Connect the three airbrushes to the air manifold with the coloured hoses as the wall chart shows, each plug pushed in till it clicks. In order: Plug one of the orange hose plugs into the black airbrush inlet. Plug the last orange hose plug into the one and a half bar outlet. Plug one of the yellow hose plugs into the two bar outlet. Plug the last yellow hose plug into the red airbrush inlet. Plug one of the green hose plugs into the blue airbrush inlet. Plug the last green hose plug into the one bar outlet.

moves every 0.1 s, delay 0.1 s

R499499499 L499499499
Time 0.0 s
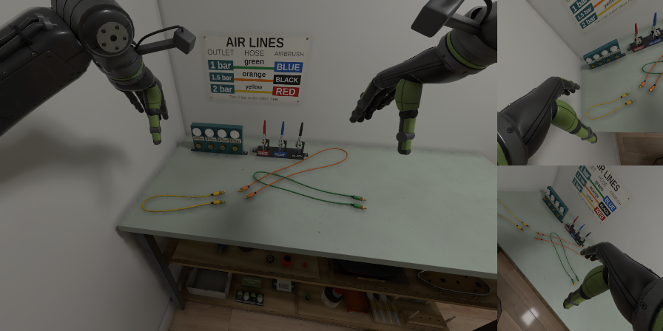C537 R554544330500600501477499597096t515488623i521606624m504606625r487607622l472604602e617518259 L449552350500600500522500403096t515512623i521394624m504394625r487393622l472396602e400536281 E487537

Lm500502500
Li498500500m500519499r500511501l500502501
Li496500500m500544485r500542494l502524507
Li495500500m501554462r502563467l506554496
Lm502540457r503549448l507560468
Li498500500m502516470r502522458l505537455
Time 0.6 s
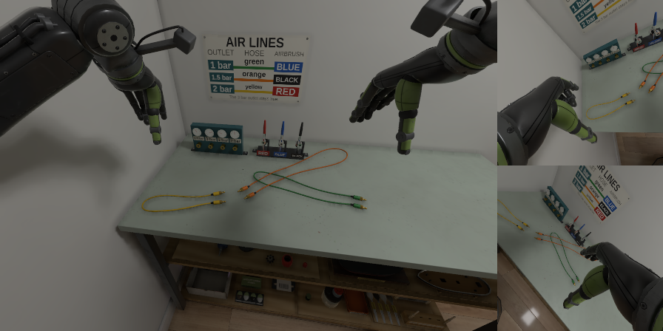C537 R554544330500600501477499597096t515488623i521606624m504606625r487607622l472604602e617518259 L449552350500600500522500403076t515512623i517395624m505448598r489451601l476439605e400536281 E487537

Lm501504488r501503481l501510466
Lm500501494l500500486
Lm500500496r500500498l500498495
Lm500500497r500499496l501499497 B501500497
Lr500499496 B503499490
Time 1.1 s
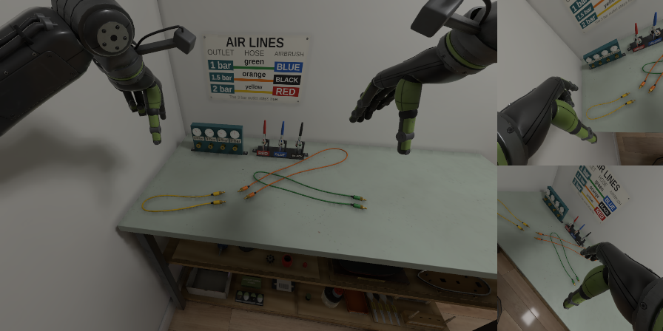C537 R554544330500600501477499597096t515488623i521606624m504606625r487607622l472604602e617518259 L449552350500600500522500403072t515512623i515394624m506456575r490460570l479461561e400536281 E487537

Lr500500498l500500499 B506497480
R500499499 Lr500500499 B509495469
B512494459
B514493451
L500499499 B517491443
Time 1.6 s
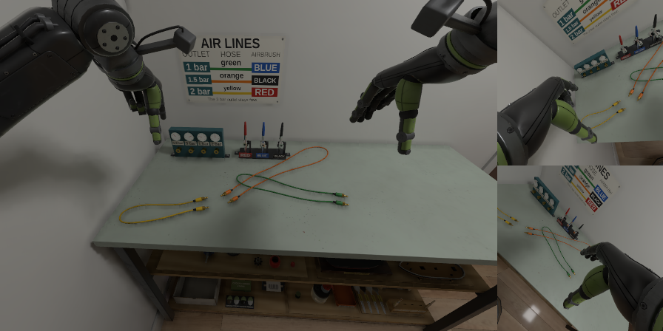C537 R555544330500600501477499597096t515488623i521606624m504606625r487607622l472604602e617518259 L449552350500600500522500403072t515512623i515394624m506456575r490460566l479461560e401536281 E487537

B519490437
B520489431
B521488426
B522488422
B523487419
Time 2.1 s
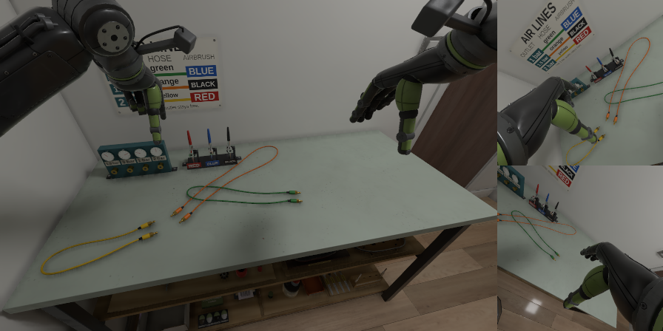C537 R555544330500600501477499597096t515488623i521606624m504606625r487607622l472604602e616518261 L449552350500600500522500403072t515512623i515394624m506456575r490460566l479461560e399536277 E487537

B523487420
B523487421
B523488421
B522488424
B520489429
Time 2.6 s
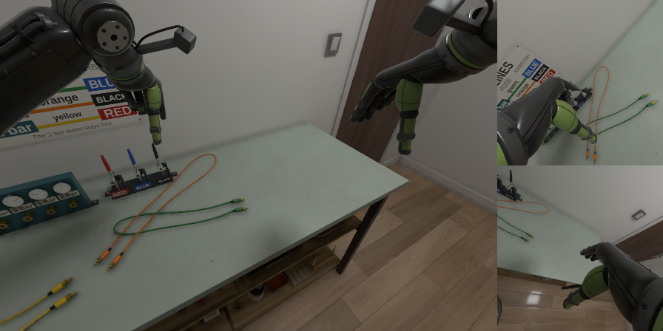C537 R555544329499600501477499597096t515488623i521606624m504606625r487607622l472604602e616519260 L449552350500600500522500403072t515512623i515394624m506456575r490460566l479461560e399536277 E487537

B518490436
B517491443
B515492450
B512494458
B509496469
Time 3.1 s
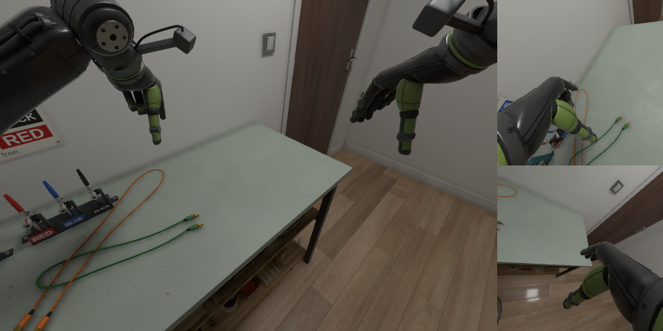C537 R554544329499600501477499597096t515488623i521606624m504606625r487607622l472604602e616519259 L449552350500600500522500403072t515512623i515394624m506456575r490460566l479461560e399536278 E487537

B506497479
B503498489
hold
hold
hold
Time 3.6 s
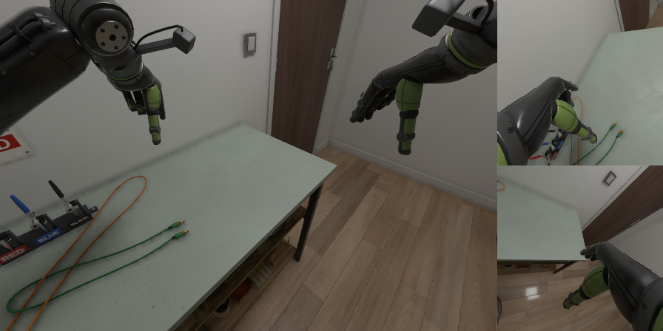C537 R554544329499600501477499597096t515488623i521606624m504606625r487607622l472604602e617518258 L449552350500600500522500403072t515512623i515394624m506456575r490460566l479461560e400536281 E487537

hold
hold
hold
hold
hold
E508500
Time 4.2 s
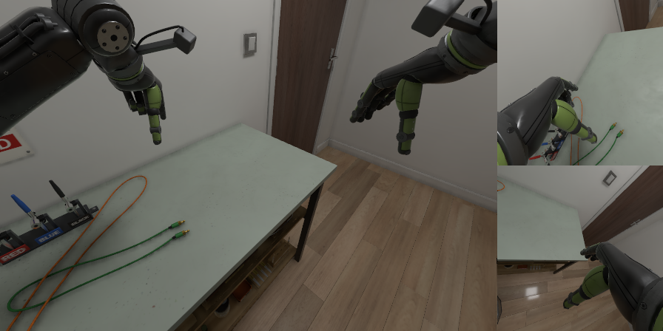C537 R554544330500600501477499597096t515488623i521606624m504606625r487607622l472604602e617518258 L449552350500600500522500403072t515512623i515394624m506456575r490460566l479461560e400536281 E487537

E532500
E564499
E593499
E607499
E600499
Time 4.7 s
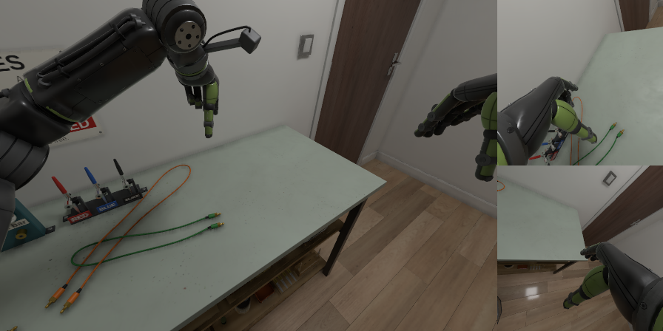C537 R586544305500600501511499599096t515488623i521606624m504606625r487607622l472604602e621518217 L493552359500600500489500401072t515512623i515394624m506456575r490460566l479461560e424536310 E506537

E574499
hold
hold
hold
hold
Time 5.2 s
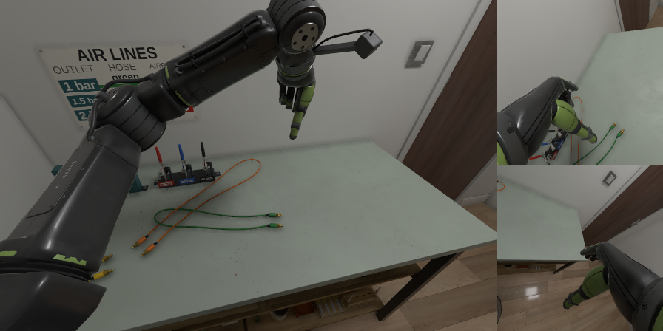C536 R603544280500600501536499593096t515488623i521606624m504606625r487607622l472604602e615519186 L527552356500600501464500407072t515512623i515394624m506456575r490460566l479461560e448536325 E521537

hold
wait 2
L493502498500504500500t500489502i500511502
L485506496499508500500
L471513493498515499500t500487501i500513500
L458520489498522499500t500491496i500511492
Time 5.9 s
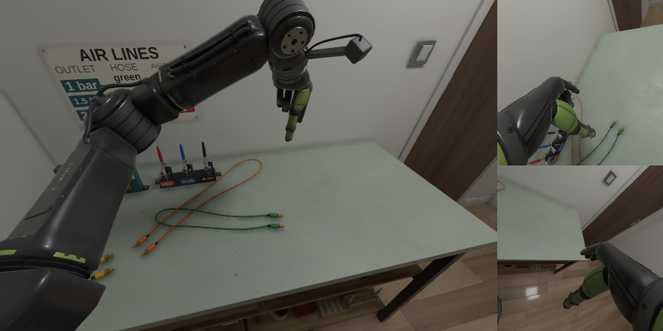C536 R603544280500600501536499593096t515488623i521606624m504606625r487607622l472604602e615519186 L521556354500600499453499412054t515501625i515407626m506456575r490460566l479461560e440540326 E521537

L449526487498526500500t500491492i500511487
L445529486498528500500t500490486i501511484
L444530485497528500500t500490486i501510490
L444530484497528501500t501488489i501510495e443522474
L445531484497528502500t501488495i501509499
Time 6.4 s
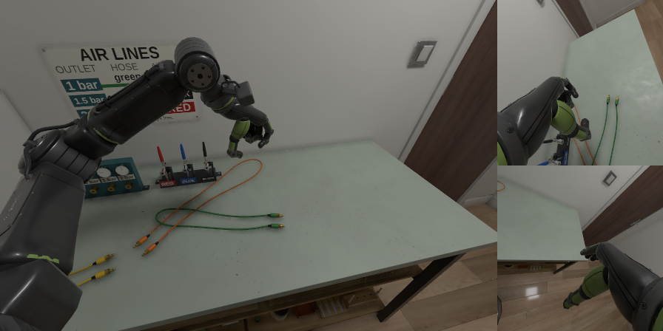C536 R604544280500600501536499593096t515488623i521606624m504606625r487607622l472604602e616519186 L493571346498600496416496445027t516483608i516427608m506456575r490460566l479461560e409556318 E521537

L445532484497528501500t501493498
L446532485497528501500t501493500i501505500
L446533485498528502500t500499499i501505498m500500499r500500499l500500499
L447534485498528502500t500502500i500502500r500500499l501500500
L448535485498528502500t500499500r499500500
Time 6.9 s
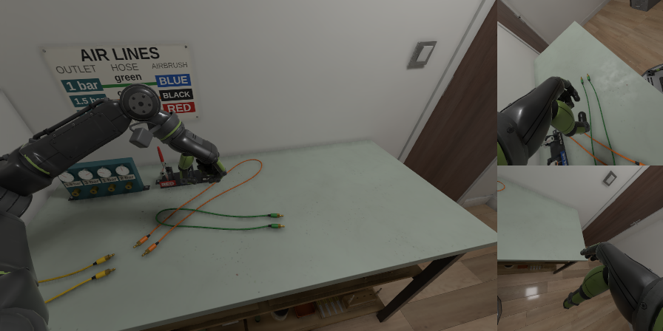C536 R604544280500600501536499593096t515488623i521606624m504606625r487607622l472604602e616519186 L467588339493600495401492489013t517474606i518435607m506457574r490460566l479461559e390562303 E521537

L450536486498527503500t501497500r500500501
L451538487499527503500t500497499i500504499r500499500
L454539487499527503500t501490496i502510495m500500498r500500497l500500498
L459540488499527502500t500499500i500499500m500500501r500500499l500501500
L469537491499523502500r500500501
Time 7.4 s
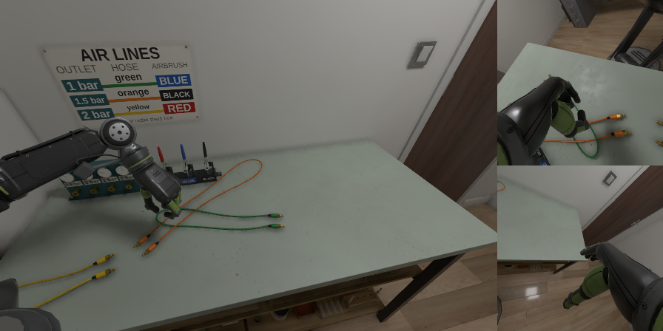C536 R604544280500600501536499593096t515488623i521606624m504606625r487607622l472604602e616519186 L439611332486599498410488543004t518468604i519440605m506457573r490460564l479461559e379561288 E521537

L479532494500517502500l500500501
L489522497500510502500r500500501
L496512498500505501500
L500504500
hold
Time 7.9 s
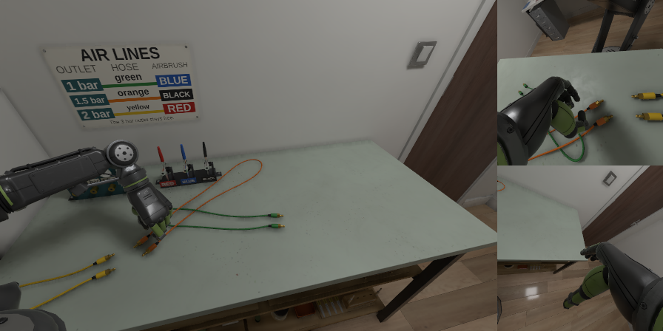C536 R604544280500600501536499593096t515488623i521606624m504606625r487607622l472604602e616519186 L432621330484599501420487558011t517471606i518435608m506457575r490460566l479461560e379562288 E521537

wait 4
L501498499
hold
hold
hold
L501505500
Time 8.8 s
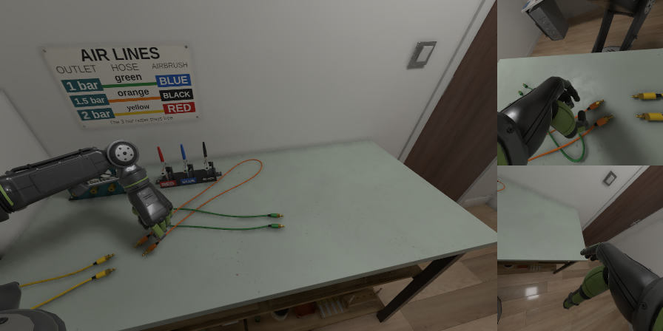C536 R604544280500600501536499593096t515488623i521606624m504606625r487607622l472604602e616519186 L433621330484599501420487558011t517471606i518435608m506457575r490460566l479461560e379562288 E521537

L502515500
L502523500
L503525500501499500500
L503523499
L501517499
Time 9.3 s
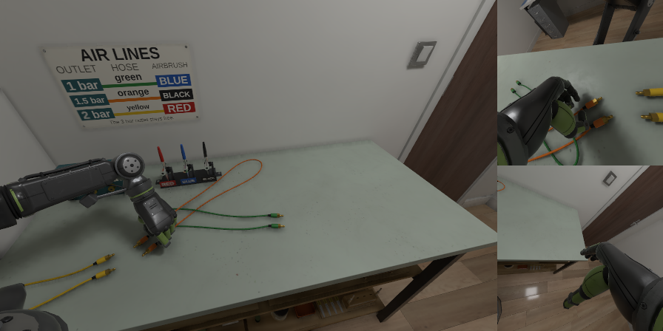C536 R604544280500600501536499593096t515488623i521606624m504606625r487607622l472604602e616519186 L434631330484599501419486557011t517471606i518435608m506457575r490460566l479461560e380564289 E521537

L500510499
L501504500
L501502500
L500501500
hold
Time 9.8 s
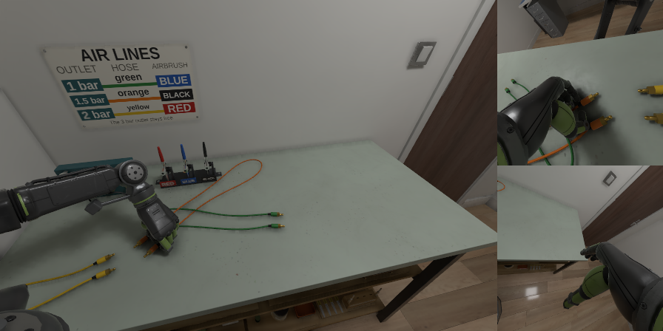C536 R604544280500600501536499593096t515488623i521606624m504606625r487607622l472604602e616519186 L434635330484599501419486557010t517471606i518435607m506457575r490460566l479461560e380566290 E521537

L500501500500500501500
Li499499502
hold
Li499498502
hold
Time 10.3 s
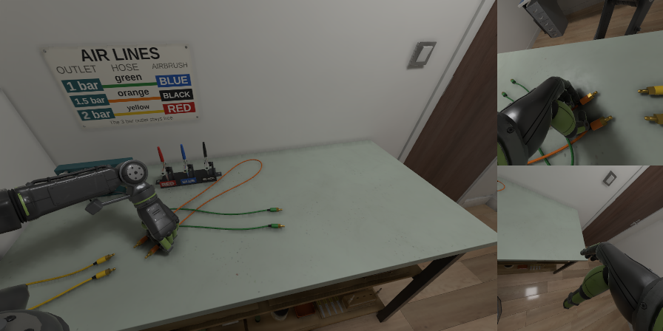C536 R604544280500600501536499593096t515488623i521606624m504606625r487607622l472604602e616519186 L434635330484599501419486557010t517471606i518436607m506457575r490460566l479461560e380566290 E521537

Li499497502
hold
hold
Li499497502
hold
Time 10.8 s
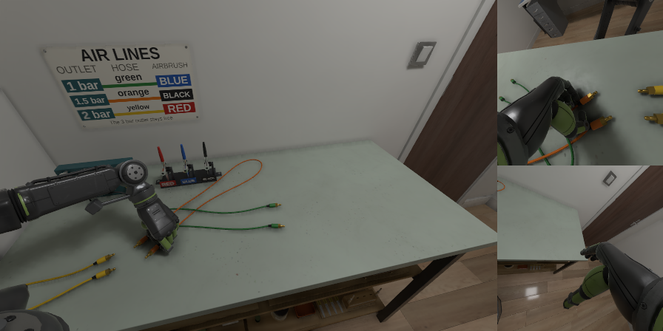C536 R604544280500600501536499593096t515488623i521606624m504606625r487607622l472604602e616519186 L434635330484599501419486557010t517471606i518436607m506457575r490460566l479461560e380566290 E521537

Li499496502
Li499496503
hold
hold
Lt500499500i499498502
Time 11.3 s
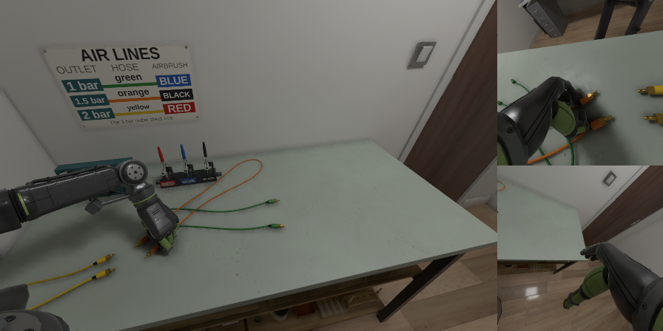C536 R604544280500600501536499593096t515488623i521606624m504606625r487607622l472604602e616519186 L434635330484599501419486557010t517471606i518435608m506457575r490460566l479461560e380566290 E521537

L502502498500497500500t500495500i500504501
L504502496500494500500
Li500504500
L501501498t500498500i500504501
Li500504501
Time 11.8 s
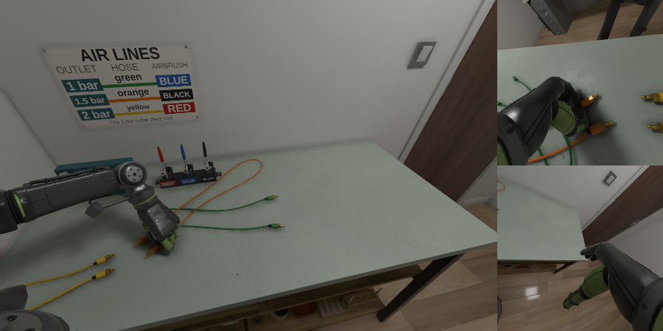C536 R604544280500600501536499593096t515488623i521606624m504606625r487607622l472604602e616519186 L435635329484599500416486553002t517466606i518442607m506457575r490460566l479461560e380565289 E521537

Lt500498500i500504501
Lt500497500i500504500
Lt500497500i500504500
Lt500500499i500501499
Lt501495497i501505497m500500498r500500498l500500498
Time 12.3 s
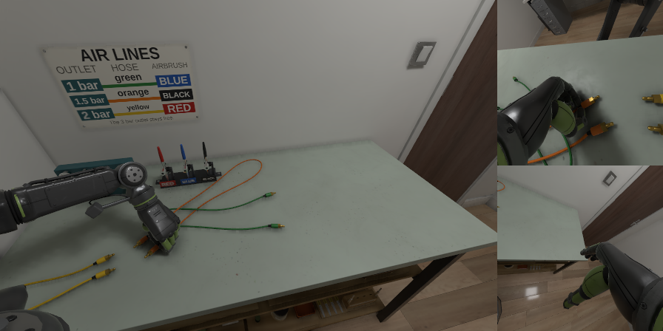C536 R604544280500600501536499593096t515488623i521606624m504606625r487607622l472604602e616519186 L435635328484599500416486553000t517464607i519446608m506457574r490460566l479461560e380565289 E521537

Lt501491495i502508495m500500497r500500497l501500497
Lt501490495i502509495m500500497r500500497
Lm500500497r500500497l501499497
Li500508496m500500497r500500497
Lm500500497r500500497l500500498
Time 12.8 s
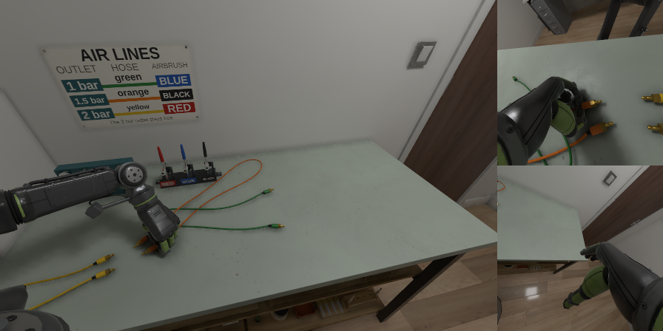C536 R604544280500600501536499593096t515488623i521606624m504606625r487607622l472604602e616519186 L435635328484599500416486553000t517463605i522448607m506457570r490460562l479460555e380565289 E521537

Lm500500497r500500497l500500498
L500498500t502490495m500500497l500500498
L500495501i499508495m500500497r500499497l500499498
L501489501500498501500t502492496i499507496m500500497l500499498
L502483501500495501500t501495498i498505498
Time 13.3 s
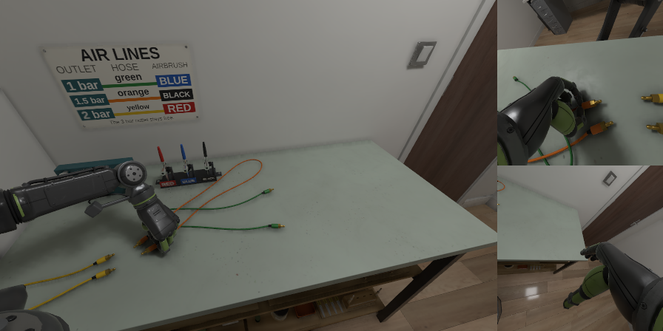C536 R604544280500600501536499593096t515488623i521606624m504606625r487607622l472604602e616519186 L435634329483599500416486553000t517463606i521448607m506457565r490459558l479460553e380565289 E521537

L503480501502487502500t501496498i499504498m500499498r500499499l500499499
L504479502503477503500
L506478503503468504500t501495498m500499499r499499499
L507479504503463505500r499499499
L508481506502462506500i500505497
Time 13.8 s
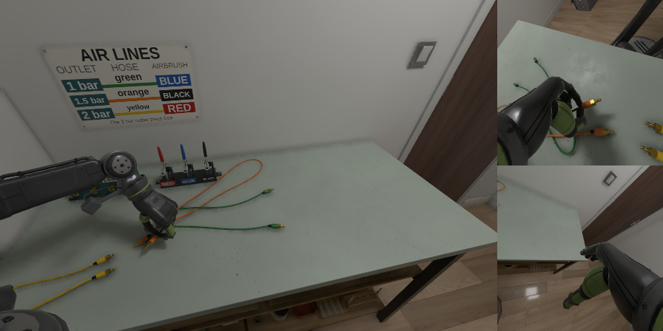C536 R604544280500600501536499593096t515488623i521606624m504606625r487607622l472604602e616519186 L437623330479598496403479516000t517463606i520447608m506455563r490458556l478458551e377560284 E521537

L510482508502461506500t501494497
L512483509501460506500t502493497i501507497r500499500
L513484509500460506500t502492496i502507496
L513485510499460506500t502491495i502508495
L513486512498460506500t502489494i501509494
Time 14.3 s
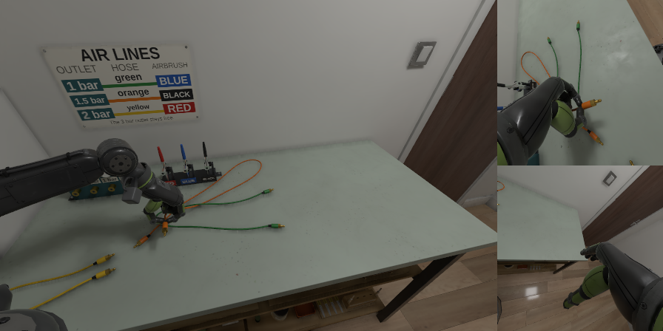C536 R604544280500600501536499593096t515488623i521606624m504606625r487607622l472604602e616519186 L443614334476595481420469448000t517463606i521448608m506455563r490457556l478458551e376558283 E521537

L514488513497460505500t502490495i499508495
L515490513496460505500t502490495i498508495
L515491513496460505500t502493497i497506497e521513529
L515492513495460504500t502496498i498504498m500500502r500500501l501500501e522510528
L514494513494461503500m500500503r500501502l501501502
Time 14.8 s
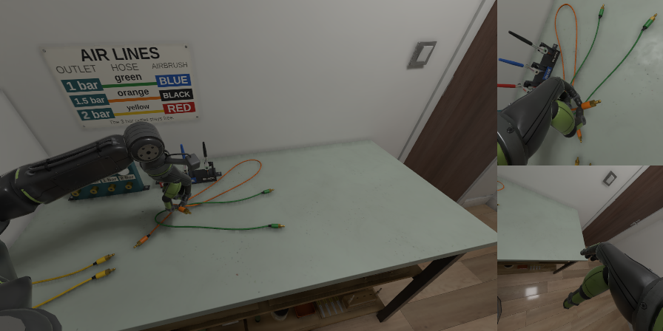C536 R604544280500600501536499593096t515488623i521606624m504606625r487607622l472604602e616519186 L452608341492591459486458410000t516463606i519447608m506455563r490457556l478458551e387566299 E521537

L514495513494461502500t502495498i501505497
L514496513494461502500m500500501
L514498513494461501500t502494497i501506496m500500499r500499499l500499499e521502519
L514499513494461500500i501505497m500500498r500499498e517493516
L513500513494461499500i501506496e514491513
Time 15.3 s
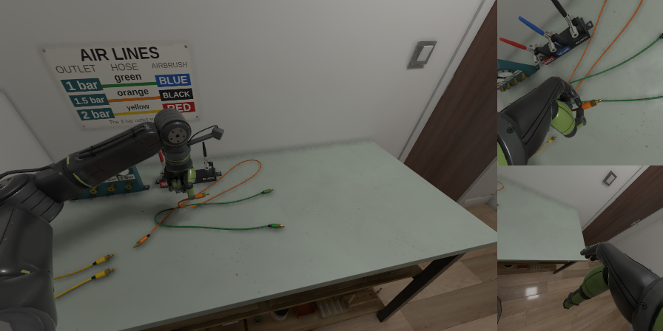C536 R604544280500600501536499593096t515488623i521606624m504606625r487607622l472604602e616519186 L460607348524586454549448429000t516463606i519447608m506455564r490457557l478458552e399568310 E521537

L512502513495461498500t502493497i501507496l500500499e512495510
L511503513495460497500t503492496i502508495e510495508
L510505512496461496500t503490495e508498506
L510506512497461495500i502509494
L508509512497461495500i499508495m500499499
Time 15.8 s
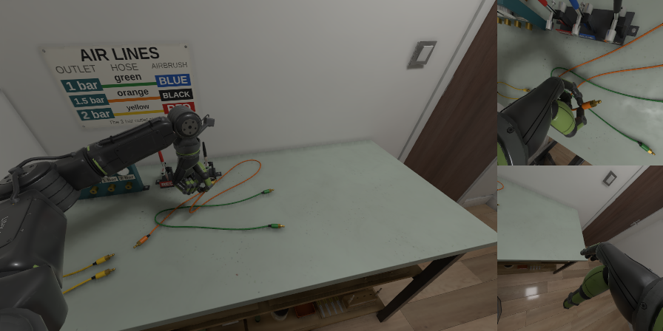C536 R604544280500600501536499593096t515488623i521606624m504606625r487607622l472604602e616519186 L468609356556579477578440484000t517463607i521448608m506455563r490457556l478458551e403567314 E521537

L505509511498463495500t501494497i499505497r500499499
L503509508499469495500t502493497i502507496
L501507506499476496500t502494497i501506496
L500504503499487498500i500505497
Lt501494497
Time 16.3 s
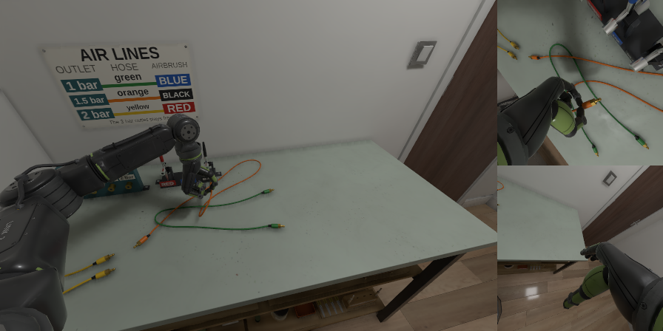C536 R604544280500600501536499593096t515488623i521606624m504606625r487607622l472604602e616519186 L470613361566575505572435523000t517463607i520447608m506454563r490456556l478458551e403570313 E521537

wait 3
L499499499
hold
L499499499
hold
hold
L499500499500498500500
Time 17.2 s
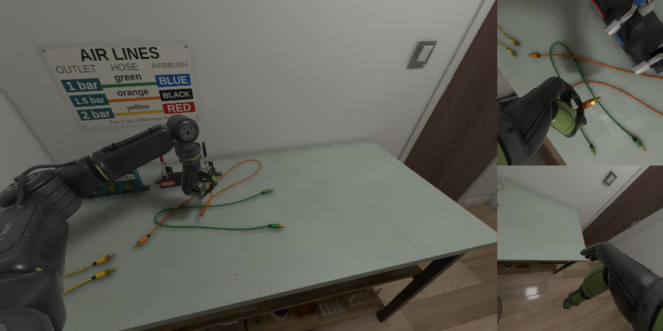C536 R604544280500600501536499593096t515488623i521606624m504606625r487607622l472604602e616519186 L470613362566575506571434524000t517463607i519447608m506454563r490456556l478458551e403570313 E521537

L499501500
L500500500501498499500
L500499500
L499499500500500500500
hold
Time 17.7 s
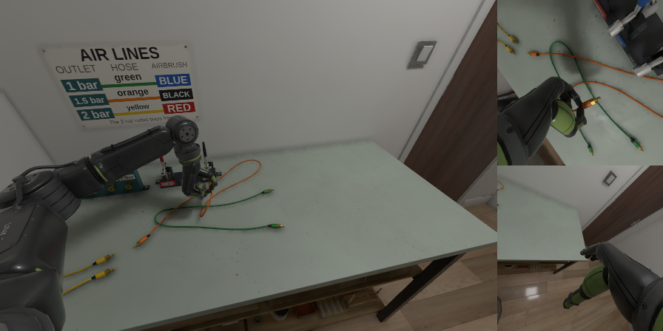C536 R604544280500600501536499593096t515488623i521606624m504606625r487607622l472604602e616519186 L470614362567574508570434526000t517463607i519447608m506454563r490456556l478458551e402570312 E521537

L500499499
hold
hold
hold
L498498504
L496498509501499500500
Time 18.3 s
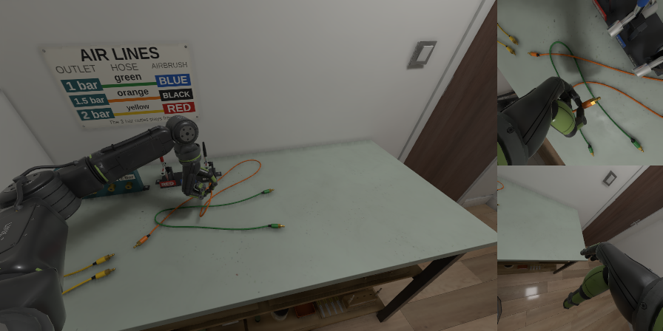C536 R604544280500600501536499593096t515488623i521606624m504606625r487607622l472604602e616519186 L469614363566574508571434526000t517463607i519447608m506454563r490456556l478458551e402570313 E521537

L494499515502499500500
L492499519502499500500
L492499521502499501500
L493499520502499501500
L495499514502499500500
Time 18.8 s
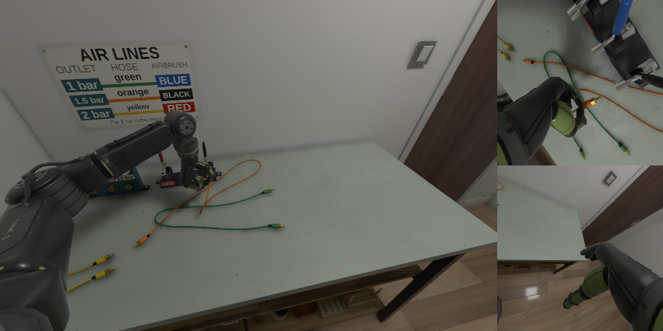C536 R604544280500600501536499593096t515488623i521606624m504606625r487607622l472604602e616519186 L466614372566575511571434525000t517463607i519447608m506454563r490456556l478458551e405570314 E521537

L497498509
L498498507
L498499507
L498499506
L498499505
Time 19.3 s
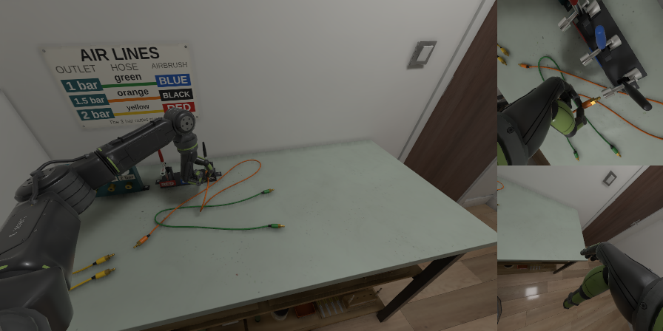C536 R604544280500600501536499593096t515488623i521606624m504606625r487607622l472604602e616519186 L464614377566574512570433525000t517463607i519447608m506454563r490456556l478458551e407570316 E521537

L498499505
L499499505
hold
hold
Lt502493497i502507496
Lt501494498i501506497
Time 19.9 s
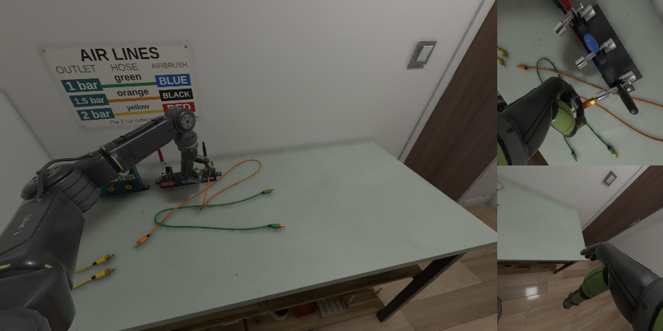C536 R604544280500600501536499593096t515488623i521606624m504606625r487607622l472604602e616519186 L464614380566574512570433525000t517463607i519447609m506454563r490456556l478458551e409569317 E521537

L499499501t502493497i501507496
L498499504t502492496i501508495
L498498506t502493496i502507495
L497498508t502492496i501508495
L498498509t502491495i500509494
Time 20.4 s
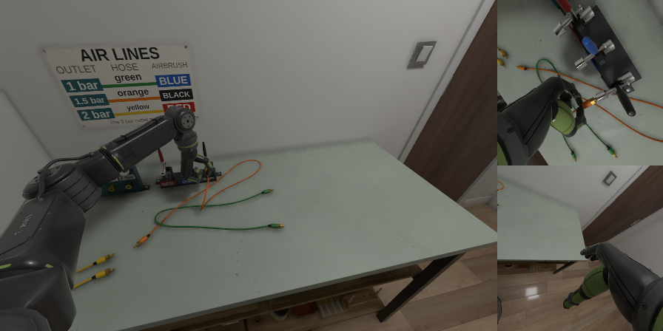C536 R604544280500600501536499593096t515488623i521606624m504606625r487607622l472604602e616519186 L463614381566574512571434525000t517463607i521447609m506454563r490456556l478458551e410569318 E521537

L497498511t503490494i501510493
L496498512t503489494i502512493
L495498512i503512492
L495499512
Lt503489493i503513491
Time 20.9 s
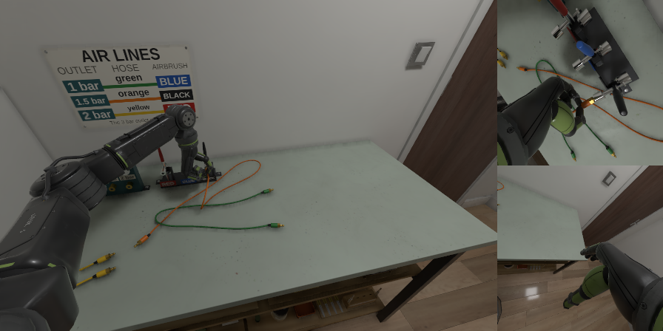C536 R603544280500600501536499593096t515488623i521606624m504606625r487607622l472604602e615519187 L463613383566575512571434525000t516461607i519446610m506454563r490456556l478458551e412569320 E521537

hold
L496499511
hold
hold
hold
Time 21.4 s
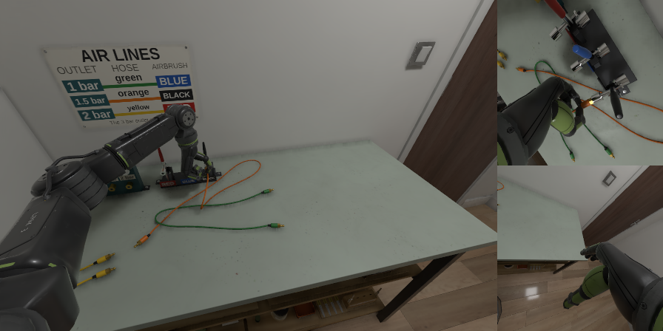C536 R603544280500600501536499593096t515488623i521606624m504606625r487607622l472604602e615518187 L463614384566575512571434525000t515461607i518445610m506454563r490456556l478458551e412569320 E521537

L497496510
L497495511
L498496512
L499499512
L498501511
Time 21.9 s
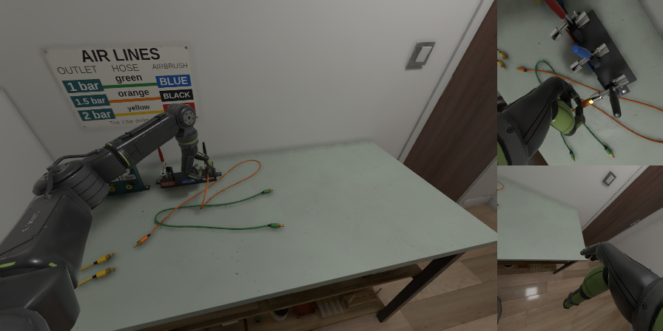C536 R603544280500600501536499593096t515488623i521606624m504606625r487607622l472604602e616519187 L463613384565575511571434525000t516459606i518444611m506454563r490456556l478458551e413569321 E521537

L497502511
L495502510e500496501
L493501510
L493499510
L493497510
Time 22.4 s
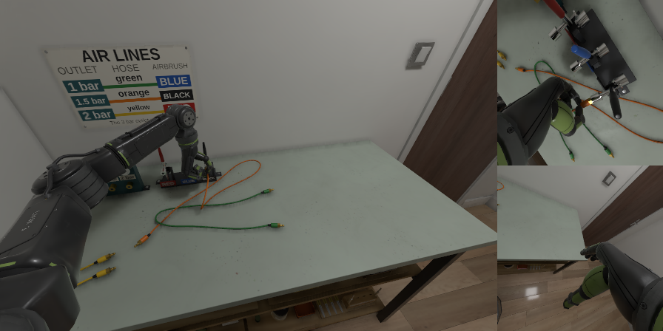C536 R603544280500600501536499593096t515488623i521606624m504606625r487607622l472604602e615518188 L463614385566574512571434525000t515460606i518444611m506454563r490456556l478458551e412568321 E521537

L495499510
L497501511
L497500511
L496498511
hold
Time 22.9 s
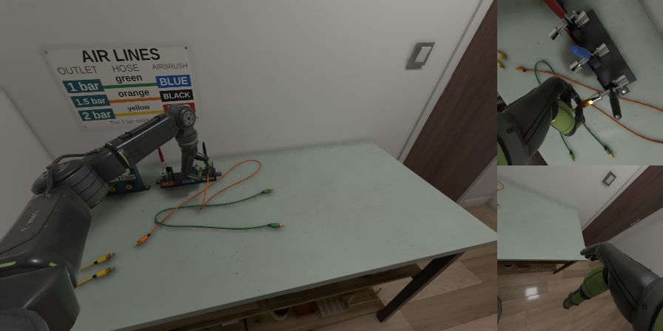C536 R603544280500600501536499593096t515488623i521606624m504606625r487607622l472604602e615518188 L463613385566574512571434525000t515460606i518444611m506454563r490456556l478458551e413568321 E521537

hold
hold
L497498507
L497498504
L498498500
L499498496
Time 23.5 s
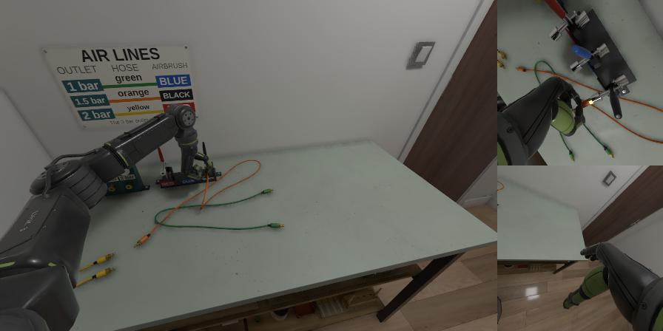C536 R603544280500600501536499593096t515488623i521606624m504606625r487607622l472604602e616519186 L463613384566574512571434525000t516460606i518444611m506454563r490456556l478458551e411568319 E521537

L500498494
L501499494
L501499494
hold
hold
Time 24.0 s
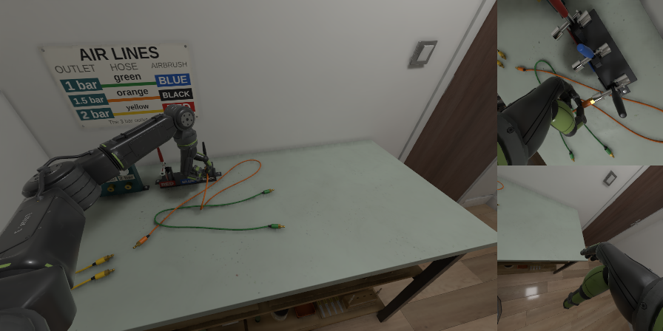C536 R604544279500600501536499593096t515488623i521606624m504606625r487607622l472604602e616519185 L463613381566574513570433525000t517461606i519446610m506454562r490456556l478458551e410568317 E521537

hold
L500499497t501491494i502511492m500501501r500501501
L500499498t500497497i501503495m500500502r500502503l501501503
L500499498t500504499i499494498m500501506r500501505l501502507
L500499497t500507501i498492499m500502509r500502505l500502505
L500498496t500508501i498491500r500501503
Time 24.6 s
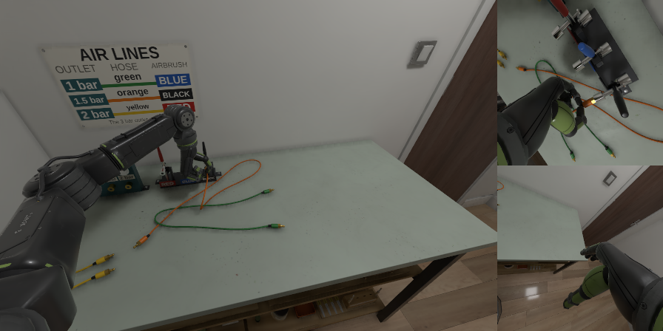C536 R603544279500600501536499593096t515488623i521606624m504606625r487607622l472604602e616519185 L463613381566574513570433525000t518462605i519445607m506455565r490458559l479460554e410568317 E521537

L499497496t500504501i499496500m500500506r500500502l500500502
L496494491r500500502
L493490484500501500500
L490485477500505501500r500500502l501500501
L489482473500511502500r500500502
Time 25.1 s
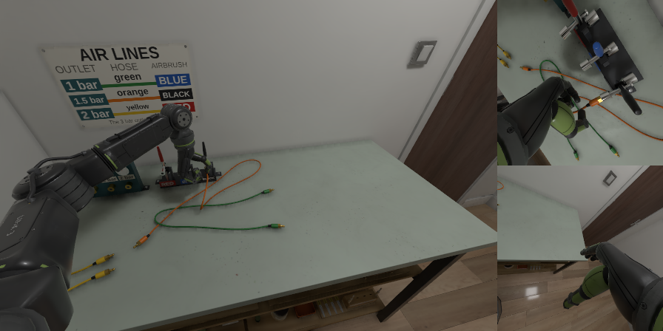C536 R604544279500600501536499593096t515488623i521606624m504606625r487607622l472604602e616519185 L461610376566574512571434524007t518469607i518437608m506456574r490459564l478461559e404567314 E521537

L489481473501523504500
L489481474501535506500r500501501
L489481474502542507500e490487494
L490482474503545507500
L489483473505546507500
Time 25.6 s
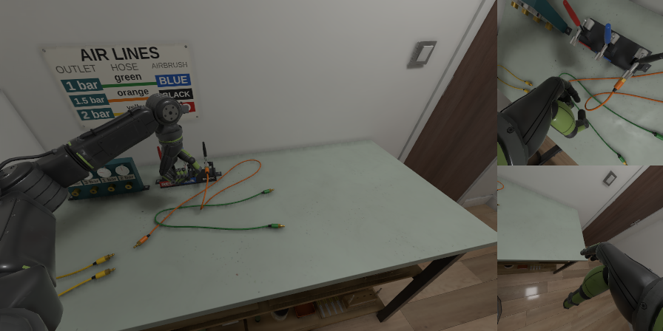C536 R604544280500600501536499593096t515488623i521606624m504606625r487607622l472604602e616519186 L456602362558580483579440486007t518469607i518437608m506456574r490460566l479461559e399563311 E521537

L489484472506545506500
L489484471506545505500
L488485470507546503500
L487488469508546502500
L486490468508546500500
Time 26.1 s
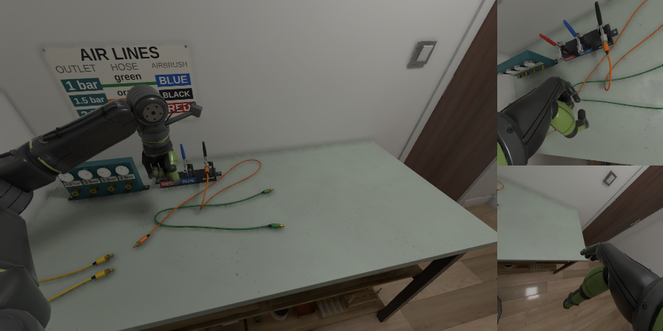C536 R604544280500600501536499593096t515488623i521606624m504606625r487607622l472604602e616519186 L447593345518589458537454419007t518469607i518437608m506456574r490460566l479461559e387559300 E521537

L485493468508546499500
L483497469508545498500
L481505471507545496500
L481513475506545494500
L482521482506546493500e484490452
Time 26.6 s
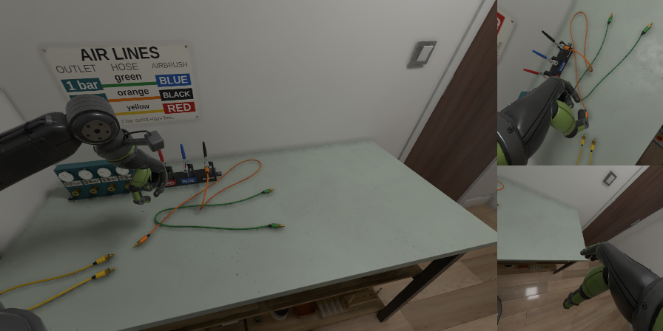C536 R604544280500600501536499593096t515488623i521606624m504606625r487607622l472604602e616519186 L439592330490594468468467411007t518469607i518437608m506456575r490460566l479461559e375555280 E521537

L484527490505546492500
L487532498503546491500
L489534503502545491500
L491534507501545491500
L493533509500546491500
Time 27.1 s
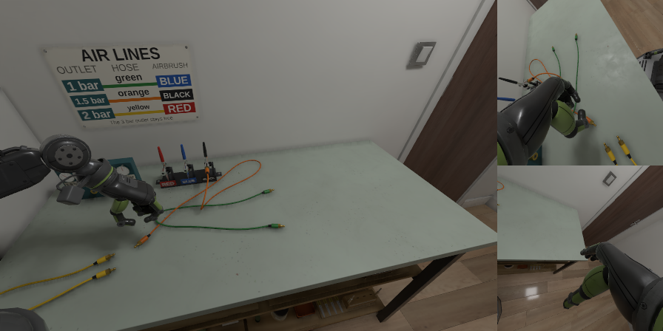C536 R604544280500600501536499593096t515488623i521606624m504606625r487607622l472604602e616519186 L430609327486598489405483473007t518469607i518437608m506456575r490460566l479461559e371553269 E521537

L495533511499546491500
L496530511498543492500
L497525510497536493500
L499519508497528495500
L499512505499517498500
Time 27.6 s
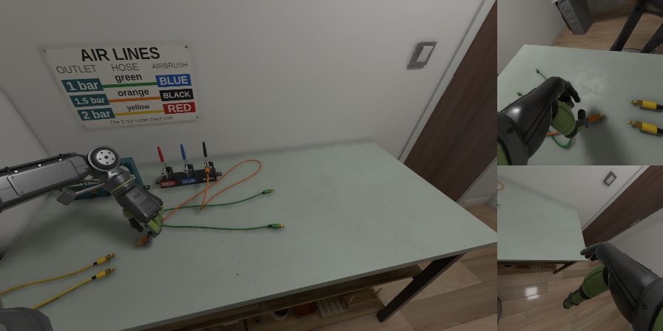C536 R604544280500600501536499593096t515488623i521606624m504606625r487607622l472604602e616519186 L428625331494600493409498542007t518469607i518437608m506456575r490460566l479461559e377559285 E521537

L499506502500508500500
L500502500500503500500
L501500500
hold
hold
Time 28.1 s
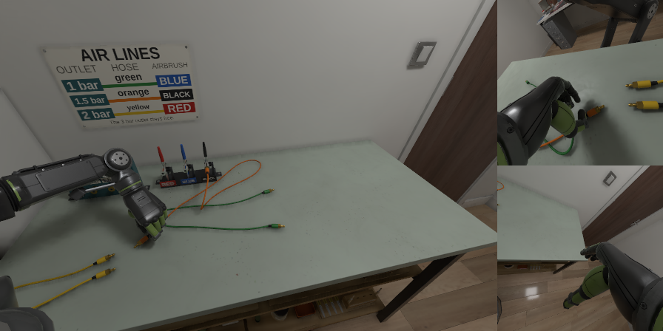C536 R604544280500600501536499593096t515488623i521606624m504606625r487607622l472604602e616519186 L427628333495600492418500557007t518469607i518437608m506456575r490460566l479461559e380562290 E521537

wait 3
L501499500
hold
hold
L500499500
L500500500
L498503502
L495507504
L494508506500499500500
L495508505
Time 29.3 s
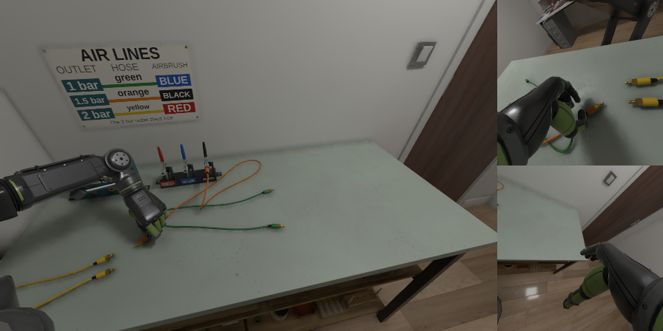C536 R604544280500600501536499593096t515488623i521606624m504606625r487607622l472604602e616519186 L426631334495600492417500557007t518469607i518437608m506456575r490460566l479461559e381562291 E521537

L497510503
L499511501
L500509500501500500500
L500505499
L500503499
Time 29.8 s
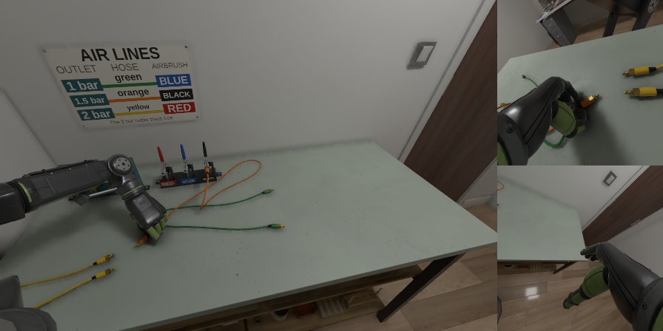C536 R604544280500600501536499593096t515488623i521606624m504606625r487607622l472604602e616519186 L425636336495600493417500556007t518469606i518437607m506456575r490460566l479461559e382564292 E521537

hold
hold
L499502498t499495501i500504501
L499501497499500500500
L500501498t500496500i500504500
L500502500i501505500
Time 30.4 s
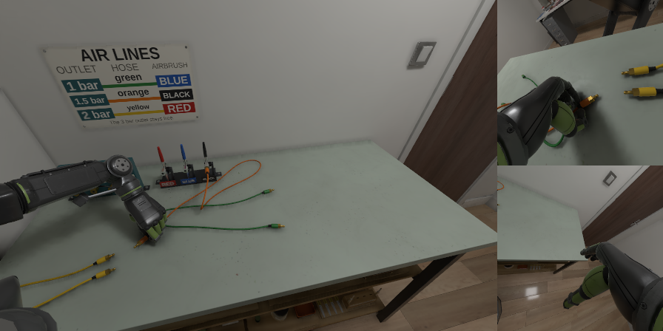C536 R604544280500600501536499593096t515488623i521606624m504606625r487607622l472604602e616519186 L425636336495600493417500556002t517466606i518440608m506456575r490460566l479461559e382563292 E521537

L500502501t501499500i501505500
Lt500499501
Lt500501500i500501500
Lt500497498i500503498m500500498r500500498l500500499
Lt501492496i501508496m500500497r500500497l500500497
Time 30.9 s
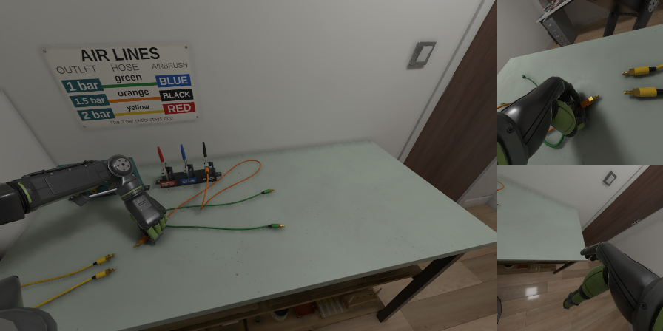C536 R604544280500600501536499593096t515488623i521606624m504606625r487607622l472604602e616519186 L425636336495600492417500556000t518464606i519444608m506456575r490460566l479461559e382564293 E521537

L500501500t501491495i502509495m500500497
Lt501492496m500500497r500500497l501500497
Lt501492496i501508496m500500497r500500497
Lm500500497r500500497l501499498
Lm500500497r500500497l500500498
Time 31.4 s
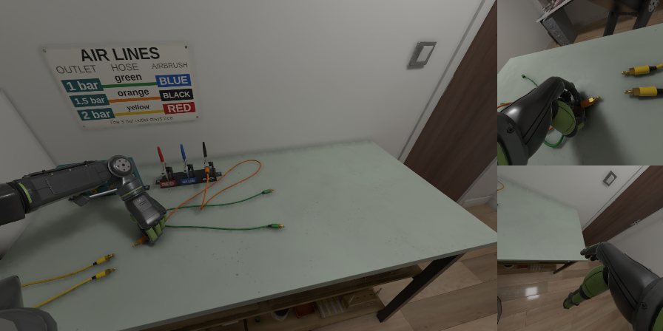C536 R604544280500600501536499593096t515488623i521606624m504606625r487607622l472604602e616519186 L425636336495600492417500556000t518463605i520446606m507456570r491460561l479461555e382564292 E521537

L500498500
L500494500m500500497r499499498l500500498
L499486500500498501500t501493497i502507497m500500497
L497478499501493501500t501496499i501504499m500500497r500499498
L495474498502483502500t500497499m500499498r500499499l500499499
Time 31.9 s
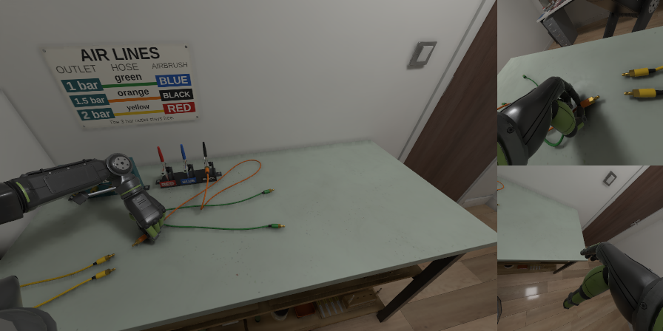C536 R604544280500600501536499593096t515488623i521606624m504606625r487607622l472604602e616519186 L424632336495600492416500554000t518463605i520446607m507456565r490459558l479460552e380562290 E521537

L492473498502473503500m500499498
L488474499502466503500t500496498r500498499
L486476499503463504500l500499499
L483477499502461505500
L481479499501461505500e489487462
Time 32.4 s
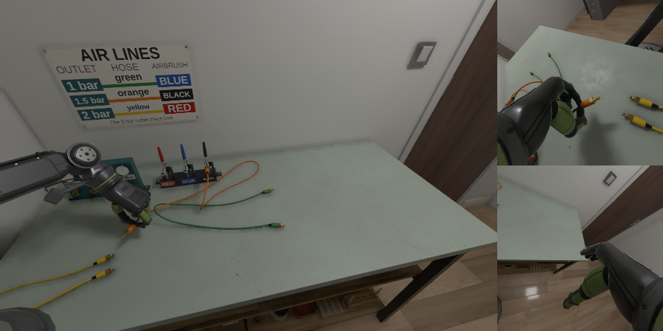C536 R604544280500600501536499593096t515488623i521606624m504606625r487607622l472604602e616519186 L419620335493600493400493507000t517463606i519446608m507455563r490458556l478459551e374555276 E521537

L479482499501460505500
L478484499500460506500t501495498i500505498
L477486500499461506500
L475488501498460505500
L475491500497461504500
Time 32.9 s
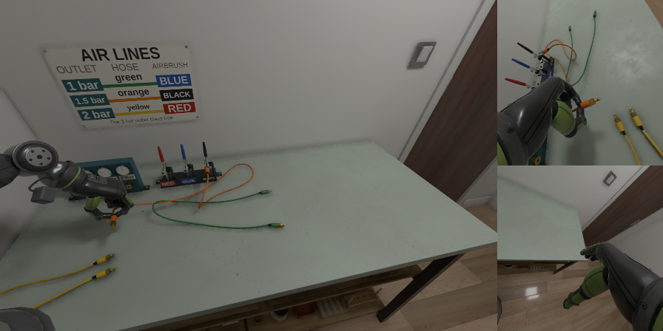C536 R604544280500600501536499593096t515488623i521606624m504606625r487607622l472604602e616519186 L407611335489599488423484439000t517463606i519446608m507455562r490457556l478458551e370547258 E521537

L474492500497461505500e501489487
L473494501497460505500e501491490
L472495502496460504500i501505497
L472497502495461503500
L472499502495460502500
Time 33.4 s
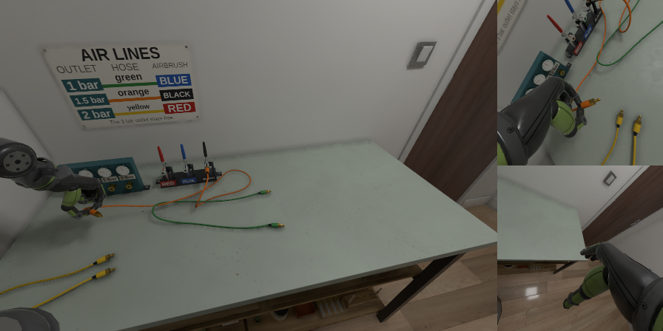C536 R604544280500600501536499593096t515488623i521606624m504606625r487607622l472604602e616519186 L393607335496597476485475404000t517463606i519446608m507455562r490457556l478458551e370541252 E521537

L472501502496460501500
L472503502495461501500
L472505502495460500500
L472506502495460500500
L473508503495461499500
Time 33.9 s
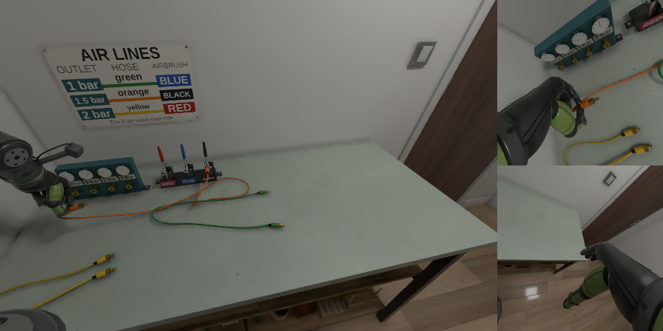C536 R604544280500600501536499593096t515488623i521606624m504606625r487607622l472604602e616519186 L376609336518594471559466427000t517463606i519446608m507455562r490457556l478458551e371539258 E521537

L474511503495461498500e500512517
L477514504496461497500
L479516504497461497500
L482519504497462497500
L487519505497464497500
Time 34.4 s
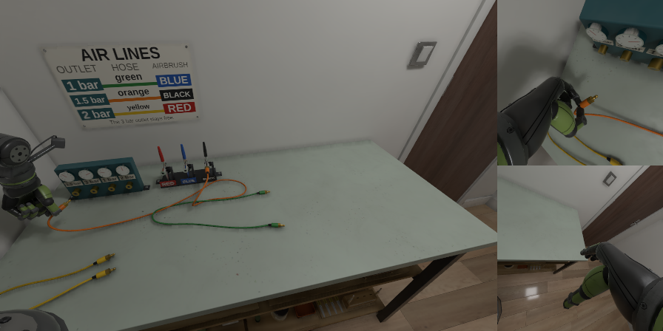C536 R604544280500600501536499593096t515488623i521606624m504606625r487607622l472604602e616519186 L364616338540590485590458487000t517463606i519446608m507455562r490457556l478458551e372546267 E521537

L492517505498469497500t501493497i501506497
L496514504499476497500i501507496
L498509503500486499500i501506496
L500504502500494500500t501496498i501505497
hold
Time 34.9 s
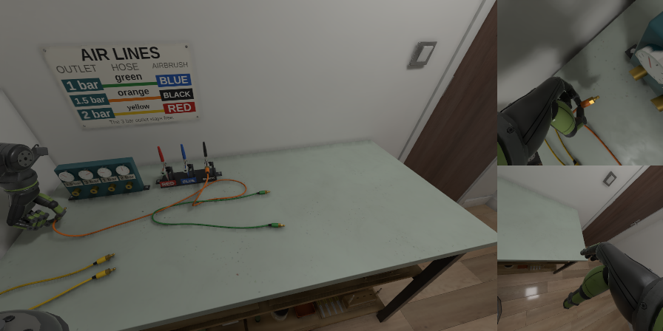C536 R604544280500600501536499593096t515488623i521606624m504606625r487607622l472604602e616519186 L360624341547588502585454527000t517463606i519446608m507455562r490457556l478458551e373550273 E521537

L501499500
hold
hold
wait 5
L500499504501499500500
L499500509502499500500
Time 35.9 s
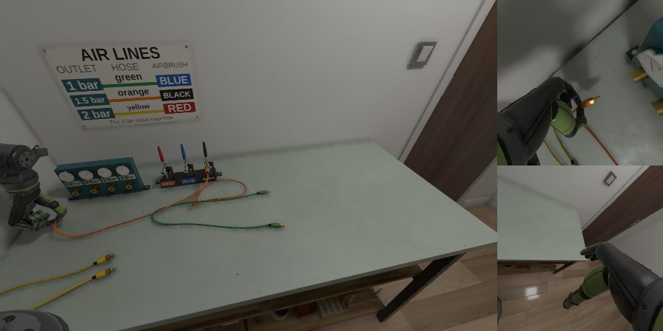C536 R604544280500600501536499593096t515488623i521606624m504606625r487607622l472604602e616519186 L360624341547588503584454528000t517463606i519446608m507455562r490457556l478458551e373551274 E521537

L498500515503499501500
L497501519504500501500
L497501520504500501500
L497501519503499501500
L499500514502499501500
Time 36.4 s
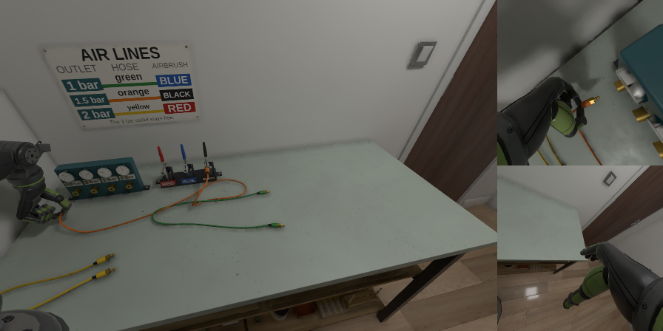C536 R604544280500600501536499593096t515488623i521606624m504606625r487607622l472604602e616519186 L358625350546588509584453526000t517463606i519446608m507455562r490457556l478458551e375556280 E521537

L499499509
L499499507
L500499507
L500499507
L500498506
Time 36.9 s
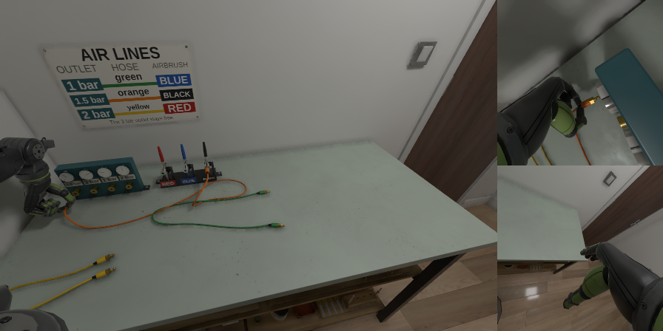C536 R604544280500600501536499593096t515488623i521606624m504606625r487607622l472604602e616519186 L357625356546588510585453526000t517463606i519446608m507455562r490457556l478458551e377559284 E521537

L500499506
L500499505
L500499503
Lt501494498i501506497
Lt501493497i501507496
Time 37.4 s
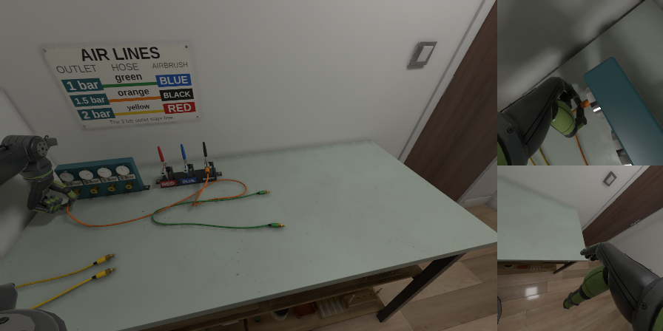C536 R604544280500600501536499593096t515488623i521606624m504606625r487607622l472604602e616519186 L357625358545589510585454526000t517463606i519446608m507455562r490457556l478458551e378561286 E521537

Lt502492496i502508495
Lt502491495i502509494
L502498504501500500500t502490495i502510494
L502497508
L502497510501501499500
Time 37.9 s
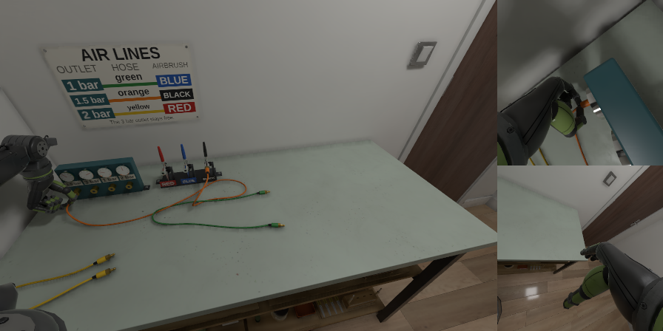C536 R604544280500600501536499593096t515488623i521606624m504606625r487607622l472604602e616519186 L357625359545589511585454526000t516462605i519446608m507455562r490457556l478458551e379561287 E521537

L503498511
L503498511
L503498512
L503499513
hold
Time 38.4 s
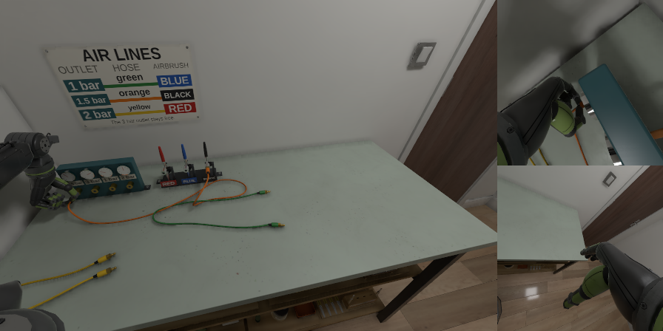C536 R604544280500600501536499593096t515488623i521606624m504606625r487607622l472604602e616519187 L357624362546588511584453526000t516461605i519445609m507455562r490457556l478458551e381563292 E521537

L503499509
hold
L503499509501501500500
hold
hold
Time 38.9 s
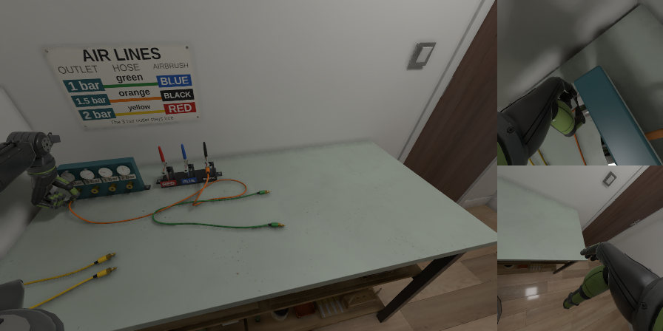C536 R604544280500600501536499593096t515488623i521606624m504606625r487607622l472604602e616519187 L357625362546588510584453526000t515460605i519444609m507455562r490457556l478458551e381563292 E521537

L504498506
L504498504
L504499501
L505498498
L505498497
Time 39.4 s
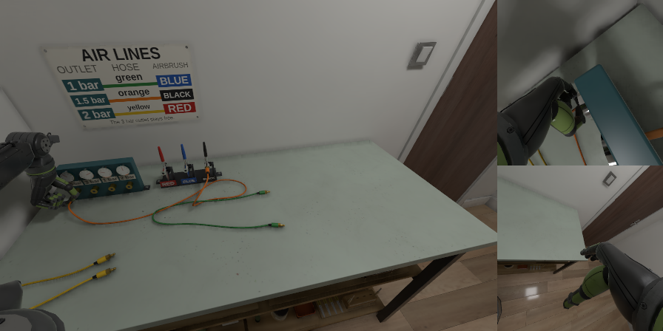C536 R604544280500600501536499593096t515488623i521606624m504606625r487607622l472604602e616519186 L357625361546588511584453526000t516460605i519444609m507455562r490457556l478458551e380562290 E521537

L505498497
hold
hold
L503498499
L502499500t500496498i501508495m500500503r499501502l500501501
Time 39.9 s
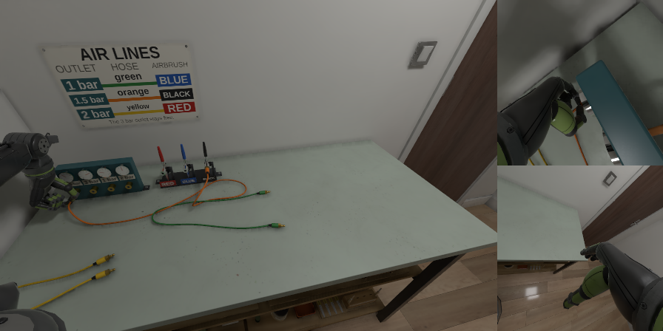C536 R604544279500600501536499593096t515488623i521606624m504606625r487607622l472604602e617519185 L358625360546588511584453525000t518460605i519444609m507455562r490457556l478458551e379561287 E521537

L503499499t500503500i500499497m500501506r500501504l501502506
L503498497t500508503i499494499m500501510r500501506l500501506
L502496496t500509503i499493499m500501508r500501504l501501506
L500493495t500506501i499494500m500500505l500501504
L500482489500502501500i499498500r500500502
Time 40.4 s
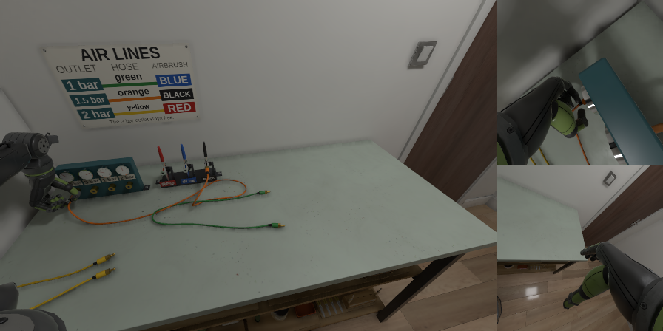C536 R604544280500600501536499593096t515488623i521606624m504606625r487607622l472604602e616519186 L358623359546588511585453525007t518469607i518437608m507457573r490459562l479461558e378560286 E521537

L502470480500505502500r500500502
L512466470501513504500i500501500r500500502
L523469463501521506500r500500502l501500500
L533475459502526507500e489469449
L540484458503530508500r500501501
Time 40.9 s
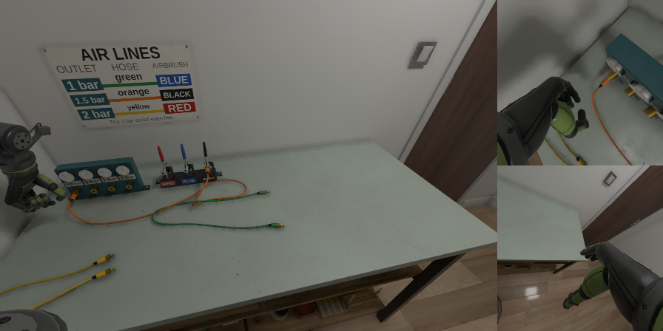C536 R604544280500600501536499593096t515488623i521606624m504606625r487607622l472604602e616519186 L366609343539592500592461499007t518469606i518437608m507456574r490459565l479461559e371545266 E521537

L545494458503534508500r500501501
L549503456504536508500
L551513457506537508500
L548525461508537507500
L541533469508535505500e504495474
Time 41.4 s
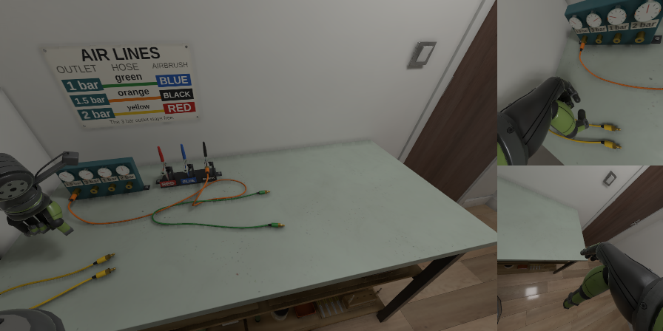C536 R604544280500600501536499593096t515488623i521606624m504606625r487607622l472604602e616519186 L388612321522597490579476444007t518469606i518437608m507456574r490460566l479461559e372535245 E521537

L529536480507529502500e501504487
L516533490505522501500e499507497
L507522496503512501500e498506500
L503511499501505500500e499505501
hold
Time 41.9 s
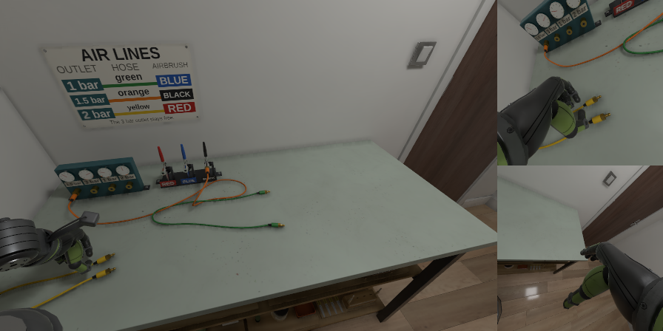C536 R604544280500600501536499593096t515488623i521606624m504606625r487607622l472604602e616519186 L399627313515599492551486415007t518469606i518437608m507456574r490460566l479461559e372535239 E521537

L500501501
hold
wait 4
L501499502
hold
L500500501
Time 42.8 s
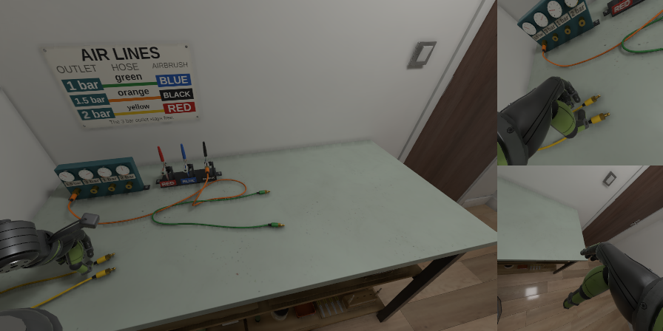C536 R604544280500600501536499593096t515488623i521606624m504606625r487607622l472604602e616519186 L399628313515599492550486415007t518469606i518437608m507456574r490460566l479461559e372536239 E521537

hold
hold
L500502502500501500500
L499506504500502501500
L498508505500503501500
L498508505500503500500
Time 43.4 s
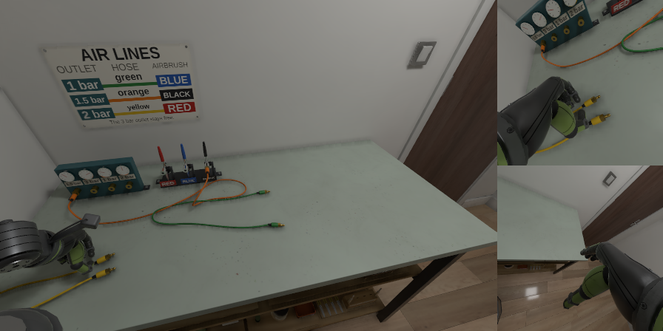C536 R604544280500600501536499593096t515488623i521606624m504606625r487607622l472604602e616519186 L399629314514599492549486414007t518469606i518437608m507456574r490460566l479461559e372537240 E521537

L499510503
L500512501
L501510501
L501506501
L501504500
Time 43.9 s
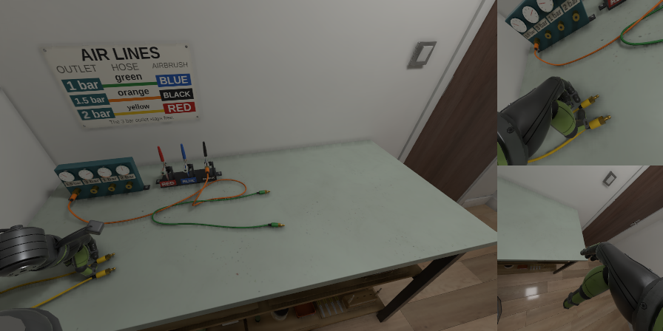C536 R604544280500600501536499593096t515488623i521606624m504606625r487607622l472604602e616519186 L398635315514599492547486413007t518469606i518438606m507456574r490460566l479461559e371539244 E521537

hold
Li500499502
hold
Lt500497500i500501503
L502503499t500495500i500503502
L503503498498500499500
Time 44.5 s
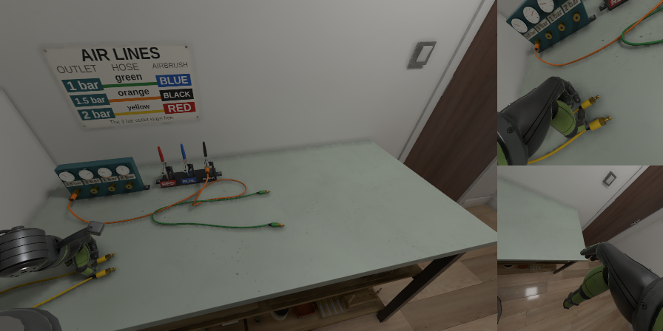C536 R604544280500600501536499593096t515488623i521606624m504606625r487607622l472604602e616519186 L398635315514599493547487413004t518467606i518440607m507456574r490460566l479461559e371539244 E521537

L503504497t500497500i500504501
Lt500498500i500503501
Lt500498500i500503501
Lt499503500i500503501
Lt500502500i500499501
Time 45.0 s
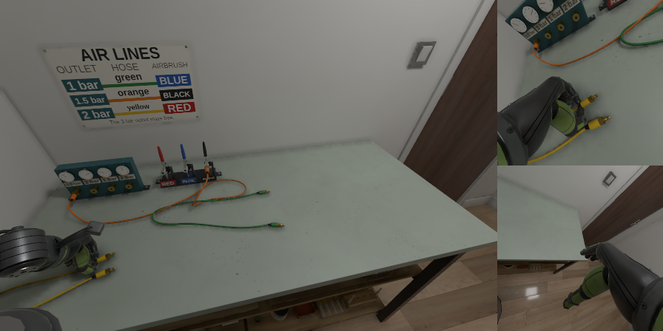C536 R604544280500600501536499593096t515488623i521606624m504606625r487607622l472604602e616519186 L398635315514599492547486413000t518464607i519444607m507456574r490460566l479461559e371539244 E521537

Lt500497498i500502499m500500499r500499499l500500499
Lt501491496i501506497m500500497r500500497l500500497
Lt501490495i501508496l501500497
Lm500500497r500500497
Lm500500497r500500497l501499498
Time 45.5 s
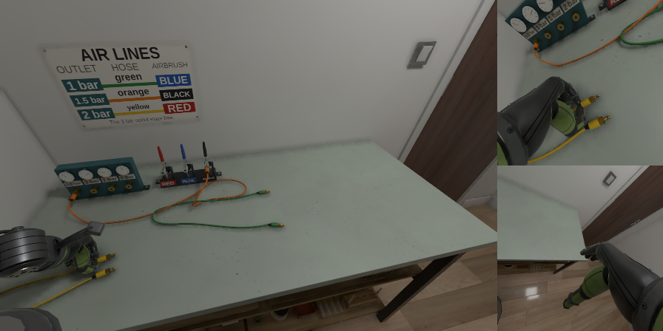C536 R604544280500600501536499593096t515488623i521606624m504606625r487607622l472604602e616519186 L398635315514599492547486413000t518461605i519445606m507456571r490460563l479461557e371539244 E521537

Lt501493496m500500497r500500497l500500498
Li502508497m500500497r500500497l500500498
L502500498t501493496m500500497r500500497l500500498
L502495499m500500497l500499498
L502483502498497500500
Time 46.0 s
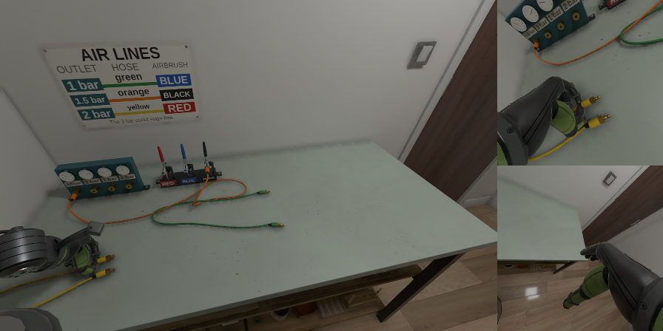C536 R604544280500600501536499593096t515488623i521606624m504606625r487607622l472604602e616519186 L398634314515599492547486413000t518461605i521446607m507456566r491460559l479460553e371539243 E521537

L502471505497493500500m500499497r500499498l500499498
L502465511495483499500t500495498i499505498
L503463517492473498500t500497499i498503499l500499499
L505468526490467497500t500496498i499504498r499499499
L506476533489464496500t501494497i501506497r499498499l500499500
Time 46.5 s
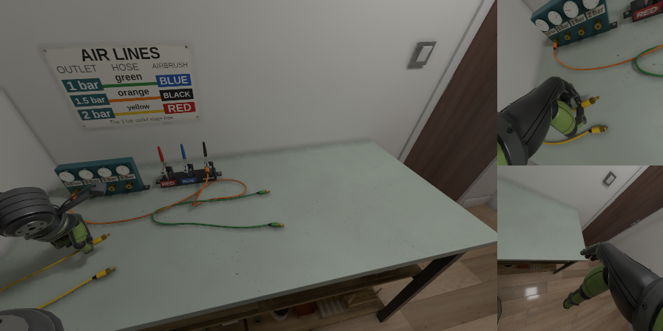C536 R604544280500600501536499593096t515488623i521606624m504606625r487607622l472604602e616519187 L399617322521597488575476438000t517462606i519445607m507455563r490459557l478459551e371538250 E521537

L506488539490462494500t501493497i501507497
L505500540491462493500t501492496i501508496
L503511537492463492500t501491495i501509495r500499500
L501518533494464492500t502490495
L500520526496469493500
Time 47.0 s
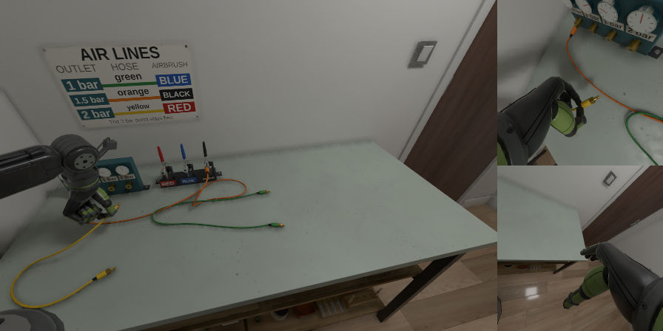C536 R604544280500600501536499593096t515488623i521606624m504606625r487607622l472604602e616519186 L402618341541591494591459504000t517461606i519446608m507455563r490457556l478458551e374553276 E521537

L499520518497475494500
L499514510499484496500
L499508505500493498500
L500502502500498500500t502492496i502508496
Lt501495498i501505498
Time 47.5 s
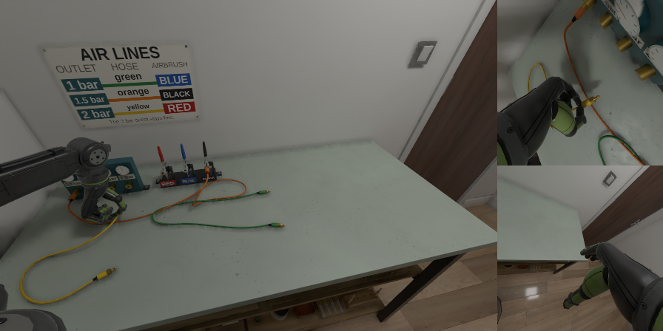C536 R604544280500600501536499593096t515488623i521606624m504606625r487607622l472604602e616519186 L401625347548588503584454529000t517461606i519446608m507455563r490457556l478458551e376557282 E521537

hold
hold
hold
hold
hold
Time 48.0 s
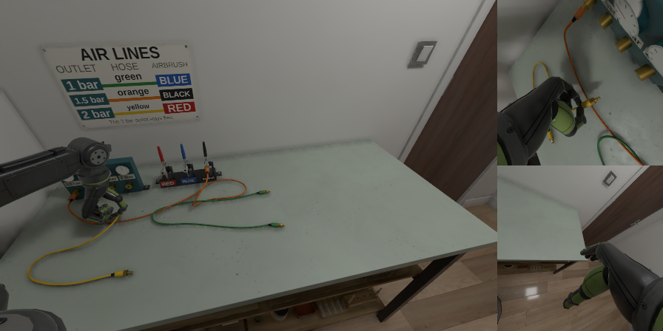C536 R604544280500600501536499593096t515488623i521606624m504606625r487607622l472604602e616519186 L401625348547588503584454529000t517462606i519446608m507455563r490457556l478458551e376557282 E521537

L501499499
hold
hold
L500499499
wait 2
L500499504
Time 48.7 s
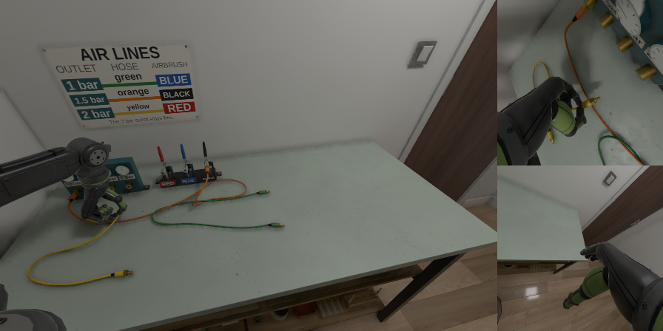C536 R604544280500600501536499593096t515488623i521606624m504606625r487607622l472604602e616519186 L401625347547588503584454528000t517462606i519446608m507455563r490457556l478458551e376557282 E521537

L499498509501499500500
L497497515502498500500
L495497520502498500500
L495497523502498500500
L496498523501497501500
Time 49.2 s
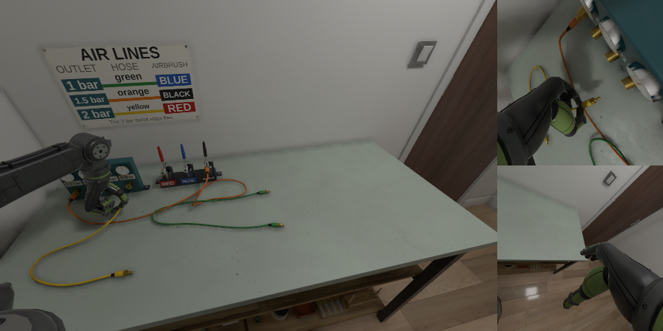C536 R604544280500600501536499593096t515488623i521606624m504606625r487607622l472604602e616519186 L399624355547588506583453529000t517462606i519446608m507455563r490457556l478458551e378560285 E521537

L497498518501498501500
L498498511
L498499507
L499499507
L500499507e504499507
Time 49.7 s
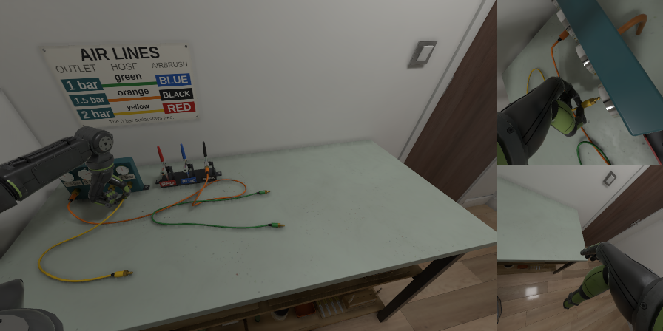C536 R604544280500600501536499593096t515488623i521606624m504606625r487607622l472604602e616519186 L398624362547588508583453531000t517462606i519446608m507455563r490457556l478458551e381563291 E521537

L499499506
L500499506
L500499505
L500498503
hold
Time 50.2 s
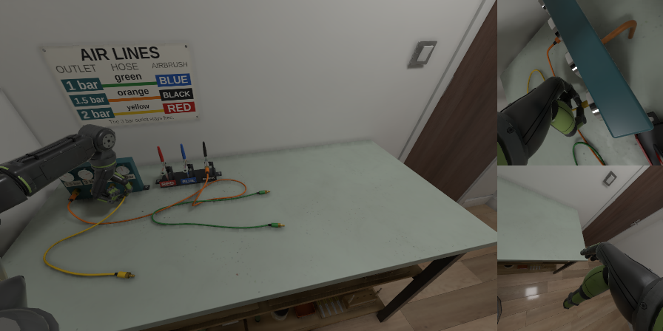C536 R604544280500600501536499593096t515488623i521606624m504606625r487607622l472604602e616519186 L397624366546588508583454531000t517462607i519446609m507455563r490457556l478458551e383564294 E521537

Li501506497
Li501505497
L500499501
L500499503t501494497i501506497
L500498507501500500500t501493496i501507496
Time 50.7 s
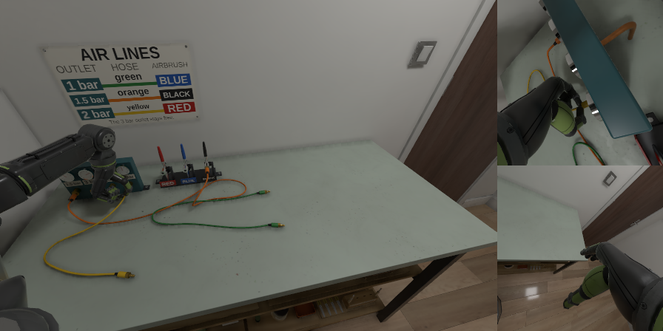C536 R604544280500600501536499593096t515488623i521606624m504606625r487607622l472604602e616519186 L397624366546588508583454531000t516462607i519446609m507455563r490457556l478458551e384564295 E521537

L500498509t502491496i501508495
L501498510t503490495i502509494
L501498510t503490494i502510493
L500498511t503490494i502512493
L500498512t503490494
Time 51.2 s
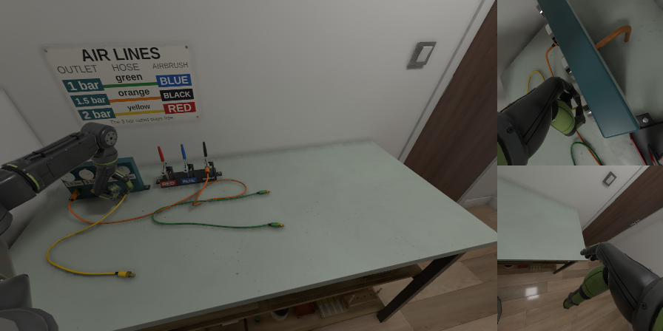C536 R604544280500600501536499593096t515488623i521606624m504606625r487607622l472604602e616519187 L397623370546588508583454531000t517460607i522444609m507455563r490457556l478458551e386565298 E521537

L500499511
hold
hold
hold
L501497508
L502497505
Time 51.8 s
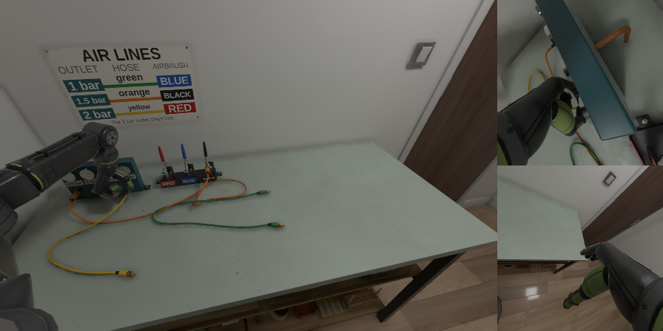C536 R604544280500600501536499593096t515488623i521606624m504606625r487607622l472604602e616518187 L397624370546588508583454532000t517460607i522445609m507455563r490457556l478458551e386565299 E521537

L503498501
L503498498
L504497496
L504497496
L503498496
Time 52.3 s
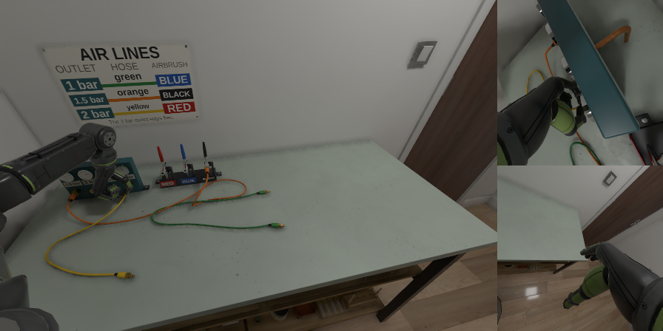C536 R604544279500600501536499593096t515488623i521606624m504606625r487607622l472604602e616519185 L397624367546588509583453531000t518460607i523445609m507455563r490457556l478458551e384564295 E521537

hold
L503498497
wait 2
L502498498t500494496i497508494m500500503r500501502l500501501
Lt500502499i496500497m499501506r500502506l500501502
L502498497t500508500i497493499m499501510r500502505l501502507
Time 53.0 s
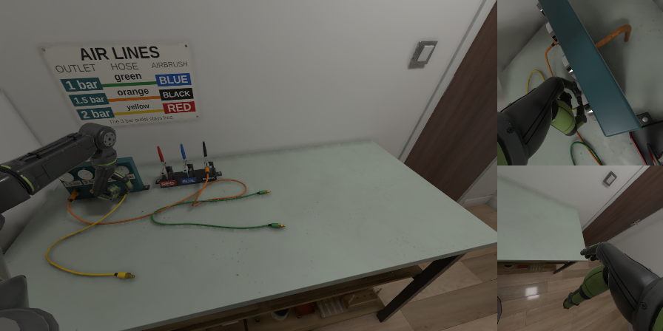C536 R604544279500600501536499593096t515488623i521606624m504606625r487607622l472604602e616519185 L397624367546588509583453530000t518460607i522445609m507455563r490457557l478458551e384564295 E521537

L502498496t500509500i499492499m500501508r500501507
L501497497t500506500i499493500m500500505
L500494498i499497500r500501503l500500502
L498481496r500500501
L496467493500502501500i500501500r500500501
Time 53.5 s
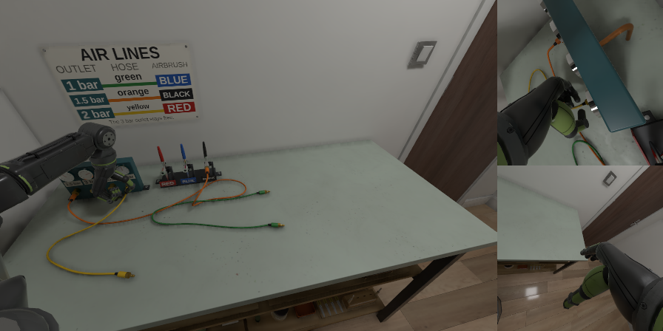C536 R604544280500600501536499593096t515488623i521606624m504606625r487607622l472604602e616519186 L398622366546588509583453530007t518469606i518437607m506457574r490460566l479460559e383563294 E521537

L496452489500511503500
L499444485500522505500
L507445478502532507500
L517455470503539509500
L524482460505541510500
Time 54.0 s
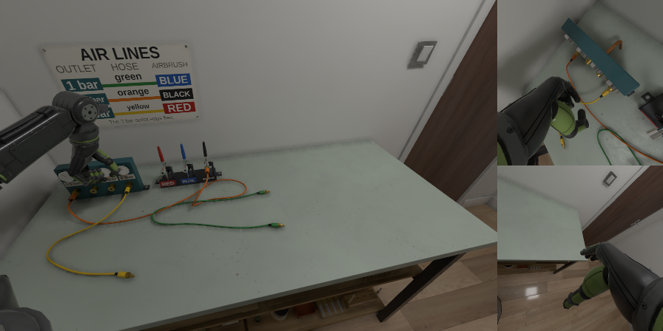C536 R604544280500600501536499593096t515488623i521606624m504606625r487607622l472604602e616519186 L398596358539592495592461497007t518469606i518437607m506457574r490460566l478460559e378557287 E521537

L527508453506542510500
L525526451507542508500
L521534452508543506500e485481440
L518539452509543504500
L517541453510543502500
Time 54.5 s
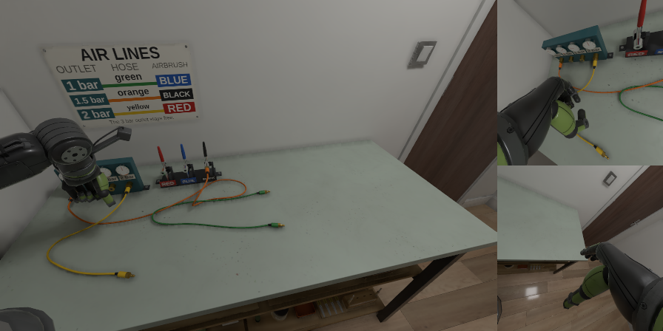C536 R604544280500600501536499593096t515488623i521606624m504606625r487607622l472604602e616519186 L409605333514598487565481426007t518469606i518437607m506457574r490460566l478460559e370547258 E521537

L515540454510542501500
L513538456510540499500
L510533462508534498500
L507526470506527498500e507493469
L504517480504517498500e505498481
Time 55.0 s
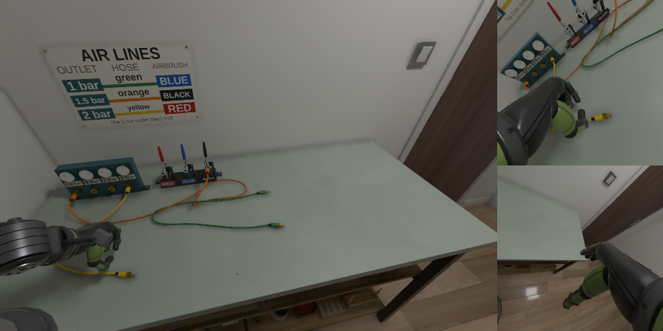C536 R604544280500600501536499593096t515488623i521606624m504606625r487607622l472604602e616519186 L416623312507600496506496400007t518469606i518437607m506457574r490460566l478460559e372539236 E521537

L502509490502507498500
L501504496500502499500
hold
hold
L500500501
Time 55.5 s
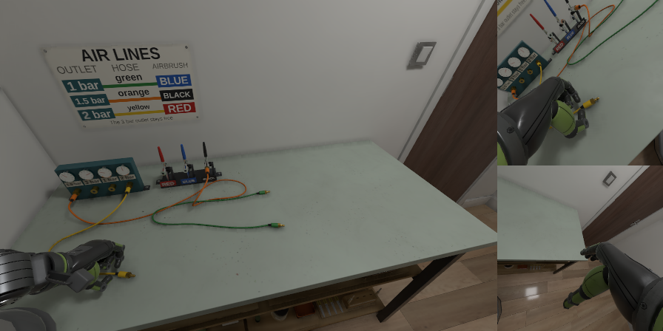C536 R604544280500600501536499593096t515488623i521606624m504606625r487607622l472604602e616519186 L417628306509600499489500401007t518469606i518437607m506457574r490460566l478460559e373539230 E521537

hold
hold
L500500502
L500501502
hold
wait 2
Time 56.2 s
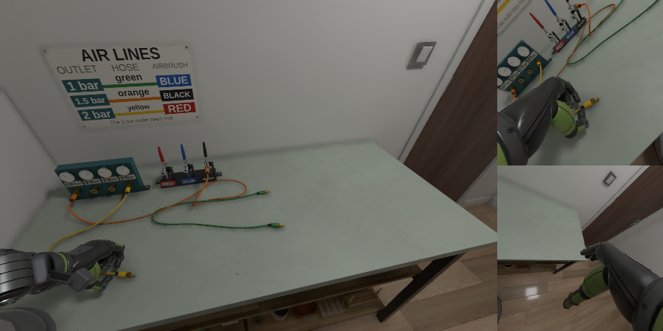C536 R604544280500600501536499593096t515488623i521606624m504606625r487607622l472604602e616519186 L417628306509600499490500401007t518469606i518437607m506457574r490460566l478460559e373539231 E521537

L500501502
L499505504500501500500
L499508505500502500500
L499508505
L499509504500501500500
L500511503
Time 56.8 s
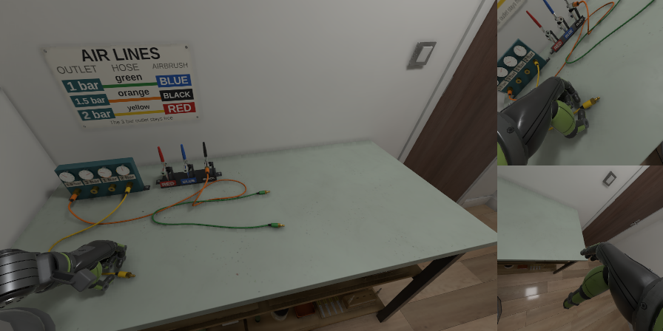C536 R604544280500600501536499593096t515488623i521606624m504606625r487607622l472604602e616519186 L416631308509600499488500401007t518469606i518437607m506457574r490460566l478460559e372541233 E521537

L500511501
L500508500
L501504501
Li500500501
Lt500500501
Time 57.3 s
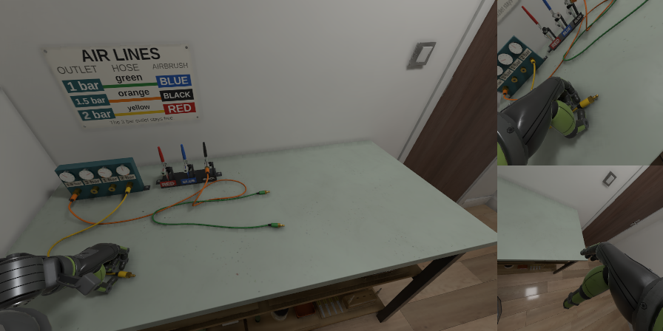C536 R604544280500600501536499593096t515488623i521606624m504606625r487607622l472604602e616519187 L416635309509600499487500401006t518468605i518438607m506457574r490460566l478460559e371545235 E521537

hold
Lt499501502i499499502
L500503500t500496501i500504501
L500503499
hold
L499503499t500497501i500504501
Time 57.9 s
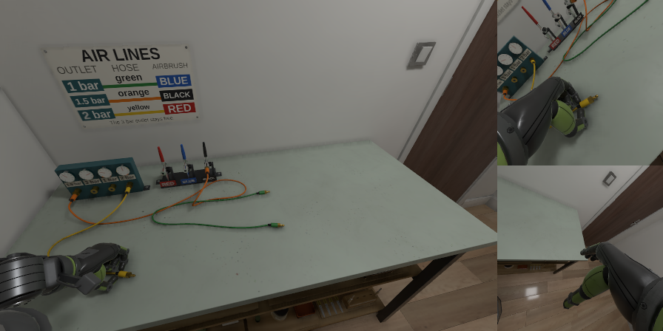C536 R604544280500600501536499593096t515488623i521606624m504606625r487607622l472604602e616519187 L416635308509600499487500401001t517465606i518441607m506457574r490460566l478460559e371544235 E521537

Li500504501
L499503499499500501500t500503501i500504501
Lt500504500
Lt500499499i500502499r500500499
Lt501493497i501506497m500500497r500500497l500500498
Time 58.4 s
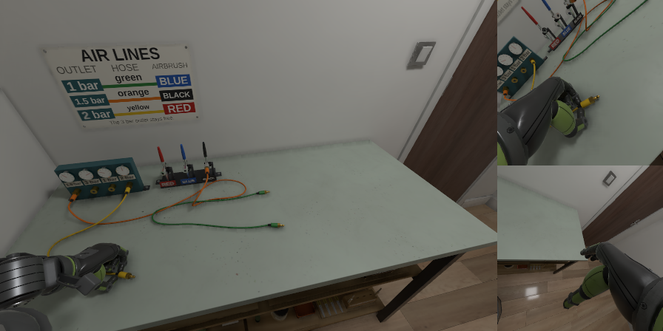C536 R604544280500600501536499593096t515488623i521606624m504606625r487607622l472604602e616519186 L416635308508600499487500401000t518466606i519445607m506457574r490460566l478460559e371544234 E521537

Lt501490495i502508495l501500497
Lt501491496m500500497r500500497
Li501507497m500500497r500500497l501499498
Lm500500497r500500497l500500498
Lm500500497r500500497l500500498
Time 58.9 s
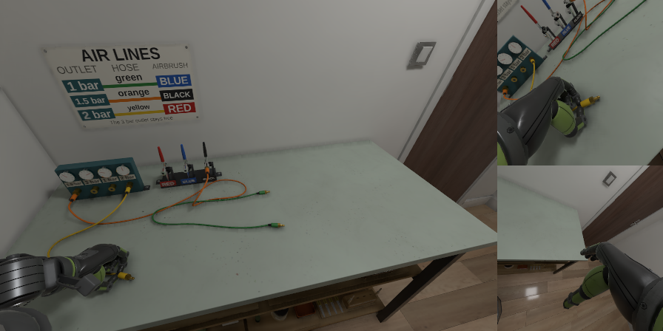C536 R604544280500600501536499593096t515488623i521606624m504606625r487607622l472604602e616519186 L416635308508600499487500401000t518463605i519446606m506456569r490460561l479460555e371544234 E521537

L500501502i501507497m500500497r500500497l500500498
L501500504
L503496509500499500500t501492496i501507497m500500497r500499498l500499498
L506491516501497501500
L509486521500490502500
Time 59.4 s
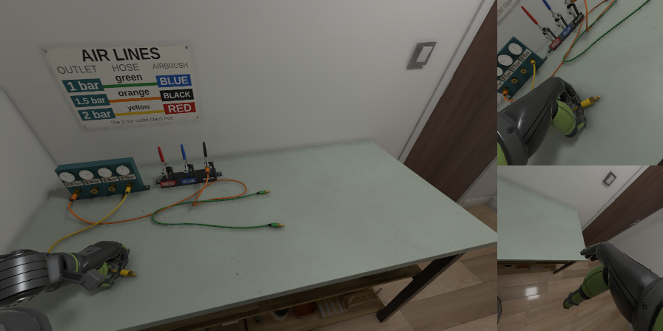C536 R604544280500600501536499593096t515488623i521606624m504606625r487607622l472604602e616519186 L417634310508600499488500401000t518463605i519446606m506456565r490459558l479459552e371545236 E521537

L511484523498480503500t501492497m500499498r500499498l500499499
L511484525495472502500t501493497i501506497
L511484526494468500500t501492497i502507497m500499499r499499499
L510485526492466498500t501491496i502508496r499498499
L509485526491465496500t501490495i501509495
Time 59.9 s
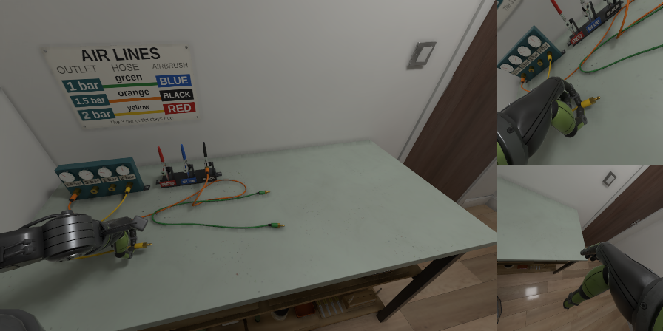C536 R604544280500600501536499593096t515488623i521606624m504606625r487607622l472604602e616519186 L422626324508599494538491408000t518462606i521446607m506455563r490458556l478458551e369555259 E521537

L509485527491465494500
L509485526491466491500
L508486526491466489500
L507487526490467487500
L507488526490468486500
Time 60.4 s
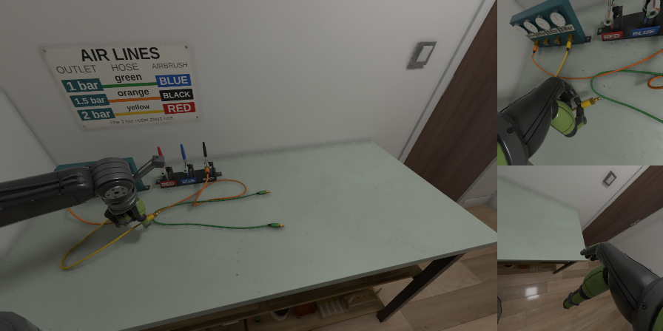C536 R604544280500600501536499593096t515488623i521606624m504606625r487607622l472604602e616519186 L427618338532594488581466452000t517462606i519446607m506455563r490457556l478458551e375557281 E521537

L507489526491468485500
L507490525492468485500
L506492524492468484500
L504496522493471485500
L503500519494476488500
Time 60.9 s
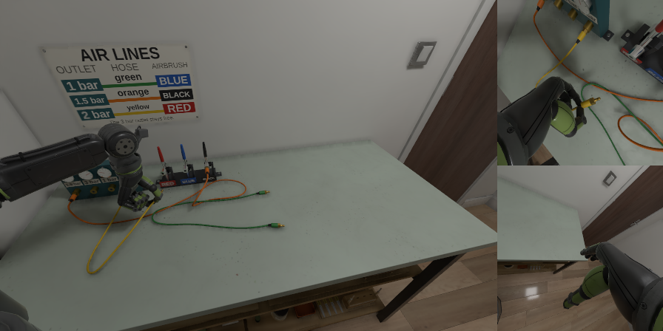C536 R604544280500600501536499593096t515488623i521606624m504606625r487607622l472604602e616519186 L431614351559581500581441505000t517462606i519446607m506455563r490457556l478458551e379557289 E521537

L501502513495484492500
L501502507496491495500
L500501503498496497500t502492496i502508496
L500500501499499499500t501495498i501505498
Lt501496498i500504498
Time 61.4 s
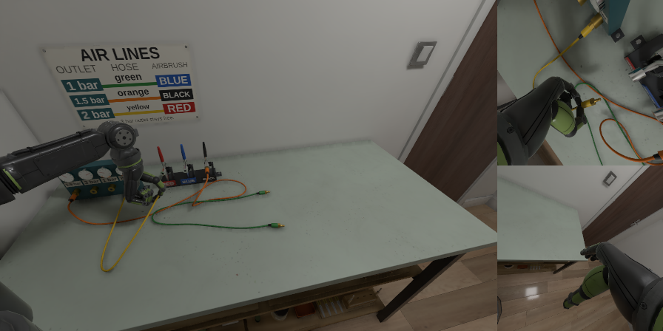C536 R604544280500600501536499593096t515488623i521606624m504606625r487607622l472604602e616519186 L432615356567574508570434527000t517462606i521446608m506455563r490457556l478458551e382558292 E521537

hold
Li500505498
hold
hold
hold
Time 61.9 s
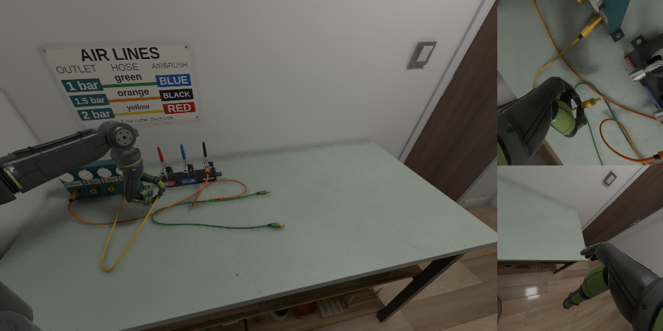C536 R604544280500600501536499593096t515488623i521606624m504606625r487607622l472604602e616519186 L432615356567574508570434526000t517463606i519446608m506455563r490457556l478458551e382558292 E521537

L500499499
L500499498
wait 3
L499499503501498500500
L498498508502497500500
L497498513502496501500
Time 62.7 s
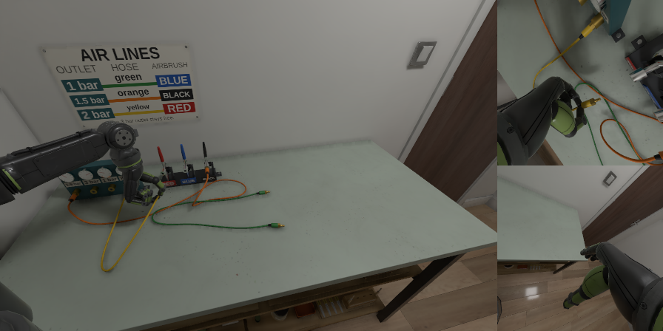C536 R604544280500600501536499593096t515488623i521606624m504606625r487607622l472604602e616519186 L432615357566574509570434527000t517463606i519446608m506455563r490457556l478458551e381558292 E521537

Re500501500 L496499517503494501500e505496507
L496499519503494501500
L496498518503494501500
L497499513502496500500
L498499508501498500500
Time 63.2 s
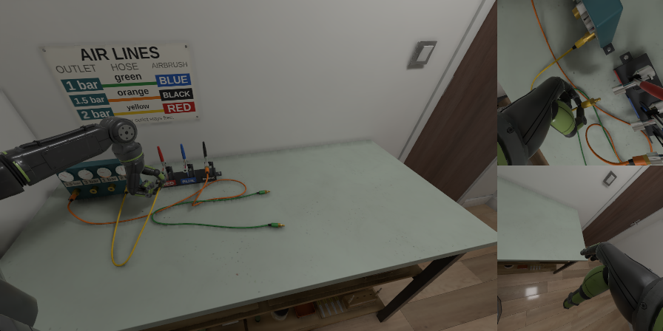C536 R604544280500600501536499593096t515488623i521606624m504606625r487607622l472604602e616519186 L429614367564574519568433531000t517463606i519446608m506455563r490457556l478458551e384556296 E521537

L499499506501499500500
L499499507
L499499507
L499499506
L499499505
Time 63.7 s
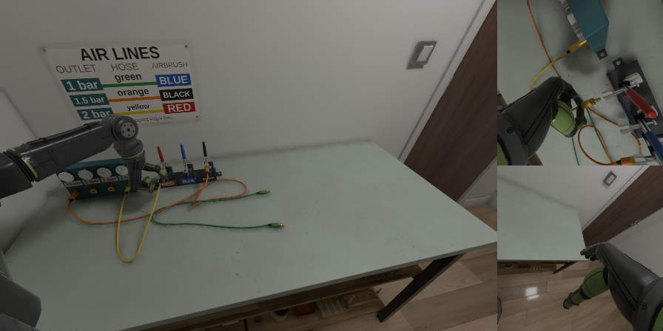C536 R604544280500600501536499593096t515488623i521606624m504606625r487607622l472604602e616519186 L428614370564574521568433531000t517463606i519446608m506455563r490457556l478458551e386556298 E521537

L499499504
L500499503
L500499501
hold
Lt501494497i501506497
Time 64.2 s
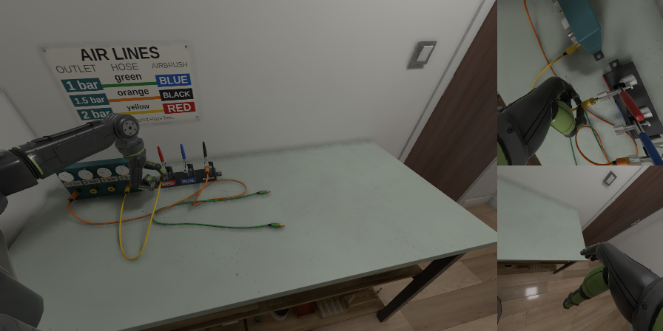C536 R604544280500600501536499593096t515488623i521606624m504606625r487607622l472604602e616519186 L428614373564574521568433531000t517463606i519446608m506455563r490457556l478458551e387556299 E521537

Lt501495498i501505498
Lt501494497i501506497
L500499503t501493496i501507496
L499498507t502492496i502508496
L499498508t502491496i502509495
L499498509t503490495i502510494
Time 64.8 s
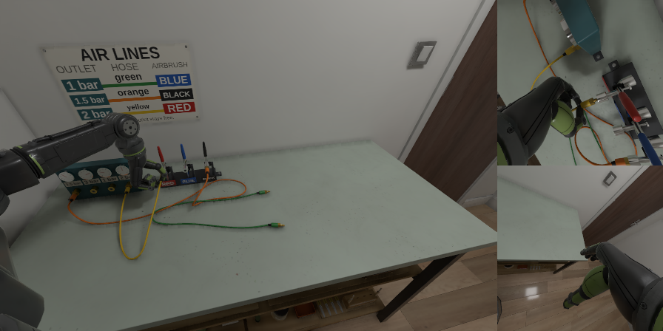C536 R604544280500600501536499593096t515488623i521606624m504606625r487607622l472604602e616519186 L427614374564574521568433531000t516463606i520446608m506455563r490457556l478458551e388556301 E521537

L499498511t503490495
L500497512t503490495i501511493
L500498512
L499498512
hold
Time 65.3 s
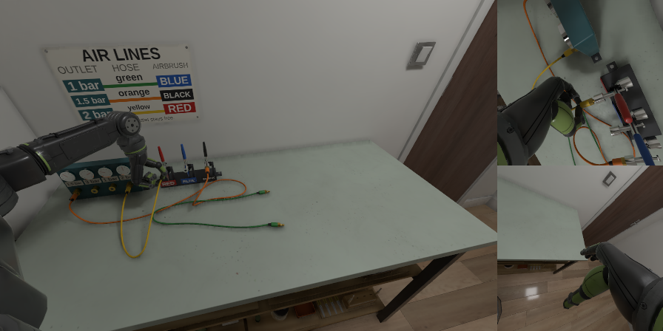C536 R604544280500600501536499593096t515488623i521606624m504606625r487607622l472604602e616519187 L427614376563575520568434532000t515461606i519445609m506455563r490457556l478458551e389557303 E521537

hold
L500497510
L500495509
L501496509
L503498510
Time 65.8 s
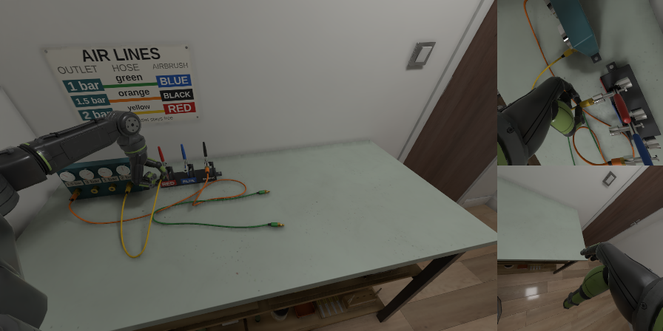C536 R604544280500600501536499593096t515488623i521606624m504606625r487607622l472604602e616519187 L427614376563575521568434532000t514460606i519444609m506455563r490457556l478458551e389556303 E521537

L502500510
L500502509
L498501509
L497500506
L497497505
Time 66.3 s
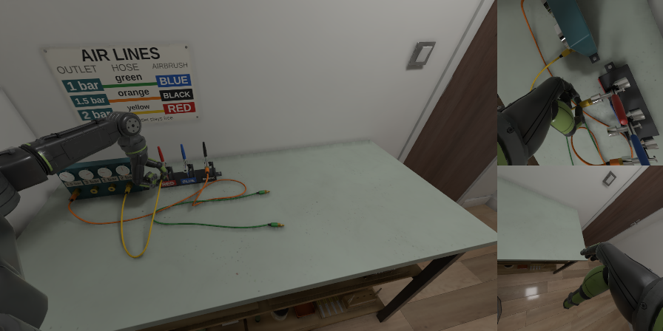C536 R604544280500600501536499593096t515488623i521606624m504606625r487607622l472604602e616519187 L427615377563574521568433531000t515460605i519444609m506455563r490457556l478458551e389557303 E521537

L497495505
L499497506
L501500506
L501499506
L501496506
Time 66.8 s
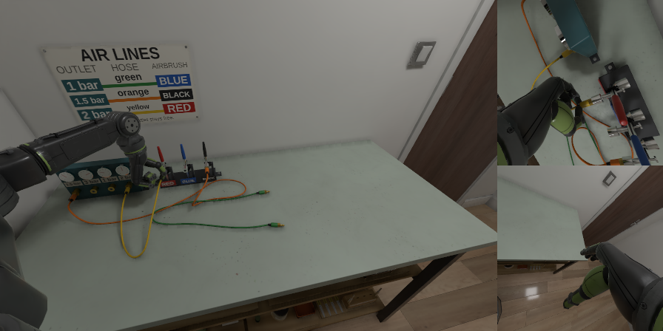C536 R604544280500600501536499593096t515488623i521606624m504606625r487607622l472604602e616519186 L427614376564574521568433531000t515460605i519444609m506455563r490457556l478458551e389557303 E521537

L500496506
hold
hold
L500497504
L501497502
L501497499
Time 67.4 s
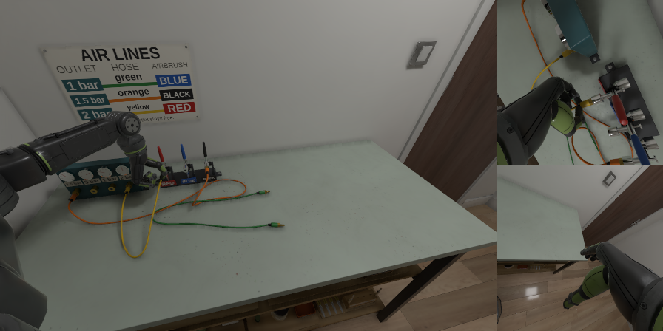C536 R604544280500600501536499593096t515488623i521606624m504606625r487607622l472604602e616519186 L427614376563574521568433531000t515460605i519444609m506455563r490457556l478458551e389557302 E521537

L502497497
L502497497
L502497496
hold
hold
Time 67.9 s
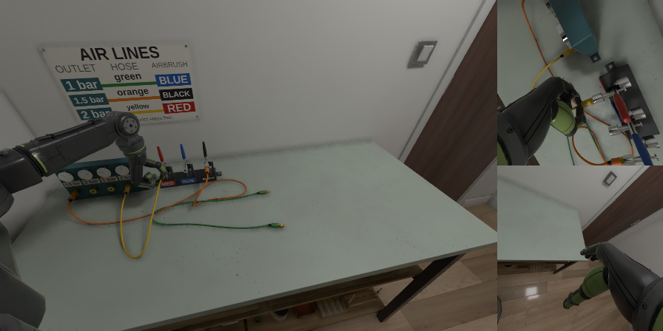C536 R604544280500600501536499593096t515488623i521606624m504606625r487607622l472604602e616519185 L428614375564574521567433531000t517461606i519445609m506455563r490457556l478458551e388557300 E521537

L501498498
L501498499t501495497i501507495m500500503r500501502l500501501
L501498498t501502499i500499497m500501506r500501504l501501503
L501498497t501508502i499493499m500501510r500502508l501502507
L501496496t500508502i498493499m500501508r500501505l501502506
L500494495t500506501i499494501m500500505
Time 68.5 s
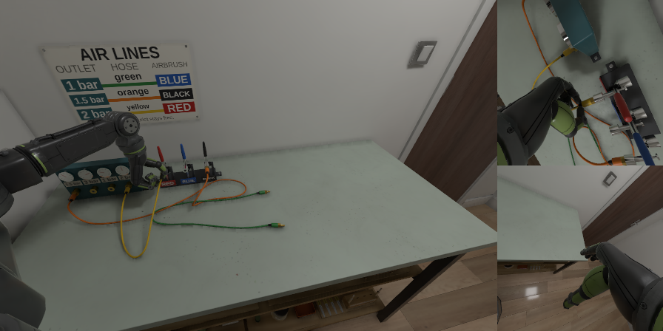C536 R604544280500600501536499593096t515488623i521606624m504606625r487607622l472604602e616519186 L428613374564574521568433531004t518467607i518439607m506457572r490459563l479461557e388557300 E521537

L504487491r500500502l500500502
L512480488499502501500t500500499i500499500
L531479490499509504500i500501500r500500502
L550483496499518508500
L561490502500528512500r500501501e537490536
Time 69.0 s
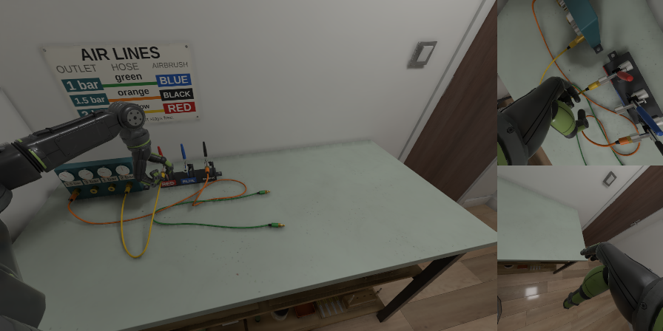C536 R604544280500600501536499593096t515488623i521606624m504606625r487607622l472604602e616519186 L440605370561578512575437522007t518469606i518437608m506456574r490459565l478461559e392555305 E521537

L564495506501534514500e545487537
L563500507503537515500e549492535
L561503507506537515500e550496530
L562505507508537514500e551495525
L561510506510537513500e549498520
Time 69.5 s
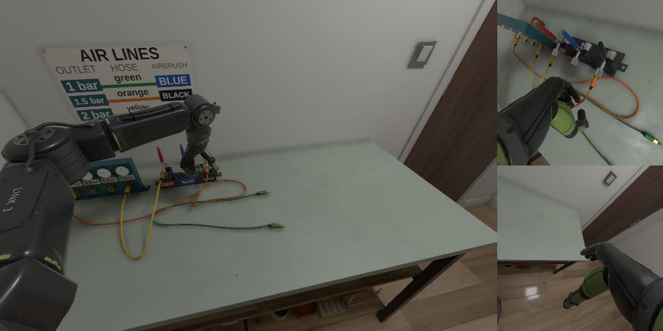C536 R604544280500600501536499593096t515488623i521606624m504606625r487607622l472604602e616519186 L473607373535592484584462461007t518469606i518437608m506456574r490460566l478461559e417550322 E521537

L560513506512537510500e544501515
L557518506513537508500e537504510
L552525505515537507500e530509507
L545529504515535505500e521512504
L532531503513530502500e510514502
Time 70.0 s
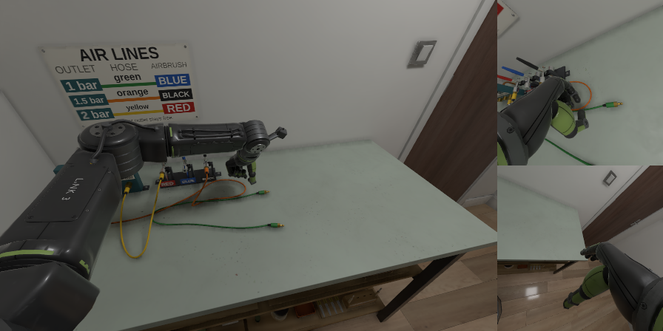C536 R603544279500600501536499593096t515488623i521606624m504606625r487607622l472604602e615519186 L499616376511599491547487413007t518469606i518437608m506456574r490460566l478461559e434552327 E521537

L518530501510523501500e502514502
L507521501507513499500
L501513500504506499500
hold
hold
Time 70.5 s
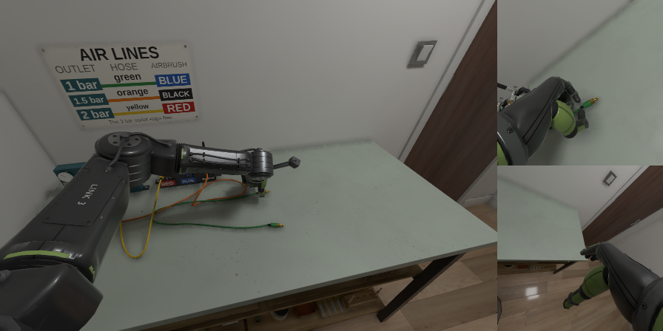C536 R603544279500600501536499593096t515488623i521606624m504606625r487607622l472604602e616519186 L507628377508600501518500402007t518469606i518437608m506456574r490460566l478461559e438558327 E521537

hold
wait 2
L498499500
L497499500
hold
L499499499
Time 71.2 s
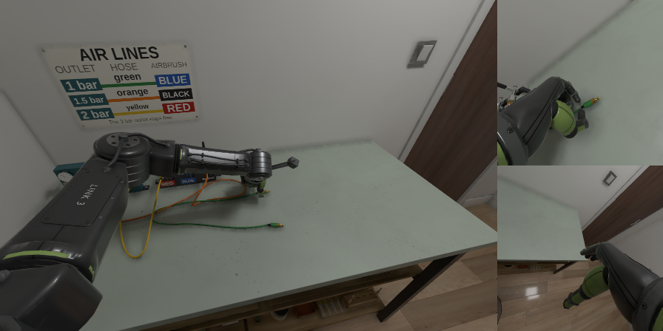C536 R603544279500600501536499593096t515488623i521606624m504606625r487607622l472604602e616519186 L506628377508600501519500402007t518469606i518437608m506456574r490460566l478461559e437558327 E521537

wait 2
L499501500
L498505501500501499500
L497507503
L496507504500501500500
L497509502500501500500
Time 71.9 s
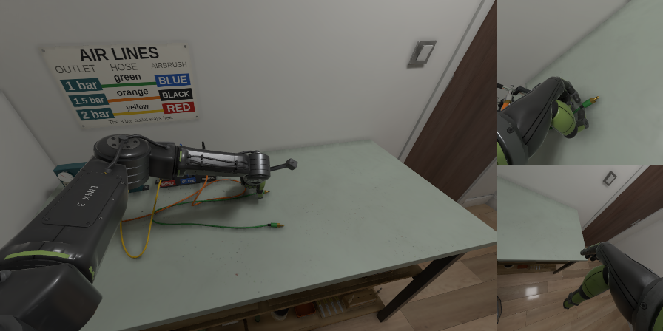C536 R603544279500600501536499593096t515488623i521606624m504606625r487607622l472604602e615519186 L506630377509600501518500402007t518469606i518437608m506456574r490460566l478461559e436559327 E521537

L498511500
L499511500
L499507500
L499504499
hold
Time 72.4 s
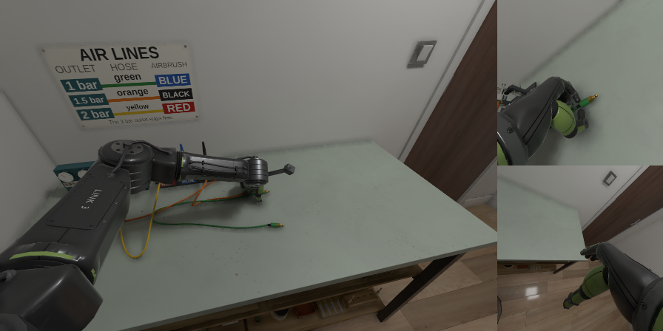C536 R603544279500600501536499593096t515488623i521606624m504606625r487607622l472604602e616519186 L505635378509600501517500401006t518469606i518438607m506456574r490460566l478461559e437562327 E521537

L499503499500500500500i500499501
hold
Lt500500501i499499501
L499500499t500496501i500504501
L499501499
L498502498t500496500i501505500
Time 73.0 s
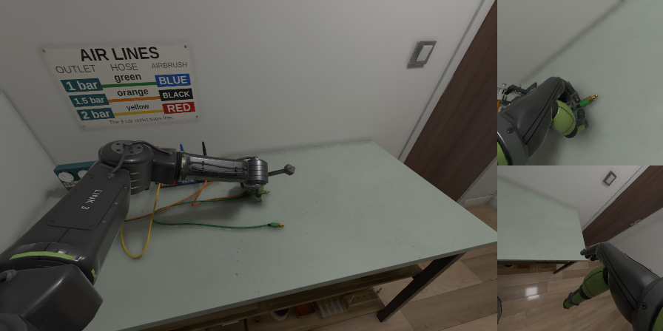C536 R603544280500600501536499593096t515488623i521606624m504606625r487607622l472604602e615519186 L505635379509600502517500401002t518466607i518440608m506456574r490460566l478461559e437562327 E521537

Li501505500
Lt500498500i501505500
Lt500503500i500502500
Lt500500499i500502499
Lt501495497i501505497m500500497r500500497l500500498
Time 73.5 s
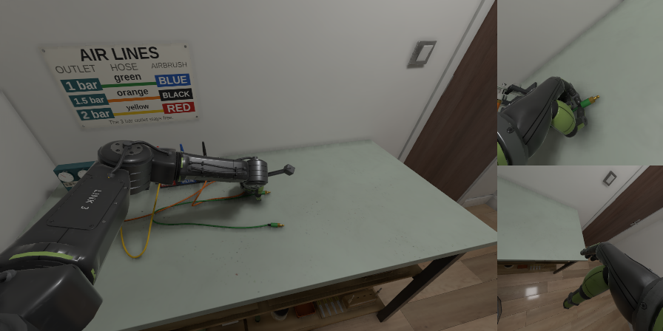C536 R603544280500600501536499593096t515488623i521606624m504606625r487607622l472604602e615519186 L505635378509600502517500401000t518465606i519444607m506456574r490460566l478461559e436562327 E521537

Lt501491496i501507496l501500497
Lt501491496i501508496m500500497r500500497
Li501508496m500500497r500500497l501499498
Lm500500497l501500498
L499498499m500500497r500500497l500500498
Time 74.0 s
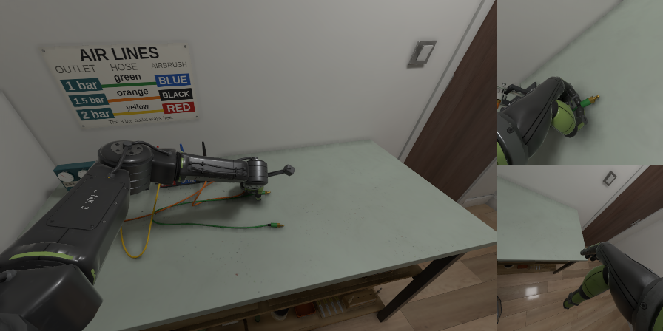C536 R603544279500600501536499593096t515488623i521606624m504606625r487607622l472604602e615519186 L505635378509600502517500401000t518463605i519446606m507456569r490460561l479460555e436562327 E521537

L498493498t501492496m500500497l500500498
L496480498499497500500t500493497i501507497m500500497r500499497l500500498
L492465496497493500500t500496499i501504499m500500497l500499498
Re500500499 L485457492495484500500m500500497r500499498l500499498e495477500
L475455488492474500500i501505498m500499498r500499498e495476499
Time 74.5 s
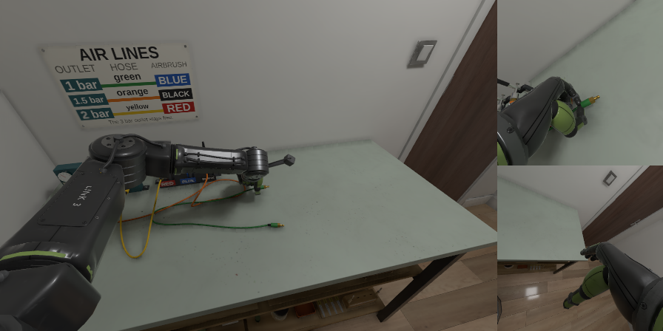C536 R603544279500600501536499593096t515488623i521606624m504606625r487607622l472604602e615519186 L503625377509600499525497403000t518463606i519446607m507456565r490459558l478459553e435559327 E521537

L466459484489467500500t501494497i501506497r500499499l500499499e493479498
L459466481488463498500t501493496i501507496m500499499r500499499
L453474479488462496500t501492496i501508496r500498499
L449481478488461495500t501491495i502509495
L447487478489462494500t501490495i502509495
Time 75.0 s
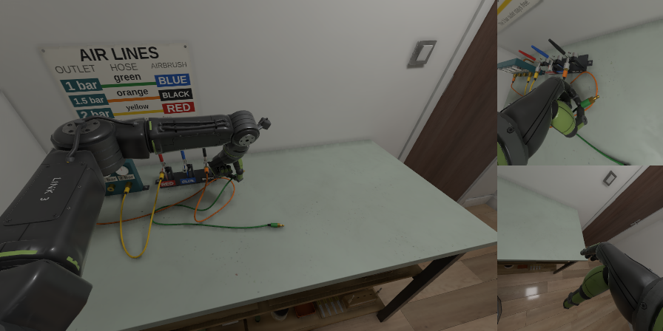C536 R603544279500600501536499593096t515488623i521606624m504606625r487607622l472604602e615519186 L480606366520597488581477446000t518463606i520447607m507455562r490457556l478458551e423549324 E521537

L446494478491462492500e458502483
L445502480492462491500e454505478
L446509483493462491500i495507496e456508475
L454515489495466491500
L466519497497472492500t502492497
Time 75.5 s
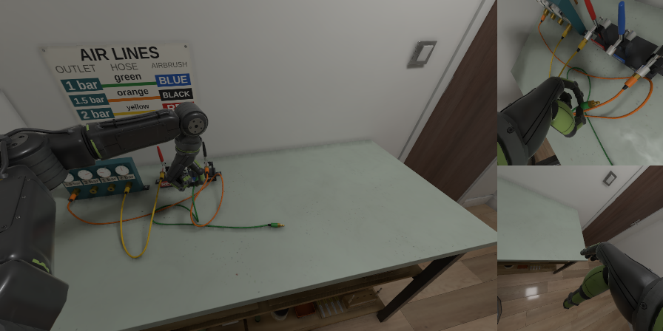C536 R604543280500600501536499593096t515488623i521606624m504606625r487607622l472604602e616518186 L454608358542591497590458512000t516462605i519446608m507455562r490457556l478458551e400552312 E521537

L480518502498481494500t503493497i502508495
L491513503499490497500t502496499i501505497l500500499
L497506502500496499500
hold
Ll501500500
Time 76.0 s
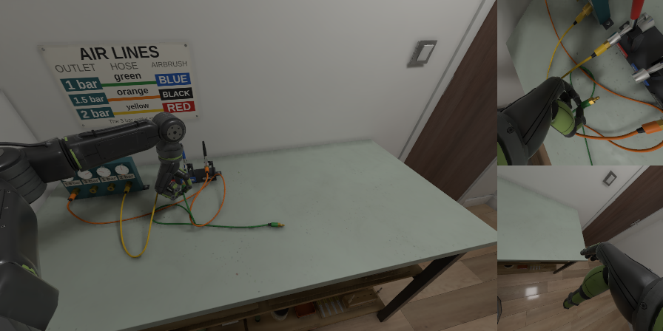C536 R604543280500600501536499593096t515488623i521606624m504606625r487607622l472604602e616518186 L449614359548588504584453529000t516463606i519446609m507455562r490457556l478458550e396555309 E521537

L500499500500500501500
L500499500
hold
hold
hold
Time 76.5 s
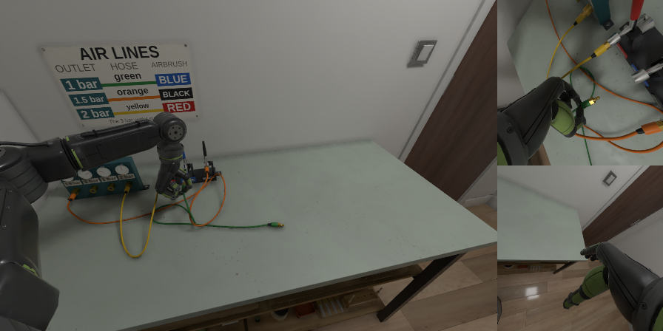C536 R604543280500600501536499593096t515488623i521606624m504606625r487607622l472604602e616518186 L449614359547588504584454529000t516463606i519446609m507455562r490457556l478458550e397555309 E521537

hold
L501499499
hold
hold
L500499499
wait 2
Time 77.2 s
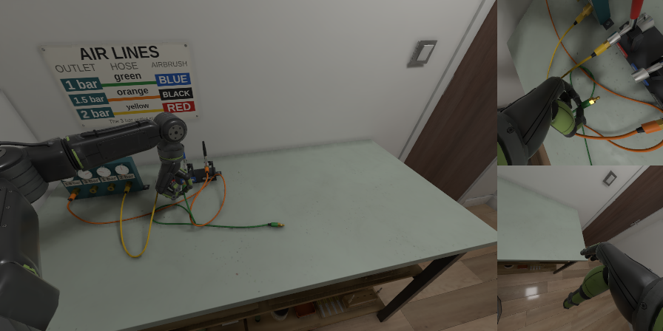C536 R604543280500600501536499593096t515488623i521606624m504606625r487607622l472604602e616518186 L449614359547588504584454529000t516463606i519446609m507455562r490457556l478458550e397555310 E521537

hold
hold
hold
hold
hold
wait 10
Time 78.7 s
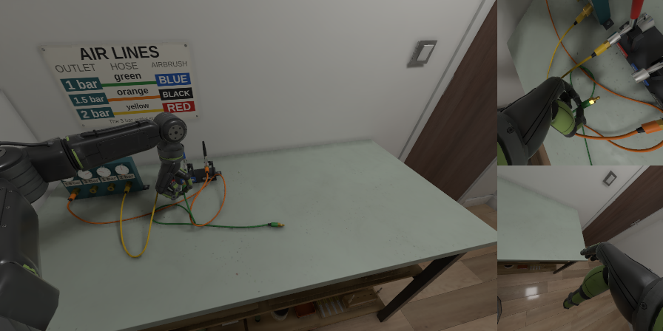C536 R604543280500600501536499593096t515488623i521606624m504606625r487607622l472604602e616518186 L449614359547588504584454529000t516463606i519446609m507455562r490457556l478458550e397555310 E521537

hold
hold
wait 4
L499499504
L497499509
L496498514
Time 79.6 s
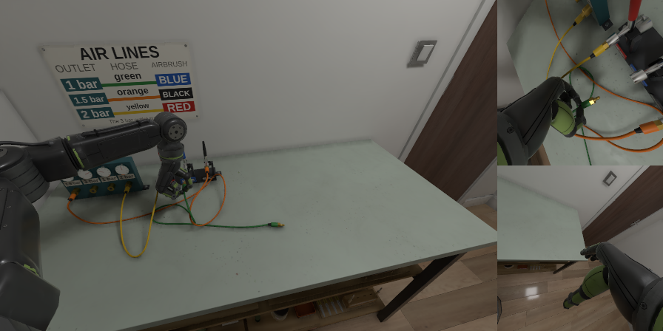C536 R604543280500600501536499593096t515488623i521606624m504606625r487607622l472604602e616518186 L449614360547588504584454529000t516463606i519446609m507455562r490457556l478458550e397555310 E521537

L495498518500500499500
L495498520
L496499518500500500500
L497499513
L498499509
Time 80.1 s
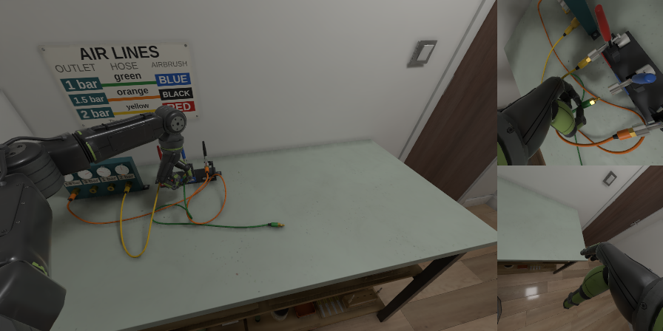C536 R604543280500600501536499593096t515488623i521606624m504606625r487607622l472604602e616518186 L447614370547588504584454529000t516463606i519446609m507455562r490457556l478458550e402555313 E521537

L498499507
L498499506
L498499506
L499499506
L499499505
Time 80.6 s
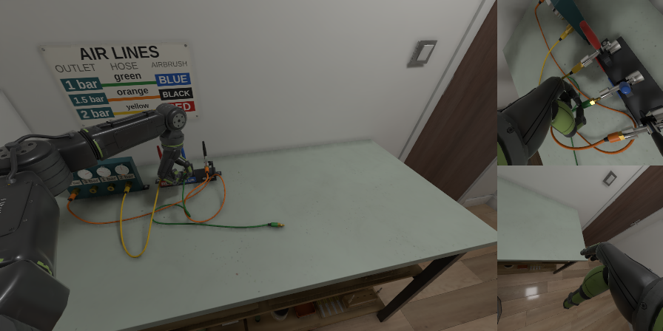C536 R604543280500600501536499593096t515488623i521606624m504606625r487607622l472604602e616518186 L445614375547588504584454529000t516463606i519446609m507455562r490457556l478458550e405555315 E521537

L499499504
L499499503
L499499501
Lt502494497i501507496
Lt502493497
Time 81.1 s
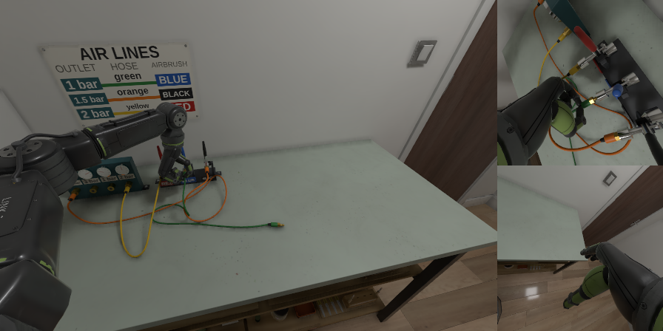C536 R604543280500600501536499593096t515488623i521606624m504606625r487607622l472604602e616518186 L445614376547588504584454529000t516463606i519446609m507455562r490457556l478458550e406555316 E521537

Lt502492496i502508495
L499499501t502491495i502510494
L499498504t502490494i502511493
L499498507t503490495
L498498509
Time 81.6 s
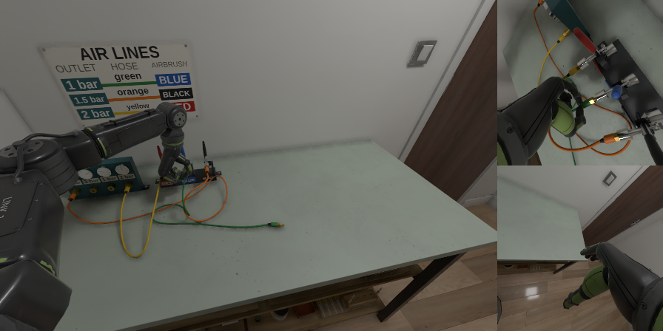C536 R604543280500600501536499593096t515488623i521606624m504606625r487607622l472604602e616518186 L445613377547588504584454529000t516462606i521446608m507455562r490457556l478458550e406555317 E521537

L499498510500500500500
L498498512t503490495
L498498513
L497498513
L497498513
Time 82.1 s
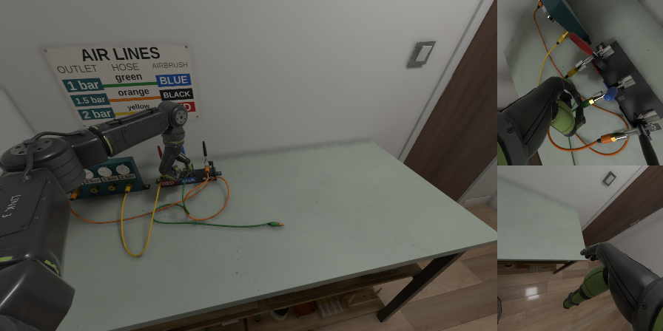C536 R604543280500600501536499593096t515488623i521606624m504606625r487607622l472604602e615518187 L444613380547588503584455530000t516461606i520446609m507455562r490457556l478458550e409556319 E521537

hold
hold
hold
L499498507
L499498504
L500498500
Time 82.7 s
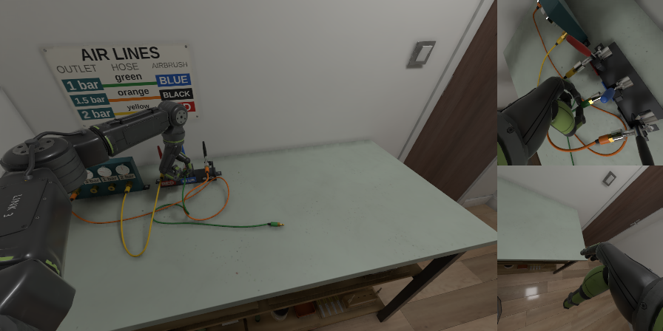C536 R604543280500600501536499593096t515488623i521606624m504606625r487607622l472604602e615518187 L445613380547588503584455530000t516461606i520445609m507455562r490457556l478458550e408556319 E521537

L501498497
L501497496e497494498
L501497496e498496499
L501498496
Lt501490494
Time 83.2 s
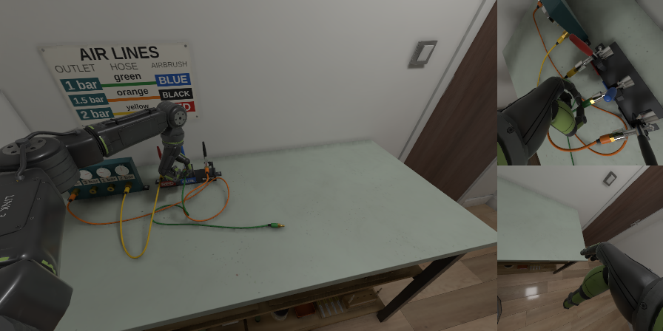C536 R604544279500600501536499593096t515488623i521606624m504606625r487607622l472604602e616519185 L445614377547588504584454530000t518461607i521446609m507455562r490457556l478458550e407555316 E521537

Li501512493
L501498497
hold
L501498498t501493496i502506495m500500502r499501502l500501501
Lt500501500i500497498m500501507r500501504l500501503
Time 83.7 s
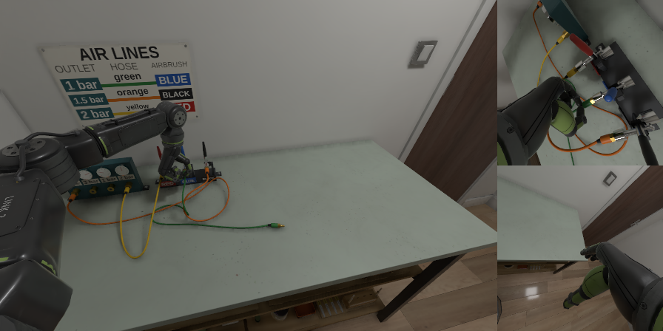C536 R603544279500600501536499593096t515488623i521606624m504606625r487607622l472604602e616519185 L445614377547588504584454529000t517462607i519447609m507455562r490457556l478458550e407555316 E521537

Lt500506500i499491499m500503509r500503508l501503506
L501498497t500508501i498491500m500501508r500501505l501502507
L500498497t500506500m500500505
L499495496r500500502
L502486490l500500501
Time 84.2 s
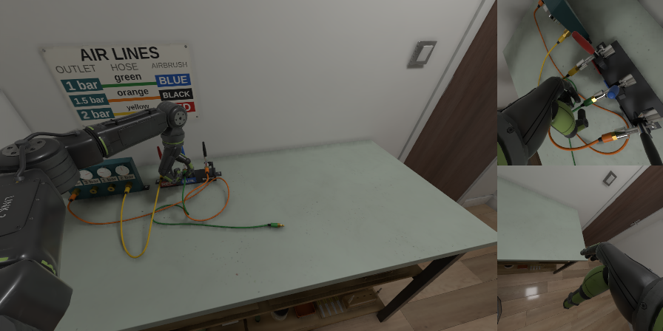C536 R604544280500600501536499593096t515488623i521606624m504606625r487607622l472604602e616519186 L445613377547588504584454530007t518469607i518437608m507457573r490459563l479461558e406555316 E521537

L509478482500502501500i500501500r500500502l500500501
L524476476500510503500r500500502
L539481473501520505500
L550488474502530507500r500501501e518490510
L554494476504537509500e527489514
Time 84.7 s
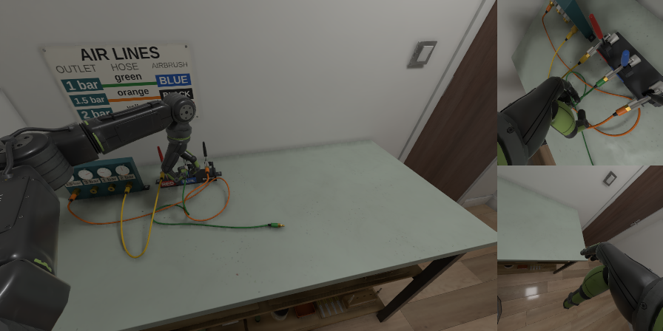C536 R604544280500600501536499593096t515488623i521606624m504606625r487607622l472604602e616518186 L457604366542591496590459511007t518469606i518437608m507457574r490459566l479461559e409551317 E521537

L556499477505540509500
L556503477507541509500
L556507477508542507500
L554511478509541505500
L553516479510541504500e531500509
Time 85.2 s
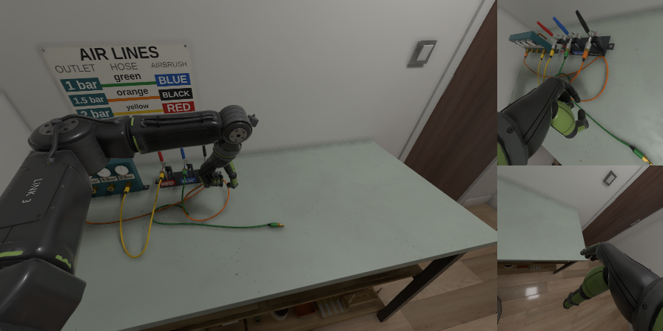C536 R603544280500600501536499593096t515488623i521606624m504606625r487607622l472604602e615518186 L483605354520597484581475446007t518469606i518438608m507457574r490460566l479461559e422548323 E521537

L550520481511541502500e529503507
L546526482511540500500e521508505
L540532484511539498500e515513503
L526532489509533497500
L514530493507526497500
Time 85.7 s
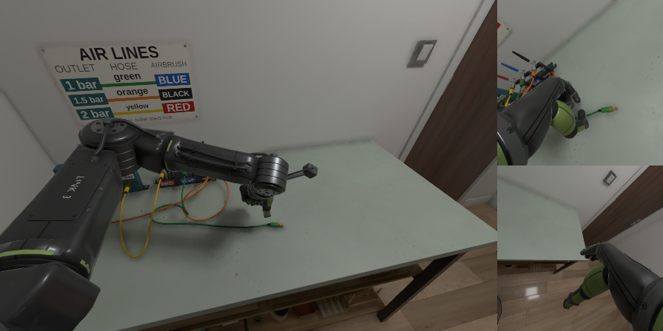C536 R604543280500600501536499593096t515488623i521606624m504606625r487607622l472604602e615518186 L511618344506600495514495401007t518469606i518438608m507457574r490460566l479461559e436552327 E521537

L505521498504515498500
L500512500502506498500
L499505501501502499500
hold
hold
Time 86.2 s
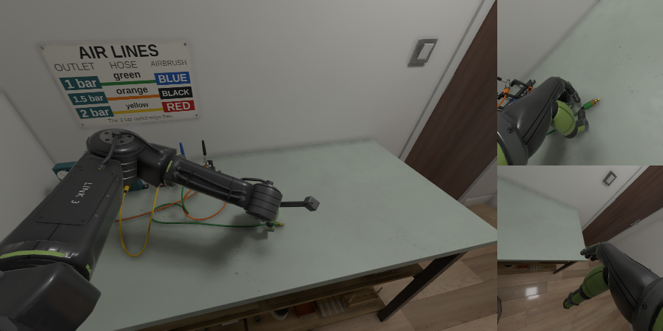C536 R604542280500600501536499593096t515488623i521606624m504606625r487607622l472604602e615518186 L514627343508600499493500400007t518469606i518438608m507457574r490460566l479461559e435556327 E521537

hold
hold
hold
L497499500
hold
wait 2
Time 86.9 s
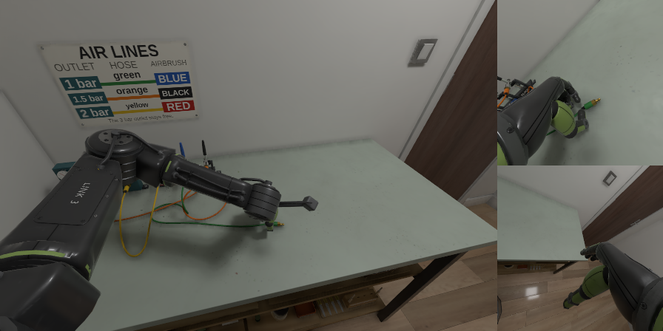C536 R603542280500600501536499593096t515488623i521606624m504606625r487607622l472604602e615518186 L513627343508600499493500400007t518469606i518438608m507457574r490460566l479461559e434556327 E521537

L498502501500500499500
L496509503500501499500
L495513503
L497513501
L498509500
L499502499
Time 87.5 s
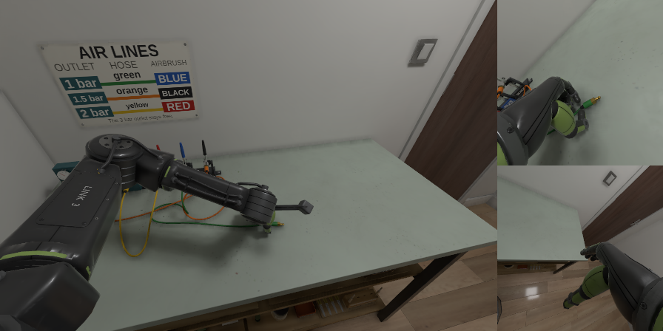C536 R604542280500600501536499593096t515488623i521606624m504606625r487607622l472604602e615518186 L512632344509600499492499400007t518469606i518438608m507457574r490460566l479461559e433560327 E521537

hold
hold
L499499500
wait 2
L499501499
L499502499
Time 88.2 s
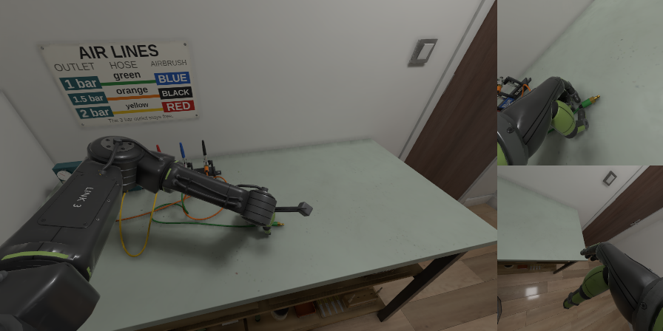C536 R603542280500600501536499593096t515488623i521606624m504606625r487607622l472604602e615518186 L512632344509600499492500400007t518469606i518438608m507457574r490460566l479461559e433560327 E521537

L499503499
L499503500
hold
L499501499i500499500
hold
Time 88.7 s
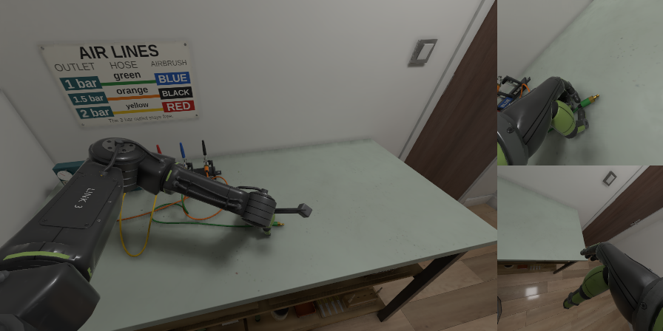C536 R604542280500600501536499593096t515488623i521606624m504606625r487607622l472604602e615518186 L512634344509600499492500400007t518469606i518438607m507457574r490460566l479461559e433560327 E521537

Lt500499500
hold
Lt500495501i500504501
L500500498501501500500t500495500
Li501505500
Li501505500
Li501505500
Lt500503500i499500500
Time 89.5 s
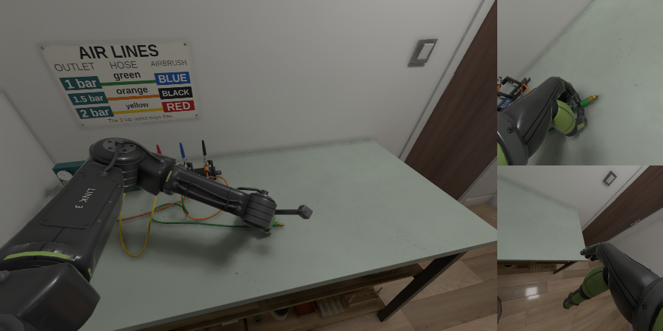C536 R603542280500600501536499593096t515488623i521606624m504606625r487607622l472604602e615518186 L513633344509600500492501400000t518464606i519443608m507457574r490460566l479461559e433561327 E521537

Lt500499498i500502498r500500499l500500499
Lt501494497i501505497m500500497r500500497l501500498
Lt501492496i502508496l501500497
L499499499t501492496i502508496m500500497r500500497
Lt500495498i500505498m500500497r500500497l501500497
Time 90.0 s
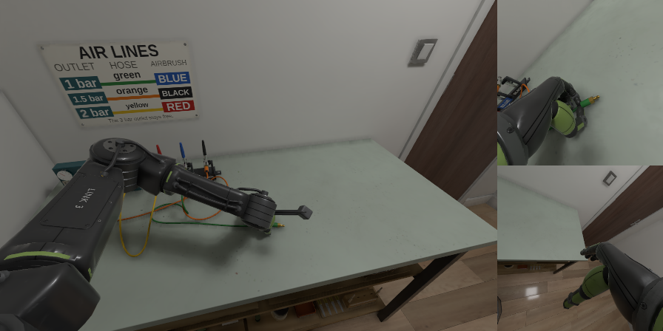C536 R603542280500600501536499593096t515488623i521606624m504606625r487607622l472604602e615518186 L513634344509600500492501400000t518463605i519446606m507457571r490460564l479461557e433561327 E521537

Lt500497499i499503499m500500497r500500497
L499495500m500500497r500500497l500500498
L498489500m500500497r500500497l500500498
L491477499499497500500m500500497l500499498
L479464498498492501500
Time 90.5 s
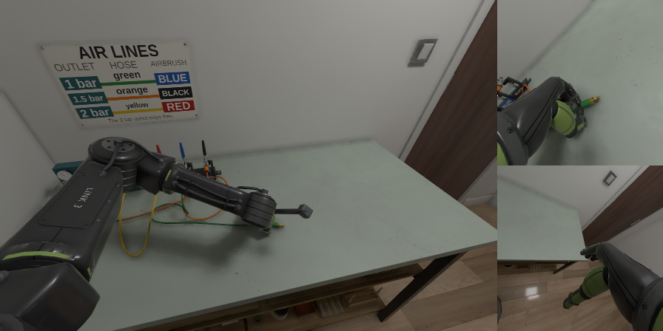C536 R603542280500600501536499593096t515488623i521606624m504606625r487607622l472604602e615518186 L512631344509600500492500400000t517464605i519446607m507457566r490460559l479461553e432558326 E521537

L465458497496485501500i501504498m500499498r500499498l500499499e475476493
L451460496494478501500t501495498i501505498m500499498l500499499e468475489
L441467496493474502500t501494497i501506497e463482486
L436473497492472501500t501493497i501507497m500499499r499499499l500499499e457488481
L433480498491472500500t501491496i501508496e453494476
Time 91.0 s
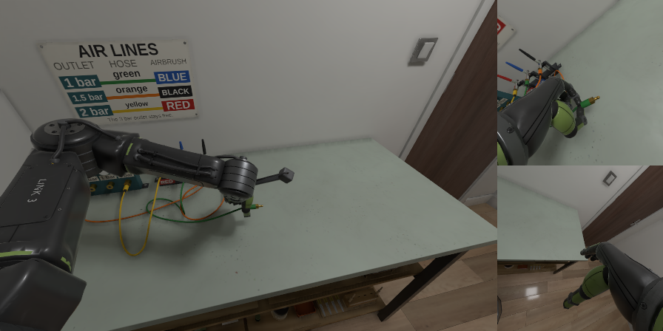C536 R603542280500600501536499593096t515488623i521606624m504606625r487607622l472604602e615517186 L492612342508600495523493403000t518463605i519446607m507456563r491459557l479459552e418549322 E521537

L430486497491472500500t501490495i502509495r499498499l500499499e454501472
L430488497492471499500e454503468
L429493497492471498500e457506464
L429495498492471498500e457509460
L428498498493471497500e463510458
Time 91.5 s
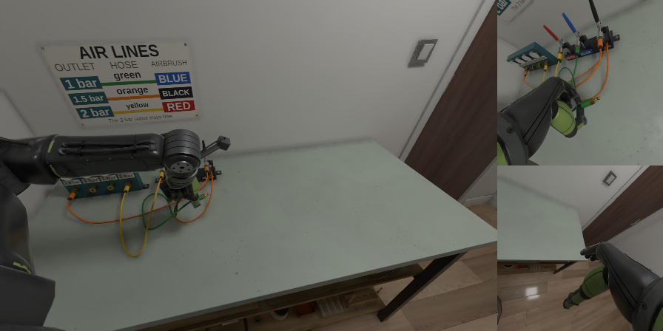C536 R604542280500600501536499593096t515488623i521606624m504606625r487607622l472604602e615518186 L452605341517597485571477434000t517463605i520447607m507455563r490458556l478458551e389551301 E521537

L430500498494472496500
L430503499494471495500t501492496i501508496r500499500
L430507499494471495500t501493497i500507497
L430511500495472494500t501494498i500506497
L434515502496472494500i500505497
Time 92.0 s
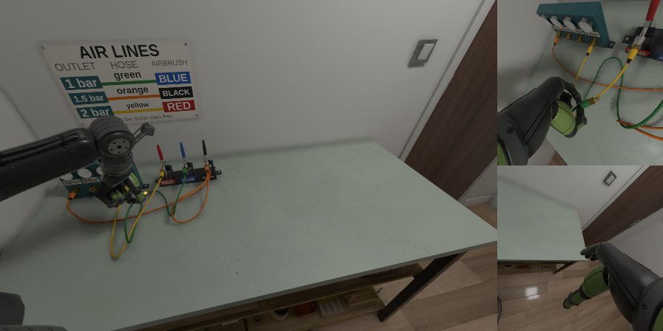C536 R604542280500600501536499593096t515488623i521606624m504606625r487607622l472604602e615518186 L415607341534593488592464482000t517463606i519446608m507455563r490457556l478458551e375557280 E521537

L439520504497473494500t501493497i501506496
L449525506498475494500t501492497i501507496
L463527507499480495500t501491496i502509495
L479523508500486498500t501490495i502510494
L492515506500492499500
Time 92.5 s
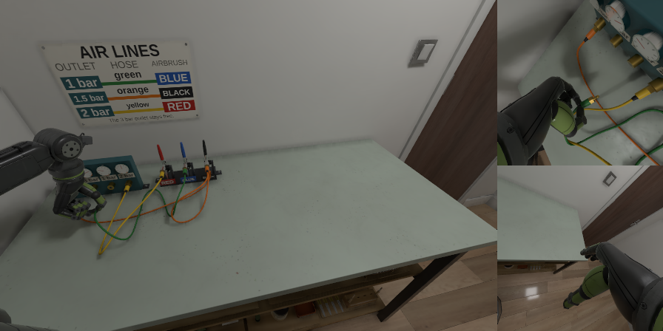C536 R604542280500600501536499593096t515488623i521606624m504606625r487607622l472604602e616518186 L388619344547588502585454524000t517462606i520446608m507455563r490457556l478458551e373558275 E521537

L498507503t501492496i500509495
Lt501495498i499506497
L501499500t501496498i500505497
hold
hold
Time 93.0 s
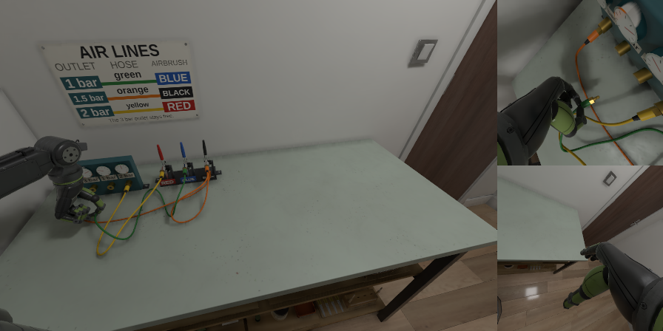C536 R604542280500600501536499593096t515488623i521606624m504606625r487607622l472604602e616518186 L387622346548588504584453528000t517463606i519446609m507455563r490457556l478458551e373558276 E521537

hold
hold
L501499500
L503499500
hold
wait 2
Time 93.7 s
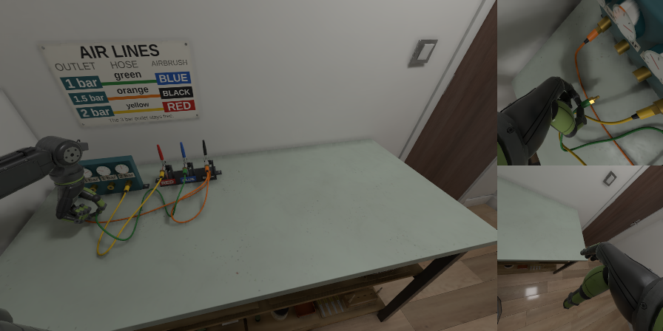C536 R604542280500600501536499593096t515488623i521606624m504606625r487607622l472604602e616518186 L388622346548588504584453528000t517463606i519446609m507455563r490457556l478458551e373558276 E521537

L500499505501500501500e501493503
L499500510502500501500
L498501516503500501500
L497501520504500501500
L497500522504500501500
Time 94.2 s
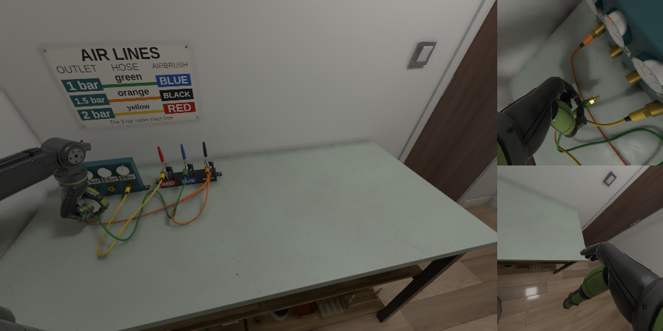C536 R604544280500600501536499593096t515488623i521606624m504606625r487607622l472604602e616519186 L387624350547588506584453527000t517463606i519446609m507455563r490457556l478458551e374558279 E521537

L497500521504501501500
L498500516
L499499510502500500500
L499498507
L499498506
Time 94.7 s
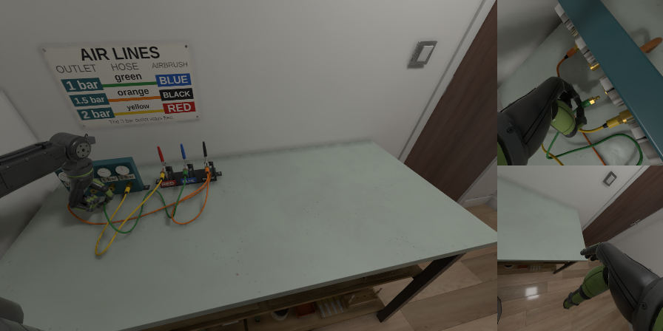C536 R604544280500600501536499593096t515488623i521606624m504606625r487607622l472604602e616519186 L385625360546588511585452523000t517463606i519446609m507455563r490457556l478458551e377557285 E521537

L499499507
L500499507
L499499506
L499499505
Lt501494498i501506496
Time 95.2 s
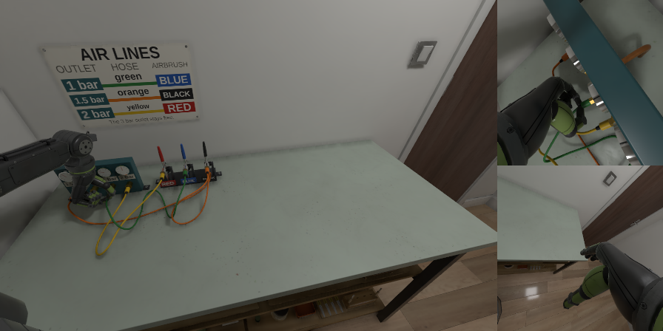C536 R604544280500600501536499593096t515488623i521606624m504606625r487607622l472604602e616518186 L384625363546588511585453523000t517463606i519446609m507455563r490457556l478458551e379557288 E521537

Li501507496
Lt502492497i502508495
Lt502492496i502509494
Lt503490495i502511493
L502498500
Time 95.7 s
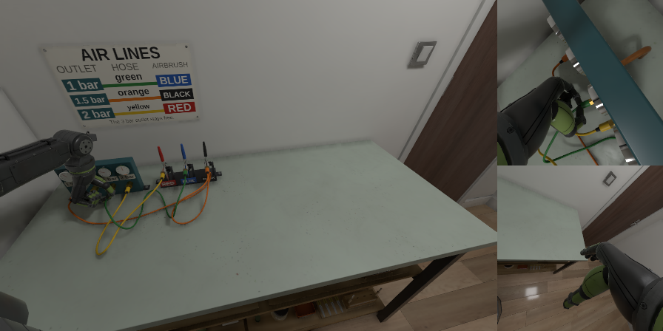C536 R604544280500600501536499593096t515488623i521606624m504606625r487607622l472604602e616519186 L384625363546588511585453524000t516462606i519446609m507455563r490457556l478458551e379557289 E521537

L503498496
L503499490
L503499483t502493497i501508495
L504497480499500500500t501496498i500505497
L505496479498500500500
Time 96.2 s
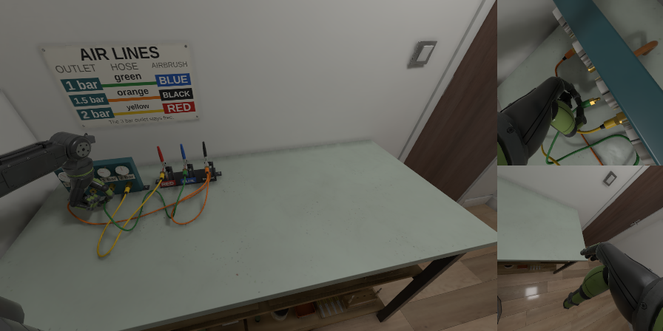C536 R604544280500600501536499593096t515488623i521606624m504606625r487607622l472604602e616518186 L385625359546588511585453523000t517462606i520446609m507455563r490457556l478458551e377557284 E521537

L505497480496500499500
L505497482495499499500
L505497484495499499500
L504497487496500499500
L502498491
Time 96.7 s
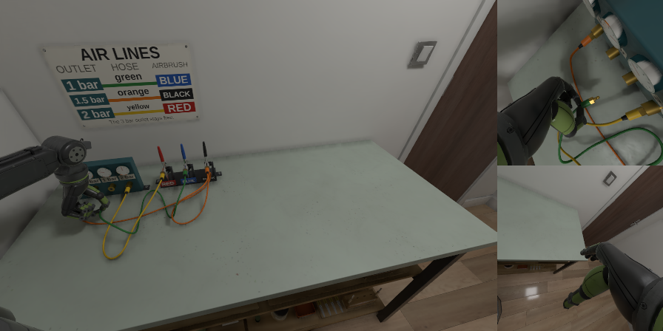C536 R604544280500600501536499593096t515488623i521606624m504606625r487607622l472604602e616518186 L388623348547588506584453528000t517463606i519446609m507455563r490457556l478458551e374558277 E521537

L502499495499500500500
hold
L501499499
hold
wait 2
L499499505501500500500
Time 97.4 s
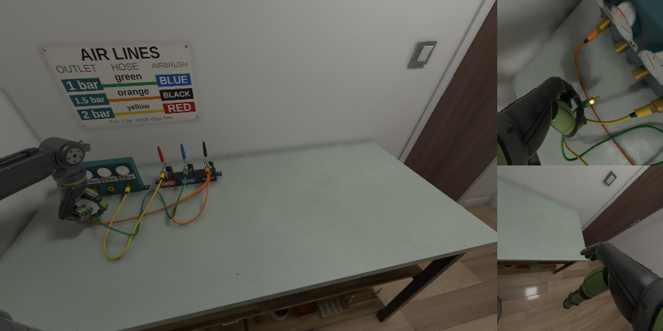C536 R604544280500600501536499593096t515488623i521606624m504606625r487607622l472604602e616518186 L388623346547588504584454529000t517463606i519446609m507455563r490457556l478458551e374558276 E521537

L498500510503500501500
L497501515504500501500
L496502519505500501500
L495502521505500501500
L495501520505500501500
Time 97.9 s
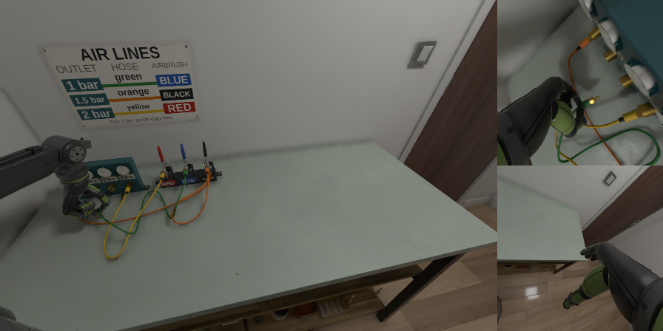C536 R604544280500600501536499593096t515488623i521606624m504606625r487607622l472604602e616519186 L386624354546588510584453526000t517463606i519446609m507455563r490457556l478458551e375557281 E521537

L496500515
L498499510502500501500
L499499507
L500499507
L500499507
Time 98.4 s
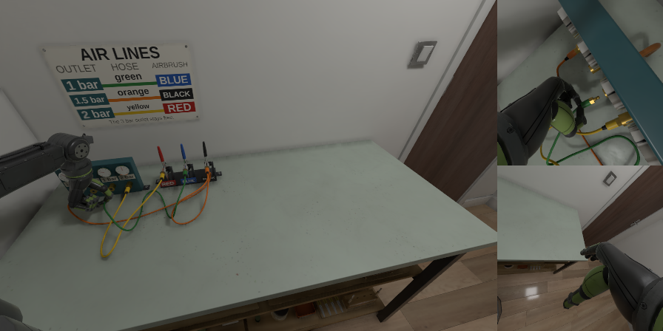C536 R604544280500600501536499593096t515488623i521606624m504606625r487607622l472604602e616519186 L384625361545588513585453524000t517463606i519446609m507455563r490457556l478458551e377557285 E521537

L499499507
L499499506
L500498505
hold
Lt501495498i501506496
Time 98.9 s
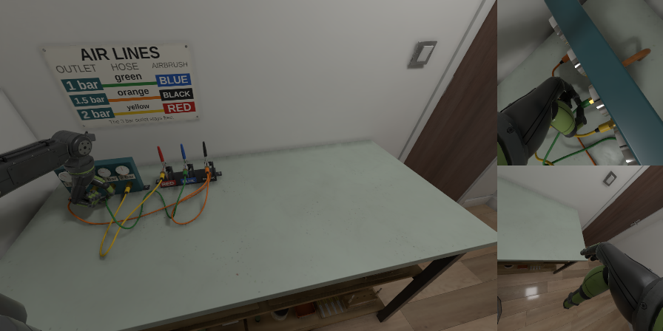C536 R604544280500600501536499593096t515488623i521606624m504606625r487607622l472604602e616519186 L384625364545588513585453524000t517463606i519446609m507455563r490457556l478458551e379557287 E521537

L500499501t501494498i501507496
Lt502492497i502508495
L500499502t502491496i502509494
L501499505501499500500t502490495i502510493
L501499508i502511493
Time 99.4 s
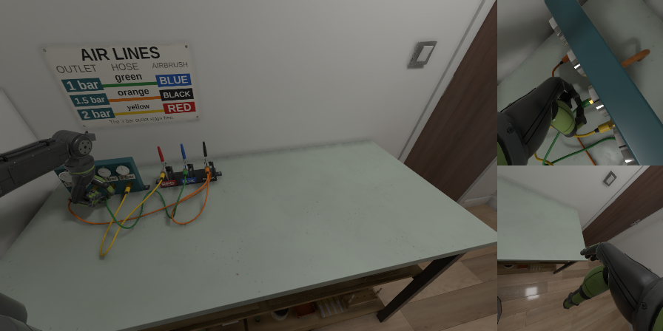C536 R604544280500600501536499593096t515488623i521606624m504606625r487607622l472604602e616519186 L384625364545588513585453524000t517462606i519446609m507455563r490457556l478458551e379557288 E521537

L501498510
L501497511
L501497512
L502497514
L502498514
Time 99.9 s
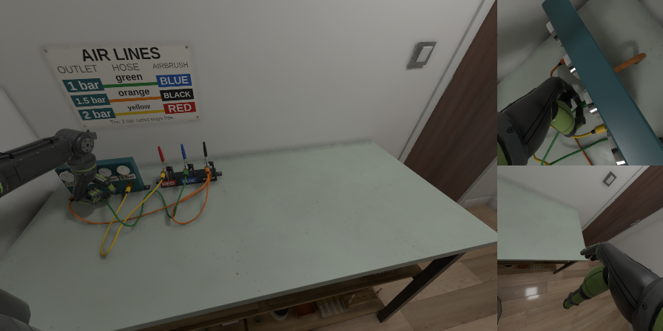C536 R604544280500600501536499593096t515488623i521606624m504606625r487607622l472604602e616519187 L383624367545588514585453525000t515461606i519445609m507455563r490457556l478458551e381557292 E521537

Le503497507
L501497510
hold
hold
hold
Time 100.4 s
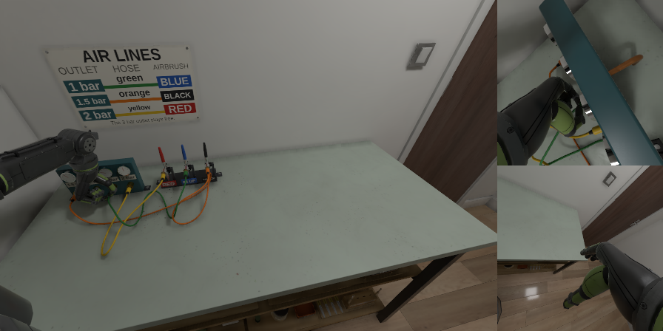C536 R604544280500600501536499593096t515488623i521606624m504606625r487607622l472604602e616519187 L383625368545588514585453525000t515461605i518445609m507455563r490457556l478458551e381557293 E521537

L502497507
L503497505
L504497502
L504497499
L504497497
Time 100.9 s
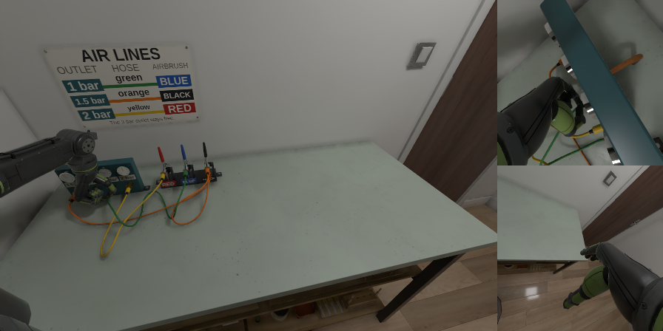C536 R604544280500600501536499593096t515488623i521606624m504606625r487607622l472604602e616519186 L384625367545588515585453525000t516461605i518445609m507455563r490457556l478458551e381557290 E521537

L504498497
hold
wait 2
L502498499
Lt501497498i501505496m500501502r500501502l500501501
Lt500508501i499493499m500502507r500501503l501501503
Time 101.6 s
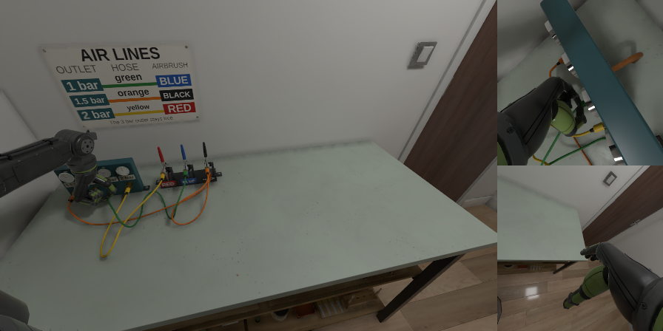C536 R604544279500600501536499593096t515488623i521606624m504606625r487607622l472604602e617519185 L384625366545588515585453524000t517461605i519445609m507455563r490457556l478458551e380557289 E521537

L502497497t499515501i498485499m499500508r500502508l501502507
L501496496t499516501i498484499m499500507r500502507l500501505
L499494494m500500505
L498486485t500504500i500496500r500500502l500500502
L496474473r500500502
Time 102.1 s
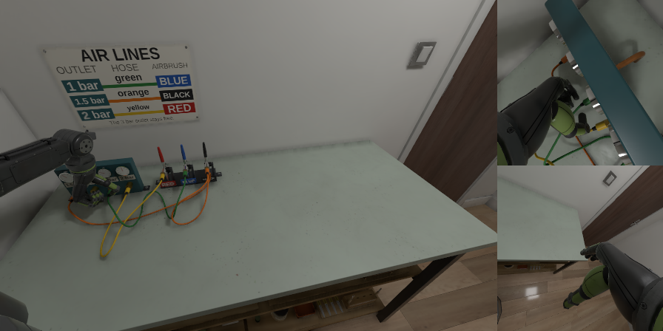C536 R604544280500600501536499593096t515488623i521606624m504606625r487607622l472604602e616519186 L384624364545588514585453524020t517477606i517429607m506456573r490460564l478460557e379557288 E521537

L495462461i500501500e484505461
L496455454i500501500l501500501e485509457
L500455454e489511462
L506458459
L509472474
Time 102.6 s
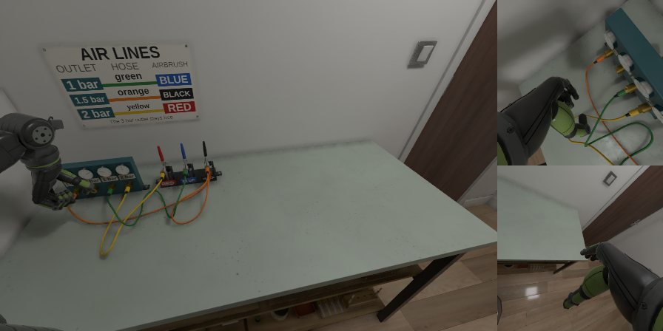C536 R604544280500600501536499593096t515488623i521606624m504606625r487607622l472604602e616518186 L383602343545588516585453524020t517478606i517429607m507456574r490460566l479460559e371561266 E521537

L508484487
L505493495
L502497499
hold
hold
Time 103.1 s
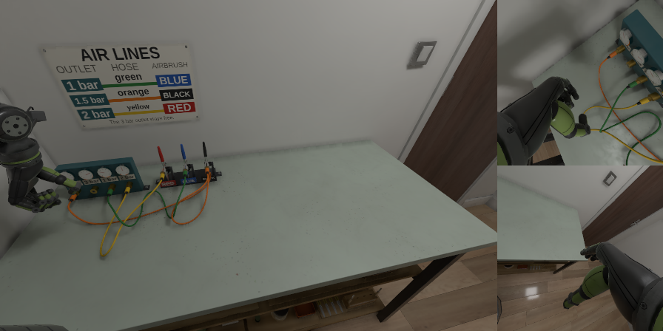C536 R604544280500600501536499593096t515488623i521606624m504606625r487607622l472604602e616519186 L385596337545588515585453524020t517478606i517429607m507456574r490460566l479460559e370561264 E521537

hold
hold
hold
hold
hold
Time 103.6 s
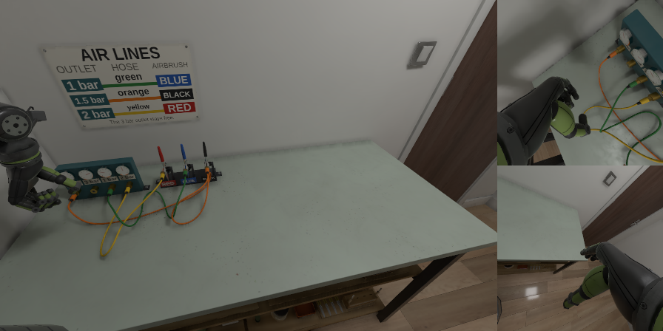C536 R604544280500600501536499593096t515488623i521606624m504606625r487607622l472604602e616519186 L385596337545588515585452524020t517478606i517429607m507456574r490460566l479460559e370561264 E521537

hold
hold
hold
hold
hold
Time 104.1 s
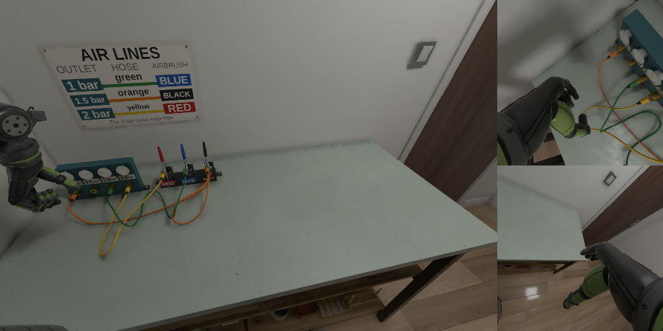C536 R604544280500600501536499593096t515488623i521606624m504606625r487607622l472604602e616519186 L385596337545588515585452524020t517478606i517429607m507456574r490460566l479460559e370561264 E521537

done
